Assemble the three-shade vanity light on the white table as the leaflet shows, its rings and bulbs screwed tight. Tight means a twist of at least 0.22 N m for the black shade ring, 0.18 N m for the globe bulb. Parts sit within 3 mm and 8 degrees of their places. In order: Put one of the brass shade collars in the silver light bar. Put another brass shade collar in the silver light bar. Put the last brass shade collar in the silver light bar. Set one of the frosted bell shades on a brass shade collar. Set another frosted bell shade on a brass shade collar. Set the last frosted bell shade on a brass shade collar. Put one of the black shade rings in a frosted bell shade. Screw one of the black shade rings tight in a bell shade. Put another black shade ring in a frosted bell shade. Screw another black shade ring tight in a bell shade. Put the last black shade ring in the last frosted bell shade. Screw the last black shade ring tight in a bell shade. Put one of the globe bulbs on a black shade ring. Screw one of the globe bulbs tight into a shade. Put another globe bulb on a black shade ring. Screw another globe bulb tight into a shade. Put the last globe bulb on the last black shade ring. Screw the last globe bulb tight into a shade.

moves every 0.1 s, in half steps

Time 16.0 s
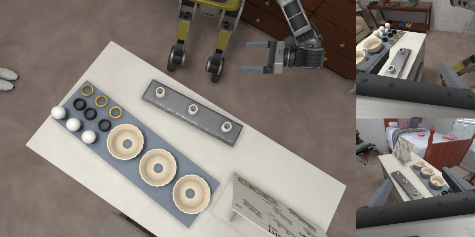C574 R484668406536522409415469458110e430714484 L572703361409536520531527591110e650733395

hold
R500494500 L500494500
R500482500e500482500 L500482500e500482500
R500464500e499466498 L500466500e500464500
R500452500e499450504 L500452500e499454498
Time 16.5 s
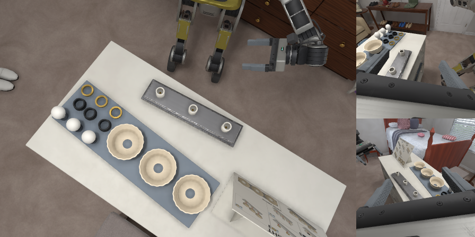C574 R483663406536522409415469458110e430709484 L572698361409536520531527591110e650729394

R500448500e500442513 L500448500e499454496
R500456500e500452506 L500456500e499458498
R500460500e500460500 L500462500e500462500
R500464500e499464498 L500464500e500462500
R500468500e501470496 L500466500e501464502
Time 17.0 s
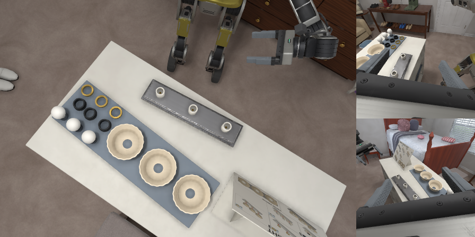C574 R483651406536522409415469458110e430696485 L572686361409536520531527591110e650717394

R500478500e501486485 L500478500e502472506
hold
hold
hold
hold
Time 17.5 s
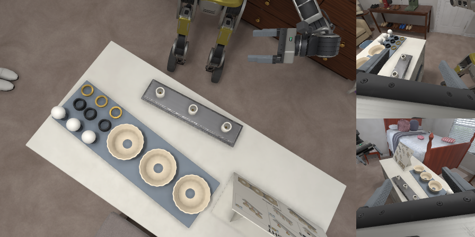C574 R483649406536522409415469458110e430695483 L572685361409536520531527591110e650714395

hold
B500500504
B500500516
B500500533
R504500499 B500500549
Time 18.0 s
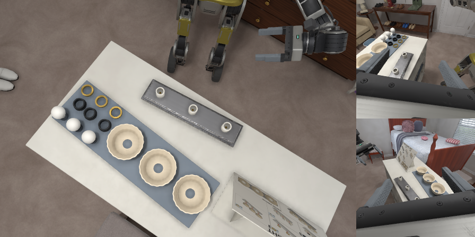C574 R488649401542522412418469453110e430695477 L579684362408536514525527593110e654714399

L504500499 B500500559
B500500563
B500500559
B500500549
B500500533
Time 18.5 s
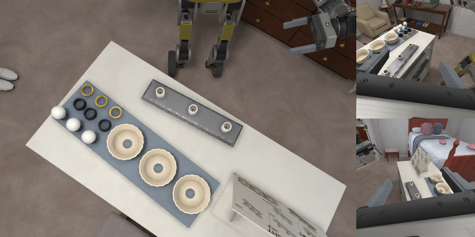C574 R506649388559522423429469437110e433695449 L604684368407536494505527596110e669714421

B501500514
R496500500 L496498500 B508500494
B521500476
L496502494 B536499461
L497504492 B548498449
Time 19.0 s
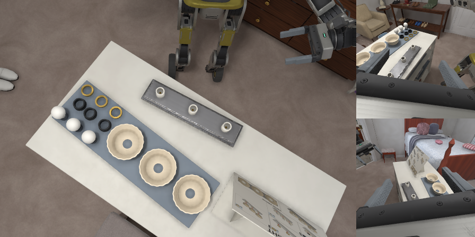C574 R500649381554522419425469442110e433695446 L596684355407536501511527596110e667714408

R498502496 B555497442
B555497442
L498500500 B548497449
B537498460
B522499476
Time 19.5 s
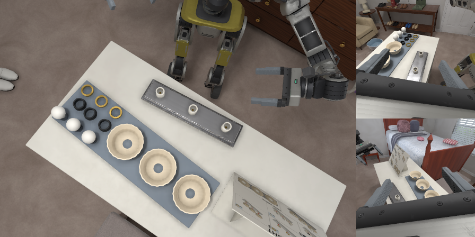C574 R481649368538522410415469457110e427695445 L570685325409536519529527592110e649714362

L504496505
R506498504
hold
hold
hold
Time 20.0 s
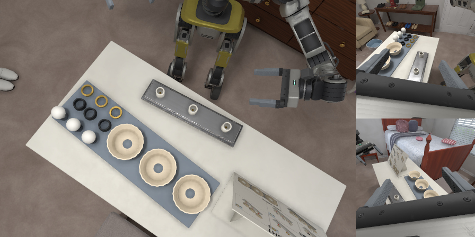C574 R481649369537522410415469457110e426695445 L570684325409536519529527592110e648714360

hold
hold
E494503
E474513
E446527
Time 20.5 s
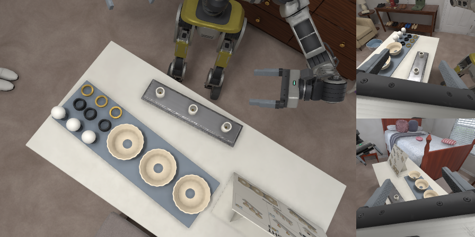C574 R481649369537522410415469457110e426695445 L570684325409536519529527592110e648714360

E426536
E427536
E450525
hold
hold
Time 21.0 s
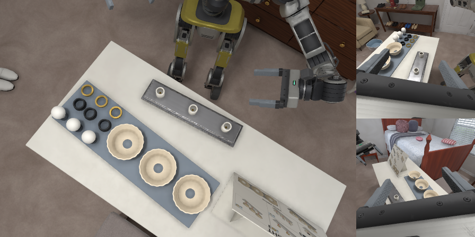C574 R481649369537522410415469457110e426695445 L570684325409536519529527592110e648714360

hold
hold
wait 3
R499502498
R496504495503502497500
R492508491507504497500e499496498
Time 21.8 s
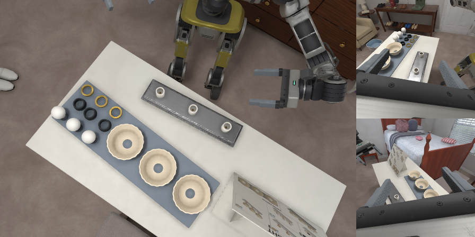C574 R480650368537523410415470457110e426695445 L570684325409536519529527592110e648714360

R486510486511506494500e499494493
R482516481514506491500e499496493
R478520476515508490500e499496493
R474524472520512489500e498490494
R470530470523514487500e500488490
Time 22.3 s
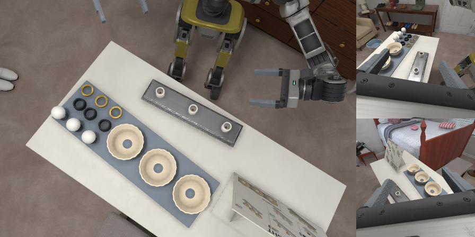C574 R476654363533532411410482460110e426693443 L570684325409536519529527592110e648714359

R466536468526516487500e498492488
R462542469527520486500e500488490
R458546467530522486500e498488491
R455550470530524486500e500486490
R450554471531528488500e498488488
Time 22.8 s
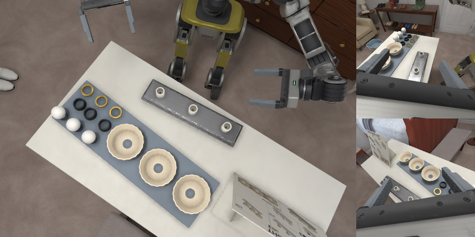C574 R464667353521554418402505478110e426690440 L570684325409536519529527592110e648714360

R447556476532530489500e498482491
R444558481532532489500e498482494
R440560487532534489500e498486494
R440560492532534492500e499486493 Le500500500
R439558498531536493500e501484494 Le500500500
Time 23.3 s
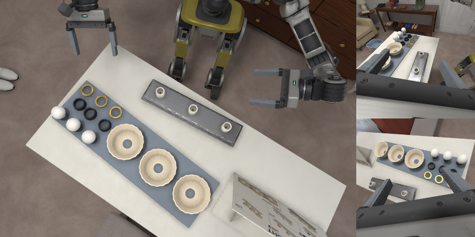C574 R448683349504576435402515512110e426686438 L570684325409536519529527592110e648714360

R438554504529538494500e500484497 Le500500500
R438552509527538496500e502486499
R440548515526536497500e502488499
R443544518523534500500e502488499
R447538520521532501500e502488499
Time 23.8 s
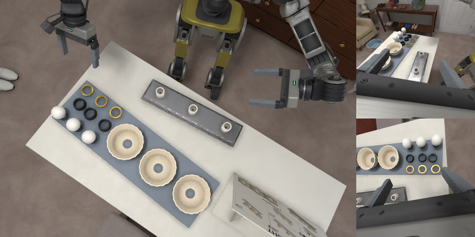C574 R434695351489588454411512544110e426682438 L570684325409536519529527592110e648714360

R452532524520530502500e502486499
R458526521517526502500e501488502
R464522519514522501500e500494500
R471518518511518501500e500498500
R479514515508516501500e501492502
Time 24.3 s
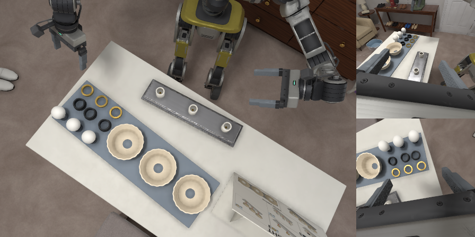C574 R422703357478594473425502566110e426680438 L570684325409536519529527592110e648713360

R485508510507510502500e500498500
R491502505
R497502503500502500500
hold
R502500499
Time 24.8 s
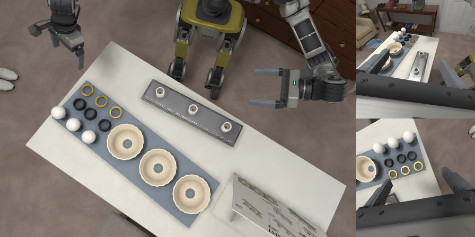C574 R420704358477594475427500569110e426680438 L570684325409536519529527592110e648714360

hold
hold
R499524498
R496550495502500499500
R493576495
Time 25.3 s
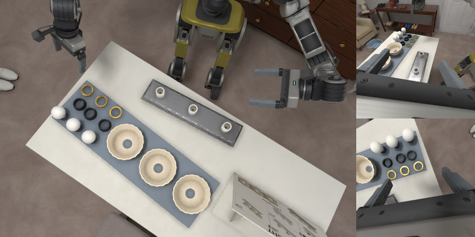C574 R420711357477594476427500569110e426681439 L570684325409536519529527592110e648714360

R492590494502500499460
R494596492502498499460
R492596491503498497470
R492598491
R492598491502500499500
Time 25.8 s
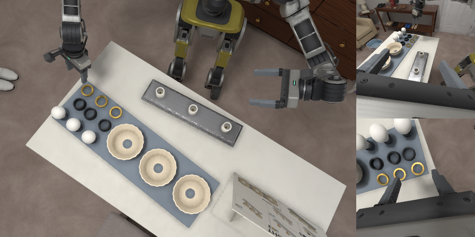C574 R418737355479595478427500568068e426686440 L570684325409536519529527592110e648714360

R494598492502500499500e500512487
R495596494502500499500e500510484
R496594495
R499588498
R500570500
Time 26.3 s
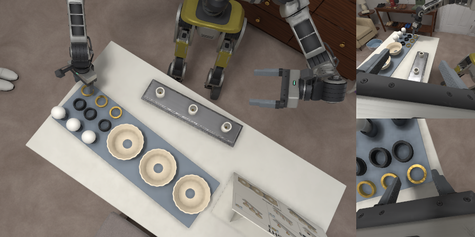C574 R417760354480596479427500568068e426690435 L570684325409536519529527592110e648714360

R500550500
R500526500
hold
hold
hold
R500500500
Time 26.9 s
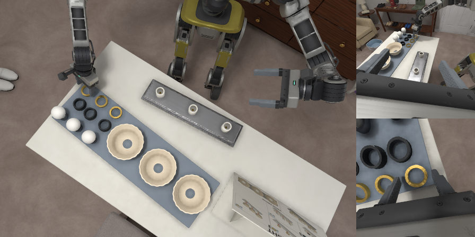C574 R417767354479595479427500568068e427692434 L570684325409536519529527592110e648714360

R500508500
R502524499
R502530499
R502520499
R500510500
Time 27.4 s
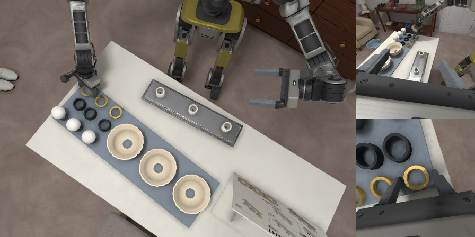C574 R417772354479595479427500568068e427694433 L570684325409536519529527592110e648714360

hold
hold
R500498500500500500472
hold
hold
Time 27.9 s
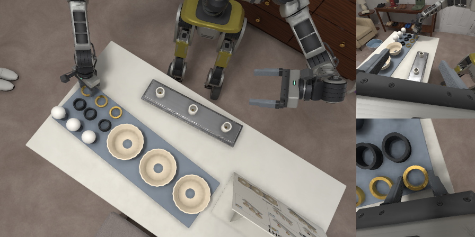C574 R417772354479595479427500568052e427694433 L570684325409536519529527592110e648714360

R500500500
R500496500
R500476500
R502448499
R509424498500498500500
R520414496502494499500
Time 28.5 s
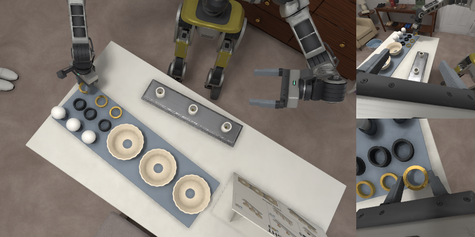C574 R418762353479595478427500568052e426691435 L570684325409536519529527592110e648714360

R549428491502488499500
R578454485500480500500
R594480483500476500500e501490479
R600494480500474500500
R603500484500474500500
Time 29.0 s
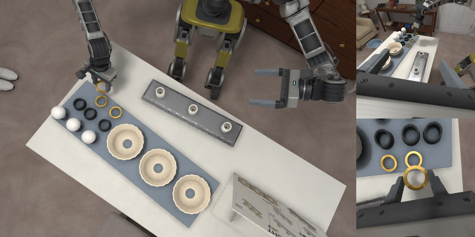C574 R441751350484595475414499551052e427688432 L570684325409536519529527592110e648714360

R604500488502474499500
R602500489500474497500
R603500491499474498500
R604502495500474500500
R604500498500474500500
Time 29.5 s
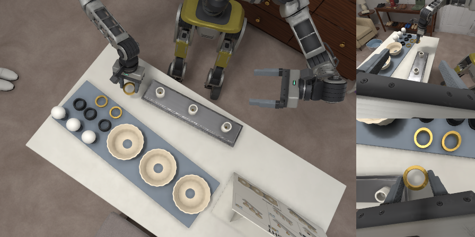C574 R469751348491596472404500529051e429690421 L570684325409536519529527592110e648714359

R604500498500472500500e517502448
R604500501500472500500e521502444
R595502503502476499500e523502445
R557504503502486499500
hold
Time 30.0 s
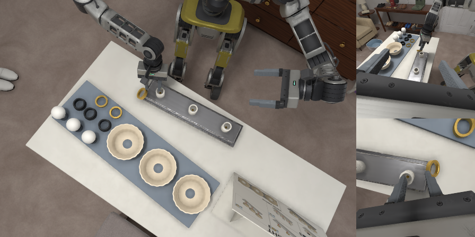C574 R490752349496596471401499510040e435691408 L570684325409536519529527592110e648714360

hold
hold
hold
R493502501501484494500
R484504503498466488500
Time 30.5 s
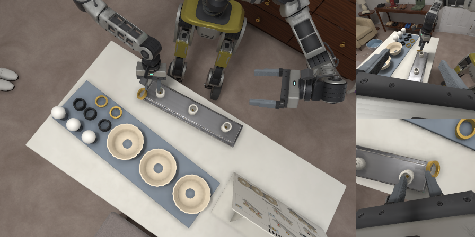C574 R490752349499596471400501506040e434691409 L570684325409536519529527592110e648714360

R474504506496450483500
R468504508492438478500
R467504507488434476500
R468504505484436477532
R468504505477438478500
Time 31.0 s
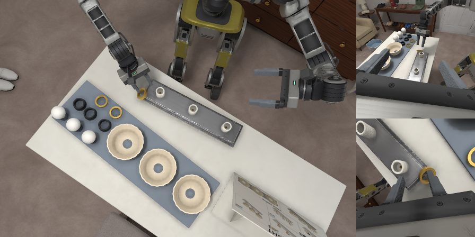C574 R482753350533590473413518453049e428692427 L570684325409536519529527592110e648714360

R467502507471440477500
R467502507468442477500
R468506505465442477500e502534522
R471512506460444476500e506548511
R481532505460452476500
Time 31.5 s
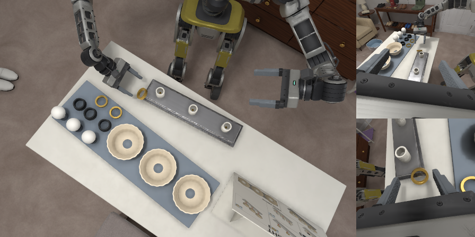C574 R472755352569568475458510410072e427699435 L570684325409536519529527592110e648714360

R493550501464462481500
R506554498478478489500
R513544497
R510524497
hold
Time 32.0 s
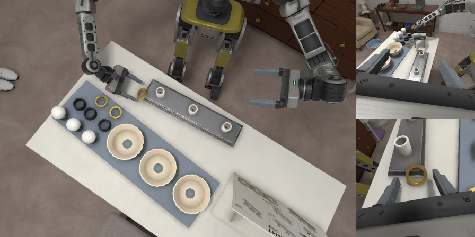C574 R473766351577560477471500404072e430707431 L570684325409536519529527592110e648714360

hold
hold
R506510498500498500500
R512518496
R515522496499498498500
R513520497499498498500
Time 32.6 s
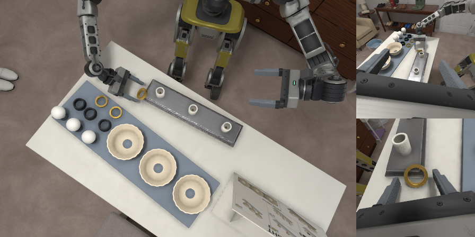C574 R475769351577559478472500404072e431709430 L570684325409536519529527592110e648714360

R510514497499498498500
R507510497
hold
hold
R500500500500500500468
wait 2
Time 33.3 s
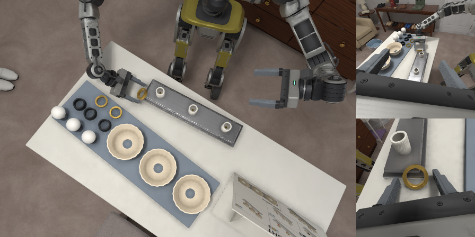C574 R477771350578559478473500404072e432711429 L570684325409536519529527592110e648714360

hold
hold
hold
R500494500
R500472500
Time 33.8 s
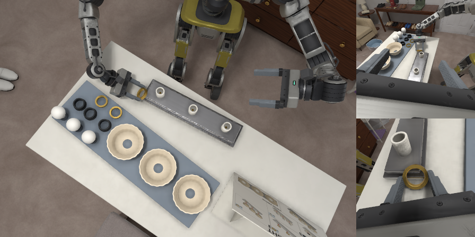C574 R477770350578559478473500404051e432711429 L570684325409536519529527592110e648714360

R500444500
R503416500503502503500
R504404499502506506500
R512426498504514512500
R517458496507520515500
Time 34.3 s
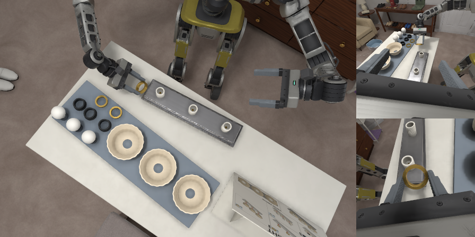C574 R479750350572565474466500406051e428702433 L570684325409536519529527592110e648714360

R519484495510524515500
R516496495510526515500
R516502495508526516500
R517504496508526516500
R520504496510526515500
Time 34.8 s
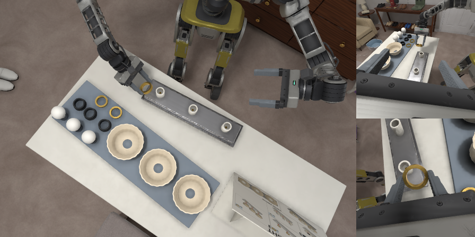C574 R484750349554577465445501417051e427698434 L570684325409536519529527592110e648714360

R520502496511526514500
R519502498513526516500
R517502499514528514500
R520504499516528513500
R521504501516528513500e509498457
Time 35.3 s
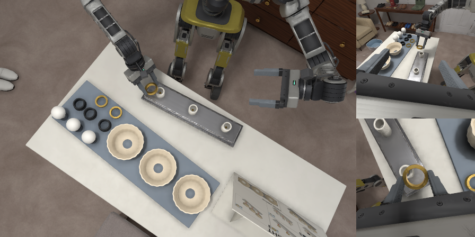C574 R489751348533587464426501433051e428698428 L570684325409536519529527592110e648714360

R521502501517528515500
R520502502519530513500
R520502502519530510500
R520502502519528510500
R520504502519528510500
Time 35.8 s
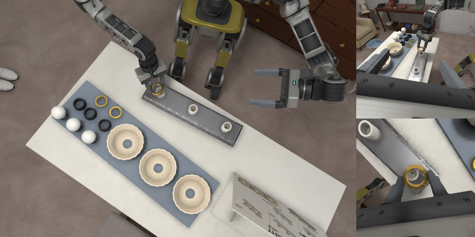C574 R494751349514595473411501455051e433698414 L570684325409536519529527592110e648714360

R521510504518528509500
R515522503513522507500
R510530502508514504500
R506522501504506502500
R503508500
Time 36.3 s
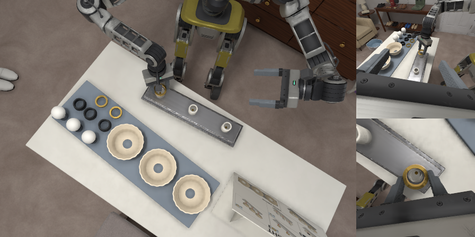C574 R497756349506598480405500469051e438701405 L570684325409536519529527592110e648714360

hold
hold
hold
R500504500499500498500
R500516500
R500528500
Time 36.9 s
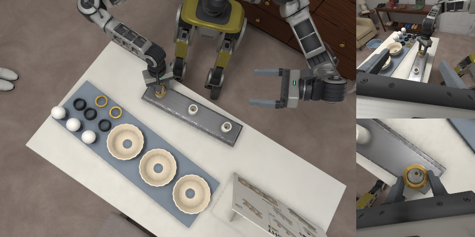C574 R497759349507598480405500469051e438701406 L570684325409536519529527592110e648714360

R500534500
R500538500
R500536500
R500532500
R500518500
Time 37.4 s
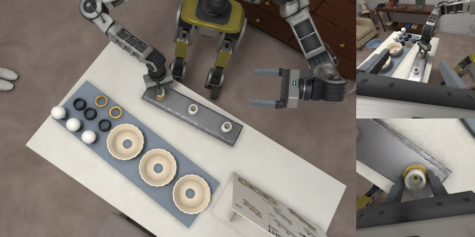C574 R497767349507598480405500469051e438705406 L570684325409536519529527592110e648714360

hold
hold
R500500500500500500515
hold
hold
hold
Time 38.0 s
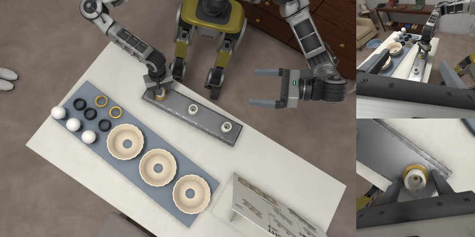C574 R497768349507598480405500469066e439706406 L570684325409536519529527592110e648714360

R500496500
R500472500
R496446498500502500500e493472498
R482430497497508500500e488460504
R465428492494514499500e479466522
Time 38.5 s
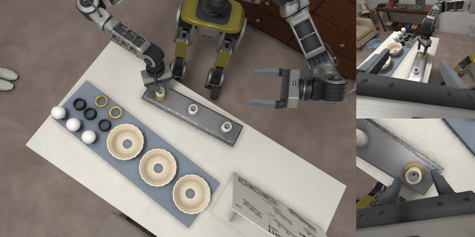C574 R495756349506597478404500472066e437701407 L570684325409536519529527592110e648714360

R446452487490522498500e478478536
R429482483487530497500
R420498480487532497500
R418500482489534499500
R416500486493534501500
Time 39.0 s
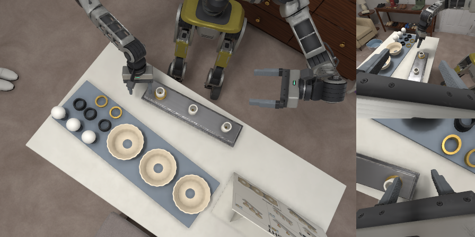C574 R475752344500594467400500501066e431697418 L570684325409536519529527592110e648714360

R415500487496534501500
R412500489500536500500
R411500492502536499500
R412500494502534499500
R412502497503534500500
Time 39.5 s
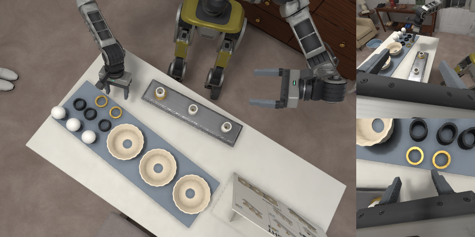C574 R451752341490595469405501533066e429696424 L570684325409536519529527592110e648714360

R411502498504534499500
R415510500504534499500
R432538501503526500500
R453566499502518499500e502508496
R476568499500510500500e504512492
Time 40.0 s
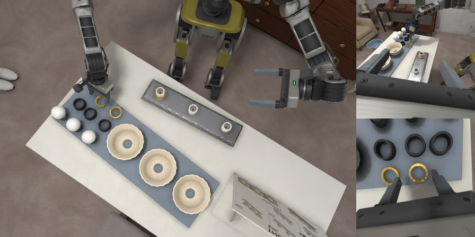C574 R433762341485596475416501555066e429697425 L570684325409536519529527592110e648714360

R492552499
R501530502
hold
R502502499
hold
R500502500
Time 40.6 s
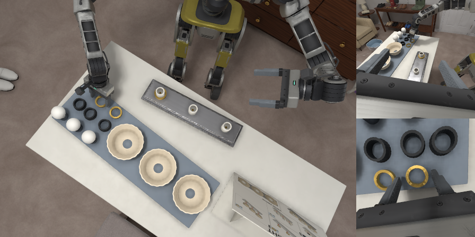C574 R433767341484595475416500555066e430699424 L570684325409536519529527592110e648714360

R501516502
R500530503503500500500
R498526501
R500514500500500500500
R500506500
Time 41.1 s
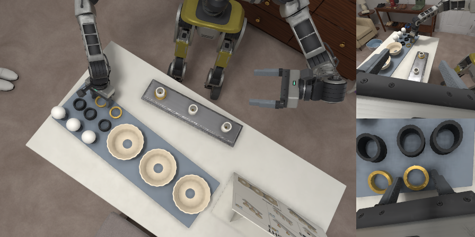C574 R433772341484596476416500555066e430701423 L570684325409536519529527592110e648714360

hold
hold
R500500500500500500474
hold
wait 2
R500496500
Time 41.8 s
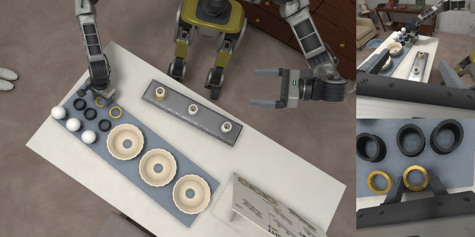C574 R433772341484596476416500555052e430701423 L570684325409536519529527592110e648714360

R500472500
R502444499
R513420497500496500500
R529410492500492500500
R559430483500486500500
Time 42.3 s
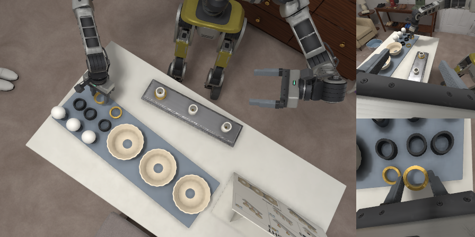C574 R436757340484596475415500553052e429697424 L570684325409536519529527592110e648714360

R586458476502478499500
R602484474502474499500
R607494473500474500500e518502449
R609500476500474500500
R609500478500472500500
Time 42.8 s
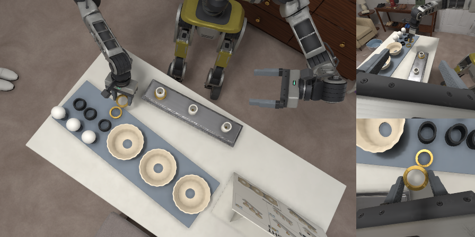C574 R463751334490596473405500532052e433697412 L570684325409536519529527592110e648714360

R610502480500472500500
R609500481499472498500
R610500486499474498500
R609500488500474500500
R610500490500472500500e544504443
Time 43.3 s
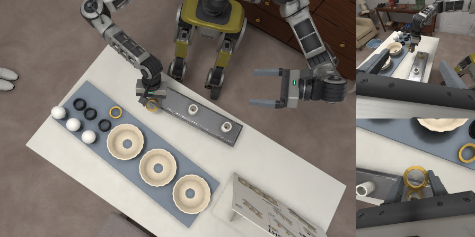C574 R492751330498596471400500507052e443700398 L570684325409536519529527592110e648714360

R609500491500472500500e547498444
R610500496499474498500
R611500497500474497500
R608500497502472499500
R600506499500474500500
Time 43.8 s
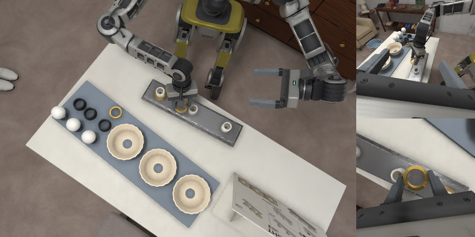C574 R522751329506596472402500481052e458701383 L570684325409536519529527592110e648714359

R571520502497482500500
R538532502499490498500
R513524500
R504508499
hold
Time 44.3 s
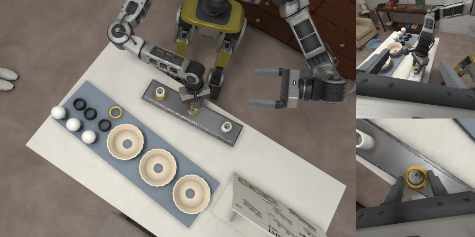C574 R533756330509596472404501473052e465704380 L570684325409536519529527592110e648714359

hold
R500502500
R499506498500500503500
R500516500
R498526501
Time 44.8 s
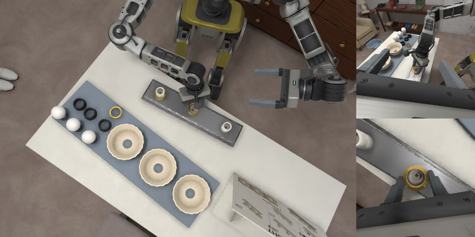C574 R533758330507596472404499473052e465704380 L570684325409536519529527592110e648714359

R498534501
R500538500
R502536499
R500530500
R500518500
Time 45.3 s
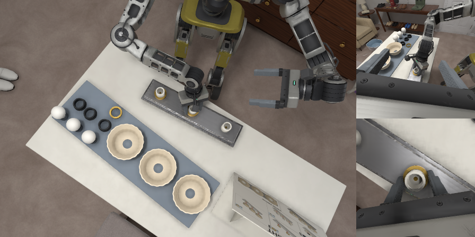C574 R533767330507596472404499473052e466709381 L570684325409536519529527592110e648714359

R500506500
hold
hold
R500500500500500500514
hold
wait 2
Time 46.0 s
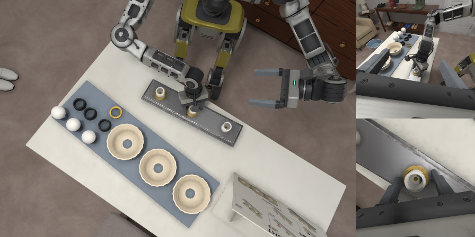C574 R533768330508596472404500473066e466709381 L570684325409536519529527592110e648714359

R500486500
R500458500
R489434499500504500500
R468424495500508500500
R440438492497514500503
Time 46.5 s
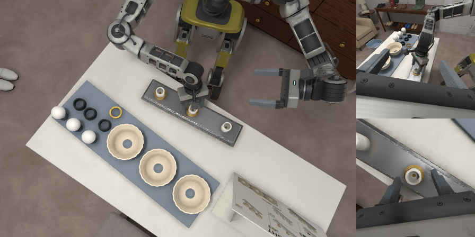C574 R530756329507595471403499475066e463703381 L570684325409536519529527592110e648714359

R410470491496522498500
R392494490496526498500
R387500491496526501500
R388500493496526501500
R388500496498528501500e452488549
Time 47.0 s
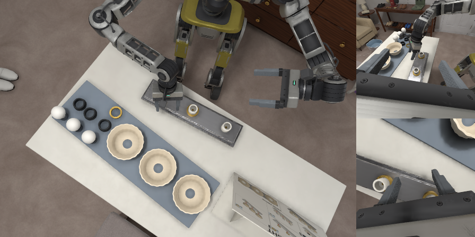C574 R502752326500594466400499498069e448701392 L570684325409536519529527592110e648714359

R388500498500528500500e458486547
R388500501500526500500
R387500504502526499500
R389500506503526500500
R390500510503528500500
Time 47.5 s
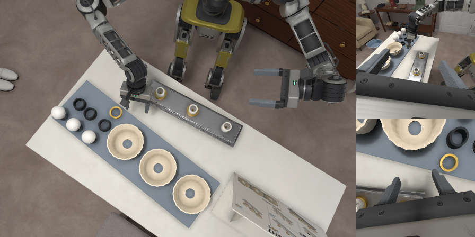C574 R472752326492594468403500523069e437698405 L570684325409536519529527592110e648714360

R389502513504528499500
R404520511504524499500
R429552508503516500500
R458570506501510502500
R481566502
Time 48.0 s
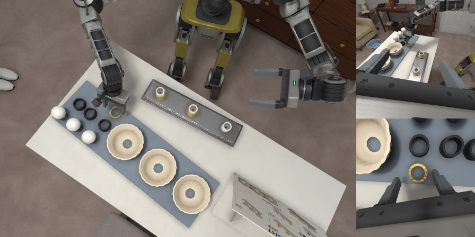C574 R450759328488595473408499540069e434701412 L570684325409536519529527592110e648714360

R497544500
R503520500
hold
hold
R500500500
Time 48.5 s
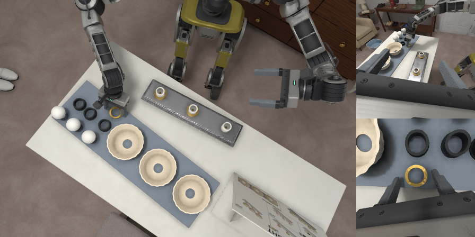C574 R449767328487595473409499541069e435703411 L570684325409536519529527592110e648714360

R500510500
R502526499499498498500
R502532499
R500522500e502502496
R500510500
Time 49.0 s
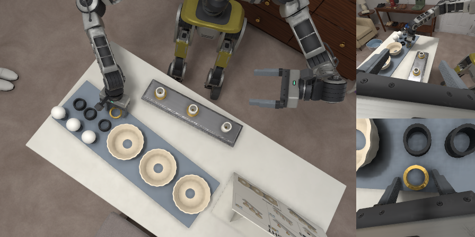C574 R449772328488595472408500540069e435704411 L570684325409536519529527592110e648714359

hold
hold
R500500500502500499471
hold
R502500499500500500500
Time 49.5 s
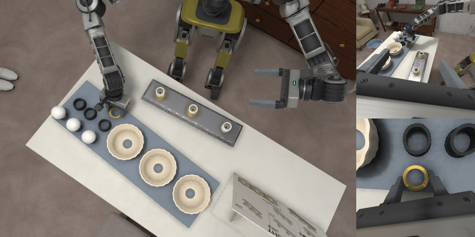C574 R449772328488595473408500540053e436704411 L570684325409536519529527592110e648714359

hold
R500496500
R500478500
R500458500
R500438500
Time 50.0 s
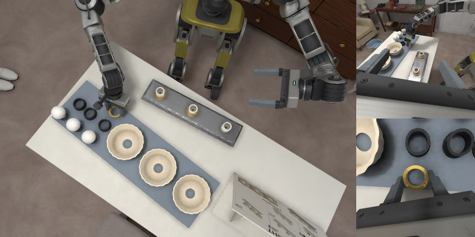C574 R449768328488595472408500540053e435703411 L570684325409536519529527592110e648714359

R500422500
R498418501
R500424500
R500440500
R500458500
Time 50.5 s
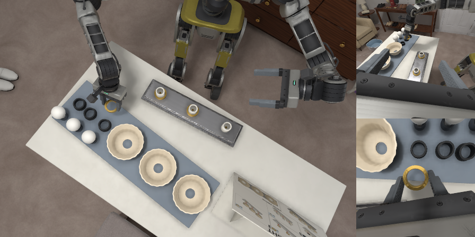C574 R449747328488595473408500540053e433696412 L570684325409536519529527592110e648714359

R500478500
hold
hold
B500500501
B500500509
R500500500 B500500523
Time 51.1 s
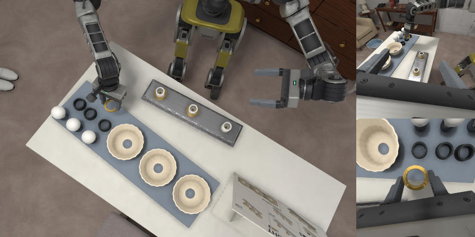C574 R450746328488595472408500540053e433695411 L570684325409536518529527592110e648714360

R502498499 L503500500 B500500540
R503498498 B500500554
R503500498 B500500563
R502500499 L503500501 B500500568
B500500568
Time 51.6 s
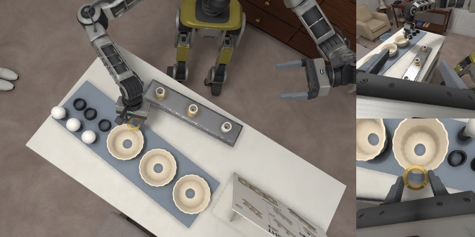C574 R476746308494595471402500520053e442695386 L594684330407536499509527596110e663714380

B500500563
B500500553
L497500499 B500500540
B500500525
R498500501
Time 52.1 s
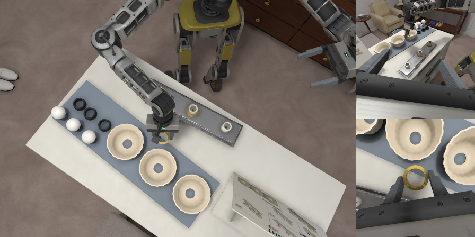C574 R500745296499595470400500503053e454695366 L613684338408536483493527596110e672714400

R496500501 L496500499
hold
hold
L502500499
hold
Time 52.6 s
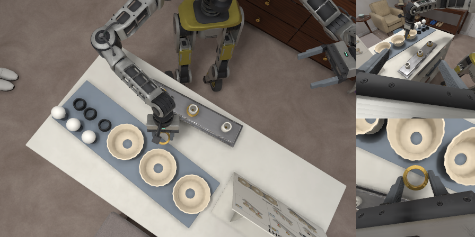C574 R501745296500595470400500502053e454695367 L613684338408536482492527596110e672714400

hold
R524500503500494500500
R554500507500488500500
R580500509500482500500
R593500512500480500500
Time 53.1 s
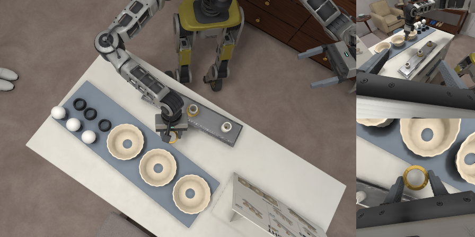C574 R511746297502595470400500494053e458696363 L613684338408536482492527596110e672714400

R598500514500478500500
R601498516500476500500
R601498518500476500500
R600500520500476500500
R599500523499476498500
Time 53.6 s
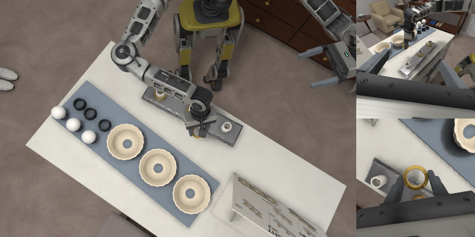C574 R538746302508595471404500473053e472697355 L613684338408536482492527596110e672714400

R599500525499478498500
R600500526500478500500
R595502526500476500500e564494477
R582522523500480500500e552506486
R562542519499486498500e544522493
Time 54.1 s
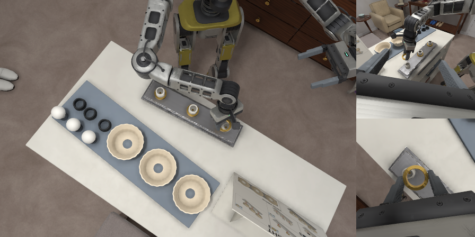C574 R563747309514595474411500453053e488698349 L613684339408536482492527596110e672714400

R534550511499492498500e525524499
R511544503
R500528500
hold
hold
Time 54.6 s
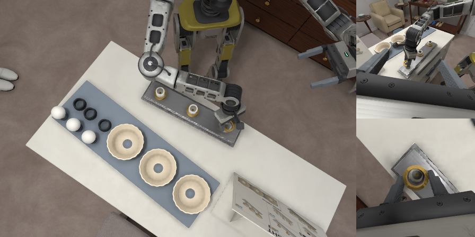C574 R568756311515595474413500450053e491703349 L613684338408536482492527596110e672714400

hold
R500500500501500502500
R499504498
R499516498
R500528500
R500536500
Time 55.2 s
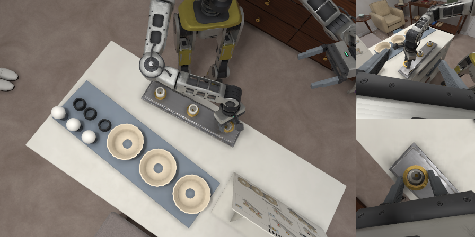C574 R568760310515596474413500450053e492704350 L613684338408536482492527596110e672714400

R500538500
R500536500
R500530500
R500518500
hold
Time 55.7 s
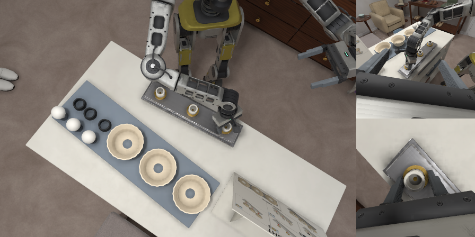C574 R568768310515595474413500450053e493708351 L613684338408536482492527596110e672714400

hold
hold
R500500500500500500513
hold
hold
hold
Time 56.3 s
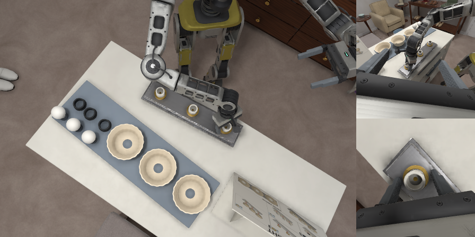C574 R568768310515595474413500450066e493708351 L613684338408536482492527596110e672714400

R500486500
R500460500
R499432498498498501500
R497410497
R488416487497490503500
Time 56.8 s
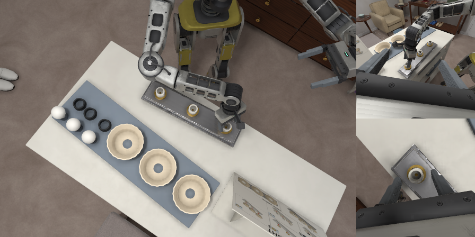C574 R567752310515595473414499449066e491702349 L613684338408536482492527596110e672714400

R474444470492478509500
R464472457489470512470
R461490453488468510500
R458498452489468512500
R459500454487468512500
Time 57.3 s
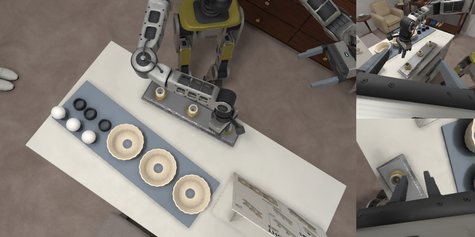C574 R558747298514594468432485428036e486696349 L613684338408536482492527596110e672714400

R459500454487468512500
R459500454488468514500
R457498454486470515500
R455498455486470517500
R455498455488470516500
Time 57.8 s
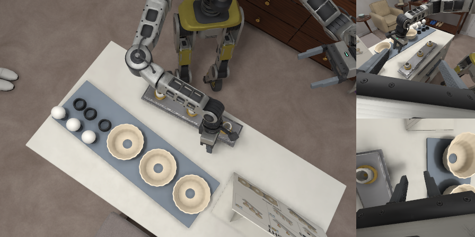C574 R546746286512591460459468415036e482695350 L613684339408536482492527596110e672714400

R455498455488470516500
R456500457489470518500
R454500457489470518500
R454498457489470520500
R452498458487470521500
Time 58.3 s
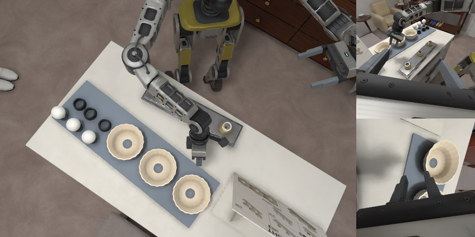C574 R535746275509588454487455411036e479693351 L613684338408536482492527596110e672714400

R454502457489470520500
R454510459489472520500
R467522466493480517500
R484536475
R500534485
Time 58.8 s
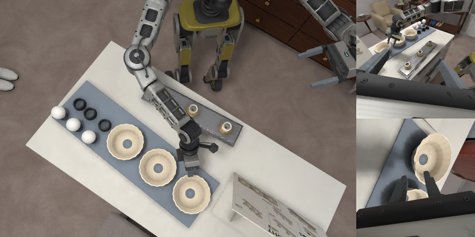C574 R526752265506586449512449415036e480695351 L613684338408536482492527596110e672714400

R502518493
hold
hold
hold
R498520488
R497538476499498498500
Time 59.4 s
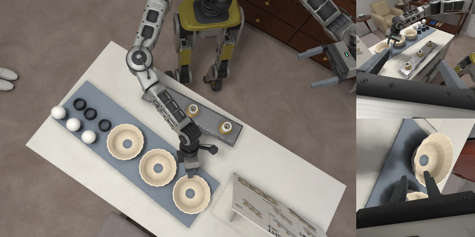C574 R526754263506586449512449415036e483697350 L613684339408536482492527596110e672714400

R498544473
R501536477
R502526487
R502514491
hold
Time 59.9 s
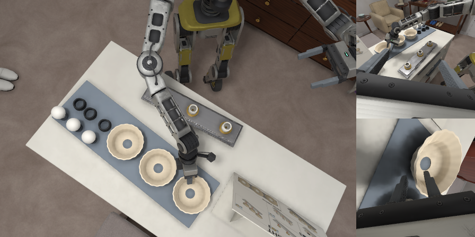C574 R526763258508586449512448415036e490702349 L613684338408536482492527596110e672714400

hold
hold
R498500501500500500464
hold
R500500500
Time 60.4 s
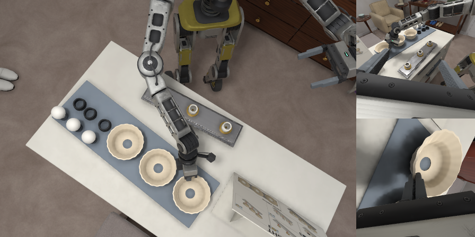C574 R526763258508586449512448415003e490702349 L613684338408536482492527596110e672714400

hold
R500486500
R500460500
R502426501498500501500
R509404510
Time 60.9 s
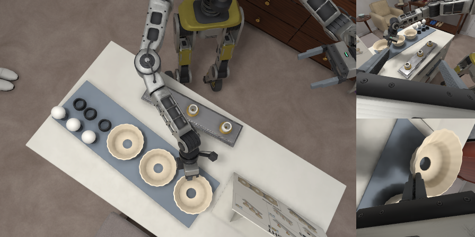C574 R526755258507586450512449415003e488698349 L613684338408536482492527596110e672714400

R519412530498496501500
R539444559498488501500
R551474581500484500500
R558492589499484498500
R559498593499484498500
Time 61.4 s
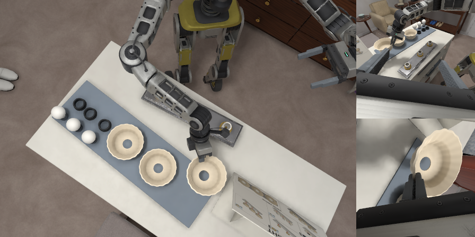C574 R538742277513586450522448417003e477691352 L613684338408536482492527596110e672714400

R556500596500484500500
R553500595500484500500e481490508
R552500595500484500500e487496506
R552500597499484498500e489502505
R551500600499482498500e493504504
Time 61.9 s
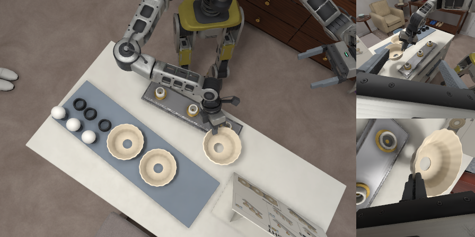C574 R551743303520586453534449421003e473691354 L613684338408536482492527596110e672714400

R548500598499482498500
R543502596500484500500
R534512579500486500500
R524524551
R512526526500496500500
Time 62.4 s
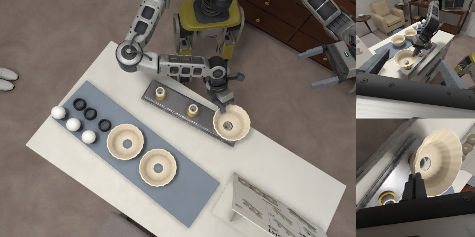C574 R560745323525586455542449425003e474693353 L613684338408536482492527596110e672713401

hold
hold
R500498500498500499500
hold
hold
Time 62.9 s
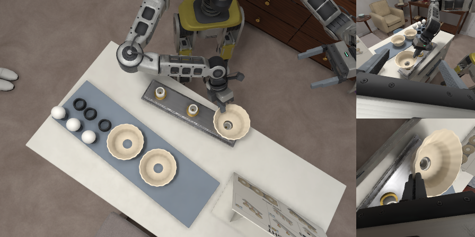C574 R560747324525586456543449426003e474694353 L613684338408536482492527596110e672713401

R499500498
R501502496498500499500
R501510496e502502499
R500518500e504504499
R500524500
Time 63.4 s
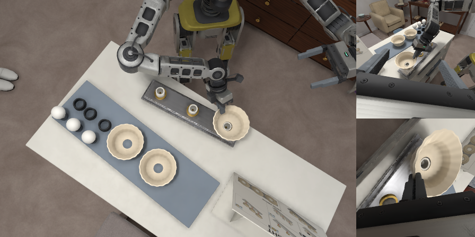C574 R560750323526586455543448426003e475695353 L613684338408536482492527596110e672714400

R500526500
R500524500
R501520502
R500512500
hold
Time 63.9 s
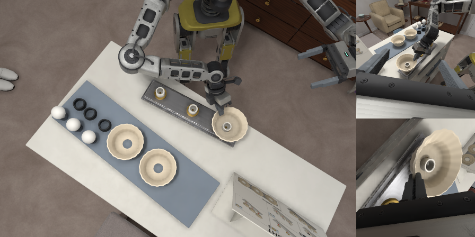C574 R560755323526585455543448426003e475698354 L613684338408536482492527596110e672714400

R500500500
hold
R500502500500500500525
hold
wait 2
R501498502
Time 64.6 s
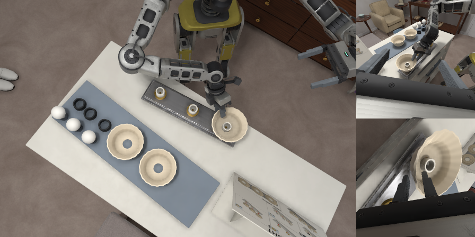C574 R560756323526585455543448426028e475698354 L613684338408536482492527596110e672714400

R496486507
R492470515
R487456520
R488452522
R491456517
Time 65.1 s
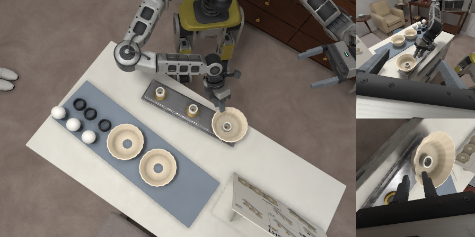C574 R558749327526585455543448426028e472694354 L613684338408536482492527596110e672714400

R495466510
R497482503
hold
hold
B500500499
B500500489
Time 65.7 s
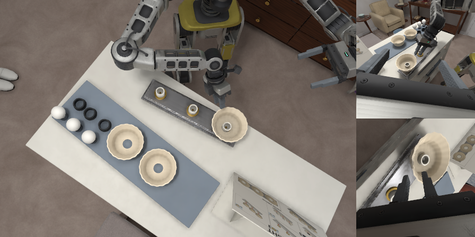C574 R557743328526585455543448426028e471692355 L613684338408536482492527596110e672714400

B500500472
L497500499 B500500457
B500500454
R498500501 B500500464
B500500483
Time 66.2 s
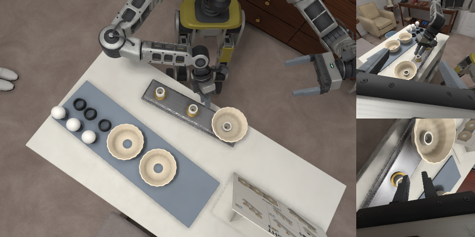C574 R543743329520585452533448421028e460692367 L600684332407536494504527596110e666714385

R503500501 L503500501
hold
R502500499
hold
hold
hold
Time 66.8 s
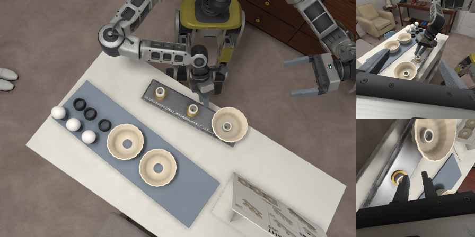C574 R541743330519585452532448421028e460692367 L598684332407536495505527596110e665714385

R481500482500506500500
R460500461500512500508
R441500443502516499500
R431500435503520501500
R424498431501522502500
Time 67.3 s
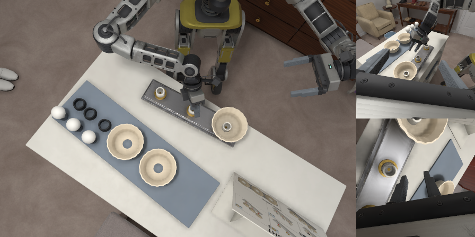C574 R530743318514586451523449417036e455691371 L598684332407536495505527596110e665714385

R420498431500522500500
R418500432500522500500
R417500435498522501500
R416500437498522501500
R418504441500520500500
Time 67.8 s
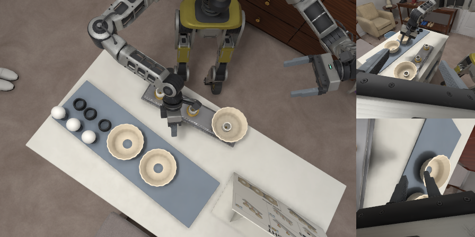C574 R511743302504586449507449414036e451691374 L598684332407536495505527596110e665714385

R431522450500516500500
R447542461497514499500
R470550472e506512495
R490544483e511510491
R500524491
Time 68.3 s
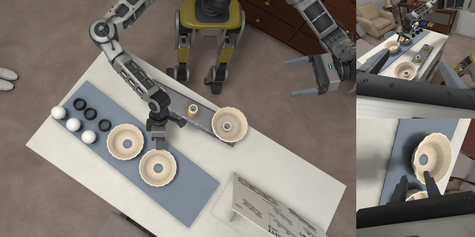C574 R497751290498586449497449414036e452694373 L598684332407536495505527596110e665714385

hold
R500500500
hold
hold
hold
R497518488
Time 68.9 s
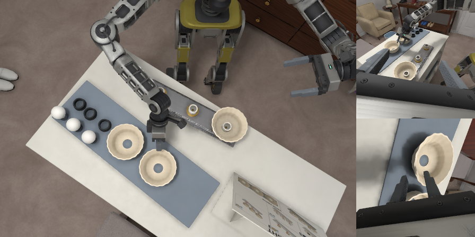C574 R497753289499585448497448415036e453695373 L598684332407536495505527596110e665714385

R494536477503500501500
R495544474
R498536477
R500526485
R500512491
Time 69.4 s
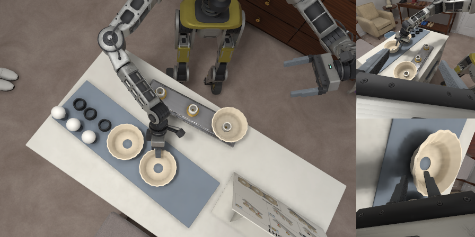C574 R496763284498586449497449414036e458699370 L598684332407536495505527596110e665714385

hold
hold
R498500501500502500464
hold
R500500500500500500500
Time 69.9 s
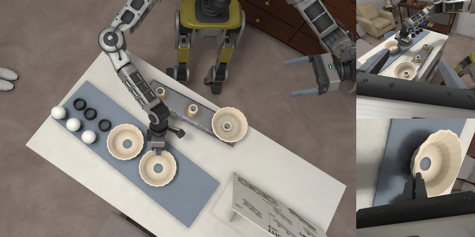C574 R496763283498586449497449414004e458699370 L598684332407536495505527596110e665714385

hold
R500496500
R500472500
R500442500
R501410497
R503396503498498501500
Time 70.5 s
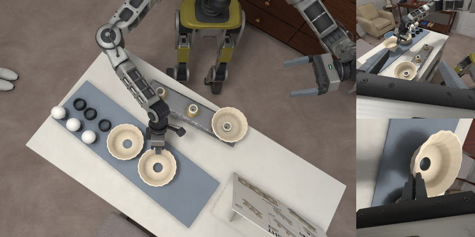C574 R496755284498587450497450413004e457695370 L598684332407536495505527596110e665714385

R511398515497490499500
R518416529498482501500
R524450544500476500500
R529480553500470500500
R530496557497468499500
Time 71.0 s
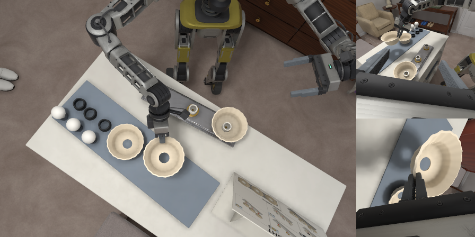C574 R500735291505587450510450414004e450688375 L598684332407536495505527596110e665714385

R531498558497468499500
R531498558500468500500
R530498557500466500500
R528500557499466498500
R528500560499468498500
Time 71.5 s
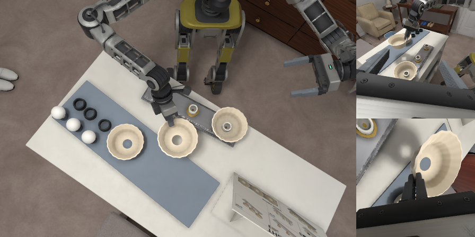C574 R508735307521586454536450421004e443688382 L598684332407536495505527596110e665714385

R528498560500468500500e482492524
R528498560500468500500
R526498561500468500500
R526498561499468498500
R525498559499468498500
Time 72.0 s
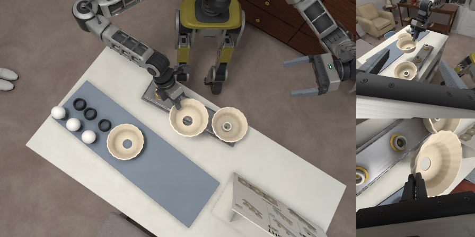C574 R516735325535586464560450437004e439688389 L598684332407536495505527596110e665714385

R525502559499470498500
R521522554499472498500
R516544545499476498500
R510554526499486498500
R504550509
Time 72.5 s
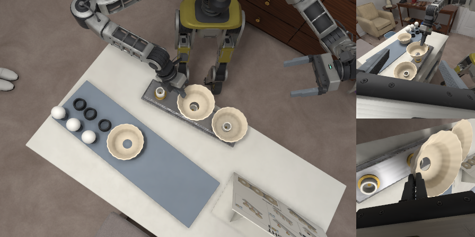C574 R520741337543586472572449452004e437691393 L598684332407536495505527596110e665714385

R499530503
R498508501500500500500
R500498500
hold
hold
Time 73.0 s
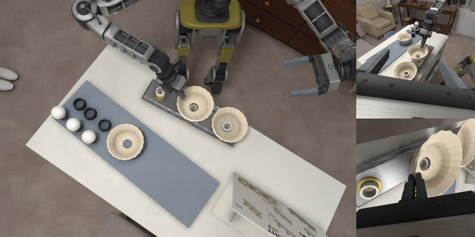C574 R520747338542586473572450453004e437692392 L598684332407536495505527596110e665714385

hold
R500500500497500497500
R502502499
R500510500
R500518500
R500526500
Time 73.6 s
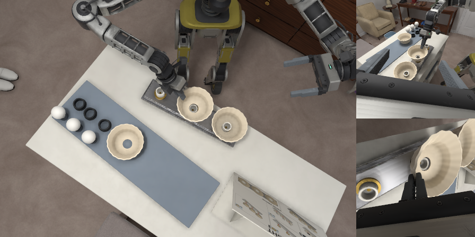C574 R520749338543586472572449453004e437693393 L598684332407536495505527596110e665714385

R500526500
R500524500
R500520500
R500512500
hold
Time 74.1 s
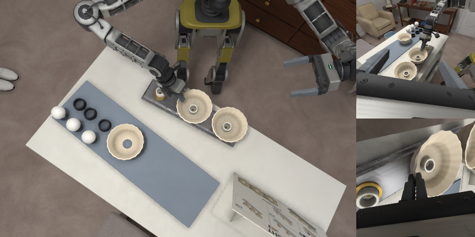C574 R520755338543586472572448453004e437696392 L598684332407536495505527596110e665714385

hold
R503500501500500500524
hold
hold
hold
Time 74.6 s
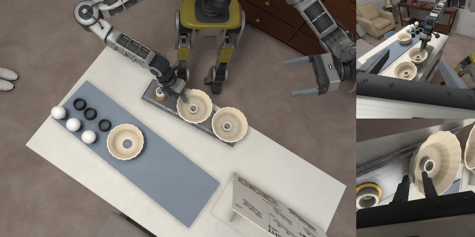C574 R521755338543586472572448454028e438696392 L598684332407536495505527596110e665714385

R496498502
R488478508
R477458513
R467444511500504500500e479470536
R460442503500510500508
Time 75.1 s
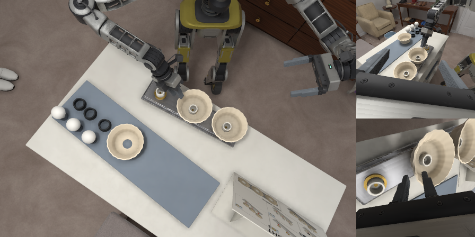C574 R515746340542586470571448452028e434692397 L598684332407536495505527596110e665714385

R453462489500520500500
R446486474501528502500
R441498468500530500500
R441500468500530500500
R440500470500530500500
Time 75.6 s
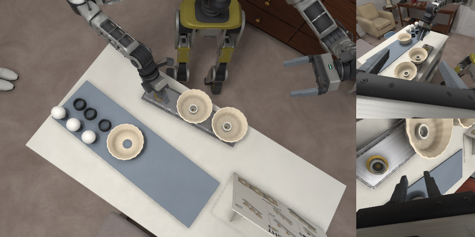C574 R502743333535586462558448437036e431689405 L598684332407536495505527596110e665714385

R440500470500530500500
R438502471500532500500
R439502473500532500500
R437500474500530500500
R436500475500530500500
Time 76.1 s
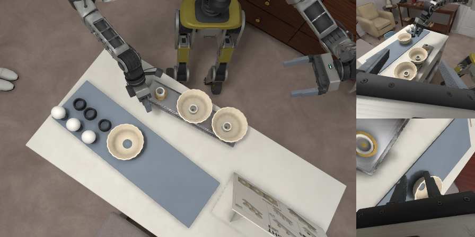C574 R484743325521586453535448422036e430689409 L598684332407536495505527596110e665714385

R436500475500530500500
R436500476500530500500
R435500479500532500500
R435506479500530500500
R443524482499526498500
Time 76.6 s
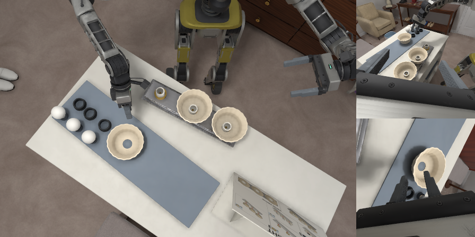C574 R466744318508586449512448415036e430689410 L598684332407536495505527596110e665714385

R455542483497520499500
R475548485498512501500
R493542485e504502480
R502526490
R502508495500500500500
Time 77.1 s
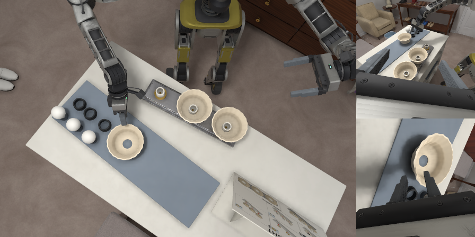C574 R462754315504585448506448415036e431690408 L598684332407536495505527596110e665714385

hold
hold
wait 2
R498516490501500502500
R497534479
R498542477
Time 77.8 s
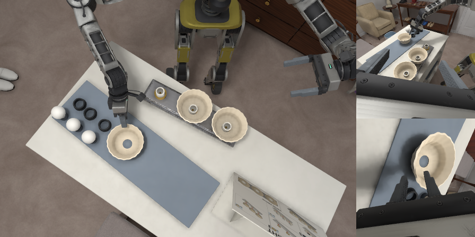C574 R462757313504586448506448415036e432691405 L598684332407536495505527596110e665714385

R500536480
R500524487
R501512493
R499504498
hold
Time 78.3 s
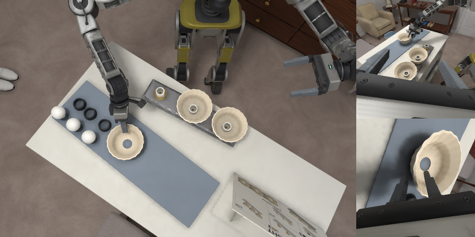C574 R462763309504586448506448415036e433693401 L598684332407536495505527596110e665714385

R500500500500500500464
hold
hold
hold
R500496500
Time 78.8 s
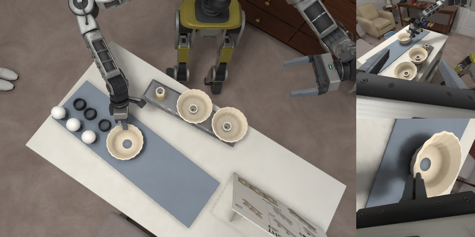C574 R462763309504586448506448415003e433693401 L598684332407536495505527596110e665714385

R500476500
R500448500
R499416498
R500400500
R507400510498494501500
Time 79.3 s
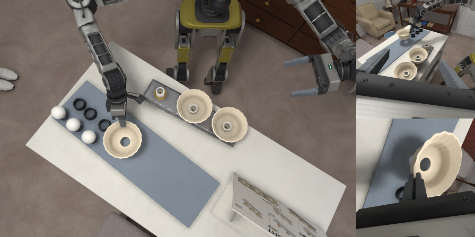C574 R462747310504586449506449414003e432690403 L598684332407536495505527596110e665714385

R513412523498486501500
R519442537498478501500
R525474546500472500500
R528494551500470500500
R528498551499470498500
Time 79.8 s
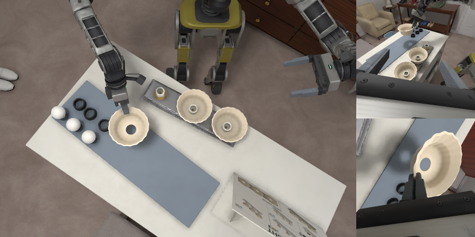C574 R467735320514586451524449417003e429687412 L598684332407536495505527596110e665714385

R528500551499470498500
R528498551497470499500
R529498553498470501500
R527498554500470500500
R527500554500470500500
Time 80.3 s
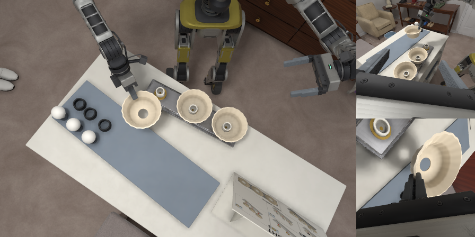C574 R474735334527586457547449427003e428686422 L598684332407536495505527596110e665714385

R527500554499470498500
R527498554499470498500
R526498552500470500500
R524500553500470500500
R524504553499470498500
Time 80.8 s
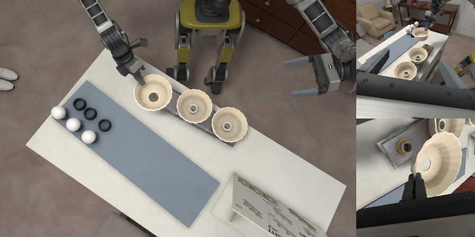C574 R481735349538586467565450444003e427685431 L598684332407536495505527596110e665714385

R522524547499474498500e499504527
R518546538499478498500
R510554522499488498500
R504548509
R501526502
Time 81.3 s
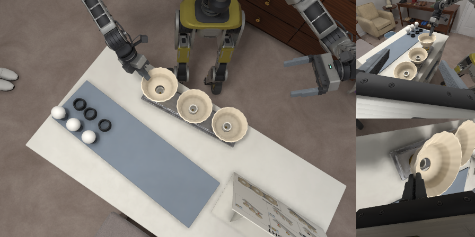C574 R485746357544586473573449455003e428685435 L598684332407536495505527596110e665714384

hold
R500498500
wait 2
R502500499497500499500
R504504498
R503512501
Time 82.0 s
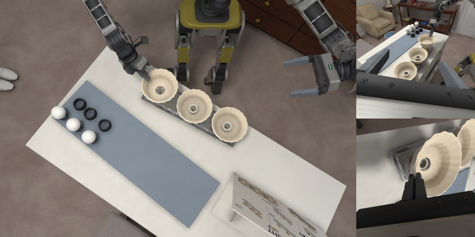C574 R485747357543586472573449455003e428685434 L598684332407536495505527596110e665714384

R501520502
R500524500
R502528499499500498500
R502526499
R500520500
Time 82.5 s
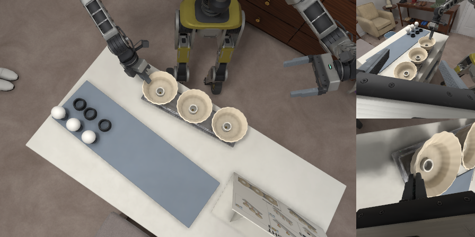C574 R485754357544586473573448455003e427686432 L598684332407536495505527596110e665714384

R500510500
hold
hold
R500498500
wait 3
R500500500500500500525
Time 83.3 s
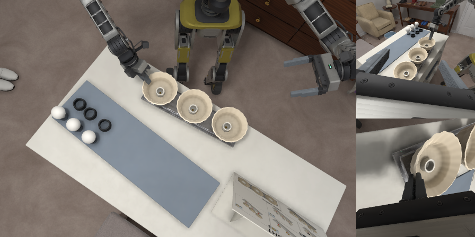C574 R485755357544586472573448455003e427686432 L598684332407536495505527596110e665714384

hold
hold
hold
hold
hold
R496492502
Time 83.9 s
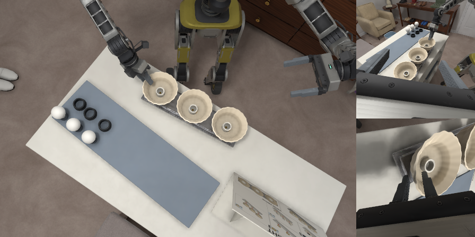C574 R485755357544586472573448455028e427686432 L598684332407536495505527596110e665714384

R486472508
R470450512502506499500
R454436506508520498500
R439440491517540494540
R419468473524564491500
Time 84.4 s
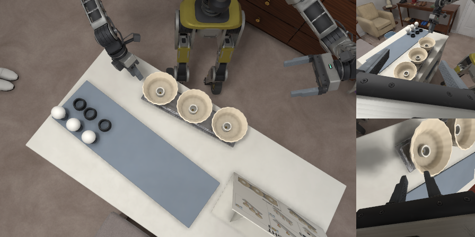C574 R473742357540587471559451436052e428684441 L599684332407536495505527596110e665714384

R408492463529582487500
R403502461528588485500
R401502462528588485500
R399502463526590486500
R398502465524590485500
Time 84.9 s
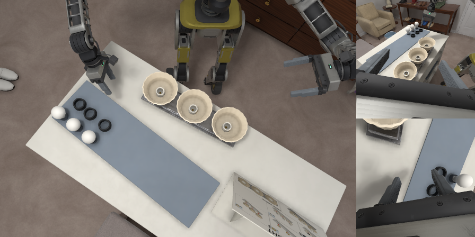C574 R450742347527591467492468405068e428683436 L598684332407536495505527596110e665714384

R395502469523590483500
R397502472523592483500
R395502473521592484500
R396508475517590485500
R400528480516586486500
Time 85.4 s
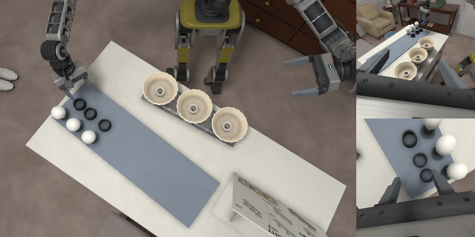C574 R419743339513594469415495448068e427686427 L598684332407536495505527596110e665714384

R418554485512572488500
R456584490506540495500
R488596497
R500582500
R499552503
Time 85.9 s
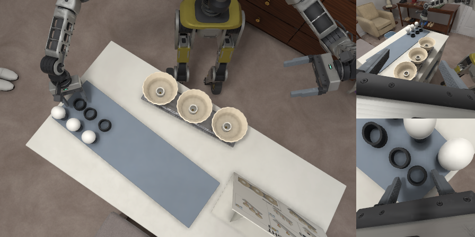C574 R411764337509595471404500471068e428690418 L598684332407536495505527596110e665714384

R500524500498500501500
hold
hold
hold
R501510502
R500522504
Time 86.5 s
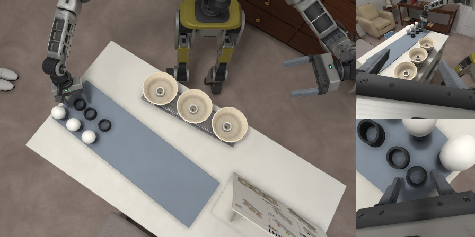C574 R411766337509595470404500471068e428691418 L598684332407536495505527596110e665714384

R502526504
R501524502
R500518500
R500510500
R500504500
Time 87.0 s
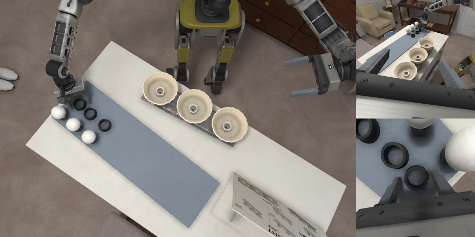C574 R411771337509595470404500471068e429692417 L598684332407536495505527596110e665714384

R500502500
hold
R500500500501500502467
hold
hold
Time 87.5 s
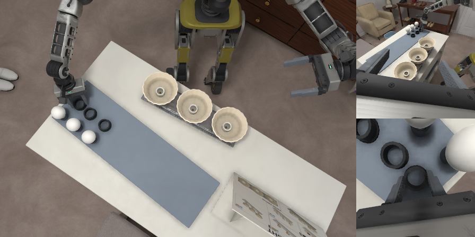C574 R411772337508595470404499471048e429692417 L598684332407536495505527596110e665714384

hold
R500496500
R500474500
R500446500
R500418500
R502404499
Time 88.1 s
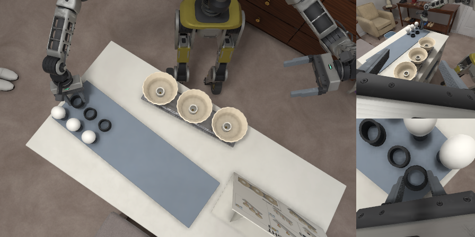C574 R411761337508595470404499471048e428689420 L598684332407536495505527596110e665714384

R515400500501498497500
R535408499501496497500
R564436499500494500500
R589466497500490500500
R603488499500488500500
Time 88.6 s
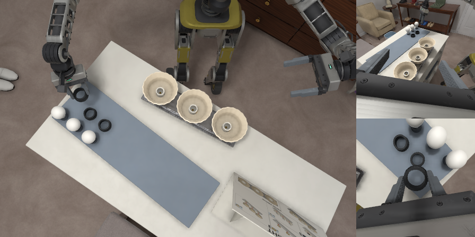C574 R423741337510595471406499467048e427686425 L598684332407536495505527596110e665714384

R606496500500488500500
R607500504502488499500
R608502505501488497500
R607502508499488498500
R606500511499488498500
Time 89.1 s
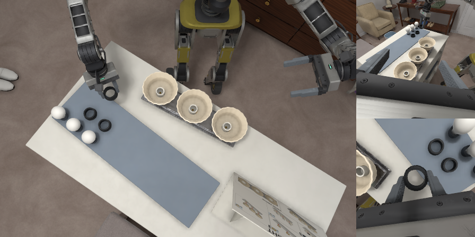C574 R452741339513595472410499457048e428686424 L598684332407536495505527596110e665714384

R606500515502488499500
R605500518502488499500
R603500519500488500500
R602500521500488500500
R604502525499486498500e506510455
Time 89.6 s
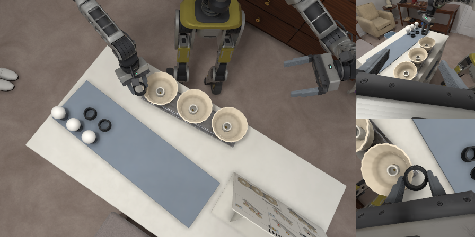C574 R478741344515595474415499448048e428689416 L598684332407536495505527596110e665714384

R598510526499488498500
R573536519500490500500
R545566512502494499500
R520568506
R505554502
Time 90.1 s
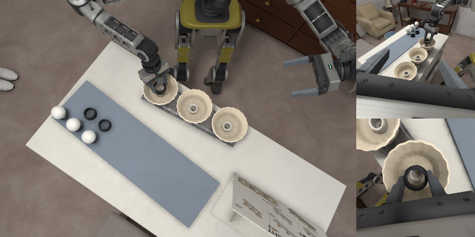C574 R497750349518595476419500441048e431694407 L598684332407536495505527596110e665714385

R500530500
hold
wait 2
R500500500
R501504497
R501512497
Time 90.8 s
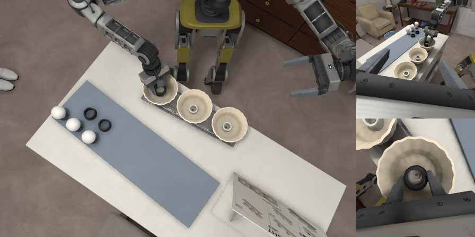C574 R497756349518595475419500441048e431695407 L598684332407536495505527596110e665714385

R500520500
R500524500
R500524500
R500516500
hold
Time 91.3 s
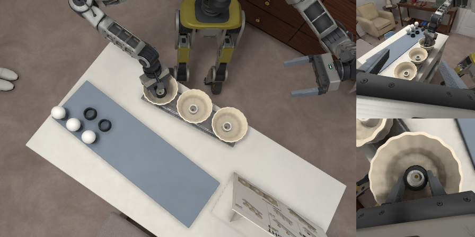C574 R498761349518595475420500441048e432697406 L598684332407536495505527596110e665714385

hold
R498500501500500500513
hold
R500500500
hold
hold
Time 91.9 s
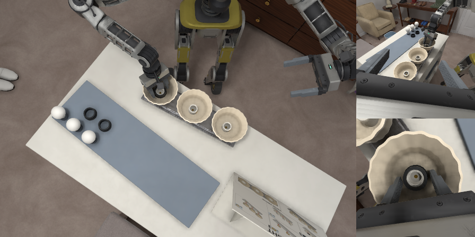C574 R497761349518595475420500441061e431697407 L598684332407536495505527596110e665714385

hold
R500500500500476509500
R500500500500434524500
R500500500501404530500
R500502500503394531500e513500461
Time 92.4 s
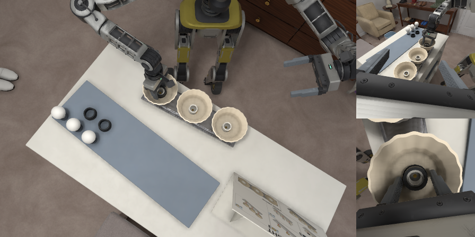C574 R497761349514597482451491413061e433698402 L598684332407536495505527596110e665714385

R498502501504392529500
R498500501507392525500
R499500503510392522500
R499500503513390518500
R500498500510390513500
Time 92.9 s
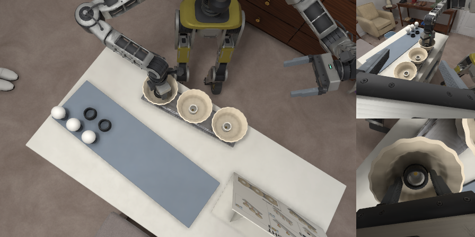C574 R497762349501600499558498419061e438698393 L598684332407536495505527596110e665714384

R500500500505390506500e505492487
R500500500501390502500
R500500500500392500500
R500500500500392500500
R500500500500390500500
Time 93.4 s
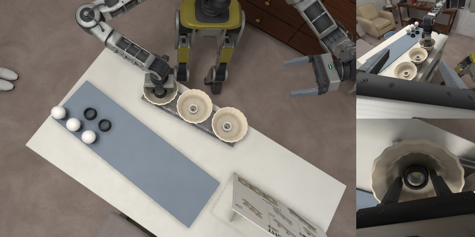C574 R497761349500600500600500507061e439697391 L598684332407536495505527596110e665714385

R500500500500390500500
R500500500500390500500
R500500500500440500474
R500500500500526500500e501494497
R500500500500588500500
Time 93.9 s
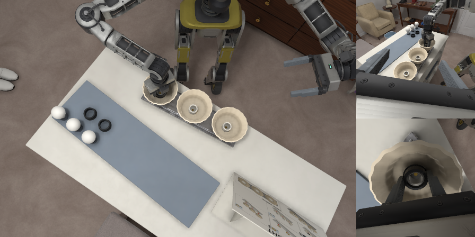C574 R497761349500600500590500543048e439696390 L599684332407536495505527596110e665714385

R498500501500610500500
R498500501500612500500
R497500499500612500500
R497500499500612500500
R497500499500612500500
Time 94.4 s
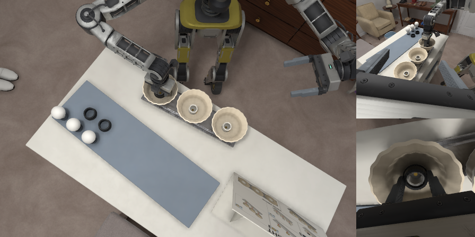C574 R497762349500600500583500444048e439698391 L599684332407536495505527596110e665714384

R497500499500612500500e500500500
R497500499500612500500
R497500499500610500500
R498500501500610500500
R496500502500612500500
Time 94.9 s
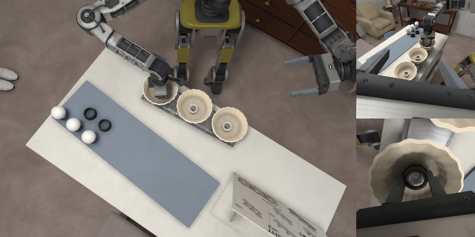C574 R497762349500600500494500400048e439699391 L599684332407536495505527596110e665714384

R496500502500612500500
R496500502500612500500e499500503
R496500502500612500500
R496500502500612500500
R496500502500612500500
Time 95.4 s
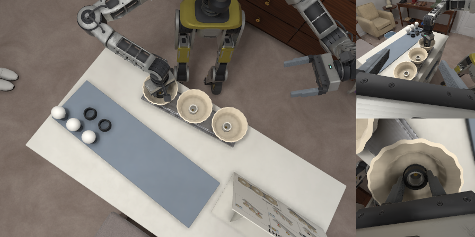C574 R497762349500600500411500454048e439700391 L599684332407536495505527596110e665714384

R496500502500610500500
R498500501500610500500
R498500501500612500500e497502503
R498500501500612500500
R499500503500612500500
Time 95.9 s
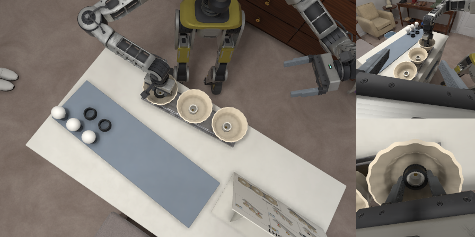C574 R497762349500600500415500553048e439702392 L598684332407536495505527596110e665714384

R499500503500612500500
R498500501500610500500
R498500501500610500500e499502503
R498500501500612500500
R498500501500612500500
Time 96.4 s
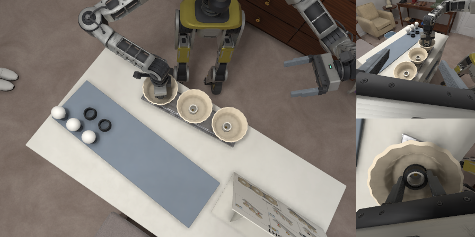C574 R497762349500600500492500600048e439704392 L599684332407536495505527596110e665714384

R498500501500586500500
R500500500500542500500
hold
hold
hold
R498500501500454500513
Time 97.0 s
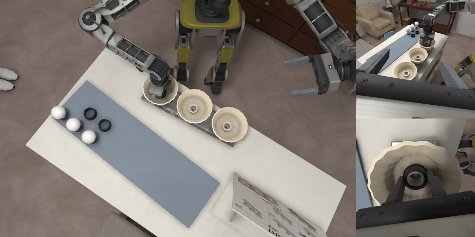C574 R497762349500600500531500595048e439705392 L598684332407536495505527596110e665714384

R498500501500408500500
R500500500500388500500e498488496
R502500499500388500500
R500500500498388501500
R500500500500388500500
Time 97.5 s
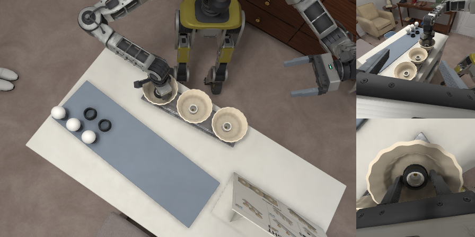C574 R497762349500600500440500580061e439703392 L598684332407536495505527596110e665714384

R500500500500388500500
R500500500500388500500
R500500500500388500500
R500500500500388500500e497490499
R500500500500388500500
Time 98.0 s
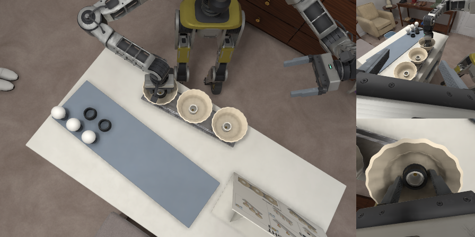C574 R497762349500600500401500488061e439701392 L598684332407536495505527596110e665714384

R500500500500388500500
R500500500500388500500
R500500500500388500500
R500500500500388500500
R500500500500388500500e497488499
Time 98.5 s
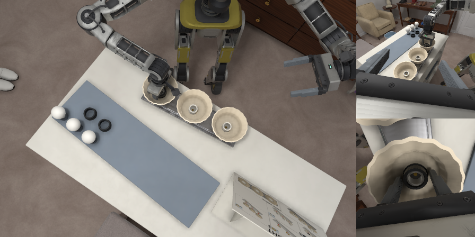C574 R497762349500600500451500413061e439700391 L598684332407536495505527596110e665714384

R500500500500388500500
R500500500500388500500
R500500500500388500500
R500500500500388500500
R500500500500388500500
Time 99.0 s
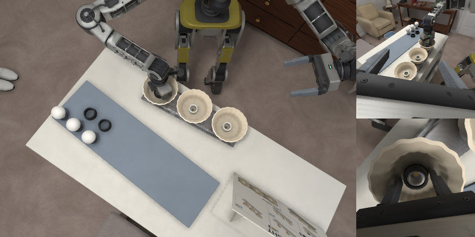C574 R497762349500600500560500420061e439698391 L598684332407536495505527596110e665714384

R500500500500388500500
R500500500500388500500e499490498
R500500500500402500474
R500500500500480500500
R500500500501562502500
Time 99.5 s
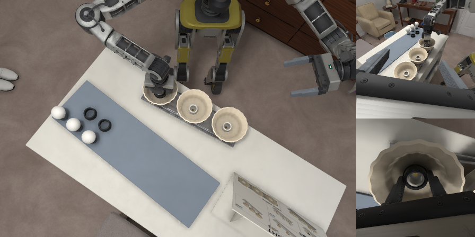C574 R497762349500600500599500484049e439697391 L599684332407536495505527596110e665714384

R498500501501602502500
R498500501500610500500
R498500501500612500500
R498500501500610500500e500500500
R498500501500610500500
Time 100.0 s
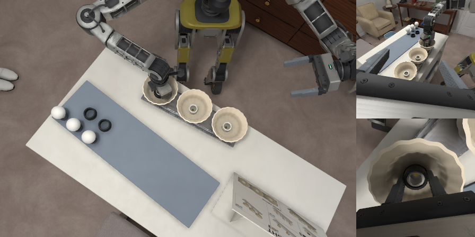C574 R497762349500600500550500413049e439699391 L599684332407536495505527596110e665714384

R498500501500610500500
R498500501500610500500
R498500501500610500500
R498500501500610500500
R498500501500610500500
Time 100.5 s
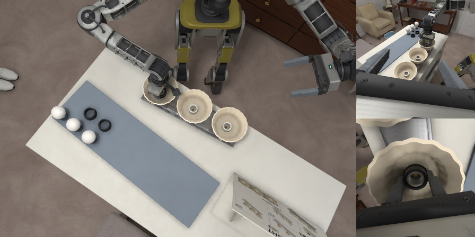C574 R497762349500600500443500418049e439700391 L599684332407536495505527596110e665714384

R498500501500610500500e497500503
R498500501500610500500
R498500501500610500500
R498500501500612500500
R498500501500612500500
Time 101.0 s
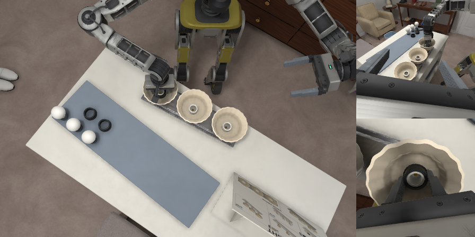C574 R497762349500600500400500506049e439702391 L598684332407536495505527596110e665714384

R498500501500610500500
R498500501500610500500e497500503
R498500501500610500500
R498500501498610501500
R498500501498610501500
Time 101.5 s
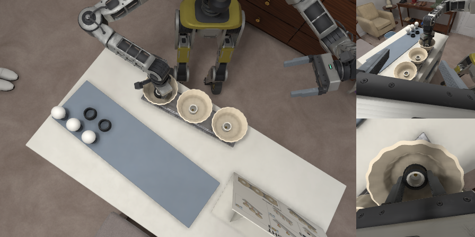C574 R497762349500600500453500589049e439703392 L599684332407536495505527596110e665714385

R498500501500610500500
R498500501500602500500
R498500501500564500500
R498500501500524500500
hold
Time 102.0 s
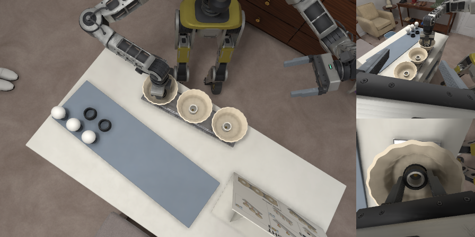C574 R497763349500600500521500598049e439705392 L599684332407536495505527596110e665714385

hold
R498500501498452501513e497490499
R498500501498406501500
R500500500500388500500
R500500500500388500500
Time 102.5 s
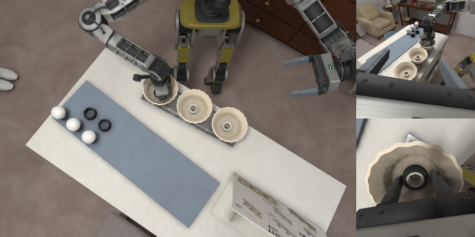C574 R497763349500600500468500595062e439704392 L598684332407536495505527596110e665714384

R500500500500388500500
R500500500500388500500
R500500500500388500500e500488496
R500500500500388500500
R500500500500388500500
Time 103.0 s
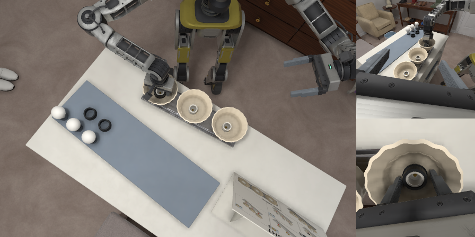C574 R497763349500600500402500520062e439701392 L598684332407536495505527596110e665714384

R500500500500388500500
R500500500500388500500
R500500500500388500500
R500500500500388500500
R500500500500388500500
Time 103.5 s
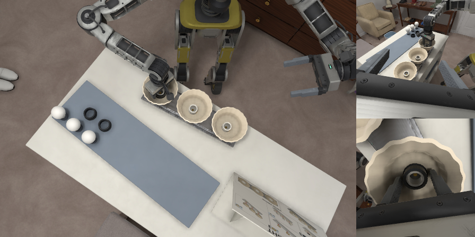C574 R497763349500600500434500425062e439701391 L598684332407536495505527596110e665714384

R500500500500388500500e502488495
R500500500500388500500
R500498500500388500500
R500500500500386500500
R500500500500386500500
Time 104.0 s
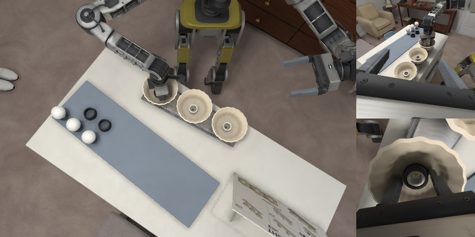C574 R497763349500600500532500405062e439699391 L598684332407536495505527596110e665714384

R500500500500388500500
R502500499500388500500
R500500500501388502500
R500500500501388502500e500490496
R500500500500404500474
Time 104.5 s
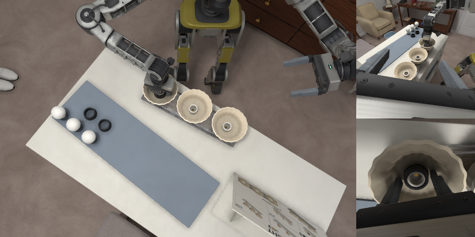C574 R497763349500600500595500470062e439698391 L598684332407536495505527596110e665714384

R499500498500480500500
R500500500500562500500
R498500501500604500500
R498500501500610500500
R498500501500610500500
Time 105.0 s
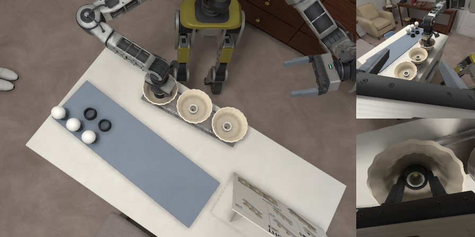C574 R497763349500600500580500440049e439698391 L599684332407536495505527596110e665714384

R498500501500610500500e500498500
R498500501500612500500
R498500501500612500500
R498500501500610500500
R498500501500610500500
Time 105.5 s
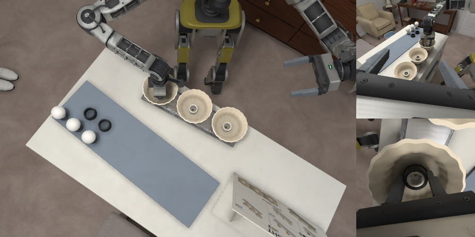C574 R497763349500600500490500400049e439699391 L598684332407536495505527596110e665714384

R498500501500610500500
R498500501500610500500
R498500501500610500500
R498500501500612500500e497500503
R498500501500612500500
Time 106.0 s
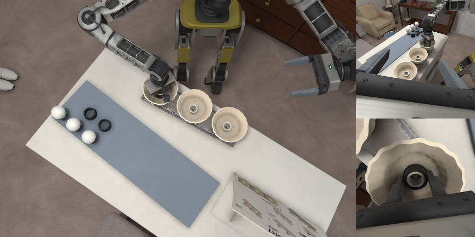C574 R497763349500600500410500457049e439701391 L598684332407536495505527596110e665714384

R498500501500610500500
R498500501498610501500
R498500501498610501500
R498500501500610500500
R498500501500610500500e500500500
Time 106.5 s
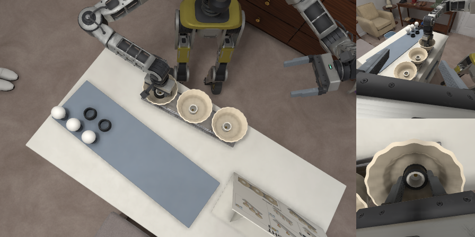C574 R497763349500600500416500555049e439703392 L599684332407536495505527596110e665714385

R498500501500610500500
R498500501500610500500
R498500501500610500500
R498500501500602500500
R498500501500564500500
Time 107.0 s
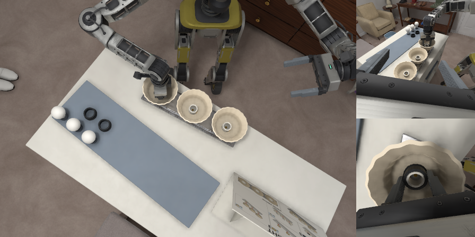C574 R497763349500600500501500600049e439704392 L599684332407536495505527596110e665714384

R498500501500524500500
hold
hold
R498500501500454500512
R498500501500406500500
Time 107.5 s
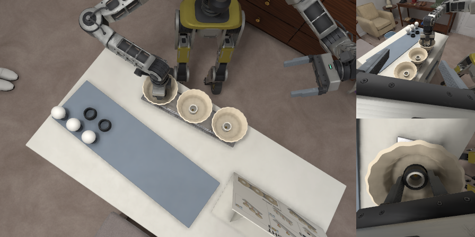C574 R497763349500600500508500600052e439705392 L599684332407536495505527596110e665714384

R500500500500388500500e498488496
R502500499500388500500
R502500499500388500500
R500500500500388500500
R500500500500388500500
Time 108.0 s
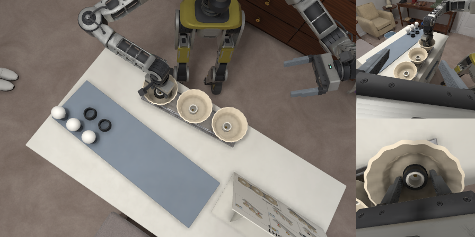C574 R497763349500600500419500558061e439703392 L598684332407536495505527596110e665714384

R500500500500388500500
R500500500500388500500
R500500500500388500500e497488499
R500500500500386500500
R500500500500388500500
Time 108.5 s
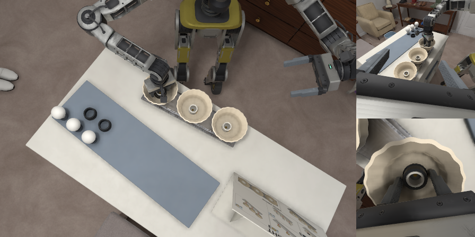C574 R497763349500600500414499449061e439701391 L598684332407536495505527596110e665714384

R500500500500388500500
R500498500500388500500
R500500500500388500500
R500500500500388500500
R500500500500388500500e499490498
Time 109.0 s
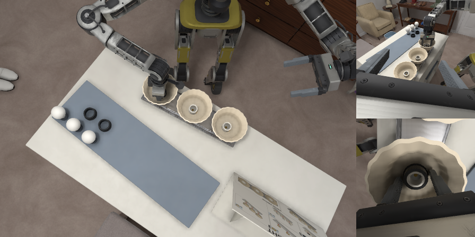C574 R497763349500600499500499400061e439700391 L598684332407536495505527596110e665714384

R500500500500388500500
R500500500500388500500
R500500500501388502500
R500500500501388502500
R500500500500388500500
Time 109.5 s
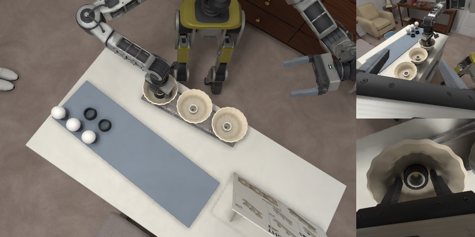C574 R497763349500600500587500450061e439698391 L598684332407536495505527596110e665714384

R500500500500388500500e499490498
R500500500500402500483
R500500500500480500500
R500500500500562500500
R497500499500602500500
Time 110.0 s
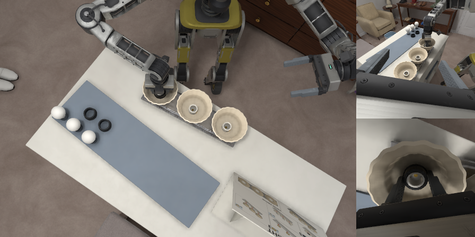C574 R497763349500600499599500487049e439697391 L599684332407536495505527596110e665714384

R497500499500610500500
R497500499500612500493
R497500499500612500500e500500500
R497500499500612500504
R498500501500610500500
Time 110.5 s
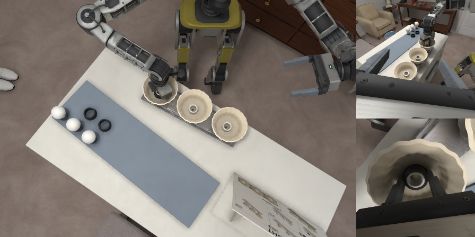C574 R497763349500600500549500413049e439699391 L599684332407536495505527596110e665714384

R498500501500610500500
R498500501500612500500
R498500501499612498500
R498500501499610498500e499500503
R498500501500610500500
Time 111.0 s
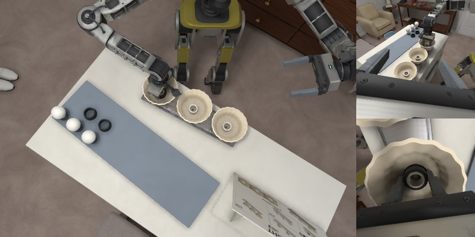C574 R497763349500600500442500418049e439700391 L598684332407536495505527596110e665714384

R496500502500610500500
R498500501500610500500
R498500501502610499500
R498500501502610499500
R498500501500610500500
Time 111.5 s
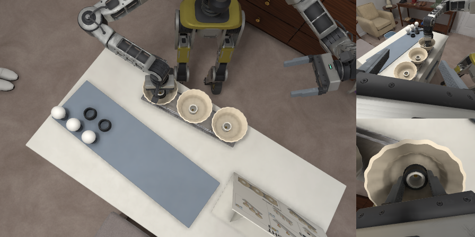C574 R497763349500600500400500507049e439702392 L599684332407536495505527596110e665714384

R499500503500610500500e497500503
R499500503500610500500
R499500503500610500500
R498500501500612500490
R498500501500614500500
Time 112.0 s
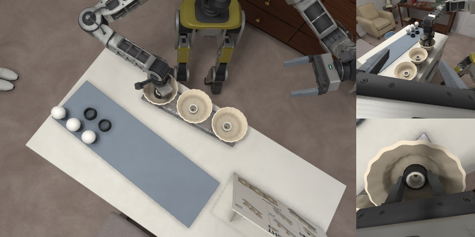C574 R497763349500600500452500588048e439704392 L598684332407536495505527596110e665714384

R498500501499606498493
R497500499500570500500
R498500501500530500490
hold
hold
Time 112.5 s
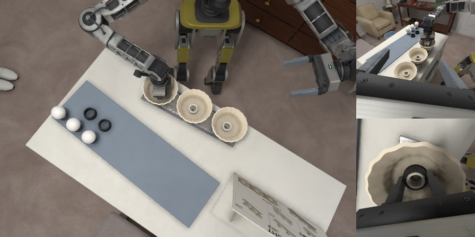C574 R497763349500600500501500600048e439705393 L598684332407536495505527596110e665714384

R500500500500500500504
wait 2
R500500500500526500490
R500500500500546500500e501496497
R500500500500536500500
R499500498500520500500
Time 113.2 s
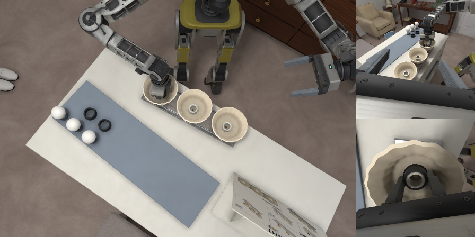C574 R497763349500600500519500598049e439704392 L598684332407536495505527596110e665714384

hold
R500500500
hold
hold
R500500500500506500513
hold
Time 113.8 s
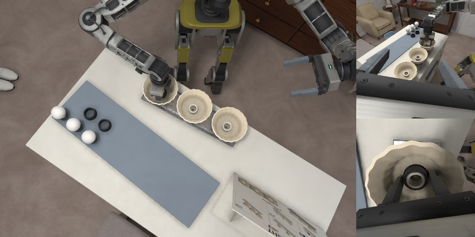C574 R497763349500600500522500597061e439704392 L598684332407536495505527596110e665714384

hold
R500500500
hold
hold
R500484500
R500458500
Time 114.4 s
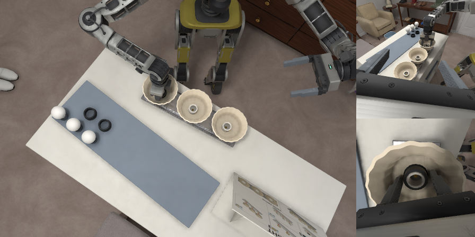C574 R497762349500600500524500597061e439704392 L598684332407536495505527596110e665714384

R497428499
R494406496496498502500
R481416491490490502500
R460448481483480506500
R445478472479474507507
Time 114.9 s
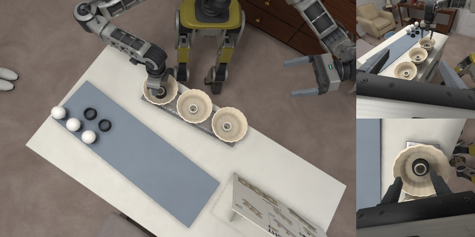C574 R493743347498600492516508598061e436697395 L599684332407536495505527596110e665714384

R442492469478474510500
R438498471479472512500
R435500473480470514500
R430500473483470515500
R426498472490468516500
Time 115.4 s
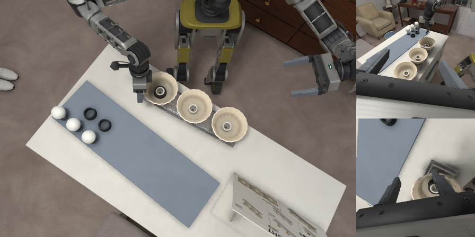C574 R476742339493596473488526596068e431693407 L598684332407536495505527596110e665714384

R419498473495466518500
R418500474499466518500
R417500477504466518500
R416500479508466518500
R413500483509466516500
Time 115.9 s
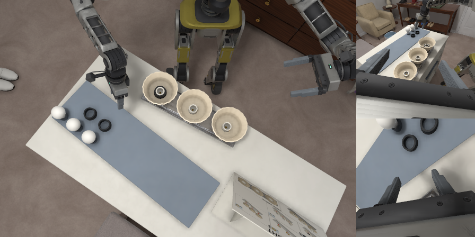C574 R453742332487595470455521587068e429691413 L598684332407536495505527596110e665714384

R412498485509466516500
R412498485509466516500
R412500485511466515500
R415512488511468515500
R422534492510470513500
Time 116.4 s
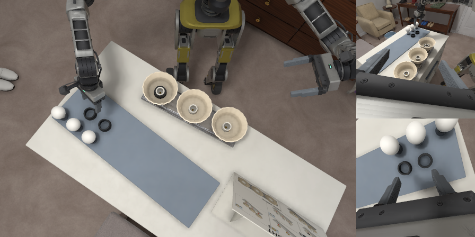C574 R432742328483595474430507571068e429691413 L598684332407536495505527596110e665714384

R442562494507476510500
R472586495
R495590498
R501574502e502508490
R501546502
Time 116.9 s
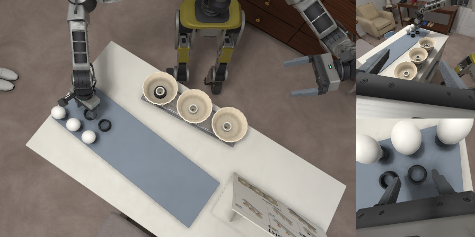C574 R422763327481595476421500562068e430694410 L598684332407536495505527596110e665714384

R502518499
hold
hold
hold
R500512500
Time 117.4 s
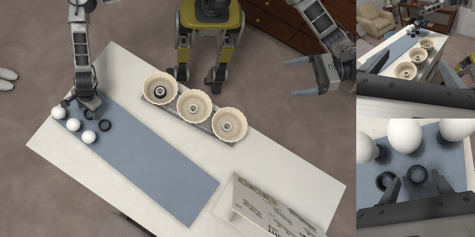C574 R422765327481595475421500562068e430695410 L598684332407536495505527596110e665714384

R500524500
R500528500
R500524500
R500518500
R500512500
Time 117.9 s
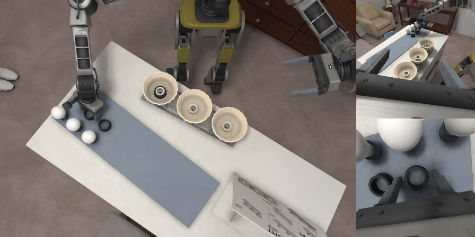C574 R422771327481595476421500562068e431696409 L598684332407536495505527596110e665714384

hold
hold
R500500500500500500467
hold
hold
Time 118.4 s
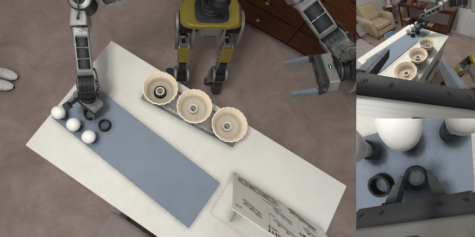C574 R422772326481595475421500562048e431697409 L598684332407536495505527596110e665714384

hold
R500496500
R500474500
R500446500
R500420500
R502404499
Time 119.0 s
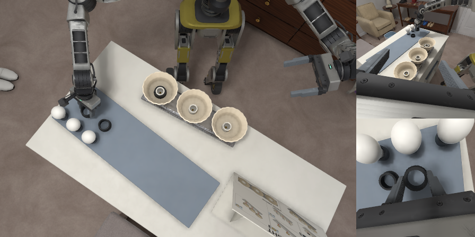C574 R422758326481595475421500562048e430694411 L598684332407536495505527596110e665714384

R514400498502496499500
R533408496503492501500
R564436491500484500500
R588464486500478500500
R601486485500476500500
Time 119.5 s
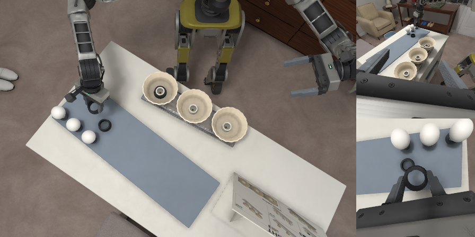C574 R437741325484595473414500551048e430691410 L598684332407536495505527596110e665714384

R605496485500474500500
R606502487502474499500
R608502490502474499500
R607500493499474498500
R606500496499474498500e517504459
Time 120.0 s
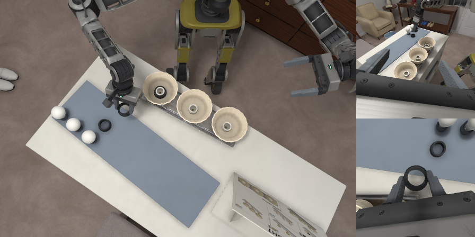C574 R466741322491595470404500528048e433694401 L598684332407536495505527596110e665714384

R607502497500474500500
R607500499500474500500
R607502504502474499500
R606500506500472500500
R607500508500472500500
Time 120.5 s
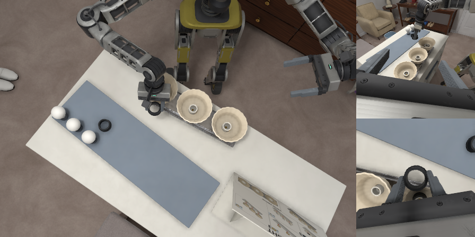C574 R495741324498595469400499503048e440697388 L598684332407536495505527596110e665714384

R605500509500474500500
R605500513501474497500
R606500515501472497500
R606502515500472500500e553504447
R600508516498474501500
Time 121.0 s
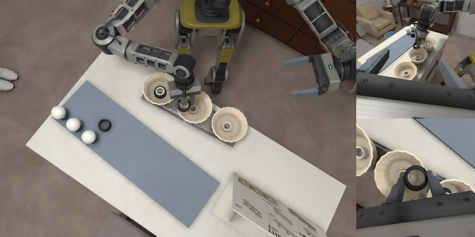C574 R524741328506595470402499478048e453700374 L598684332407536495505527596110e665714384

R576536511499480498500
R545566508501488497500
R519570502500494500500
R505554502
R500528500
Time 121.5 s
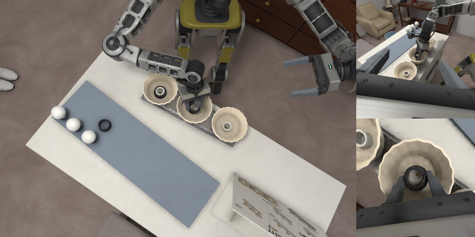C574 R533755330509595471405499470048e460707370 L598684332407536495505527596110e665714384

R498510501
hold
hold
hold
R499502498499502498500
R499512498
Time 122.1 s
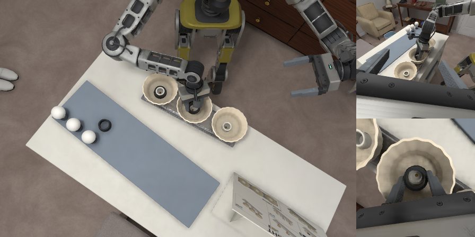C574 R532756329509595470404500471048e460708371 L598684332407536495505527596110e665714384

R500520500
R500524500
R500524500
R500516500
hold
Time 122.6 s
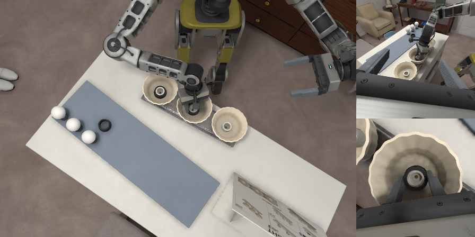C574 R533761329509595470404500471048e460710371 L598684332407536495505527596110e665714384

hold
R500500500500500500514
hold
hold
R500500500
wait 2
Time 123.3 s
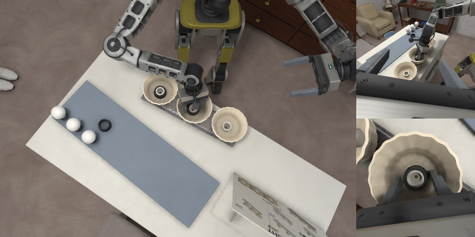C574 R532761330509595470404500471062e460710372 L598684332407536495505527596110e665714384

R500500500503476507500
R500500500507434521500
R500500500512402530500
R501500502512392530500
R501500502513390525500
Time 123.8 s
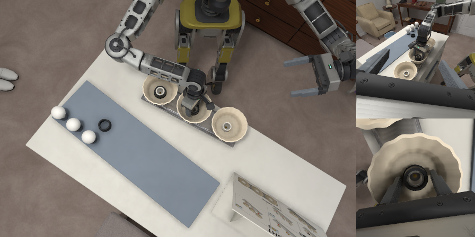C574 R532762330506598483449489415062e463705368 L598684332407536495505527596110e665714384

R498500501514390522500
R499500503516388517500
R499500503517388512500
R498500501513388509500
R500498500506388504500
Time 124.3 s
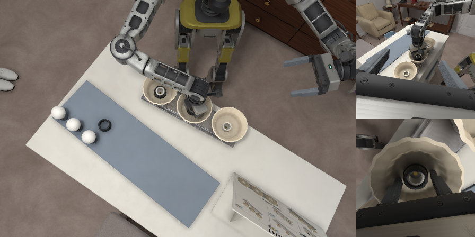C574 R532762330501600499540499408062e468701364 L598684332407536495505527596110e665714384

R500500500501388502500
R500500500498388501500
R500500500500388500500
R500500500500388500500
R500500500500388500500
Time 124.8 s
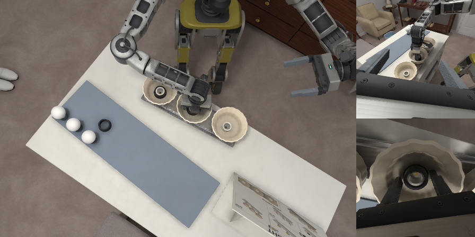C574 R532762330500600500600500499062e468698363 L598684332407536495505527596110e665714384

R500500500500388500500
R500500500500388500500
R500500500500388500500
R500500500500440500474
R500500500500532500500e498498501
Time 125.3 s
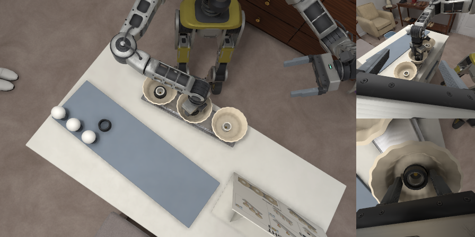C574 R532761330500600500574500567049e468697363 L598684332407536495505527596110e665714384

R500500500500596500500
R500500500500618500500
R500500500500620500500
R499500498500620500500
R499500498500620500500
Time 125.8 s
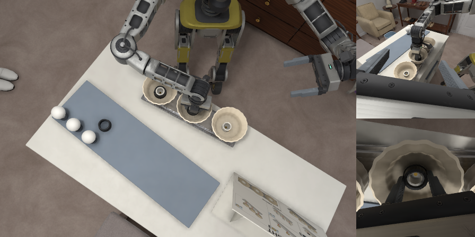C574 R532762330500600500594500467048e468699363 L598684332407536495505527596110e665714385

R499500498500620500500
R497500499500620500500e498502501
R497500499500620500500
R498500501502620499500
R498500501502620499500
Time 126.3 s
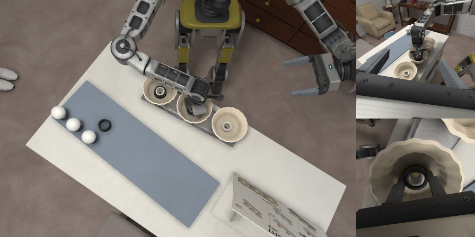C574 R532762330500600500523500403048e468701363 L599684332407536495505527596110e665714384

R498500501502620499500
R498500501502620499500
R498500501502620499500
R498500501502620499500
R498500501502620499500
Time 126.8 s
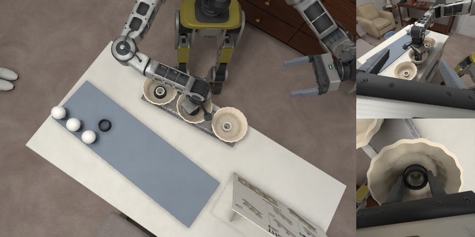C574 R532762330500600499422500437048e469704364 L599684332407536495505527596110e665714384

R498500501502618499500
R498500501502618499500
R499500503501620497500
R499500503501620497500
R499500503501620497500
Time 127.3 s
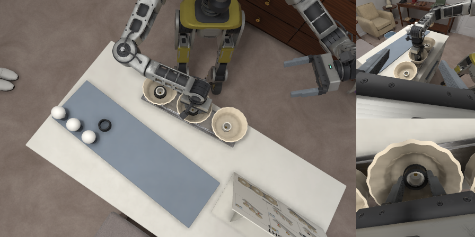C574 R532762330500600500414500551048e469708365 L599684332407536495505527596110e665714384

R500500500501620497500
R500500500500620500500e500510504
R500500500500620500500
R500500500500620500500
R500500500500592500500
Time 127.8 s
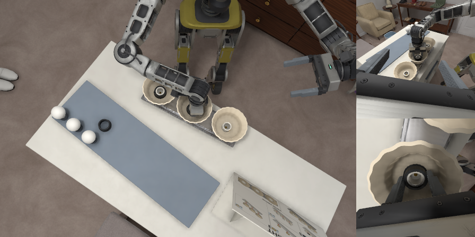C574 R532762330500600500497500600048e470711366 L598684332407536495505527596110e665714384

R500500500500546500500
hold
hold
R500500500500452500513
R500500500500406500500
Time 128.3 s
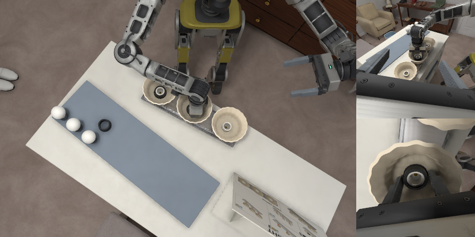C574 R532762330500600500504500600057e470712366 L598684332407536495505527596110e665714384

R500500500500390500500
R500500500500388500500
R500500500500388500500
R500500500500388500500
R500500500497388499500
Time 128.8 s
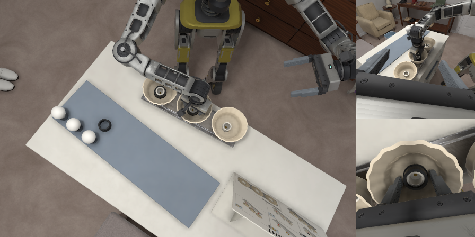C574 R532762330500600500411500545061e469708365 L598684332407536495505527596110e665714384

R500500500499388498500
R500500500500388500500
R500500500498388501500
R501500502500388500500
R500500500500388500500
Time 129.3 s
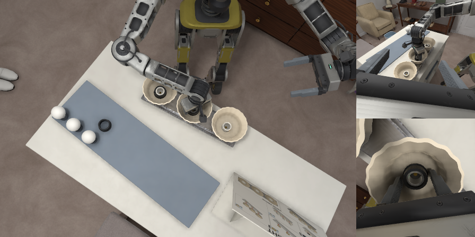C574 R532762330500600500416500446061e469705364 L598684332407536495505527596110e665714384

R500500500500388500500
R500500500500388500500
R500500500500388500500
R500500500500388500500
R500500500500388500500
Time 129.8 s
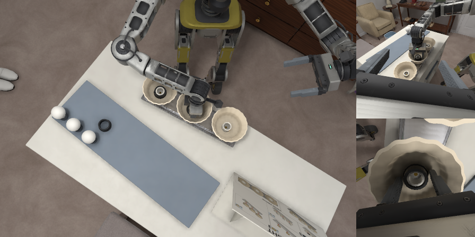C574 R532762330500600500505500400061e469702364 L598684332407536495505527596110e665714384

R500500500499388498500
R499498498499388498500e500482496
R500500500500388500500
R500500500498388501500
R500500500500388500500
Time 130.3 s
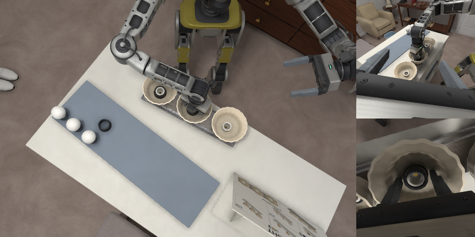C574 R532762330500600500589499454061e468699363 L598684332407536495505527596110e665714384

R500500500500388500500
R500500500500402500474
R500500500500480500500
R500500500500564500500
R500500500500604500500
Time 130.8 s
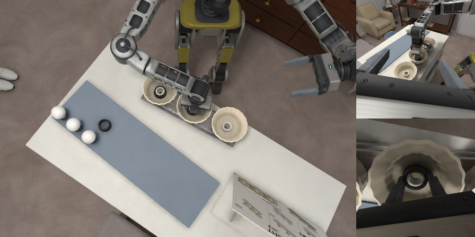C574 R532762330500600500596500471048e468698363 L598684332407536495505527596110e665714384

R500500500500612500500
R498500501500614500500
R498500501500612500500
R498500501502612499500
R498500501502612499500
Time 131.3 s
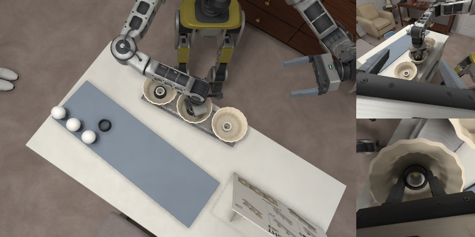C574 R532762330501600500522500403048e468701363 L598684332407536495505527596110e665714384

R498500501500612500500
R498500501500612500500
R498500501502612499500e499506503
R498500501502612499500
R498500501503612501500
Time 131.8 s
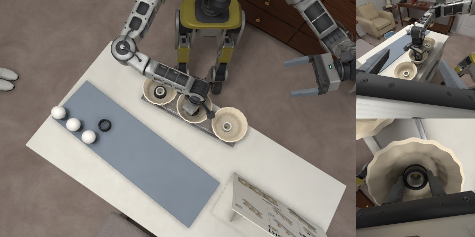C574 R532762330501600499427500431048e468703364 L599684332407536495505527596110e665714384

R498500501503612501500
R498500501502612499500
R498500501502612499500
R498500501502612499500
R498500501502614499500
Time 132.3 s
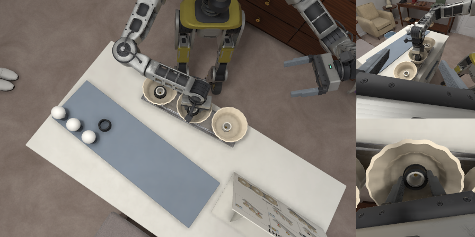C574 R532762330500600500404500528048e469707365 L599684332407536495505527596110e665714385

R498500501501614497500
R500500500501612497500
R500500500501612497500e499508503
R500500500499612498500
R500500500499612498500
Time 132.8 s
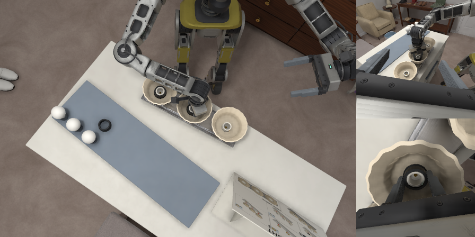C574 R532763330500600500477500597048e470710366 L599684332407536495505527596110e665714384

R500500500499604498500
R500500500499566498500
hold
hold
hold
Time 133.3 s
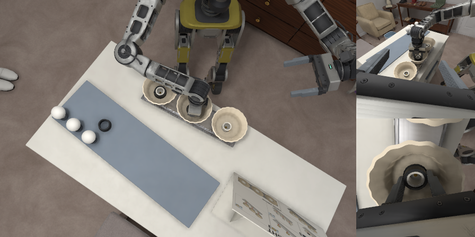C574 R532763330500600500516500599048e470712366 L598684332407536495505527596110e665714384

R500500500499454498513
R500500500499408498500
R500500500497388499500
R500500500498388501500
R500500500500388500500
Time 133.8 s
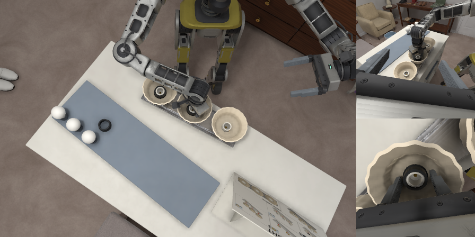C574 R532763330500600500444500583061e469709366 L598684332407536495505527596110e665714384

R500500500500388500500
R500498500500388500500
R501500502500388500500
R502500499499388498500
R500500500499388498500
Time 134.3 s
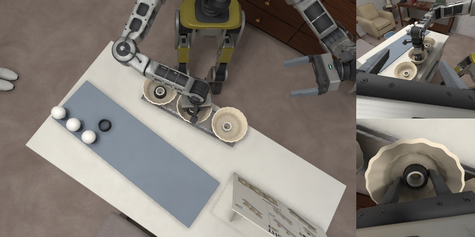C574 R532763330501600500401501483061e469706365 L598684332407536495505527596110e665714384

R498500501498388501500
R500500500498388501500
R499500498500388500500
R500500500500388500500
R500498500500388500500
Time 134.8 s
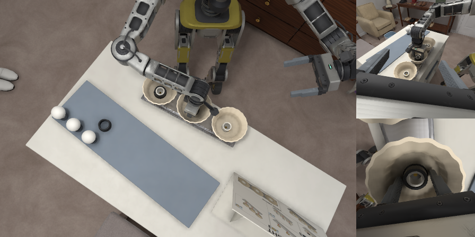C574 R532763330500600500455500411061e468703364 L598684332407536495505527596110e665714384

R500500500500388500500
R500500500500388500500
R500500500500388500500e500482496
R500500500500388500500
R500500500500388500500
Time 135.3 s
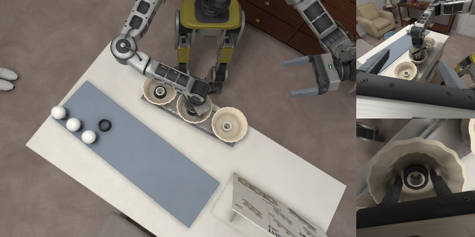C574 R532763330500600500563500423061e468699363 L598684332407536495505527596110e665714384

R500500500500388500500
R500500500500388500500
R500500500499388498500
R500500500499402498474
R500500500500480500500
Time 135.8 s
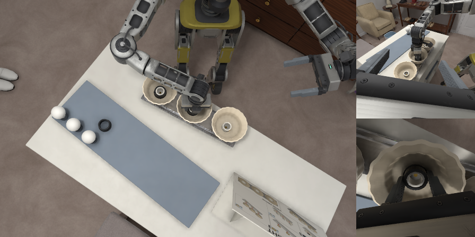C574 R532763330501600500600499502049e468698363 L598684332407536495505527596110e665714384

R500500500501564502500
R500500500500604500500
R499500498500612500500
R497500499501612502500
R497500499500612500500
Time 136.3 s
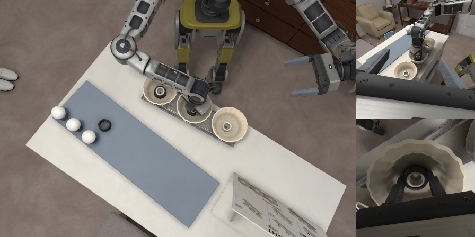C574 R532763330501600499561499421048e468700363 L599684332407536495505527596110e665714384

R498500501502614499500
R498500501502614499500
R498500501502612499500
R498500501503612501500e504500498
R498500501503612501500
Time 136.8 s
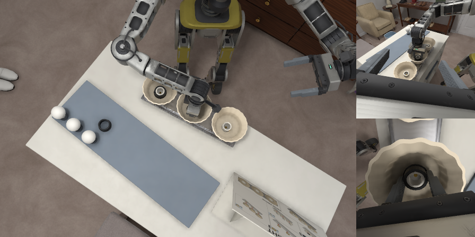C574 R532763330501600499462500408048e468702364 L598684332407536495505527596110e665714384

R498500501502612499500
R498500501502612499500
R498500501502612499500
R498500501502612499500
R498500501504612498500
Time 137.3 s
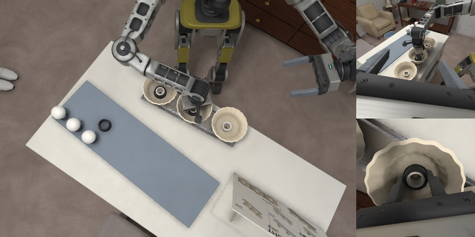C574 R532763330500600499401500486048e469705364 L599684332407536495505527596110e665714384

R498500501504612498500
R498500501501612497500
R498500501499612498500
R500500500499612498500
R500500500499612498500
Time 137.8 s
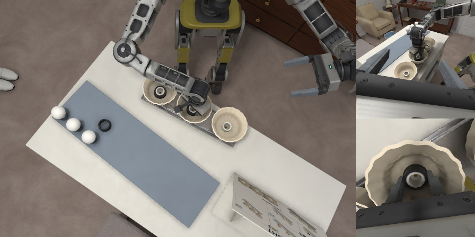C574 R532763330500600500438500579048e469709365 L598684332407536495505527596110e665714384

R500500500499612498500
R500500500499612498500
R500500500499604498500
R500500500499566498500
R500500500499526498500
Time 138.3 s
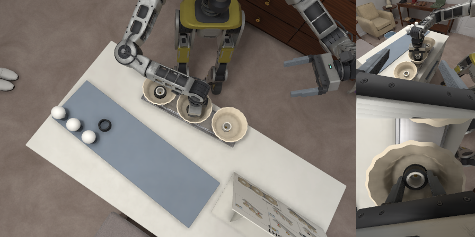C574 R532763330500600500513500599048e470713366 L598684332407536495505527596110e665714384

hold
hold
R500500500500452500513
R500500500498406501500
R500500500498388501500
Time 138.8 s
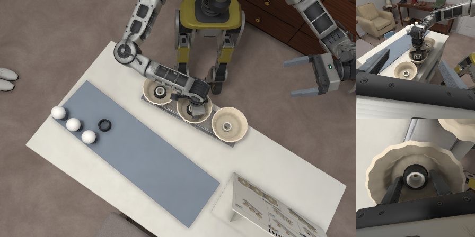C574 R532763330500600500482500598061e470711366 L598684332407536495505527596110e665714384

R500500500500388500500
R500498500500388500500
R500500500500388500500
R500500500500388500500
R500500500500388500500
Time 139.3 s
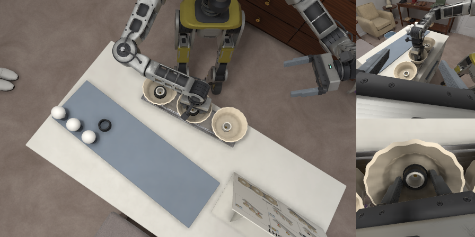C574 R532763330500600500406500534061e469708365 L598684332407536495505527596110e665714384

R500500500499388498500e497478495
R500500500499388498500
R500500500500388500500
R500500500498388501500
R500500500498388501500
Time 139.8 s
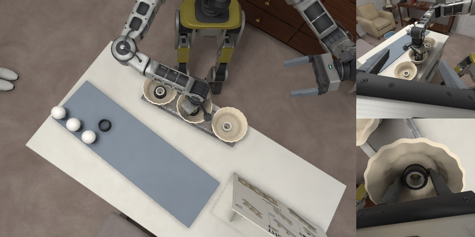C574 R532763330500600500431500428061e468703364 L598684332407536495505527596110e665714384

R500500500500388500500
R500500500500388500500
R500500500500388500500
R500500500500388500500
R500498500500388500500
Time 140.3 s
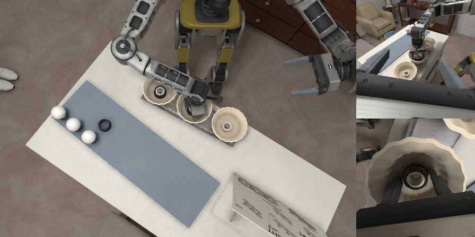C574 R532763330500600500528500404061e468701363 L598684332407536495505527596110e665714384

R500500500500388500500
R500500500500388500500
R500500500500388500500
R500500500500388500500
R500500500500388500500
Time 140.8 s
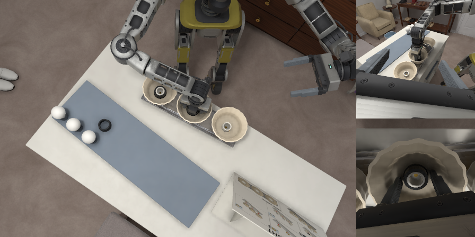C574 R532763330500600500597500476061e468699363 L598684332407536495505527596110e665714384

R500500500500402500482
R500500500500480500500
R500500500500564500500
R500500500500604500500
R500500500500612500500
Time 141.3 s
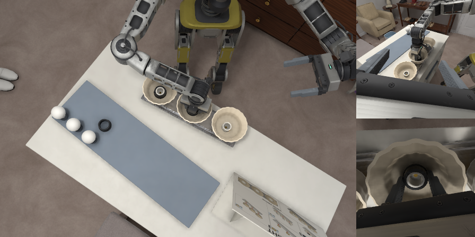C574 R532763330500600500593500463049e468699363 L598684332407536495505527596110e665714384

R498500501500614500490e498500501
R498500501500612500500
R498500501500612500500
R498500501502612499500
R500500500502612499500
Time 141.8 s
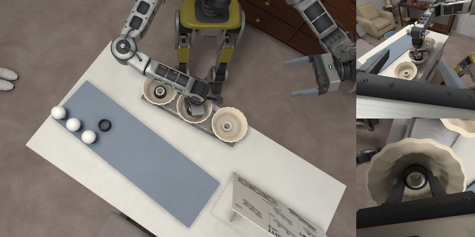C574 R532763330501600500504500400048e468701363 L598684332407536495505527596110e665714384

R498500501502612499500
R498500501502612499500
R498500501502612499500
R498500501502612499500
R498500501502612499500
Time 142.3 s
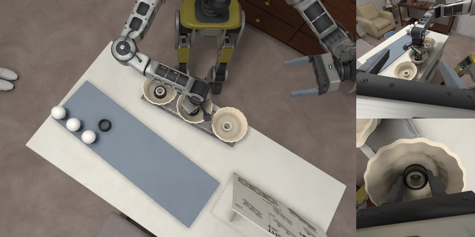C574 R532763330500600499422500438048e468704364 L599684332407536495505527596110e665714384

R498500501502614499500
R498500501502614499500
R498500501502612499500
R500500500501612497500
R500500500501612497500
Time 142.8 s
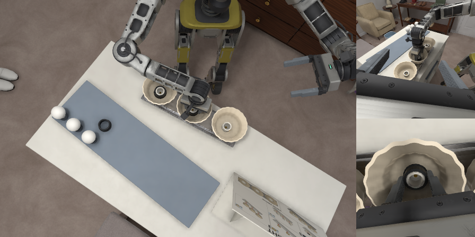C574 R532763330499600499411500546048e469707365 L599684332407536495505527596110e665714384

R500500500501612497500
R500500500501612497500
R500500500499614498500e498510505
R500500500499616498500
R500500500500612500490
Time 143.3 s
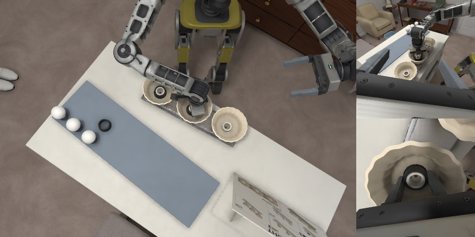C574 R532763330500600500482500598049e469711366 L598684332407536495505527596110e665714384

R500500500500572500490
hold
R500500500499510498490
hold
hold
hold
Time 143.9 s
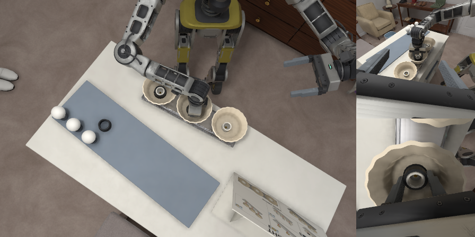C574 R532763330501600500512500599049e470712366 L598684332407536495505527596110e665714384

R500500500500504500513
hold
hold
hold
hold
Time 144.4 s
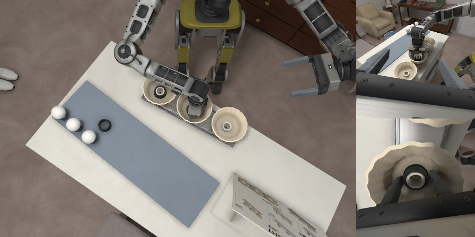C574 R532764330500600500514500599062e470712367 L598684332407536495505527596110e665714384

hold
R500486500
R500460500
R497430499
R496410500
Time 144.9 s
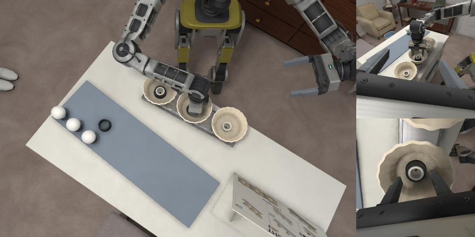C574 R532753330501600500514500599062e469709365 L598684332407536495505527596110e665714384

R481416493494492501500
R458444484485482500500
R437474478478476501507
R429490475477474502500
R429498475476472505500
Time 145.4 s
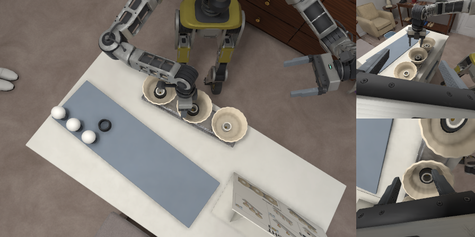C574 R520742326501599486498515599069e459702370 L598684332407536495505527596110e665714384

R427500476477472506500
R421500477479472507500
R416500479485470511500
R412500481489468514500
R408500481492468517500
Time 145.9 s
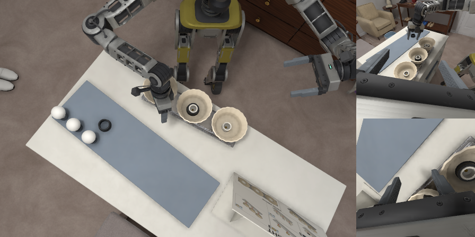C574 R499742319500595469469529590069e444700383 L598684332407536495505527596110e665714384

R404500482496468520500
R401500486500468520500
R401500490504468518500e474480538
R402500492506468517500e479480532
R402500492507468519500
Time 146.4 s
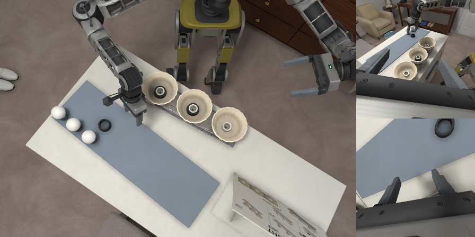C574 R469742315493595469437520575069e437695393 L598684332407536495505527596110e665714384

R401500495507468519500
R400500498507468519500
R399500500508468516500
R406514501508470516500
R419538500507474515500
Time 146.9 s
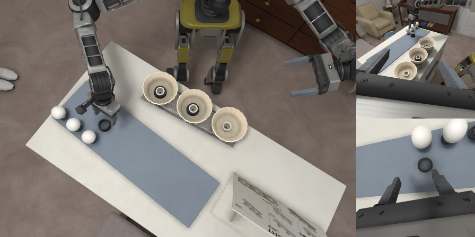C574 R445743314487595472417505556069e434694399 L598684332407536495505527596110e665714384

R445566499505480511500
R474586501
R496588500
R502570499
R503544501
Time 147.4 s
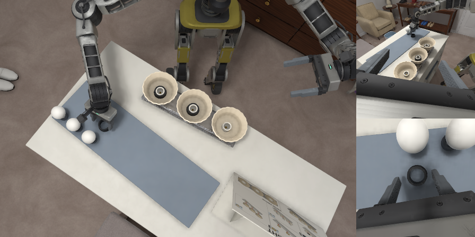C574 R438764314485595473413500549069e435699399 L598684332407536495505527596110e665714384

R501518502
hold
hold
R499510498
R499520498502500499500
R499526498
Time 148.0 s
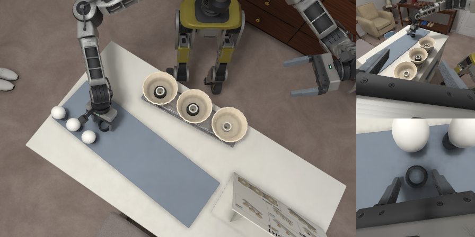C574 R438767314485595473413500549069e435700398 L598684332407536495505527596110e665714384

R500524500
R500516500
R500510500
hold
hold
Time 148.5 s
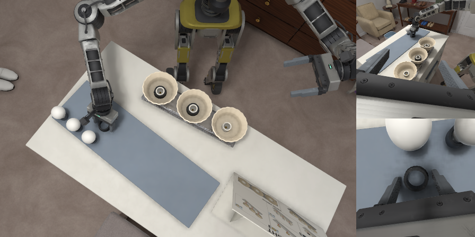C574 R438772314485595473413500549069e436702398 L598684332407536495505527596110e665714384

R500500500500500500467
hold
hold
hold
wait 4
R500496500
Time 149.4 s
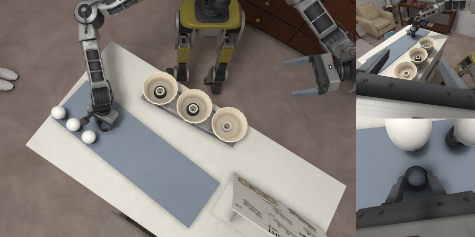C574 R438772314485595473413500549049e436702398 L598684332407536495505527596110e665714384

R500472500
R500442500
R500414500e491468509
R504400498e493468508
R518398496500496500500e497470497
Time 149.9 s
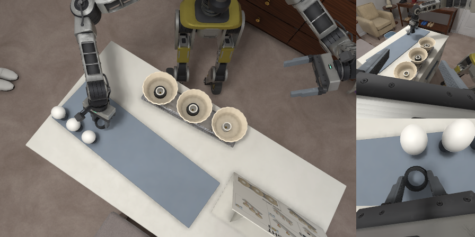C574 R438755314485595473413500549049e434696399 L598684332407536495505527596110e665714384

R541410492500490500500
R570440485500482500500
R596470480502478499500
R608490477502476499500
R611498478500474500500
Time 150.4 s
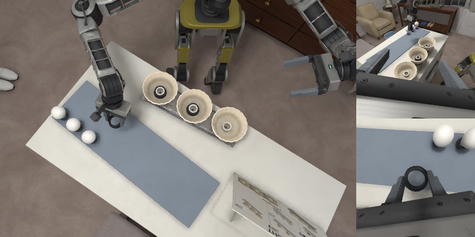C574 R458740310490595472406500534049e437694392 L598684332407536495505527596110e665714384

R610500480500474500500
R609500483500476500500
R610500485499476498500
R611500489499474498500
R612500490500474500500
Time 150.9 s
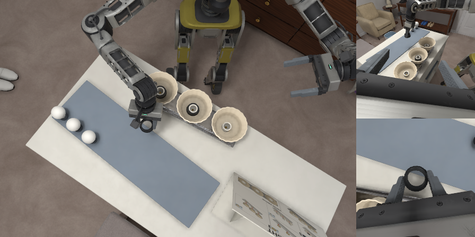C574 R488740306497595470401501511049e446696380 L598684332407536495505527596110e665714384

R610500491500476500500
R611500493500476500500
R611500497499476498500
R612500499499476498500e555498457
R611500502500474500500
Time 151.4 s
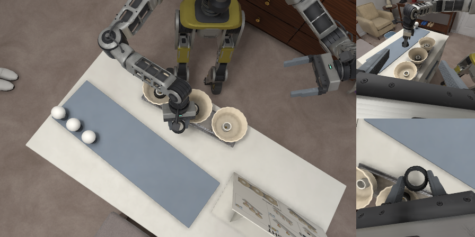C574 R518741305504595470401501488049e461697367 L598684332407536495505527596110e665714384

R612498504500474500500
R611500506500476500500
R612498508499476498500
R612498508499474498500
R611500511499474498500
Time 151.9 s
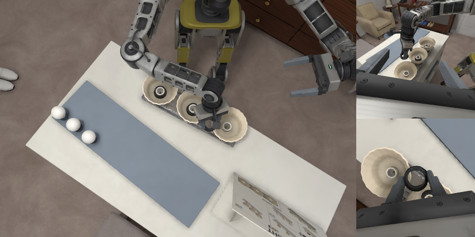C574 R549740308511595472406501465049e480697358 L598684332407536495505527596110e665714384

R606506511500476500500
R581534509498482501500
R553564506497488499500
R524570504
R507556501
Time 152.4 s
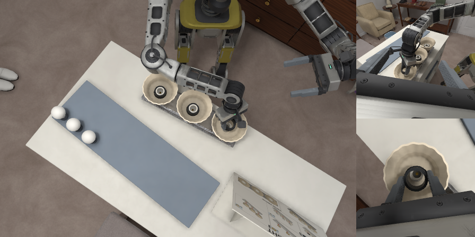C574 R567749310515595473412500452049e494702356 L598684332407536495505527596110e665714384

R500532500
hold
hold
hold
R500504500501500502500
R502510499
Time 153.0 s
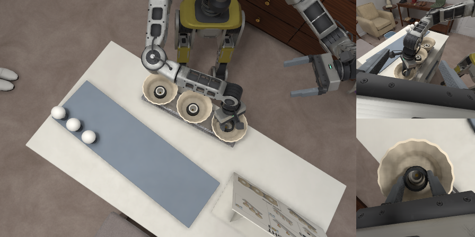C574 R567755310515595473412500452049e494704356 L598684332407536495505527596110e665714384

R502516499
R500522500
R500524500
R500524500
R500514500
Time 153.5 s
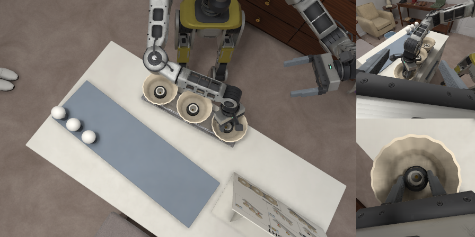C574 R568761310515595473412500452049e495707357 L598684332407536495505527596110e665714384

hold
hold
R500502500500498500513
hold
R498502501500500500500
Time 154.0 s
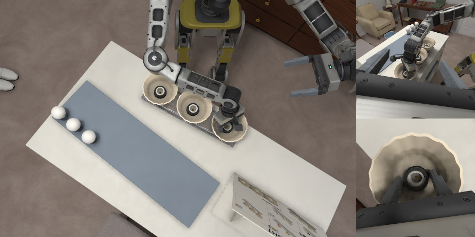C574 R568761310515595473413500451062e495707357 L598684332407536495505527596110e665714384

hold
R500500500
hold
R500500500502476508500
R500500500502434523500
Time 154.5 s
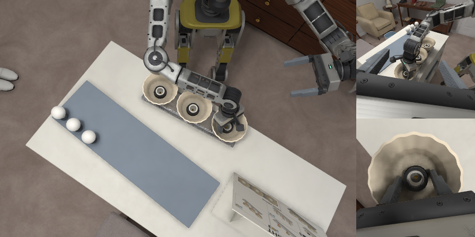C574 R568762310514596476420496440062e495707357 L598684332407536495505527596110e665714384

R501500502503404531500
R499500503507392530500
R499500503510390526500
R499500503511388524500
R499500503512388521500
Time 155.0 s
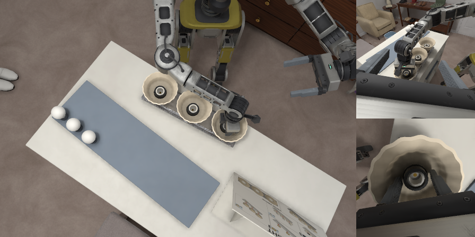C574 R567762311505600493510492401062e504701355 L598684332407536495505527596110e665714384

R498498501514388516500
R499498503511388510500
R501500502504386505500
R500500500501386502500
R499500498500388500500
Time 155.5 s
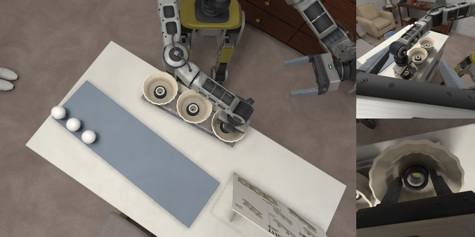C574 R567762311500600501591500459062e511699356 L598684332407536495505527596110e665714384

R499500498500388500500
R500500500500388500500
R500500500500388500500
R500500500500388500500
R500500500500438500473
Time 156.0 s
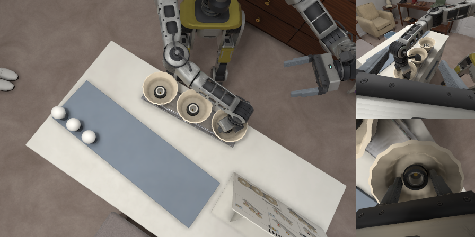C574 R567762311500600500583500555062e511698355 L598684332407536495505527596110e665714384

R500500500500526500500
R500500500500588500500
R500500500500610500500
R500500500500612500500
R500500500500612500500
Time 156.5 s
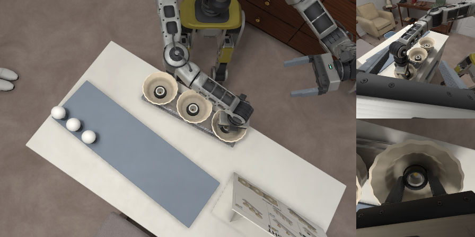C574 R567762311500600500597500476049e511698355 L598684332407536495505527596110e665714384

R500500500500612500500
R498500501500612500500
R498500501500610500500
R498500501501610502500
R498500501501612502500e502512504
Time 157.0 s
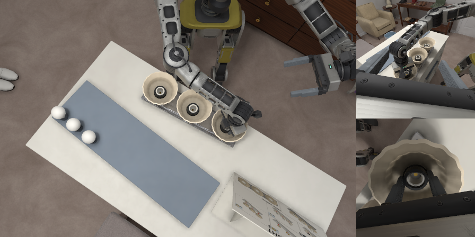C574 R567762311500600500529500404049e511699355 L598684332407536495505527596110e665714384

R498500501501612502500
R498500501501612502500
R498500501501612502500
R498500501501612502500
R499500503501610502500
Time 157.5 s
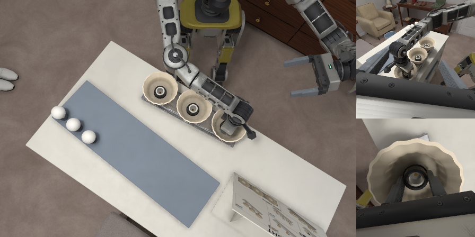C574 R567762311500600500432500426049e511701356 L598684332407536495505527596110e665714385

R499500503501610502500
R499500503501612502500
R499500503501612502500
R499500503501610502500
R499500503501610502500
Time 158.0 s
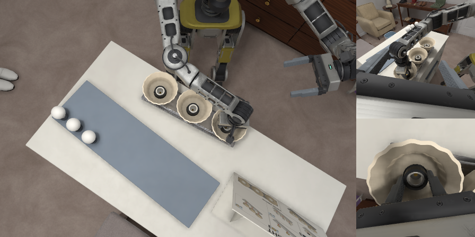C574 R567762311500600500402500520049e511702356 L598684332407536495505527596110e665714384

R499500503503612501500
R499500503502612499500
R499500503501612502500
R501500502501612502500
R501500502500610500500
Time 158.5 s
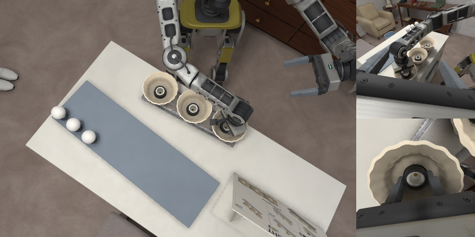C574 R567762311500600500468500595049e512703356 L598684332407536495505527596110e665714384

R501500502500610500500
R501500502502612499500
R501500502500586500500
R501500502500542500500
hold
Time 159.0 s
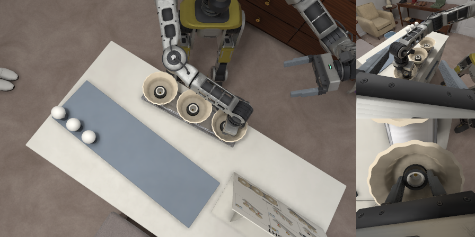C574 R567762311500600500537500593049e512704357 L598684332407536495505527596110e665714384

hold
R501500502502454499512
R501500502502408499500
R500500500500388500500
R499500498500386500500
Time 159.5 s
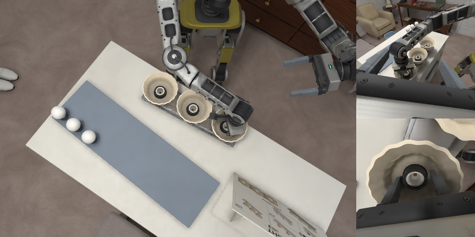C574 R567762311500600500484500599061e512703357 L598684332407536495505527596110e665714385

R500500500500388500500
R500500500500388500500
R500500500500388500500
R499500498500388500500
R500500500500388500500
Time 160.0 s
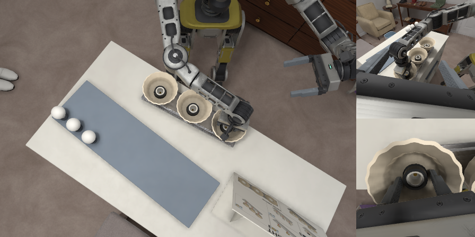C574 R567762311499600500406499535061e512702356 L598684332407536495505527596110e665714385

R500500500502388499500
R500500500502388499500
R500500500499388498500
R500498500499388498500
R499498498500388500500
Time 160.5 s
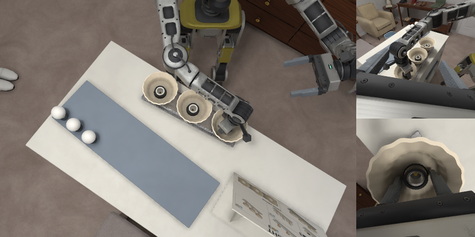C574 R567762311500600500422500437061e511700356 L598684332407536495505527596110e665714385

R500500500500388500500
R501502502500388500500
R500500500500388500500
R499500498502388499500
R500500500502388499500
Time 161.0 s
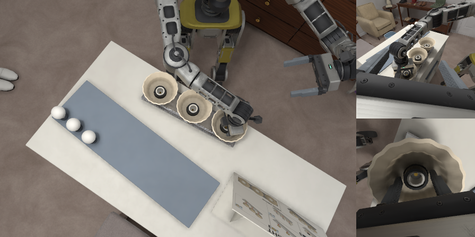C574 R567762311500600501526501403061e512699356 L598684332407536495505527596110e665714384

R500500500500388500500
R500500500500388500500
R500500500500388500500
R500500500500388500500
R500500500500402500474
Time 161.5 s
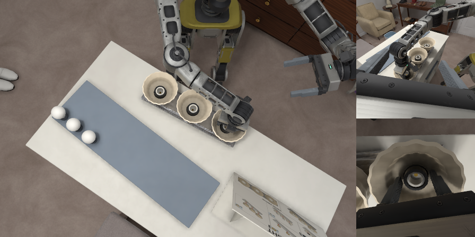C574 R567762311499600500593501464061e512698356 L598684332407536495505527596110e665714385

R500500500502480499500
R500500500500564500500
R500500500500604500500
R498500501500612500500e498510501
R498500501500614500500
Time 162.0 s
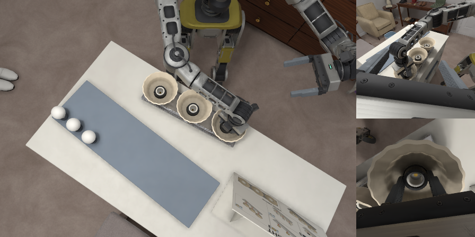C574 R567762311500600500560501420049e512699356 L599684332407536495505527596110e665714384

R498500501500612500500
R498500501500612500500
R498500501500612500500
R498500501501612502500
R498500501501612502500
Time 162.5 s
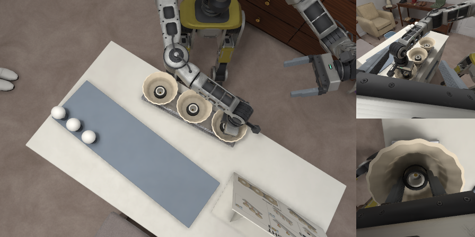C574 R567762311500600501461501408049e512700356 L598684332407536495505527596110e665714384

R498500501498612501500
R499500503501612502500
R499500503501612502500
R499500503501612502500
R499500503501612502500
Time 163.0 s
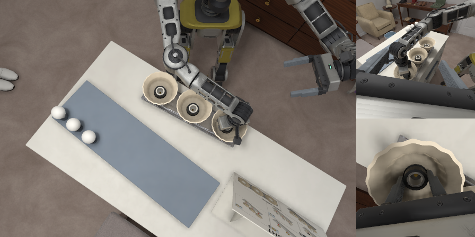C574 R567763311500600500401500487049e512701356 L598684332407536495505527596110e665714384

R499500503501612502500
R499500503501612502500
R499500503501612502500
R499500503501612502500
R499500503501612502500e503512503
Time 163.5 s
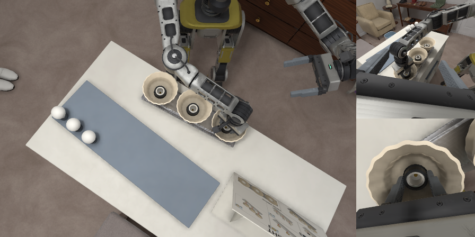C574 R567763311500600500431500572049e511702356 L598684332407536495505527596110e665714384

R501500502501612502500
R501500502503612501500
R501500502503612501500
R501500502503604501500
R501500502502566499500
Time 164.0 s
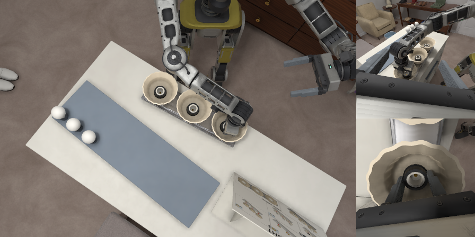C574 R567763311500600500531500595049e512705357 L598684332407536495505527596110e665714384

R501500502502524499500
hold
hold
R501500502502454499512
R501500502502408499500
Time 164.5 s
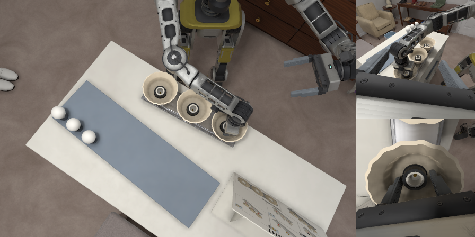C574 R567763311500600500513500599061e512705357 L598684332407536495505527596110e665714384

R499500498502390499500
R497500499500388500500
R500500500500386500500
R500500500500388500500
R500500500500388500500
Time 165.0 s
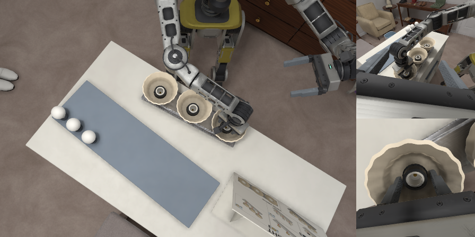C574 R567763311500600501421499562061e512703356 L598684332407536495505527596110e665714384

R500500500500388500500
R499500498500388500500
R500500500502388499500
R500500500502388499500
R500500500499388498500
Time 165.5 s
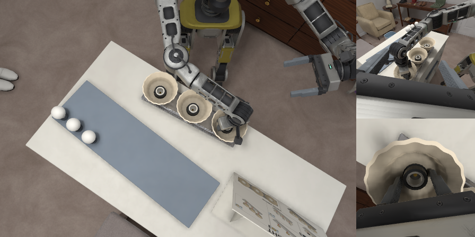C574 R567763311499600501407500463061e512701356 L598684332407536495505527596110e665714384

R500498500499388498500
R500498500500388500500
R500500500500388500500
R500502500500388500500
R500500500500388500500
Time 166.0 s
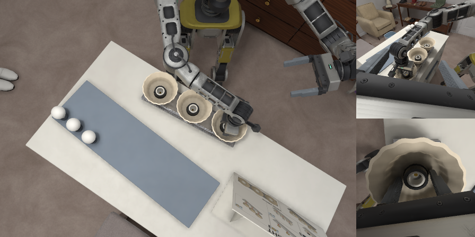C574 R567763311500600500486500401061e511700356 L598684332407536495505527596110e665714384

R500500500502388499500
R500500500502388499500
R500500500500388500500
R500500500500388500500
R500500500500388500500
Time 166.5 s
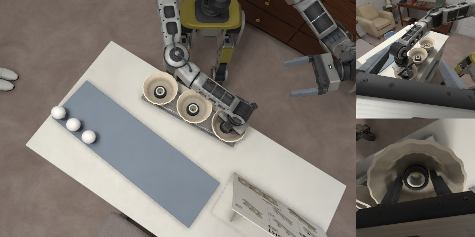C574 R567763311499600500572501430061e512699356 L598684332407536495505527596110e665714384

R500500500500388500500
R500500500502402499474
R499500498502480499500
R498500501500564500500
R500500500498604501500
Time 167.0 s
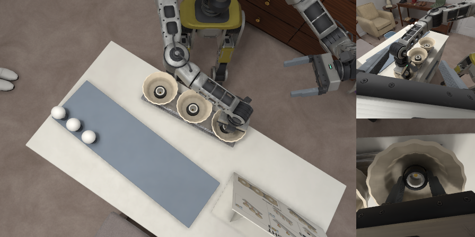C574 R567763311500600500593500462048e512698356 L599684332407536495505527596110e665714384

R500500500500612500500
R498500501500614500500
R498500501500612500500
R498500501500612500500e500510500
R498500501501612502500
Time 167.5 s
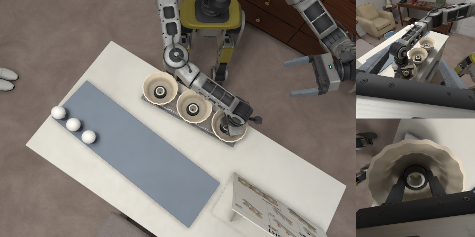C574 R567763311500600500503500400048e512700356 L599684332407536495505527596110e665714384

R498500501501612502500
R498500501501612502500
R498500501501612502500
R499500503501612502500
R499500503501612502500
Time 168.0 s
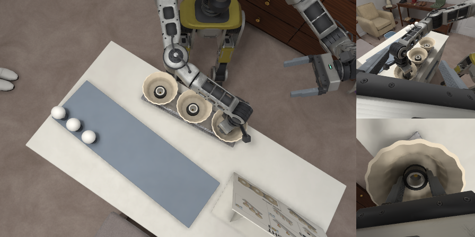C574 R567763311500600500421500438048e512701356 L598684332407536495505527596110e665714384

R499500503501612502500
R499500503501612502500
R499500503501612502500
R499500503501612502500
R499500503501612502500
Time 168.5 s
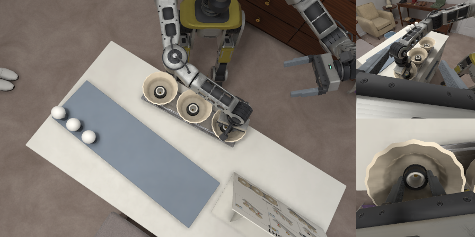C574 R567763311500600500411500546048e511702356 L598684332407536495505527596110e665714384

R499500503503612501500
R499500503503612501500
R501500502503612501500
R501500502503612501500e506510504
R501500502503612501500
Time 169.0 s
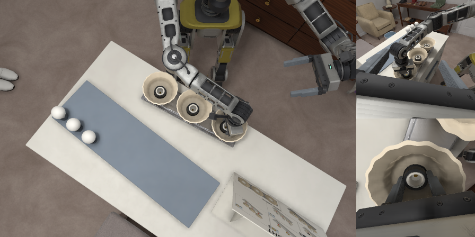C574 R567763311500600500495500600048e511704357 L598684332407536495505527596110e665714384

R501500502502604499500
R501500502502566499500
R501500502502524499500
R501500502502504499500
hold
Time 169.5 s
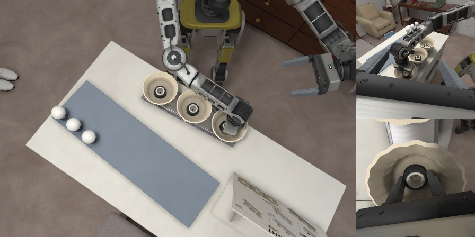C574 R567763311500600500534501594048e512705357 L598684332407536495505527596110e665714384

R501500502502492499513
R501500502502454499500
R500500500502412499500
R499500498500392500500
R500500500500388500500
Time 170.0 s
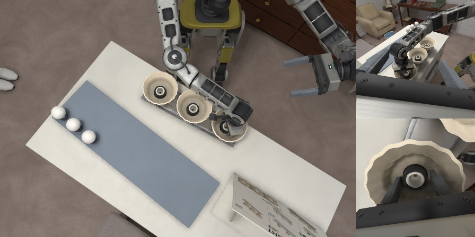C574 R567763311500600500471500596061e512704357 L598684332407536495505527596110e665714384

R500500500500388500500
R499500498500388500500
R499498498500388500500
R500500500500388500500
R501500502500388500500
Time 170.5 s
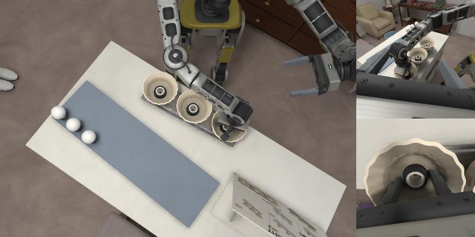C574 R567763311500600500403499523061e512702356 L598684332407536495505527596110e665714384

R500500500502388499500
R499500498502388499500
R500500500500388500500
R500500500499388498500
R500500500499388498500
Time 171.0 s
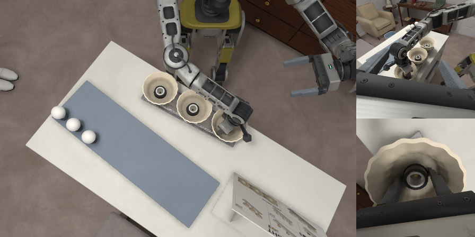C574 R567763311500600500424500435061e512701356 L598684332407536495505527596110e665714384

R500500500500388500500
R500500500500388500500
R500500500502388499500
R500500500500388500500
R500500500500388500500
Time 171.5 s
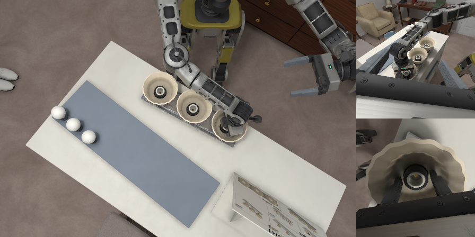C574 R567763311500600500528500404061e512699356 L598684332407536495505527596110e665714384

R500500500500388500500
R500500500502388499500
R500500500502386499500
R500500500500388500500
R500500500499404498482
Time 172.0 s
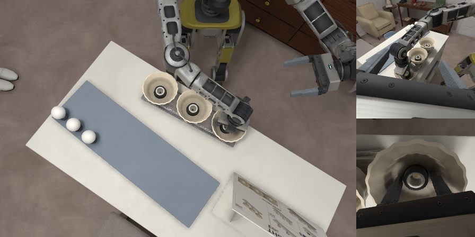C574 R567763311500600500597500475060e512699356 L598684332407536495505527596110e665714384

R500500500500480500500
R500500500500564500500
R500500500500604500500
R498500501500612500492
R498500501500612500500
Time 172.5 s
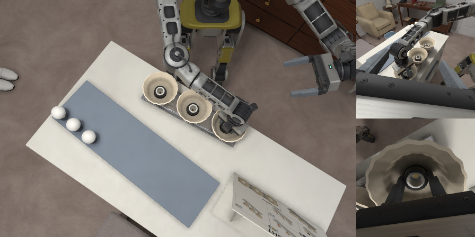C574 R567763311500600500562500422048e512699356 L599684332407536495505527596110e665714384

R498500501501612502500e502512504
R498500501501612502500
R498500501501612502500
R498500501501612502500
R498500501501612502500
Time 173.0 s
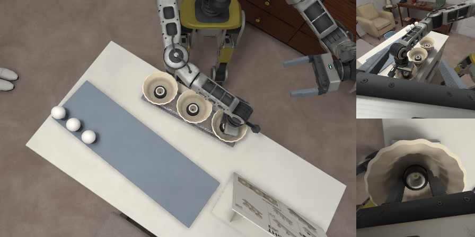C574 R568763311500600500464500407048e512701356 L598684332407536495505527596110e665714385

R498500501501612502500
R499500503500612500500
R499500503500612500500
R499500503501612502500
R499500503501612502500
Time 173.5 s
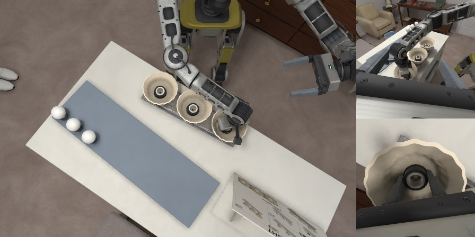C574 R567764311500600500401500484048e512702356 L598684332407536495505527596110e665714385

R499500503501612502500
R499500503501612502500
R499500503501612502500
R499500503501612502500
R499500503500612500500
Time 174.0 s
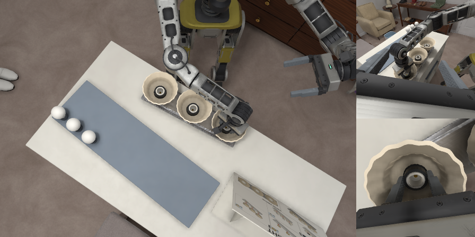C574 R567764311500600500436500577048e512703357 L598684332407536495505527596110e665714385

R499500503500614500500
R498500501501616502500
R498500501500618500490
R498500501500610500490
R498500501500572500490
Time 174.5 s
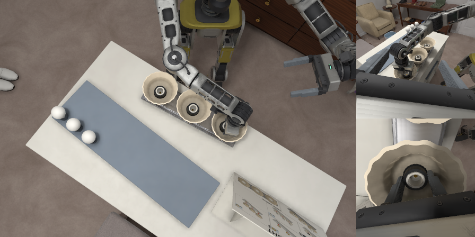C574 R567764311500600500520500598050e512704357 L598684332407536495505527596110e665714385

R501500502500530500490
hold
hold
hold
hold
R501500502502456499513
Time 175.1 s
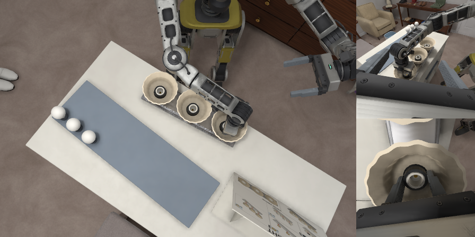C574 R567764311500600500529500596061e512705357 L598684332407536495505527596110e665714385

R501500502502410499500
R499498498500392500500
R499498498500390500500
R499500498500388500500
R500500500499388498500
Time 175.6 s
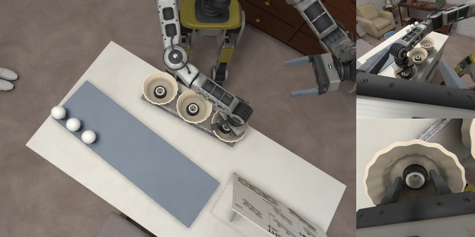C574 R567764311499600500434499575061e512703357 L598684332407536495505527596110e665714385

R502500499499390498500
R500500500500404500474
R500500500500480500500
R500500500500562500500
R500500500500602500500
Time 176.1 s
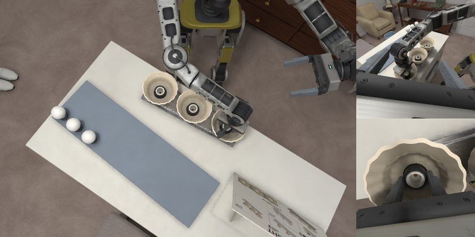C574 R567764311500600500421500561050e512702356 L598684332407536495505527596110e665714385

R500500500501612502500
R498500501500614500500
R500500500500606500500
R497500499500570500500
R498500501500528500500
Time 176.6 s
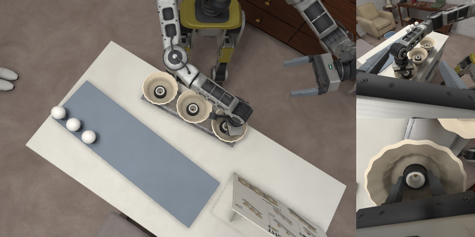C574 R567764311500600500488500599048e512703357 L598684332407536495505527596110e665714385

R500500500500508500500
hold
R500500500500506500500
R500500500500526500500
R501500502500544500500
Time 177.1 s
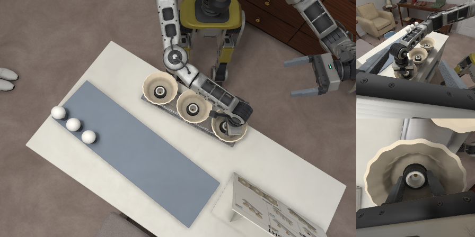C574 R568764311500600500499500600048e512703357 L598684332407536495505527596110e665714385

R498500501500538500500
hold
hold
R498500501503508501500
hold
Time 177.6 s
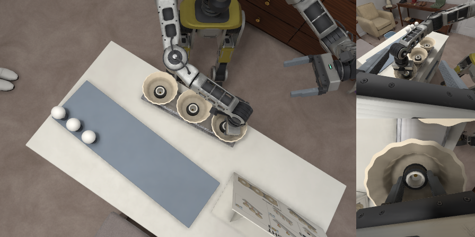C574 R567764311500600500510500600049e512704357 L598684332407536495505527596110e665714385

hold
R498500501500506500513
hold
hold
hold
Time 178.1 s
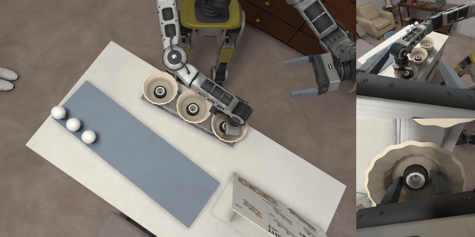C574 R567764311500600500512500599062e512704357 L598684332407536495505527596110e665714385

hold
hold
R501496502
R500472500
R499444498
R499418498e495470494
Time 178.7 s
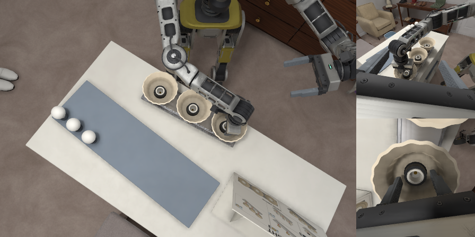C574 R567758311500600500513500599062e511701356 L598684332407536495505527596110e665714385

R491406500500498500500e486464493
R457426493493492499500
R422456488486488498500
R401482486482486499500
R396494484480484500506
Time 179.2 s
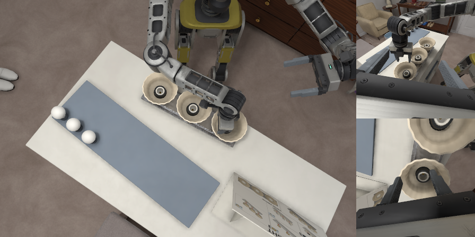C574 R553741308501600491505509599062e494696355 L598684332407536495505527596110e665714384

R394500485480484500500
R393500487483484501500
R392500490484484503500
R393500492486484504500
R391500493487484506500
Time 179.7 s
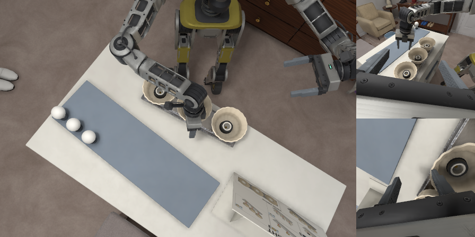C574 R527741305502597476492524597068e467697364 L598684332407536495505527596110e665714384

R392498495490486507500
R392500499493486510500
R391500502494486511500
R392500504497486512500
R390498504500486513500
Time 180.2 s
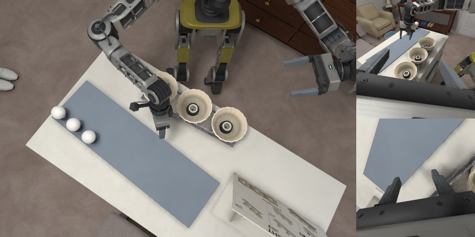C574 R495741304498595468474530592068e449696376 L598684332407536495505527596110e665714384

R391500508500486513500
R390500511500488513500
R391500512501488513500
R392500514503486512500e471484542
R391500517503486512500
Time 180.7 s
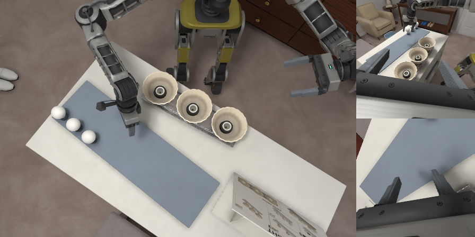C574 R468741306492594468461527588068e439693389 L598684332407536495505527596110e665714385

R392498519504488514500
R394500522506488513500
R394500522506486513500
R393500525504486514500
R392500528504486514500
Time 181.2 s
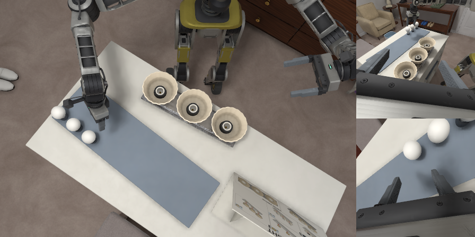C574 R439741311485594470447518583068e434691399 L598684332407536495505527596110e665714385

R393500531505488515500
R395498530505488515500
R395498530505486515500
R396500532504486514500
R400508531504488514500
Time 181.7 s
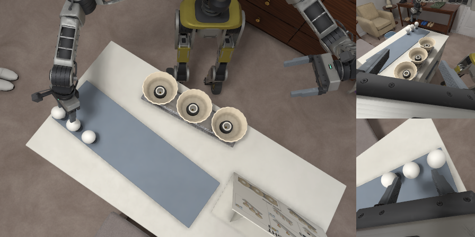C574 R410741319476593472436507576068e431690406 L598684332407536495505527596110e665714385

R410518528504490514500
R442534518502492510500
R475540507
R495528503
hold
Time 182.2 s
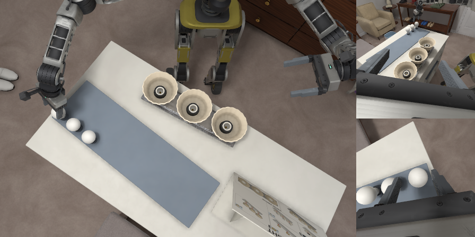C574 R393748323471591472430500572068e431691408 L598684332407536495505527596110e665714385

R500500500
hold
R500504500
R500526500
R500548500
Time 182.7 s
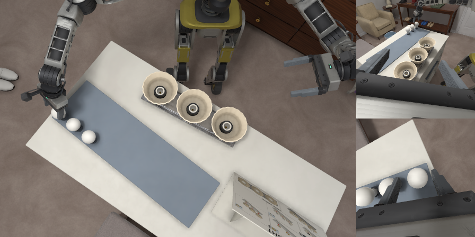C574 R393750323471591472430500572068e431692407 L598684332407536495505527596110e665714385

R500556500
R500550500
R498532501500502500500
R500516500
R500506500
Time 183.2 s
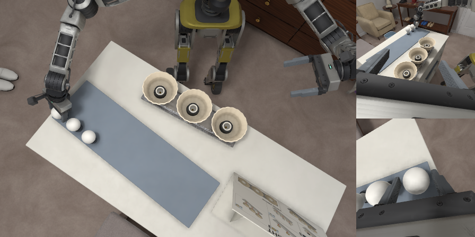C574 R393761323471591472431500572068e432695406 L598684332407536495505527596110e665714385

hold
hold
R500500500500500500473
hold
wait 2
R500496500
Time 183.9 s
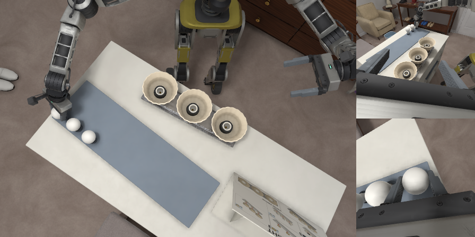C574 R393761323471591472431500572052e432695406 L598684332407536495505527596110e665714385

R500472500
R500442500
R502414499
R506400499500496500500
R525406502502486499500
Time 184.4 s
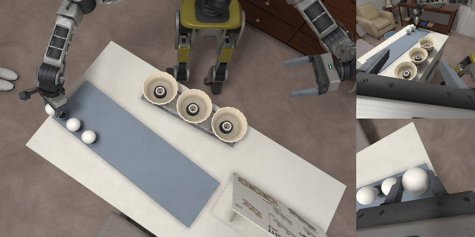C574 R394745323471591472430500571052e430691408 L598684332407536495505527596110e665714385

R546422505502478499500
R561452507502470499500
R567478507501466497500
R570496508501466497500
R570500508500466500500
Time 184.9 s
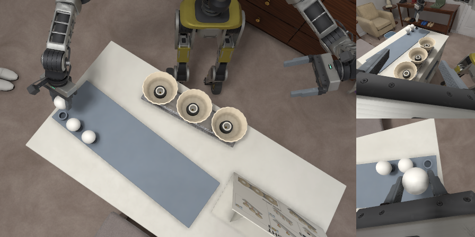C574 R409733325480592466414500550052e428688416 L598684332407536495505527596110e665714385

R568500509500466500500
R569500510499466498500
R569500510499464498500
R568500513500464500500
R568500513500466500500
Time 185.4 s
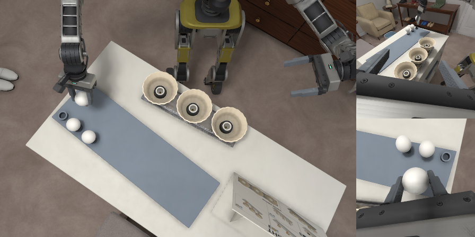C574 R428733329492592461402500519052e428686422 L598684332407536495505527596110e665714385

R568500515502466499500
R567500517502466499500
R566500518500466500500
R566500518499466498500
R565500516499466498500e501504506
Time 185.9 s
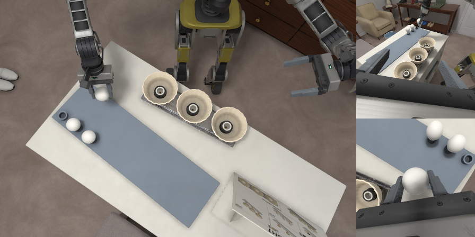C574 R446733334504592460401500488052e427685426 L598684332407536495505527596110e665714385

R564500519502466499500e500506504
R565500521502464499500e499502503
R563500522500464500500e501498502
R564500524500466500500e500500500
R562500524500466500500e499502498
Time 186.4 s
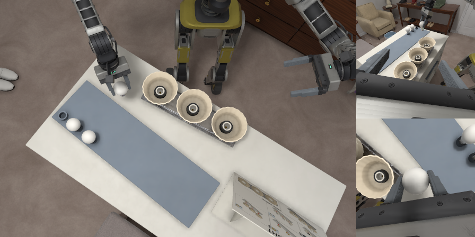C574 R463733340517592464410499456052e427685426 L598684332407536495505527596110e665714384

R562500524502466499500
R560500525502466499500
R560500525499466498500
R558500526499466498500
R558500526502466499500
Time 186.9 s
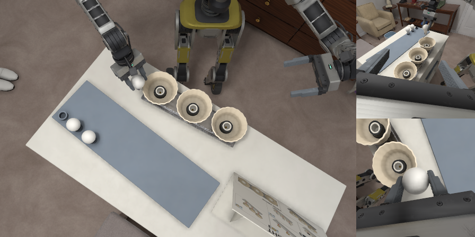C574 R478733346527592471426500433052e427686425 L598684332407536495505527596110e665714384

R556506527500466500500
R554514526499468498500
R537528518499478498500
R520538511499488498500
R509528505
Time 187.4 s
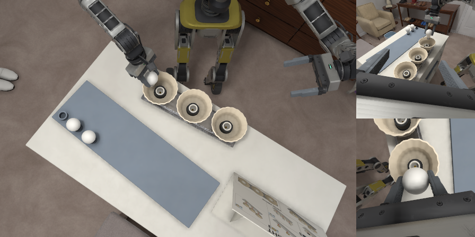C574 R491739353534591479447500415052e428688422 L598684332407536495505527596110e665714384

R501510502500498500500
hold
hold
hold
hold
R517508490
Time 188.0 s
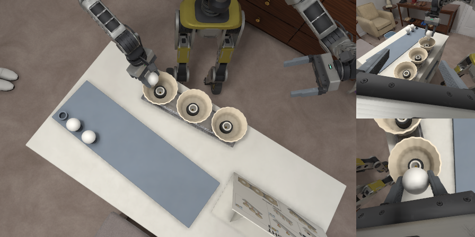C574 R491740353534591479448500415052e428688422 L598684332407536495505527596110e665714384

R533516481
R537522479
R532524483
R520526491
R507526497
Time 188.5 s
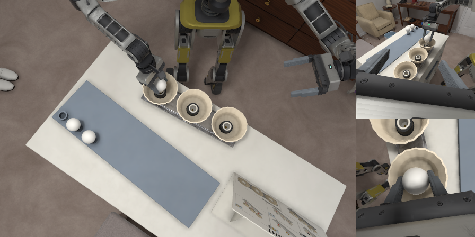C574 R499746348534592479448500415052e429692412 L598684332407536495505527596110e665714384

R500524500
R498522501
R500514500
hold
hold
R501500497499500498514
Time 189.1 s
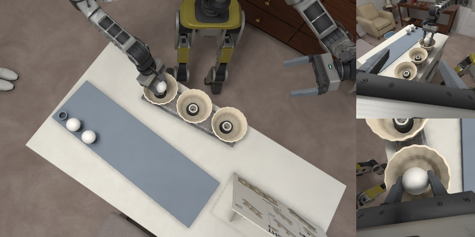C574 R499750349534592479448500415052e430693412 L598684332407536495505527596110e665714384

hold
hold
hold
hold
hold
R499500503497494503500
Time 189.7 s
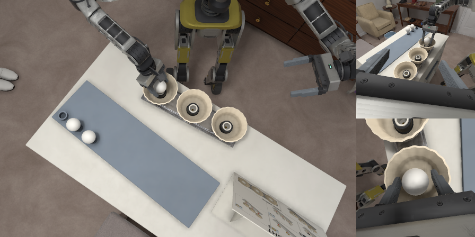C574 R499750348535591479448500415066e430693412 L598684332407536495505527596110e665714384

R499502503491458519500
R498502501485418535500
R497502499486400542500
R496500502490396540500
R495500503494392536500e521506449
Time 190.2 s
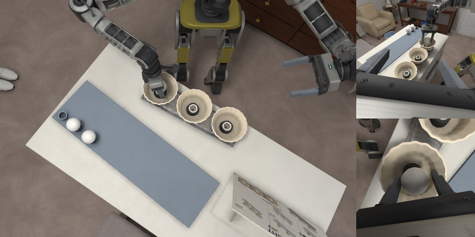C574 R498750349518598489527485405066e433696403 L598684332407536495505527596110e665714384

R496500502500390533500
R496500502503390530500
R497500503507390525500
R496500502504390518500
R500500500501390506500e504494489
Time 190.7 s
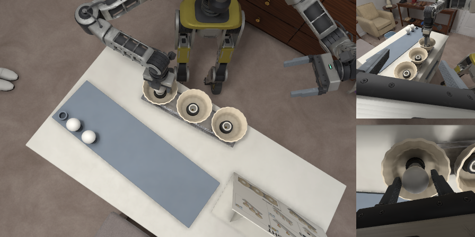C574 R497750349500600500597500475066e438698391 L598684332407536495505527596110e665714384

R500502500500390500500
R500500500500390500500
R500500500500390500500
R500500500500404500475
R500500500500484500500
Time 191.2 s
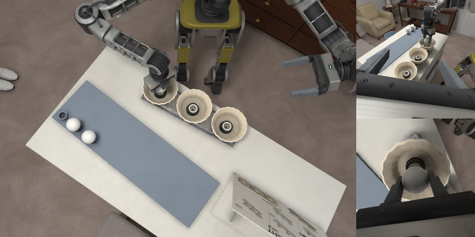C574 R497751349501600500579499561052e438697391 L599684332407536495505527596110e665714384

R498500501500570500500
R500500500500612500500e500498500
R500500500500618500500
R500500500500618500500
R500500500500620500500
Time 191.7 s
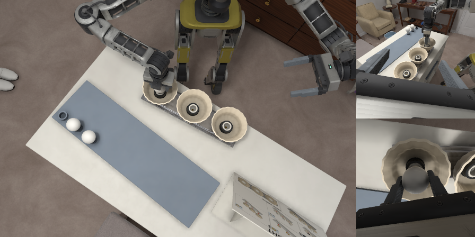C574 R497751349500600500593500464052e438697391 L598684332407536495505527596110e665714384

R500500500500620500500
R500500500502618499500
R500500500502618499500e498498501
R500500500500620500500
R502500499500620500500
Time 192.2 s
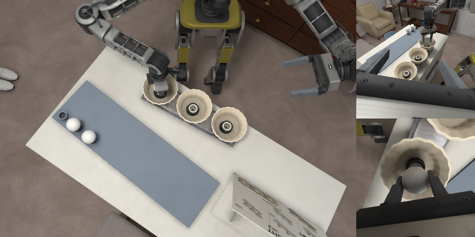C574 R497751350500600500510500400052e438698391 L598684332407536495505527596110e665714384

R502500499502620499500
R502500499502618499500
R502500499502618499500
R501500497502620499500
R501502497502620499500e501498497
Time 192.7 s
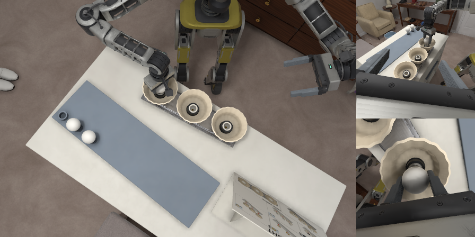C574 R497751350500600500422500438052e438700391 L598684332407536495505527596110e665714384

R501502497501620497500
R501502497501620497500
R501500497501618497500
R501500497499618498500
R499502498499620498500
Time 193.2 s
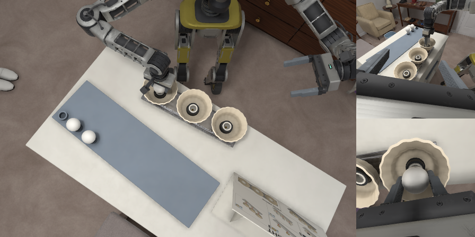C574 R497751350500600500414500552052e439700391 L598684332407536495505527596110e665714384

R499502498499620498500
R499502498499620498500
R499500498499620498500e499500503
R499500498499618498500
R499500498499610498500
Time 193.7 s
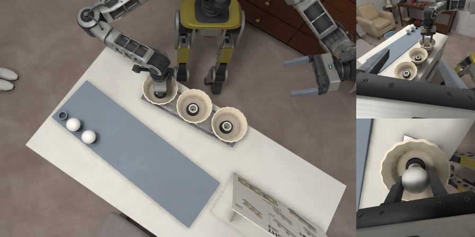C574 R497751350500600501507499600052e439701391 L598684332407536495505527596110e665714384

R499500498498570501500
R497500499498526501500
hold
hold
R497500499498454501514
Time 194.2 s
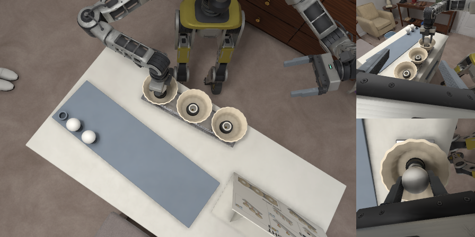C574 R497751350500600500525499597053e439702392 L599684332407536495505527596110e665714384

R497500499498408501500
R500500500500388500500
R501500502500386500500e499490498
R500500500500388500500
R500500500497388499500
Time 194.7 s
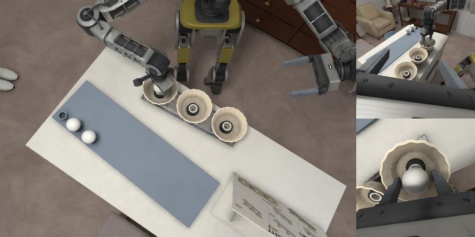C574 R497751349500600500430500571066e439700391 L598684332407536495505527596110e665714384

R502500499499388498500
R500500500500388500500
R500500500500388500500
R500500500498388501500
R500500500498388501500
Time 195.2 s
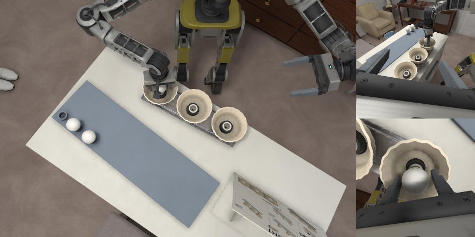C574 R497751349500600500401500485066e438700392 L598684332407536495505527596110e665714384

R500500500500388500500e499490498
R500500500500388500500
R500500500500388500500
R500500500500388500500
R500500500500388500500
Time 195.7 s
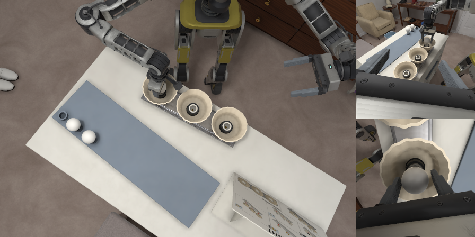C574 R497751349500600500473500404066e438699391 L598684332407536495505527596110e665714384

R500500500500388500500
R500500500500388500500
R500500500500388500500
R500500500500388500500e501490497
R500500500500388500500
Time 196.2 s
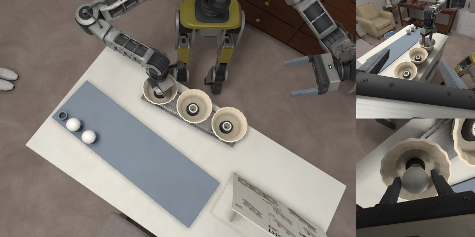C574 R497751349500600500562500421066e438698391 L598684332407536495505527596110e665714384

R500500500500388500500
R500500500500388500500
R500500500500402500475
R500500500500480500500
R500500500500562500500
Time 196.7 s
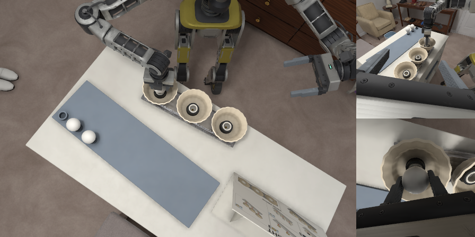C574 R497751349500600500598500479052e438697391 L598684332407536495505527596110e665714384

R500502500500602500500
R500502500500610500500
R500502500500612500500e500500500
R500502500500610500500
R500502500500610500500
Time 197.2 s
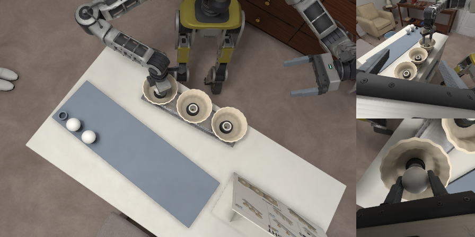C574 R497751349500600500533500406052e438698391 L598684332407536495505527596110e665714384

R502502499500610500500
R502502499500610500500
R502502499500610500500e501498497
R502502499500610500500
R501502497499610498500
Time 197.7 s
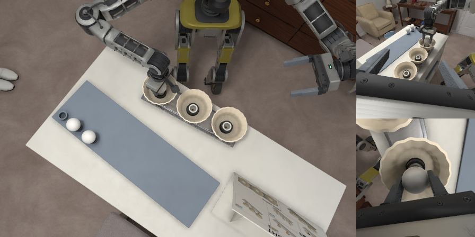C574 R497752350500600500437500423052e438699391 L598684332407536495505527596110e665714384

R501502497499612498500
R501502497500612500500
R501502497500610500500
R501502497499610498500
R501502497499610498500
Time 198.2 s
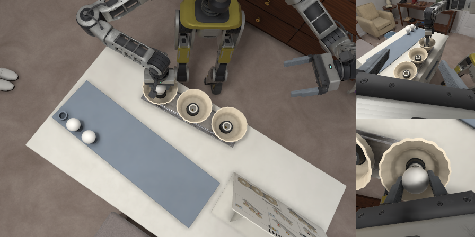C574 R497752350500600500401500514052e439700392 L598684332407536495505527596110e665714384

R499502498499610498500e502496499
R499502498499610498500
R499502498499612498500
R499502498499612498500
R499502498499610498500
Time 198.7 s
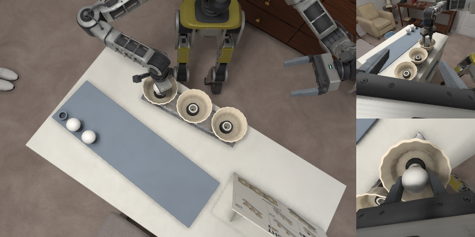C574 R497752350500600500461500592052e439701391 L599684332407536495505527596110e665714384

R499502498500610500500
R499502498500602500500
R499500498500566500500
hold
hold
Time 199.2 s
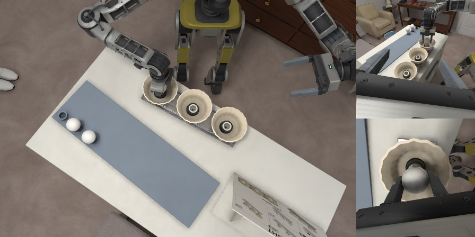C574 R497752350500600500520500598052e439702392 L598684332407536495505527596110e665714384

hold
R497500499500454500513
R497500499500406500500
R500502500500388500500
R501500502500388500500e499490498
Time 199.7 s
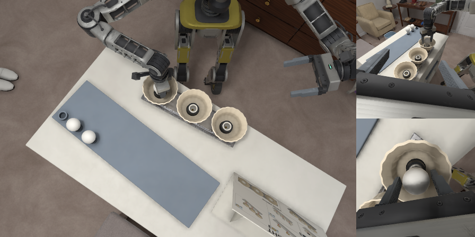C574 R497752349500600500466500594065e439702392 L598684332407536495505527596110e665714384

R501500502499388498500
R500500500499388498500
R500500500498388501500
R502500499498388501500
R500500500500388500500
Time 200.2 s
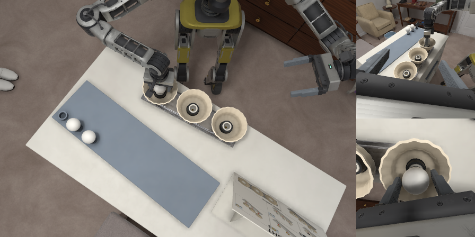C574 R497752349500600500400500508065e439701392 L598684332407536495505527596110e665714384

R500500500500388500500
R500500500500388500500e499490498
R500500500500388500500
R499500498500388500500
R500500500500388500500
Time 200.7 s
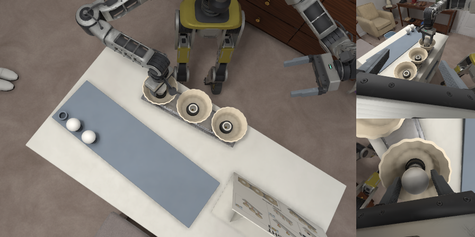C574 R497752349500600500443500418065e438699391 L598684332407536495505527596110e665714384

R500500500499388498500
R500500500499388498500
R500500500500388500500
R500500500498388501500
R500500500500388500500e499490498
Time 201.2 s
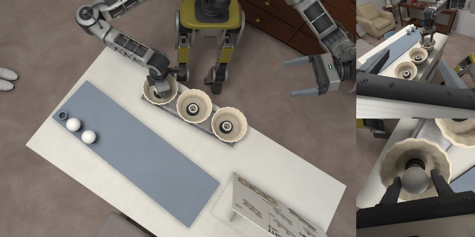C574 R497752349500600500543499409065e438699392 L598684332407536495505527596110e665714384

R500500500500388500500
R500500500500388500500
R500500500500386500500
R500500500500388500500
R500500500498404501475
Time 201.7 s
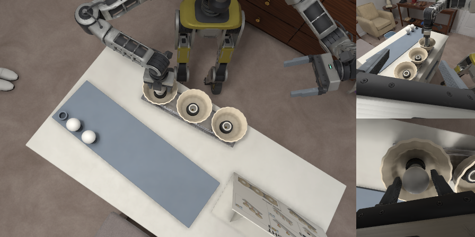C574 R497752349500600500600500490065e438697391 L598684332407536495505527596110e665714384

R500500500500480500500
R500500500500562500500
R500500500500602500500
R500500500500610500500e500500500
R500500500500610500500
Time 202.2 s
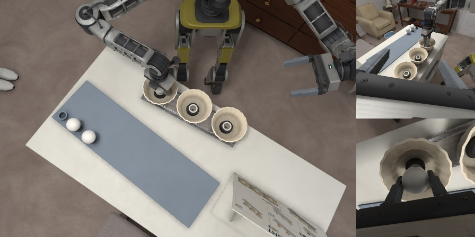C574 R497752349500600500574500433052e438698391 L598684332407536495505527596110e665714384

R500500500500610500500
R500500500500610500500
R500500500500610500500
R502500499500612500500e501498497
R502500499500612500500
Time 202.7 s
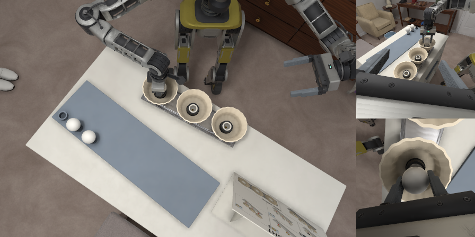C574 R497752350500600500481500402052e438699391 L598684332407536495505527596110e665714384

R502500499499610498500
R502500499499610498500
R501500497500610500500
R501500497500610500500
R501500497499610498500
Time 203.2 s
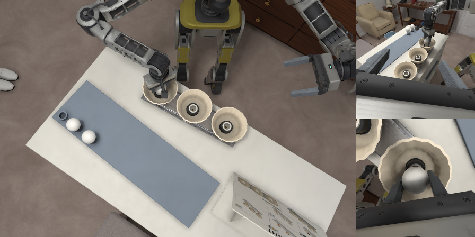C574 R497753350500600500410500456052e439700391 L598684332407536495505527596110e665714384

R501500497499610498500e500498500
R501500497499610498500
R501500497499612498500
R499500498499612498500
R499500498499610498500
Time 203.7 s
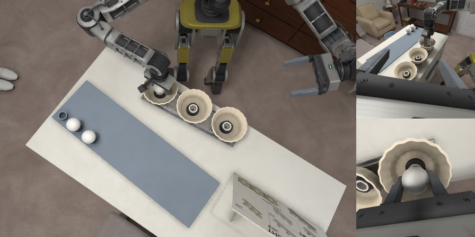C574 R497753350500600500422500562052e439701391 L599684332407536495505527596110e665714384

R499500498499610498500
R499500498499610498500
R499500498500610500500
R499500498500604500500e498496501
R499500498500566500500
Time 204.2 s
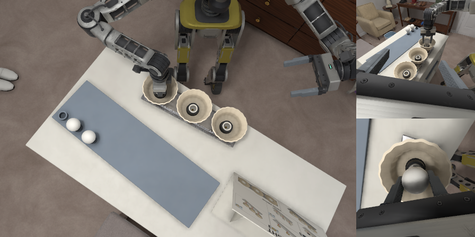C574 R497753350500600500507500600052e439702392 L598684332407536495505527596110e665714384

R497500499500524500500
hold
hold
R497500499498454501513
R497500499498406501500
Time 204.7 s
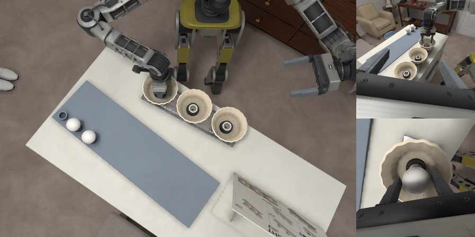C574 R497753349500600500499500600064e439702392 L598684332407536495505527596110e665714384

R500500500500388500500
R501500502500388500500
R501500502500388500500
R500500500500388500500
R500500500500388500500
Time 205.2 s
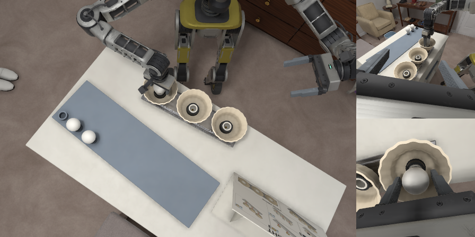C574 R497753349500600500408500540065e439701392 L598684332407536495505527596110e665714384

R500500500500388500500
R500500500500388500500e499490498
R500500500500388500500
R500500500498388501500
R500500500500388500500
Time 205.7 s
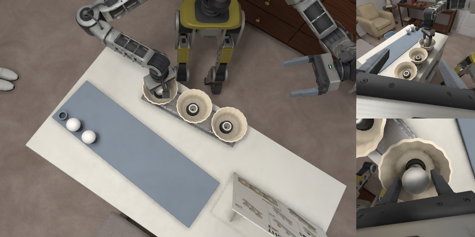C574 R497753350500600500420500441065e439700391 L598684332407536495505527596110e665714384

R500500500500388500500
R500500500499388498500
R500500500499388498500
R500500500500388500500
R500500500500386500500
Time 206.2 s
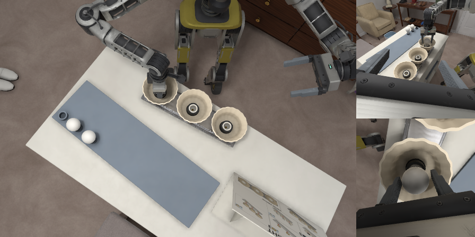C574 R497753350501600500500500400065e438699392 L598684332407536495505527596110e665714384

R500500500500386500500e499492498
R500500500498388501500
R500500500498388501500
R500500500500388500500
R500500500500388500500
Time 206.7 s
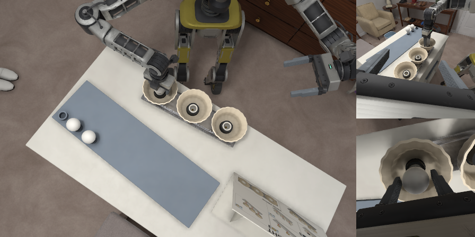C574 R497753349500600500592500460065e438698391 L598684332407536495505527596110e665714384

R500500500500388500500
R500500500500404500482
R500500500500480500500e501492497
R500500500500562500500
R500500500500602500500
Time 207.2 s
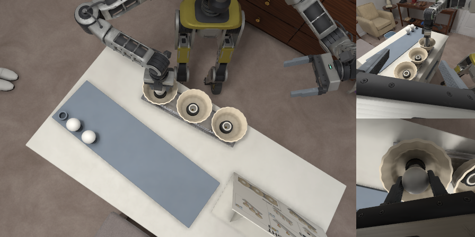C574 R497753349501600500599499487052e438697391 L598684332407536495505527596110e665714384

R500502500500610500492
R500500500500612500500
R500500500502612499500
R500500500502610499500
R500500500500610500500
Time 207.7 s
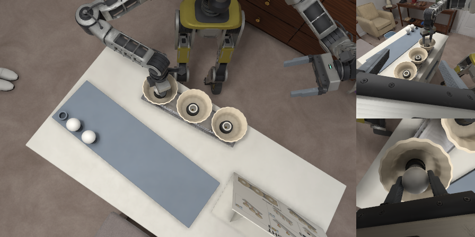C574 R497753350500600500531500405052e438699392 L598684332407536495505527596110e665714384

R500500500500610500500e500500500
R500500500502610499500
R500500500502610499500
R500500500502610499500
R502502499502610499500
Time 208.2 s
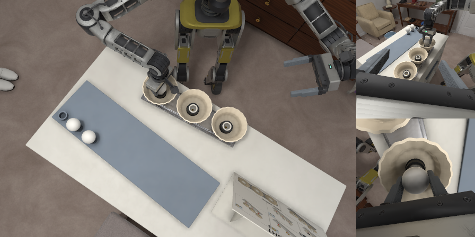C574 R497753350500600500435500424052e438700392 L598684332407536495505527596110e665714384

R501502497502610499500
R499502498501612497500e502498499
R499500498499612498500
R499500498499610498500
R499500498499610498500
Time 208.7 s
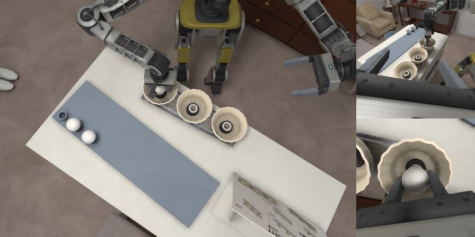C574 R497753350500600500400500507052e439700392 L599684332407536495505527596110e665714384

R499500498499610498500
R499500498499612498500
R499500498499612498500
R499500498499614498490e500496500
R500500500500618500490
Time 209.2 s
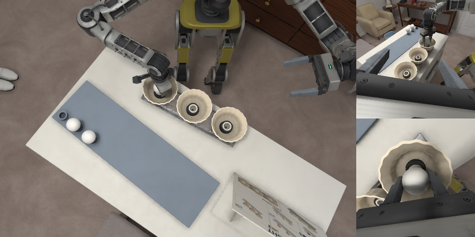C574 R497753349500600500460500592054e439702392 L598684332407536495505527596110e665714384

R502500499500610500490
R502500499499572498500
R499500498499532498500
hold
hold
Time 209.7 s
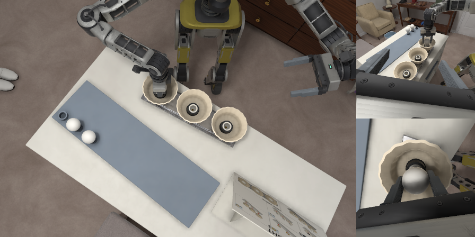C574 R497753350500600500499500600052e439702392 L598684332407536495505527596110e665714384

hold
hold
R500500500500506500513
hold
hold
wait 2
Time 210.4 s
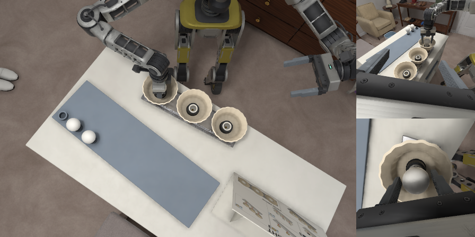C574 R497753349500600500502500600065e439702392 L598684332407536495505527596110e665714384

hold
R500486500
R500462500
R493438494498498501500
R481426487494492501500
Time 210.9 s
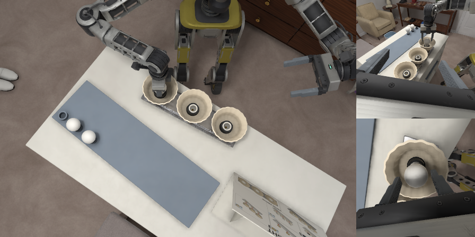C574 R497746349500600499501501600065e438700392 L598684332407536495505527596110e665714384

R466438478486484504500
R451468470481478507500
R443490462479474507503
R440498459479472507500
R436500461479472507500
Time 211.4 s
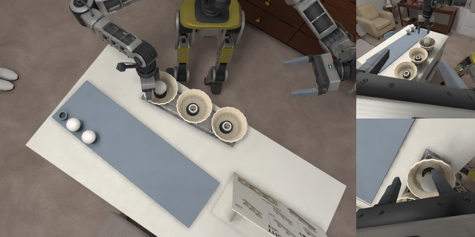C574 R486737341498599484483515597068e434695399 L598684332407536495505527596110e665714384

R433500460480472509500
R429498460483470512500
R424500460489468514500
R421500462493466514500
R417500463496466515500
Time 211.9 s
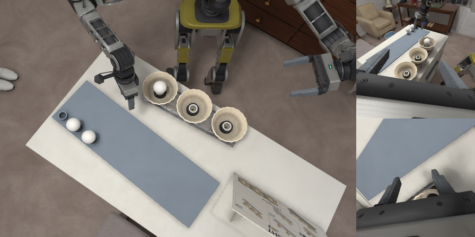C574 R464737329495595469452525584068e430693408 L598684332407536495505527596110e665714384

R415500464498468514500
R412500466500468515500
R411500468502466514500
R412500470504466514500
R412498470504466514500
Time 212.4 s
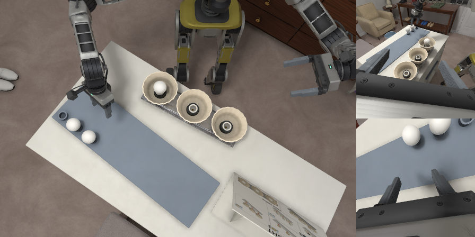C574 R443737321493594468428518567068e431693408 L598684332407536495505527596110e665714384

R411498473502466514500
R409500474503466516500
R408500476503466516500e508496470
R415514477502468514500
R427536481501474513500
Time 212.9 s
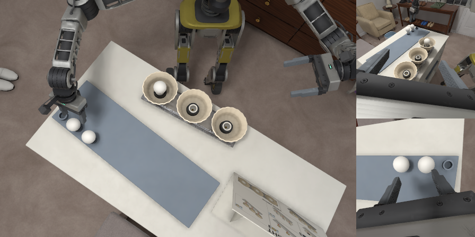C574 R417738313491594468408504539068e433693401 L598684332407536495505527596110e665714384

R448554488502482508500
R477556493500492504500
R497540497
R501518502
R500504500
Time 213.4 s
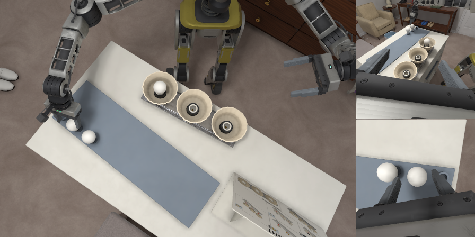C574 R410749311490594468405501532068e434696398 L598684332407536495505527596110e665714384

hold
hold
R500524500501498502500
R502546499
R502554499
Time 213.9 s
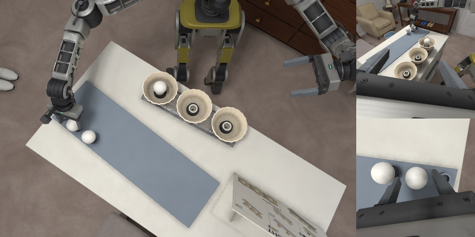C574 R410754311489594468405500531068e435698398 L598684332407536495505527596110e665714384

R502548499
R500532500
R498516501
hold
hold
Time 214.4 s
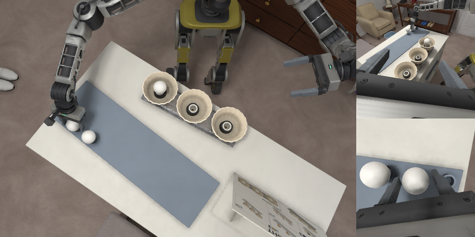C574 R410761311489594468405500531068e436700397 L598684332407536495505527596110e665714384

R500500500500500500472
hold
hold
hold
R500496500
R500472500
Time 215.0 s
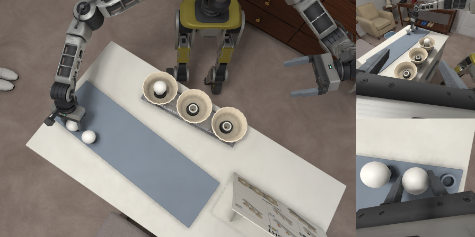C574 R410761311489594468405500531052e436700397 L598684332407536495505527596110e665714384

R500444500
R500416500
R502400499
R508394498
R520400500502498499500
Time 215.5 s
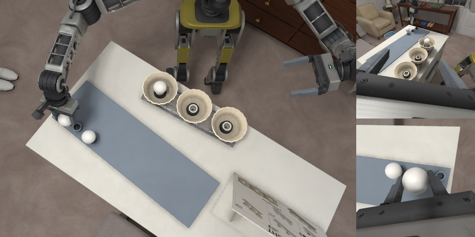C574 R411739311489594468405500531052e434694398 L598684332407536495505527596110e665714384

R549420502502492499500
R579446504500488500500
R598474503500486500500
R607492504500486500500
R610502505502486499500
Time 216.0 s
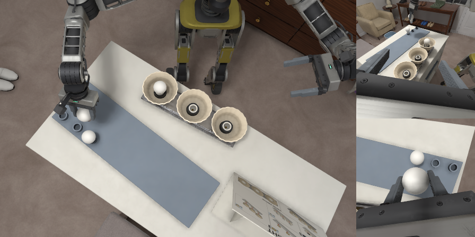C574 R434726312492594467402499520052e433691400 L598684332407536495505527596110e665714384

R611502506501486497500
R610502509501484497500
R610502514500484500500e504498489
R609502516500484500500
R609500516499484498500
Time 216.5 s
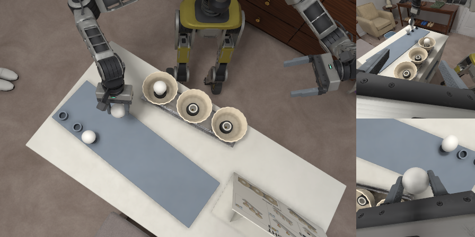C574 R464727316497594466400499506052e434692398 L598684332407536495505527596110e665714384

R608500519501484497500
R607500521502484499500
R606500524500484500500
R606500529500484500500
R605500531502484499500
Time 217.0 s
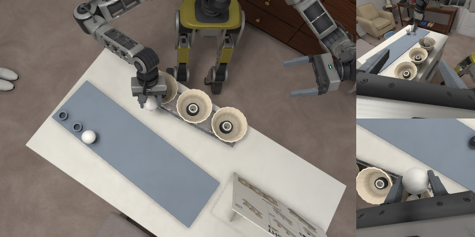C574 R492727323502594466400499491052e439694390 L598684332407536495505527596110e665714384

R605500531502484499500e531500453
R604500534499484498500
R603500537499484498500
R602500539502484499500
R598506536502484499500
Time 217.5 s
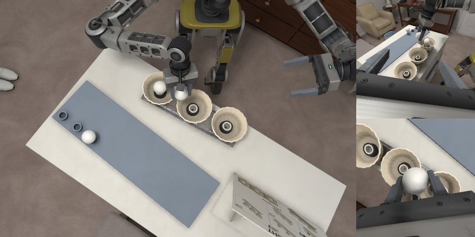C574 R520727333508594468403500476052e449695376 L598684332407536495505527596110e665714384

R580532530500486500500
R554558521500490500500
R527564512
R509552505
R501528502
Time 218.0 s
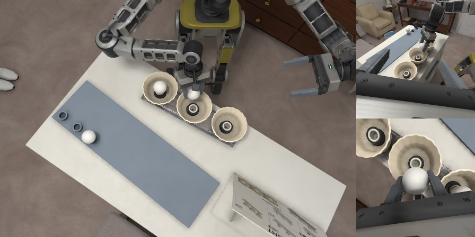C574 R530739338509594468404500471052e456701371 L598684332407536495505527596110e665714384

R498510501
hold
hold
R506506480
R511512462
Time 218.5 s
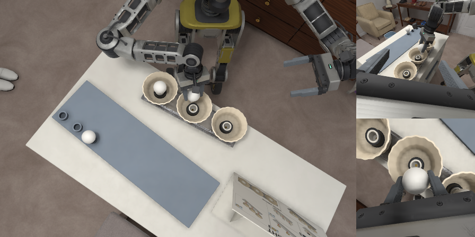C574 R531741335510594468404500471052e456702371 L598684332407536495505527596110e665714384

R512518459499500498500
R510522465
R506526480
R503526492
R500524500
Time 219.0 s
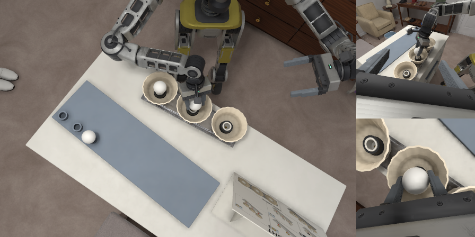C574 R533748329510594468404500471052e460705370 L598684332407536495505527596110e665714384

R498522501
R500514500
hold
hold
R500500500500500500513
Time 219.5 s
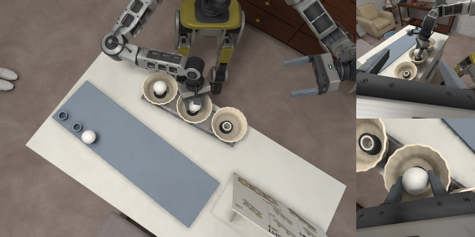C574 R533750329510594468404500471052e459706370 L598684332407536495505527596110e665714384

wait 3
R500500500
hold
R500500500499492503500
R500500500505456515500
R499502503510416531500
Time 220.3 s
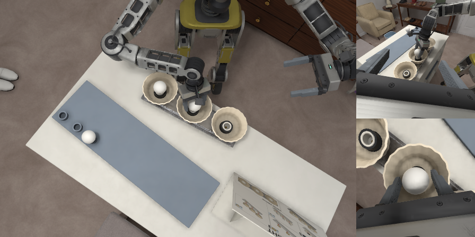C574 R533750329510595470409496458065e460705370 L598684332407536495505527596110e665714384

R499500503513396534500
R499500503514392531500
R499500503516390526500
R500500504516388521500
R500500504518388516500
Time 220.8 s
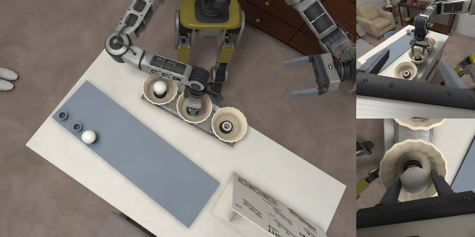C574 R532750330504599490489491401065e465699365 L598684332407536495505527596110e665714384

R499500503517388512500
R498500501510388508500
R500500500504388505500
R500500500500388500500
R500500500500388500500
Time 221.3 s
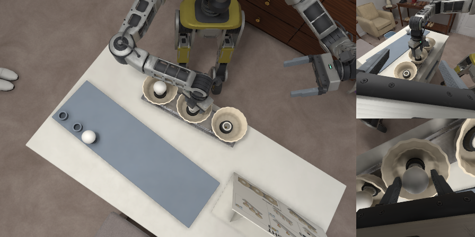C574 R532750330500600500581500441065e468697363 L598684332407536495505527596110e665714384

R498500501500388500500e501484497
R500500500500388500500
R500500500498388501500
R500500500500388500500
R500498500500388500500
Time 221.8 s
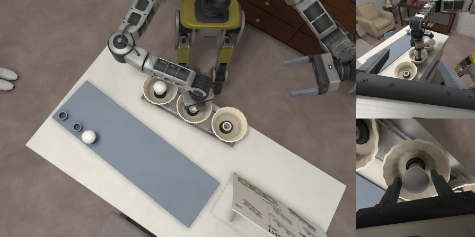C574 R532750330500600500595500530065e468694363 L598684332407536495505527596110e665714384

R500500500500404500475
R500500500500484500500
R500500500500570500500
R500500500500612500500
R500500500500620500500
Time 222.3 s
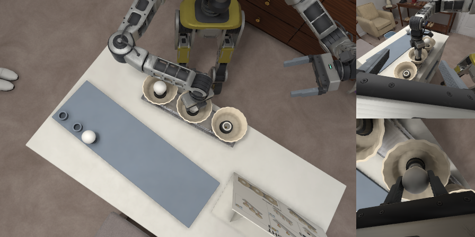C574 R532750330500600500594500533052e468695363 L598684332407536495505527596110e665714384

R500500500500620500500
R499502498500620500500
R499500498500620500500
R500500500500620500500
R500502500500620500500
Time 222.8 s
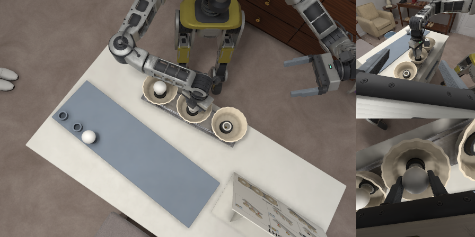C574 R532751330500600500579500438052e468697363 L598684332407536495505527596110e665714384

R500502500500620500500
R500502500499620498500
R500500500499618498500
R500500500500618500500
R500500500500620500500e502500499
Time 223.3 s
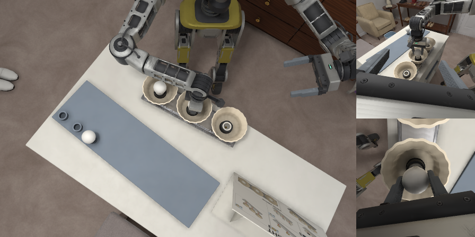C574 R532751330500600500469500405052e468699363 L598684332407536495505527596110e665714384

R500502500499620498500
R500502500500620500500
R500500500500620500500
R500500500502620499500
R500500500502620499500
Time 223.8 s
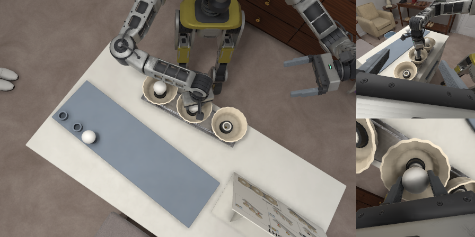C574 R532751330500600500403500475052e468701363 L598684332407536495505527596110e665714384

R500502500499620498500
R500502500499620498500
R500500500499620498500
R500502500499620498500
R500502500499618498500
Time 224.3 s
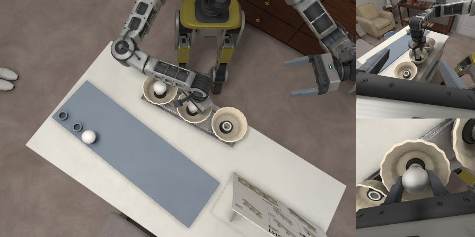C574 R532751330500600500444500583052e469704364 L598684332407536495505527596110e665714384

R502502499499618498500
R502500499499612498500
R500500500499570498500
R500500500500526500500
hold
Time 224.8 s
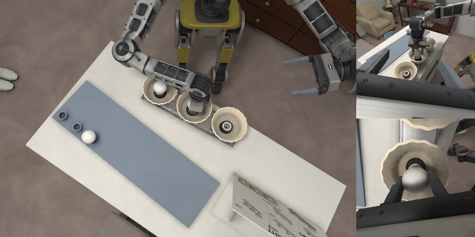C574 R532751330500600500515500599052e469706364 L598684332407536495505527596110e665714384

hold
R500500500500454500513
R500500500498406501500
R500500500498388501500
R500500500500388500500
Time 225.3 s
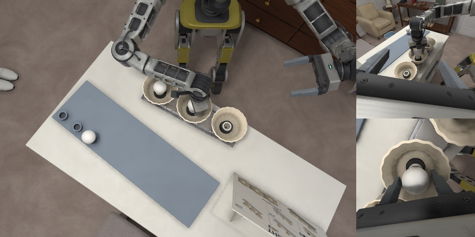C574 R532751330500600500463500593065e469705364 L598684332407536495505527596110e665714384

R502500499500388500500
R500500500500388500500
R500500500500388500500
R499500498500388500500
R499500498500388500500
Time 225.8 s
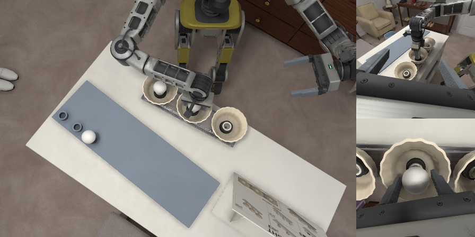C574 R532751330500600500403500525065e469702364 L598684332407536495505527596110e665714384

R500500500500388500500
R500500500500388500500
R500500500500388500500
R500500500500388500500
R500500500500388500500
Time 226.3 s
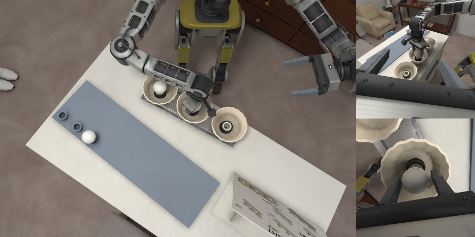C574 R532751330500600500438500422065e468700363 L598684332407536495505527596110e665714384

R500500500499388498500e496486500
R500500500499388498500
R500500500498388501500
R500500500498388501500
R500500500500388500500
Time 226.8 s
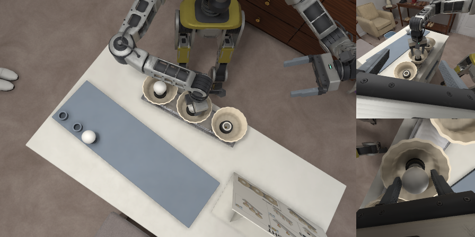C574 R532751330500600499537499407065e468697363 L598684332407536495505527596110e665714384

R498500501500388500500
R500500500500388500500
R500500500500388500500
R500500500500388500500
R500500500498404501475
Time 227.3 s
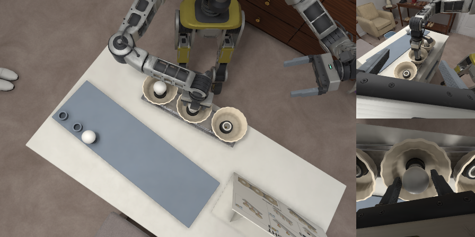C574 R532751330501600500599499485065e467696363 L598684332407536495505527596110e665714384

R500500500500480500500
R500500500501562502500
R500500500501602502500
R500500500500610500500
R500500500500610500500
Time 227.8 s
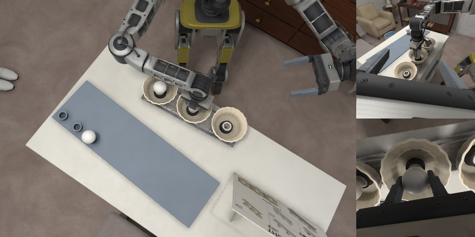C574 R532751330500600500588500453052e468697363 L598684332407536495505527596110e665714384

R500500500502610499500
R500500500502610499500
R500500500500610500500e500500500
R500500500500610500500
R500500500502612499500
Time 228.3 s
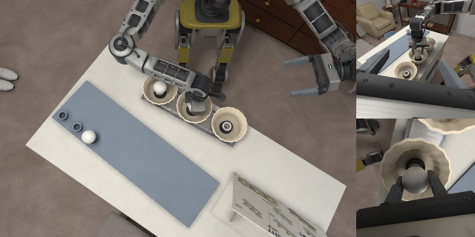C574 R532752330500600499506499400052e468698363 L598684332407536495505527596110e665714384

R500500500502612499500
R500500500502610499500
R500500500501610497500
R500500500501610497500
R502500499501610497500
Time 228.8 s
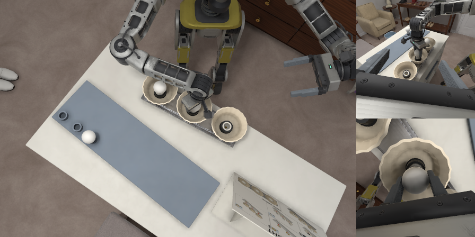C574 R532752330500600500412499452052e468700363 L598684332407536495505527596110e665714384

R502500499501610497500
R500500500501610497500
R500500500499610498500
R500500500499610498500
R500500500499610498500
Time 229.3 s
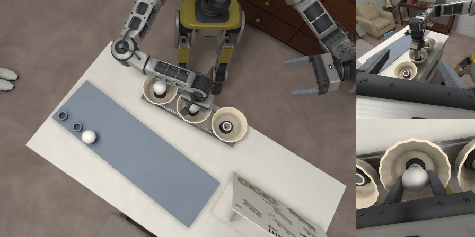C574 R532752330499600500409499541052e469703364 L598684332407536495505527596110e665714384

R499500498499610498500
R499500498499610498500
R499500498499610498500e499506503
R500500500497602499500
R500500500497566499500
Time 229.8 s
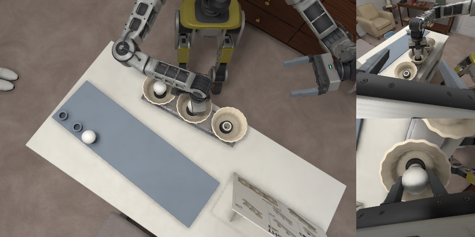C574 R532752330500600501496499600052e469706364 L598684332407536495505527596110e665714384

hold
hold
hold
R499500498498454501514
R499500498498408501500
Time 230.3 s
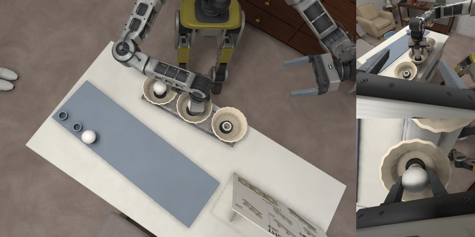C574 R532752330500600501494499600052e469706364 L598684332407536495505527596110e665714384

R499500498497388499500
R500498500497388499500
R501500502498388501500
R501500502500388500500
R500500500500388500500
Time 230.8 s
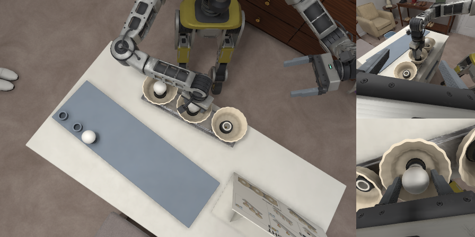C574 R532752330500600500416500554066e468703364 L598684332407536495505527596110e665714384

R499500498500388500500
R500500500500388500500
R500500500500388500500
R500500500498388501500
R500500500498388501500
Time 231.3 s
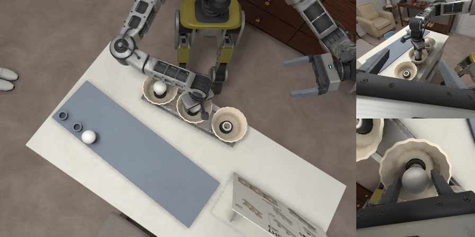C574 R532752330500600500416500445066e468700363 L598684332407536495505527596110e665714384

R500500500500388500500
R500500500500388500500
R499500498500388500500
R500500500500388500500
R500500500500388500500
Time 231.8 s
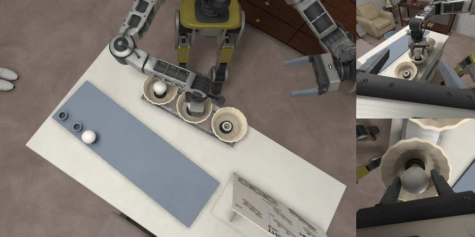C574 R532752330500600500505500400066e468698363 L598684332407536495505527596110e665714384

R500500500500388500500
R500500500500388500500
R500500500500388500500
R500500500498388501500
R500498500498388501500
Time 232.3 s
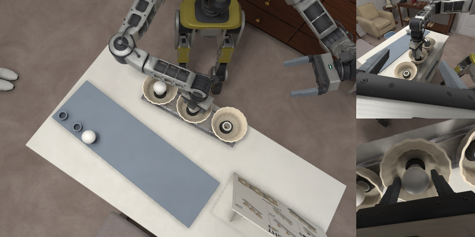C574 R532752330500600500584500445066e468697363 L598684332407536495505527596110e665714384

R500500500500388500500
R500500500500402500475
R500500500500480500500
R500500500500562500500
R500500500502602499500e500500500
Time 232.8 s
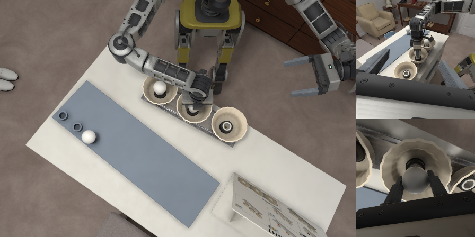C574 R532752330500600499600500491052e468696363 L598684332407536495505527596110e665714384

R500500500502610499500
R500500500500610500500
R500500500500610500500
R500500500500610500500
R500500500500610500500
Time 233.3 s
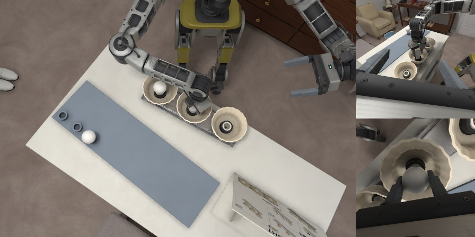C574 R532752330500600500545500410051e468697363 L598684332407536495505527596110e665714384

R502500499499610498500
R502500499499612498500
R502500499499610498500
R502500499499610498500
R502500499499610498500
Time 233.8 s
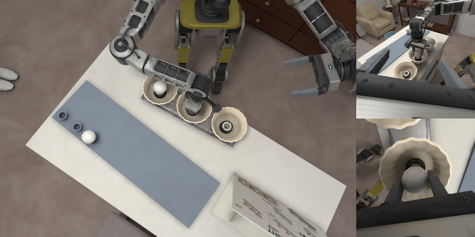C574 R532752330500600500456500410051e468700363 L598684332407536495505527596110e665714384

R502500499499610498500e498500501
R502500499499610498500
R501500497499610498500
R501500497499610498500
R501500497499610498500
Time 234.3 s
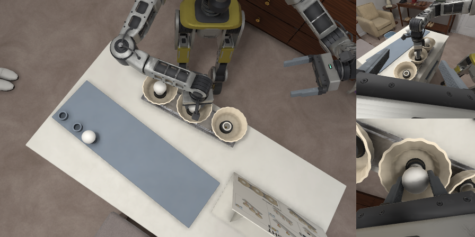C574 R532752330500600500400500502051e468701363 L598684332407536495505527596110e665714384

R501500497499610498500
R499500498499612498500
R499500498499612498500
R499500498499610498500
R499500498499610498500
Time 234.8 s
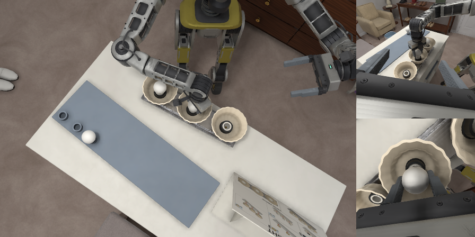C574 R532753330500600500450500586051e469704364 L599684332407536495505527596110e665714384

R499500498499602498500
R499500498499564498500
R499500498500524500500
hold
hold
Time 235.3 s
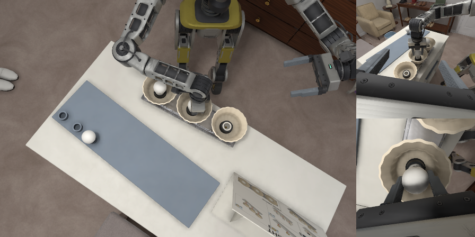C574 R532753330500600500497500600051e469706364 L598684332407536495505527596110e665714384

R499500498498454501514
R499500498497406499500
R500500500500386500500
R499500503500388500500
R501500502500388500500
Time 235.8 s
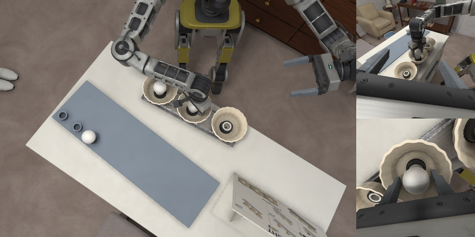C574 R532752330500600500430500571065e469704364 L598684332407536495505527596110e665714384

R500500500500388500500
R500500500500388500500
R500500500498388501500
R500500500498388501500
R500500500500388500500
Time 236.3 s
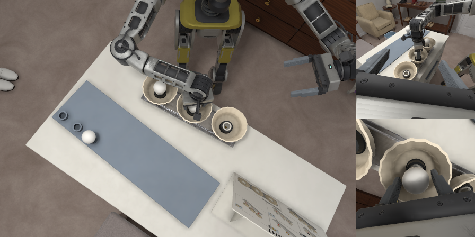C574 R532753330500600499403500475065e468701364 L598684332407536495505527596110e665714384

R500500500500388500500
R498500501500388500500
R500500500500388500500
R500500500500388500500
R500500500500388500500
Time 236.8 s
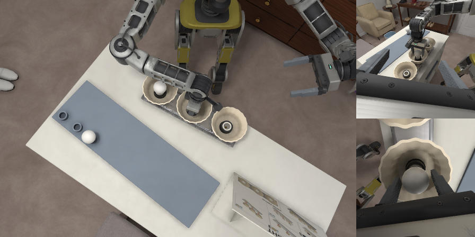C574 R532753330500600500473500404065e468699363 L598684332407536495505527596110e665714384

R500500500500388500500
R500500500500388500500
R500500500500388500500
R500500500500388500500
R500500500498388501500
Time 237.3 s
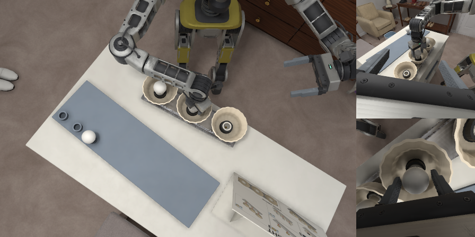C574 R532753330500600500570500429065e468697363 L598684332407536495505527596110e665714384

R500500500498388501500
R500500500500388500500
R500500500500388500500
R500500500500402500483
R500500500500480500500e503490497
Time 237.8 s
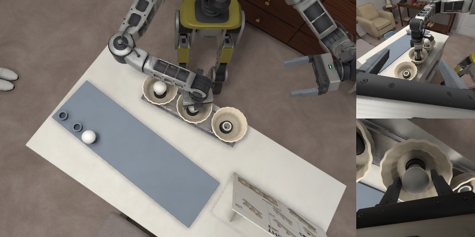C574 R532753330500600500598500521053e468696363 L598684332407536495505527596110e665714384

R500500500500562500500
R500500500500602500493
R500500500500610500500
R500500500500610500500
R500500500502610499500
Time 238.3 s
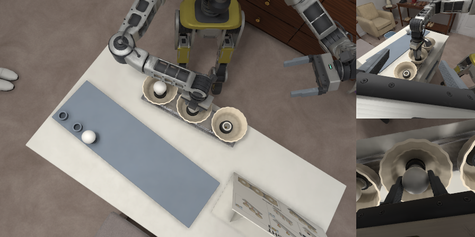C574 R532753330500600499588500452052e468696363 L598684332407536495505527596110e665715384

R500500500502610499500
R500500500500610500500
R500500500500610500500
R500500500500612500500
R500500500500612500500
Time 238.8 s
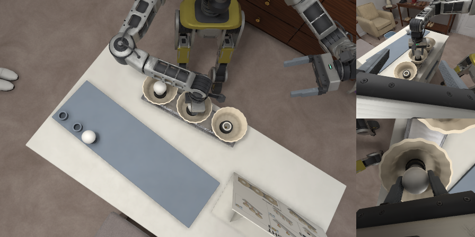C574 R532753330500600500494500400052e468698363 L598684332407536495505527596110e665715384

R500500500500610500500
R500500500500610500500
R500500500500610500500
R500500500499610498500
R500500500499610498500
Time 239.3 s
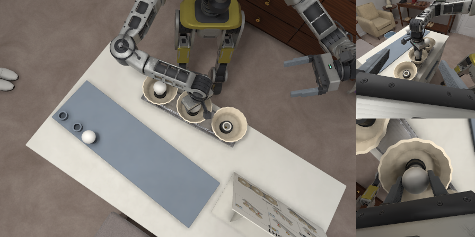C574 R532753330500600500412500453052e468701363 L598684332407536495505527596110e665715384

R500500500502610499500
R500500500502610499500
R500500500499610498500
R500500500499610498500
R500500500499612498500
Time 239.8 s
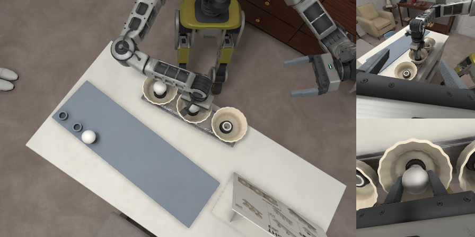C574 R532753330500600500409500541052e469704364 L598684332407536495505527596110e665715384

R500500500499612498500
R500500500502614499500
R500500500502610499500
R499500498501572502500
R500500500500530500500
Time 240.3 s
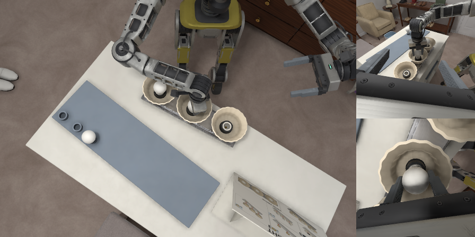C574 R532753330500600500481500598053e469707364 L598684332407536495505527596110e665715384

hold
hold
R500500500500504500513
hold
hold
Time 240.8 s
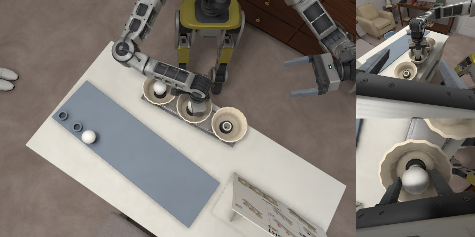C574 R532753330500600500486500599065e469707364 L598684332407536495505527596110e665715384

hold
hold
hold
R500486500
R500462500e498478496
R493438494497498499500e492466497
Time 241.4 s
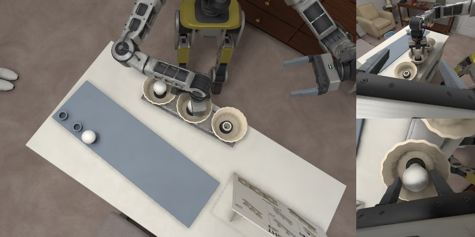C574 R532749330501600500487500599065e469705364 L598684332407536495505527596110e665714384

R477424488494494501500e483462501
R457438478485488500500e469464510
R435468468478482501500e449480528
R420492460475478503503
R412498457475478503500
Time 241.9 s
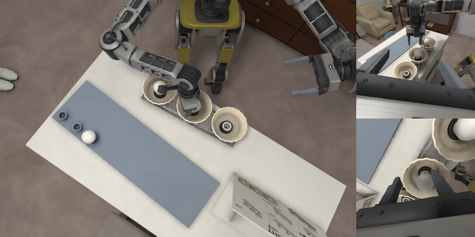C574 R521737324501599487477513596066e459698369 L599684332407536495505527596110e665714384

R408498458476476505500
R405498460479476507500
R403500461483476512500
R399500463489478514500
R399500467493478514500
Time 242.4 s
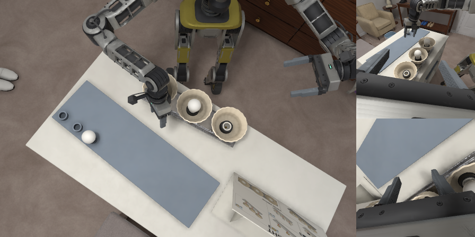C574 R496737313500595469455528585068e445697381 L598684332407536495505527596110e665714384

R399500472498478514500
R398500474500478515500
R398500474503478516500
R397500477503478516500
R396500479505478515500
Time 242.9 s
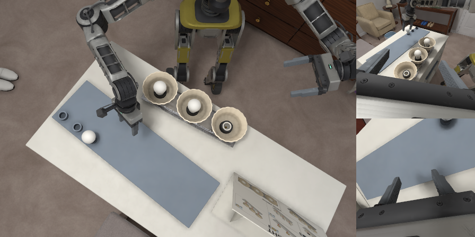C574 R469737305494594468435520573068e440695387 L598684332407536495505527596110e665714384

R395500482505478515500
R396500484505478515500
R395500487503480516500e496488506
R396500488503480516500
R405512489504480514500
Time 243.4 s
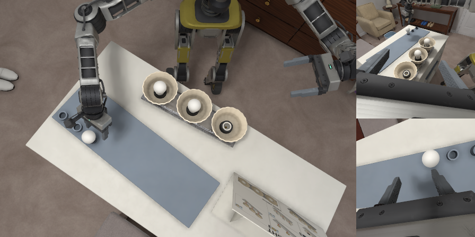C574 R437737299486594470419506558068e440692388 L598684332407536495505527596110e665714384

R423538491505482511500
R449554495502488508500
R479556497500496504500
R497540499
R502518499
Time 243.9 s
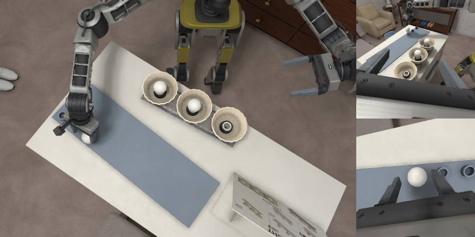C574 R425748298483594470414500550068e441696386 L598684332407536495505527596110e665714384

R502504499
hold
hold
hold
R501524502
R501548502
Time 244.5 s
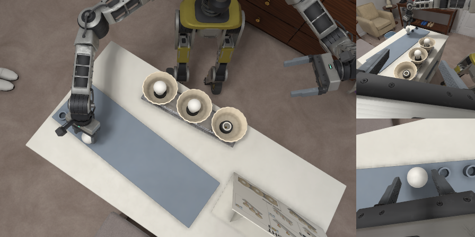C574 R426752298483594470414500551068e441697386 L599684332407536495505527596110e665714384

R501554502503500501500
R500546500
R500532500
R500518500
hold
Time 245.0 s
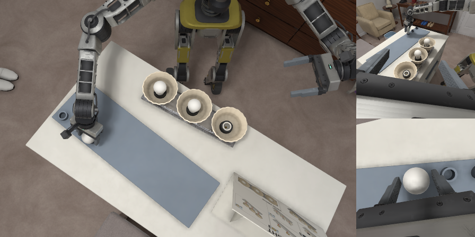C574 R426761298483594471414500551068e443700385 L598684332407536495505527596110e665714384

hold
R501500502500500500472
hold
hold
hold
R500496500
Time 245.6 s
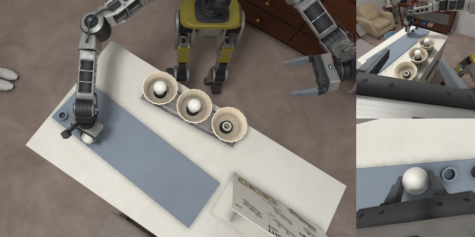C574 R426761298483594471414500550052e443701385 L598684332407536495505527596110e665714384

R500472500
R499442498
R499414498
R502398499
R509392500500498500500
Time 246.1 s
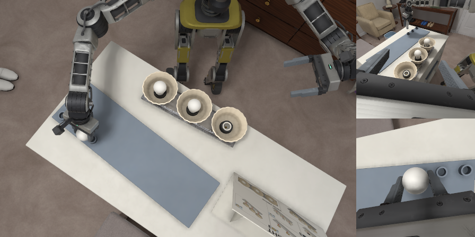C574 R426744298483594471414500550052e441695386 L598684332407536495505527596110e665714384

R522398499500494500500
R554422497500488500500
R586450496500484500500
R603478495502480499500
R610492496502476499500
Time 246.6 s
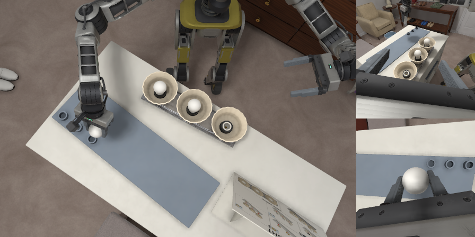C574 R446726298487594469407499538052e442690385 L598684332407536495505527596110e665714384

R611500497500476500500e508496488
R612502499499476498500
R613500501501476497500
R612500504502476499500
R613502506500476500500
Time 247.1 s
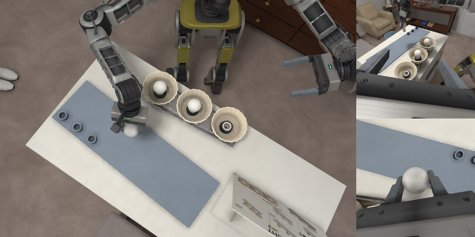C574 R473726298493594467402499518052e446690380 L598684332407536495505527596110e665714384

R611502506500478500500
R610500509500478500500
R610500514500476500500
R610500515499476498500
R610500515501476497500
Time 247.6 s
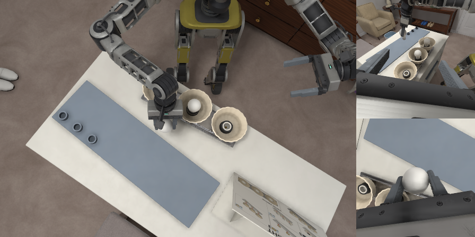C574 R506727302502594466400500494052e454691372 L598684332407536495505527596110e665714384

R609500518502476499500
R610500520500476500500
R610498524500476500500
R608498525500476500500
R607500528499476498500
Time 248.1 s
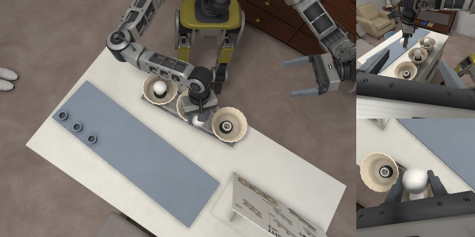C574 R535726309509594468404499472052e468691362 L598684332407536495505527596110e665714384

R608500530499476498500
R606500530500476500500
R604504529500476500500
R584530525500480500500
R558558517499486498500
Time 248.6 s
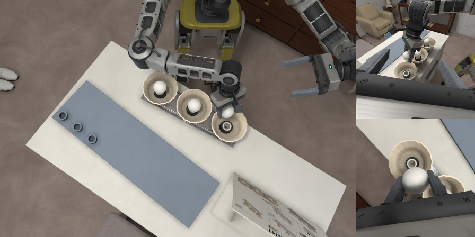C574 R560729317515594470411499454052e485692356 L599684332407536495505527596110e665714384

R530564508499492498500
R508554503
R501530502
hold
hold
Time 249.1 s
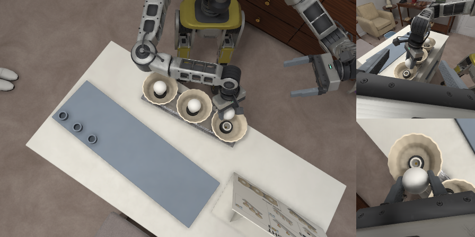C574 R564740318516594470413500451052e486697356 L598684332407536495505527596110e665714384

R507506481
R516514464
R522520461502502499500
R518522467
R510524482
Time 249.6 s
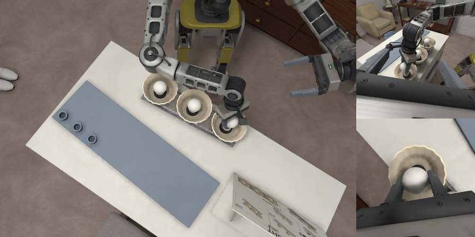C574 R568745310516594471412500452052e493699355 L598684332407536495505527596110e665714384

R504526494
R499526498
R500524500
R500514500
R500504500
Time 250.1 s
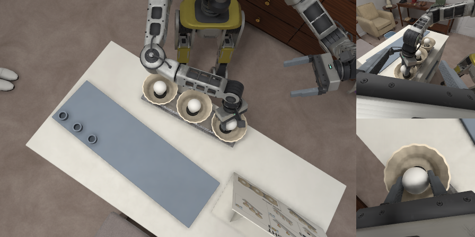C574 R568750310516594471412501452052e493702356 L598684332407536495505527596110e665714384

hold
hold
R500502500500500500514
hold
R500500500
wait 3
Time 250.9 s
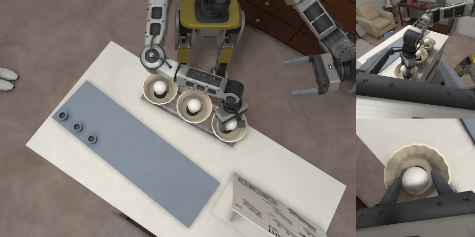C574 R568750310516594471412501452066e493702356 L598684332407536495505527596110e665714384

R500500500500476509500
R498502501503432525500
R499502503505402535500
R499502503507392534500
R499500503509390529500
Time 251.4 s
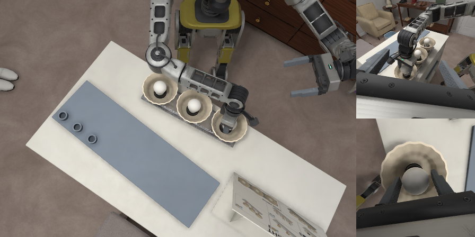C574 R568751310510598482459488410066e499697355 L598684332407536495505527596110e665714384

R497500503512390525500
R499500503513388523500
R499500503515386517500
R499500503512386512500
R499500503505388506500
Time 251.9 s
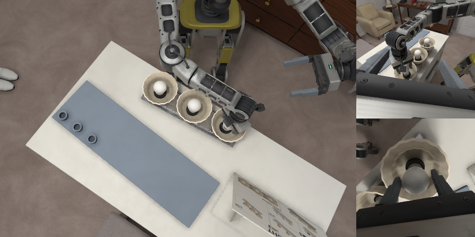C574 R567751311501600500559499419066e509694355 L598684332407536495505527596110e665714384

R500500500501388502500
R500500500500388500500
R500500500500388500500
R500500500500386500500
R500498500499386498500
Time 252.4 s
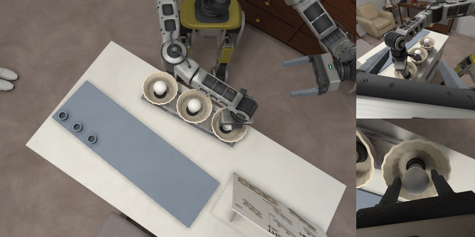C574 R567751311500600500599500510066e510693355 L598684332407536495505527596110e665714384

R500498500499388498500
R499500498500440500475
R500502500501532502500
R500502500501596502500
R500502500500616500500
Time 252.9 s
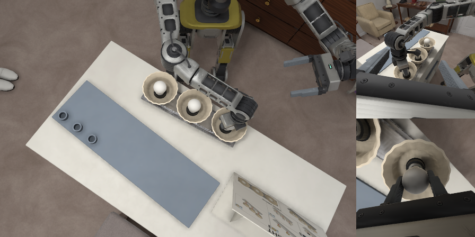C574 R567750311500600500594500535052e510693355 L598684332407536495505527596110e665714384

R500502500500620500500
R500502500501620502500
R500502500501620502500
R500502500500620500500
R500502500502620499500
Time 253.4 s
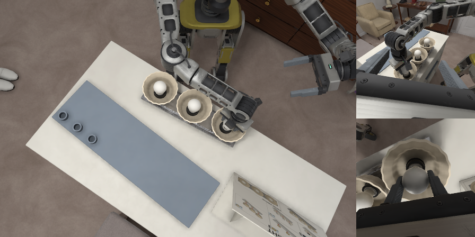C574 R567751311500600500565500424052e510693355 L598684332407536495505527596110e665714384

R500502500503618501500
R500502500501618502500
R498502501503620501500
R498502501503620501500
R498502501503620501500
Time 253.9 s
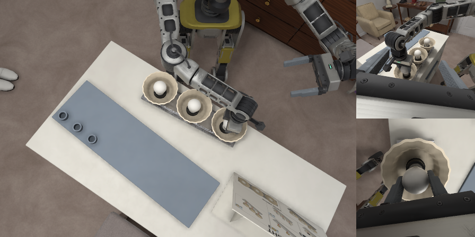C574 R567751311500600500461500408052e510694355 L599684332407536495505527596110e665714384

R500502500502620499500
R500502500502620499500e504510500
R500502500502620499500
R501502502502618499500
R501502502502618499500
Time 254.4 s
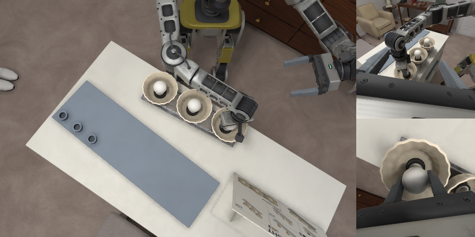C574 R567751311500600500400500494052e510695355 L598684332407536495505527596110e665714384

R501502502502620499500
R501502502502620499500
R501502502502620499500
R500502500502618499500
R500502500500618500500
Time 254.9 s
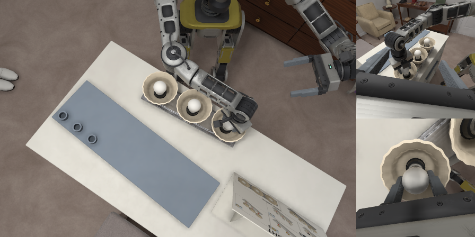C574 R567751311500600500450499587052e510696355 L598684332407536495505527596110e665714384

R500502500500620500500
R500502500500620500500
R500502500500592500500
R500502500500546500500
hold
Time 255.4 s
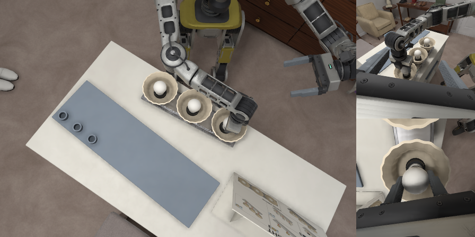C574 R567751311500600500532500595051e510697355 L598684332407536495505527596110e665714384

hold
R500500500500454500514
R500500500500406500500
R500500500499388498500
R500500500499388498500
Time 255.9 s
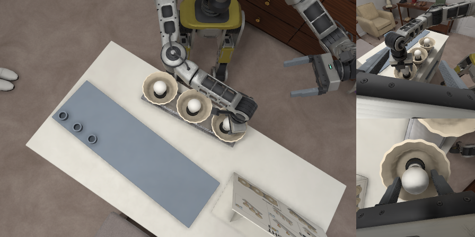C574 R567751311500600501491499600065e510697355 L598684332407536495505527596110e665714384

R499500498500388500500
R502500499500388500500
R502500499500388500500
R500500500497388499500
R500500500499388498500
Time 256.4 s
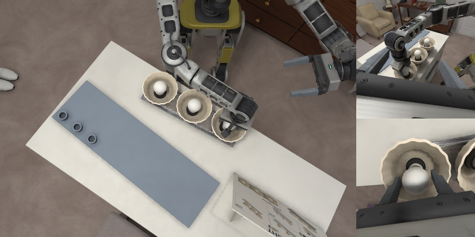C574 R567751311500600501410500543065e510695355 L598684332407536495505527596110e665714384

R498500501500388500500
R500498500500388500500
R500498500500388500500
R500500500499388498500
R500502500499388498500
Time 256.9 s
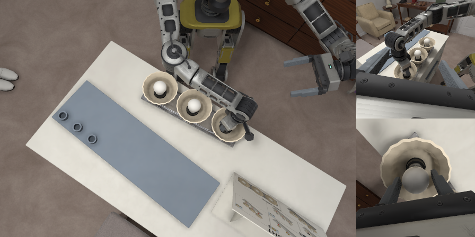C574 R567751311500600501424501435065e510694355 L598684332407536495505527596110e665714384

R499500498500388500500
R500500500500388500500
R500500500500388500500
R500500500500388500500
R500500500499388498500
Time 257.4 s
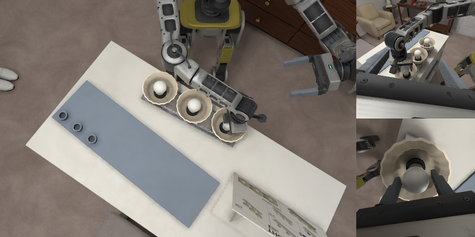C574 R567751311500600501518501402065e510693355 L598684332407536495505527596110e665714384

R500500500499388498500
R500500500500388500500
R500500500500388500500
R500500500500388500500
R500500500500402500475
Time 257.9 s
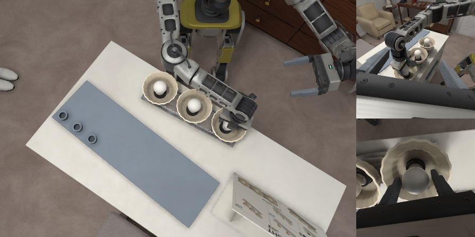C574 R567751311500600500594500466065e510693355 L598684332407536495505527596110e665714384

R500500500500478500500
R500500500500562500500
R500500500500604500500
R500500500500610500500
R500500500500610500500e500508500
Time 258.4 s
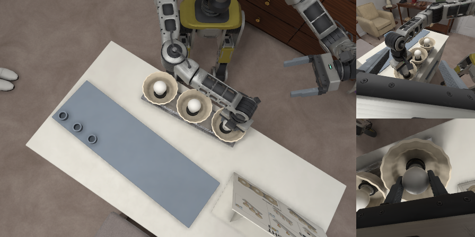C574 R567751311500600500571500430052e510693355 L598684332407536495505527596110e665714384

R500500500500610500500
R500500500500610500500
R500500500500610500500
R500500500501610502500
R500500500503610501500
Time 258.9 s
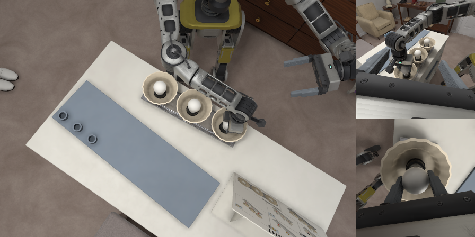C574 R567752311500600500477500403052e510694355 L598684332407536495505527596110e665714384

R500500500502612499500
R500500500502612499500
R500500500502610499500
R500500500500610500500
R500500500500610500500
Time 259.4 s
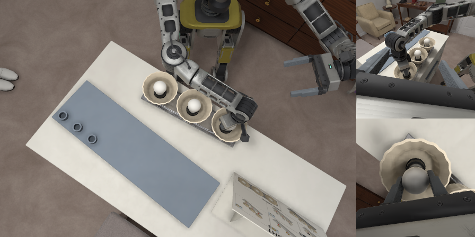C574 R567752311500600500405500470052e510695355 L598684332407536495505527596110e665714384

R500500500502610499500
R500500500500610500500
R500500500500610500500
R500500500500610500500e499512503
R500500500500610500500
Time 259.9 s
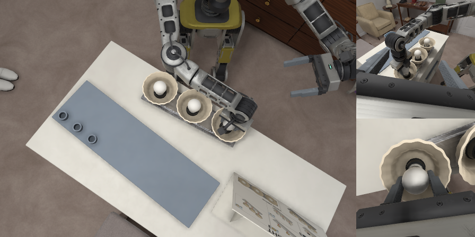C574 R567752311500600500425500566052e510696355 L598684332407536495505527596110e665714384

R500500500500610500500
R500500500500610500500
R500500500500610500500
R500500500500604500500
R500500500500566500500
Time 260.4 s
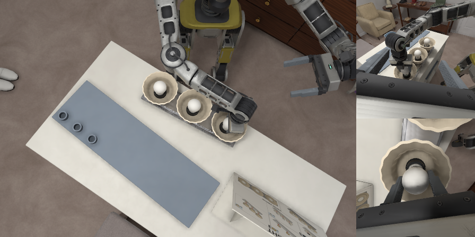C574 R567752311500600500506500600052e510698355 L598684332407536495505527596110e665714384

hold
hold
R500500500500500500500
R500500500500492500513
R500500500500454500500
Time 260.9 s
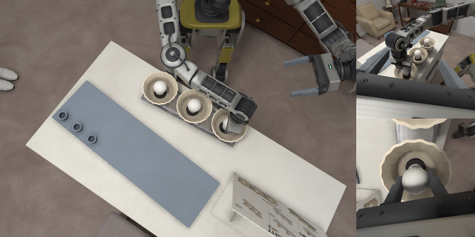C574 R567752311500600500523500597057e510698355 L598684332407536495505527596110e665714384

R500500500500412500500
R500500500500392500500
R500500500500388500500
R500500500500388500500
R500500500500388500500
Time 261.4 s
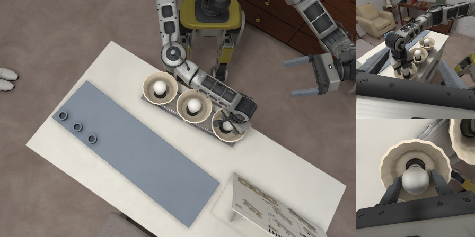C574 R567752311500600500443500582065e510697355 L598684332407536495505527596110e665714384

R500500500499388498500
R500500500499388498500
R500500500500388500500
R500500500500388500500
R500500500500388500500
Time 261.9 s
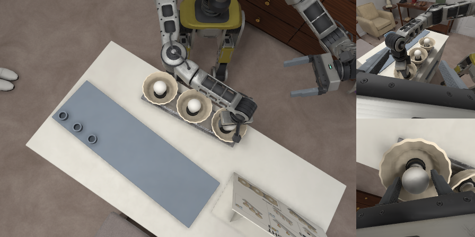C574 R567752311500600500402500482065e510695355 L598684332407536495505527596110e665714384

R500500500500388500500
R500500500500388500500
R500500500499388498500
R500500500499388498500
R500498500500388500500
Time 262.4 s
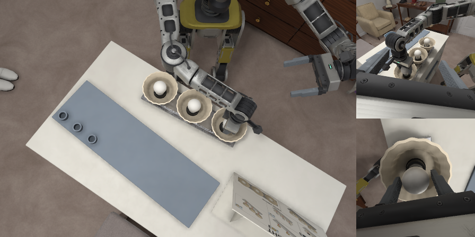C574 R567752311500600500466500406065e510695355 L598684332407536495505527596110e665714384

R500498500500388500500
R500500500500388500500
R500502500500388500500
R500500500500388500500
R500500500500388500500
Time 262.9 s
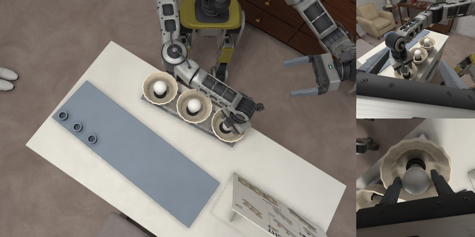C574 R567752311500600500564500423065e510694355 L598684332407536495505527596110e665714384

R500500500500388500500
R500500500500388500500
R500500500500402500475
R500500500500480500500
R500500500500562500500
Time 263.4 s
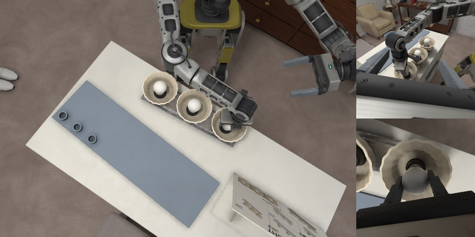C574 R567752311500600500600500495052e510693355 L598684332407536495505527596110e665714384

R500500500500602500500
R500500500500610500500
R500500500500612500500
R500500500500612500500
R500500500500610500500
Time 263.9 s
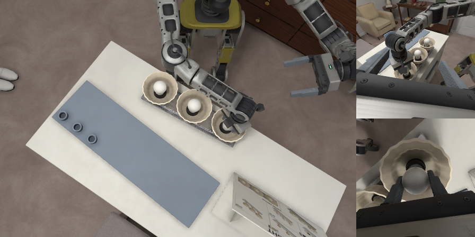C574 R567752311500600500545500411052e510694355 L598684332407536495505527596110e665714384

R500500500500610500500
R500500500500610500500e500508500
R500500500500610500500
R500500500500610500500
R500500500500610500500
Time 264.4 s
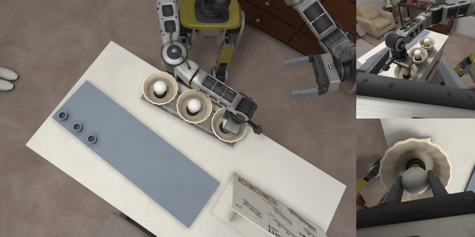C574 R567752311500600500447500415052e510695355 L598684332407536495505527596110e665714384

R500500500500610500500
R500500500500610500500
R500500500500610500500
R500500500500610500500
R500500500500610500500
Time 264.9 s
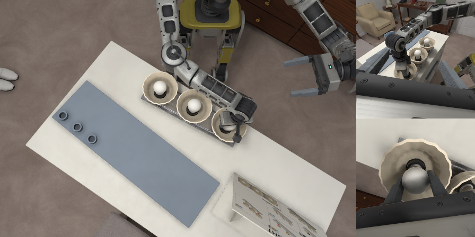C574 R567752311500600500400500490052e510696355 L598684332407536495505527596110e665714384

R500500500502610499500
R501500502502610499500
R501500502500610500500e501512502
R500500500500610500500
R500500500502612499500
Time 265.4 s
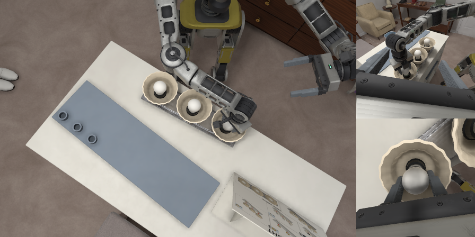C574 R567753311500600500449500586052e510698355 L598684332407536495505527596110e665714384

R500500500502612499500
R500500500501602502500
R500500500502564499500
R500500500502524499500
hold
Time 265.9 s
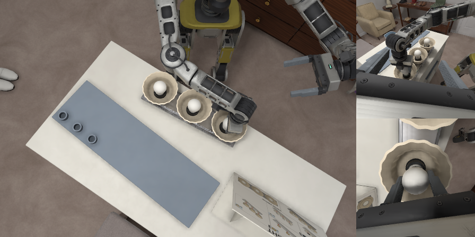C574 R567753311500600500516500599052e510698355 L598684332407536495505527596110e665714384

hold
R500500500500454500514
R500500500500406500500
R500500500502388499500
R501500502502388499500
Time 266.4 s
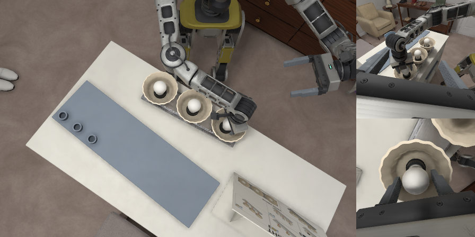C574 R567753311500600500463500593066e510698355 L598684332407536495505527596110e665714384

R501500502500388500500
R500500500500388500500
R500500500500388500500
R500500500500388500500
R500500500499388498500
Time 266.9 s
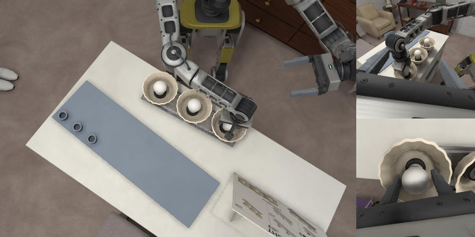C574 R567753311500600501401500515066e510696355 L598684332407536495505527596110e665714384

R500500500499388498500
R500500500500388500500
R500500500500388500500
R500500500499388498500
R499500498499388498500
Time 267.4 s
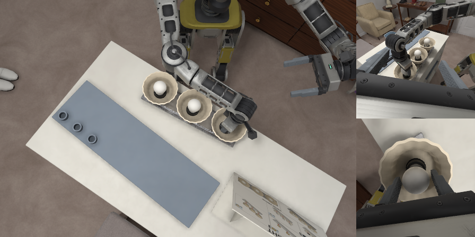C574 R567753311500600501438501422066e510695355 L598684332407536495505527596110e665714384

R499500498500388500500
R500500500500388500500
R501500502500388500500
R500500500499388498500
R500500500499388498500
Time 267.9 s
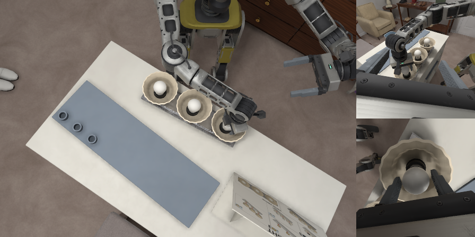C574 R567753311500600501536500407066e510694355 L598684332407536495505527596110e665714384

R500500500500388500500
R500500500500388500500
R500500500500388500500
R500500500500388500500
R500500500500402500482
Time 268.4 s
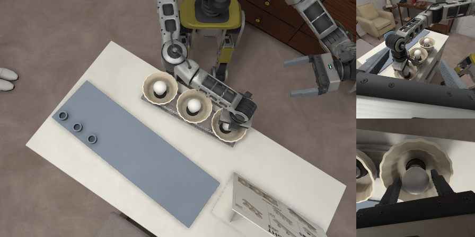C574 R567753311500600501599500485066e510694355 L598684332407536495505527596110e665714384

R500500500500480500500
R500500500500562500500
R500500500500602500500
R500500500500610500500
R500500500500612500494
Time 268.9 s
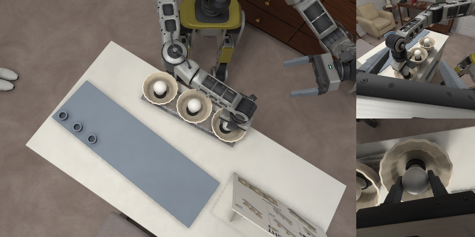C574 R567753311500600500588500453052e510694355 L598684332407536495505527596110e665714384

R500500500500612500500
R500500500500610500500
R500500500500610500500
R500500500500610500500
R500500500500610500500e500508500
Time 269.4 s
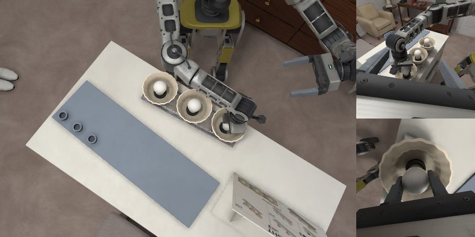C574 R567753311500600500495500400052e510694355 L598684332407536495505527596110e665714384

R500500500501610502500
R500500500501610502500
R500500500500610500500
R500500500500610500500
R500500500500610500500
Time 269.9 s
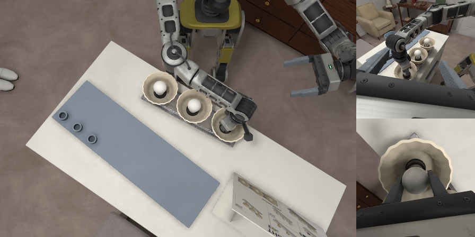C574 R567753311500600500412500452052e510695355 L598684332407536495505527596110e665714384

R500500500500610500500
R500500500500610500500
R500500500500610500500
R500500500500610500500
R500500500500612500500
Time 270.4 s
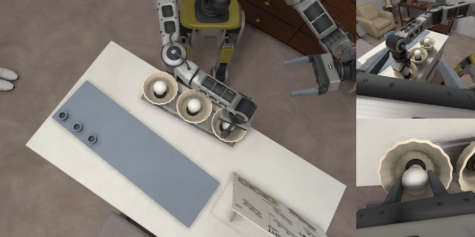C574 R567753311500600500413500550052e510696355 L598684332407536495505527596110e665714384

R500500500500614500500
R500500500500616500500e503510501
R501500502502616499500
R500500500500608500492
R497500499500570500500
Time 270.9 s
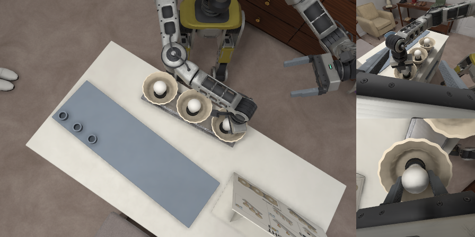C574 R568753311500600500494500600053e510698355 L599684332407536495505527596110e665714384

R498502501500530500500
hold
R500500500500506500504
hold
hold
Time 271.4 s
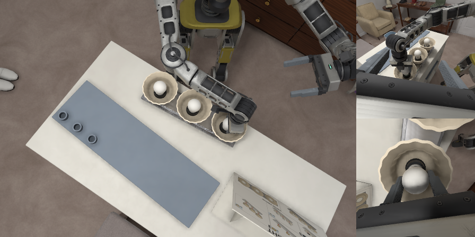C574 R567753311500600500505500600052e510698355 L598684332407536495505527596110e665714384

R500500500500504500513
hold
hold
R500500500500500500500
hold
hold
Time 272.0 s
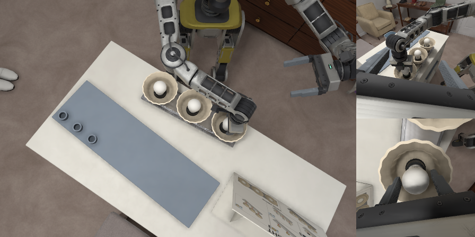C574 R567753311500600500507500600065e510698355 L598684332407536495505527596110e665714384

R500486500
R500460500
R499432503
R497410503
R490404516495500498503
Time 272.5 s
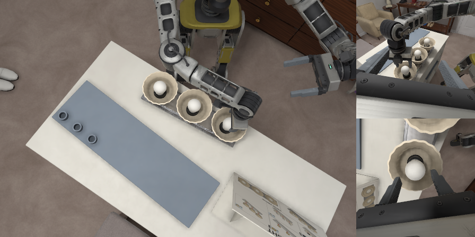C574 R567740311500600500507500600065e509692354 L598684332407536495505527596110e665714384

R480412538488500492500
R470422555482500490500
R467428562480500489500
R470440555482500490505
R478456543488500492500
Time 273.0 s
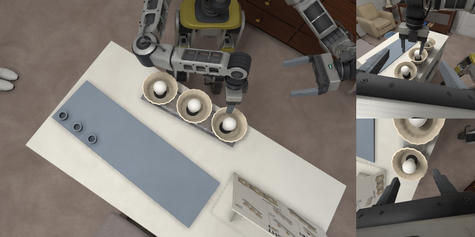C574 R559718325510598483508516598073e489685355 L598684332407536495505527596110e665714384

R482468533491500495500
R487472530492500497500e484520503
R487470530491500495500e513574499
R485470529491500495500e526590499
R481474522493500494500e512556503
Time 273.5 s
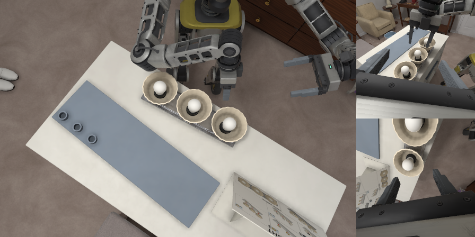C574 R555709333514596475508524597073e487696356 L598684332407536495505527596110e665714384

R490484511e499522503
hold
hold
hold
R500500500498500501500
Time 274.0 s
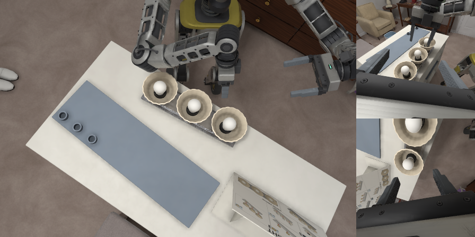C574 R554708334515595474509525596073e487698356 L598684332407536495505527596110e665714384

hold
R500500500500500500500
hold
hold
hold
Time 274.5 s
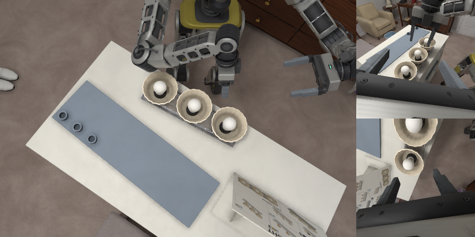C574 R554708334515595473508526596073e487698356 L598684332407536495505527596110e665714384

hold
hold
hold
hold
hold
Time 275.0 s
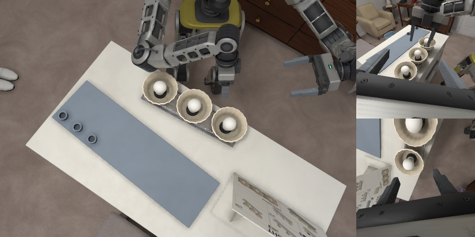C574 R554708334515595473508526596073e487698356 L598684332407536495505527596110e665714384

done
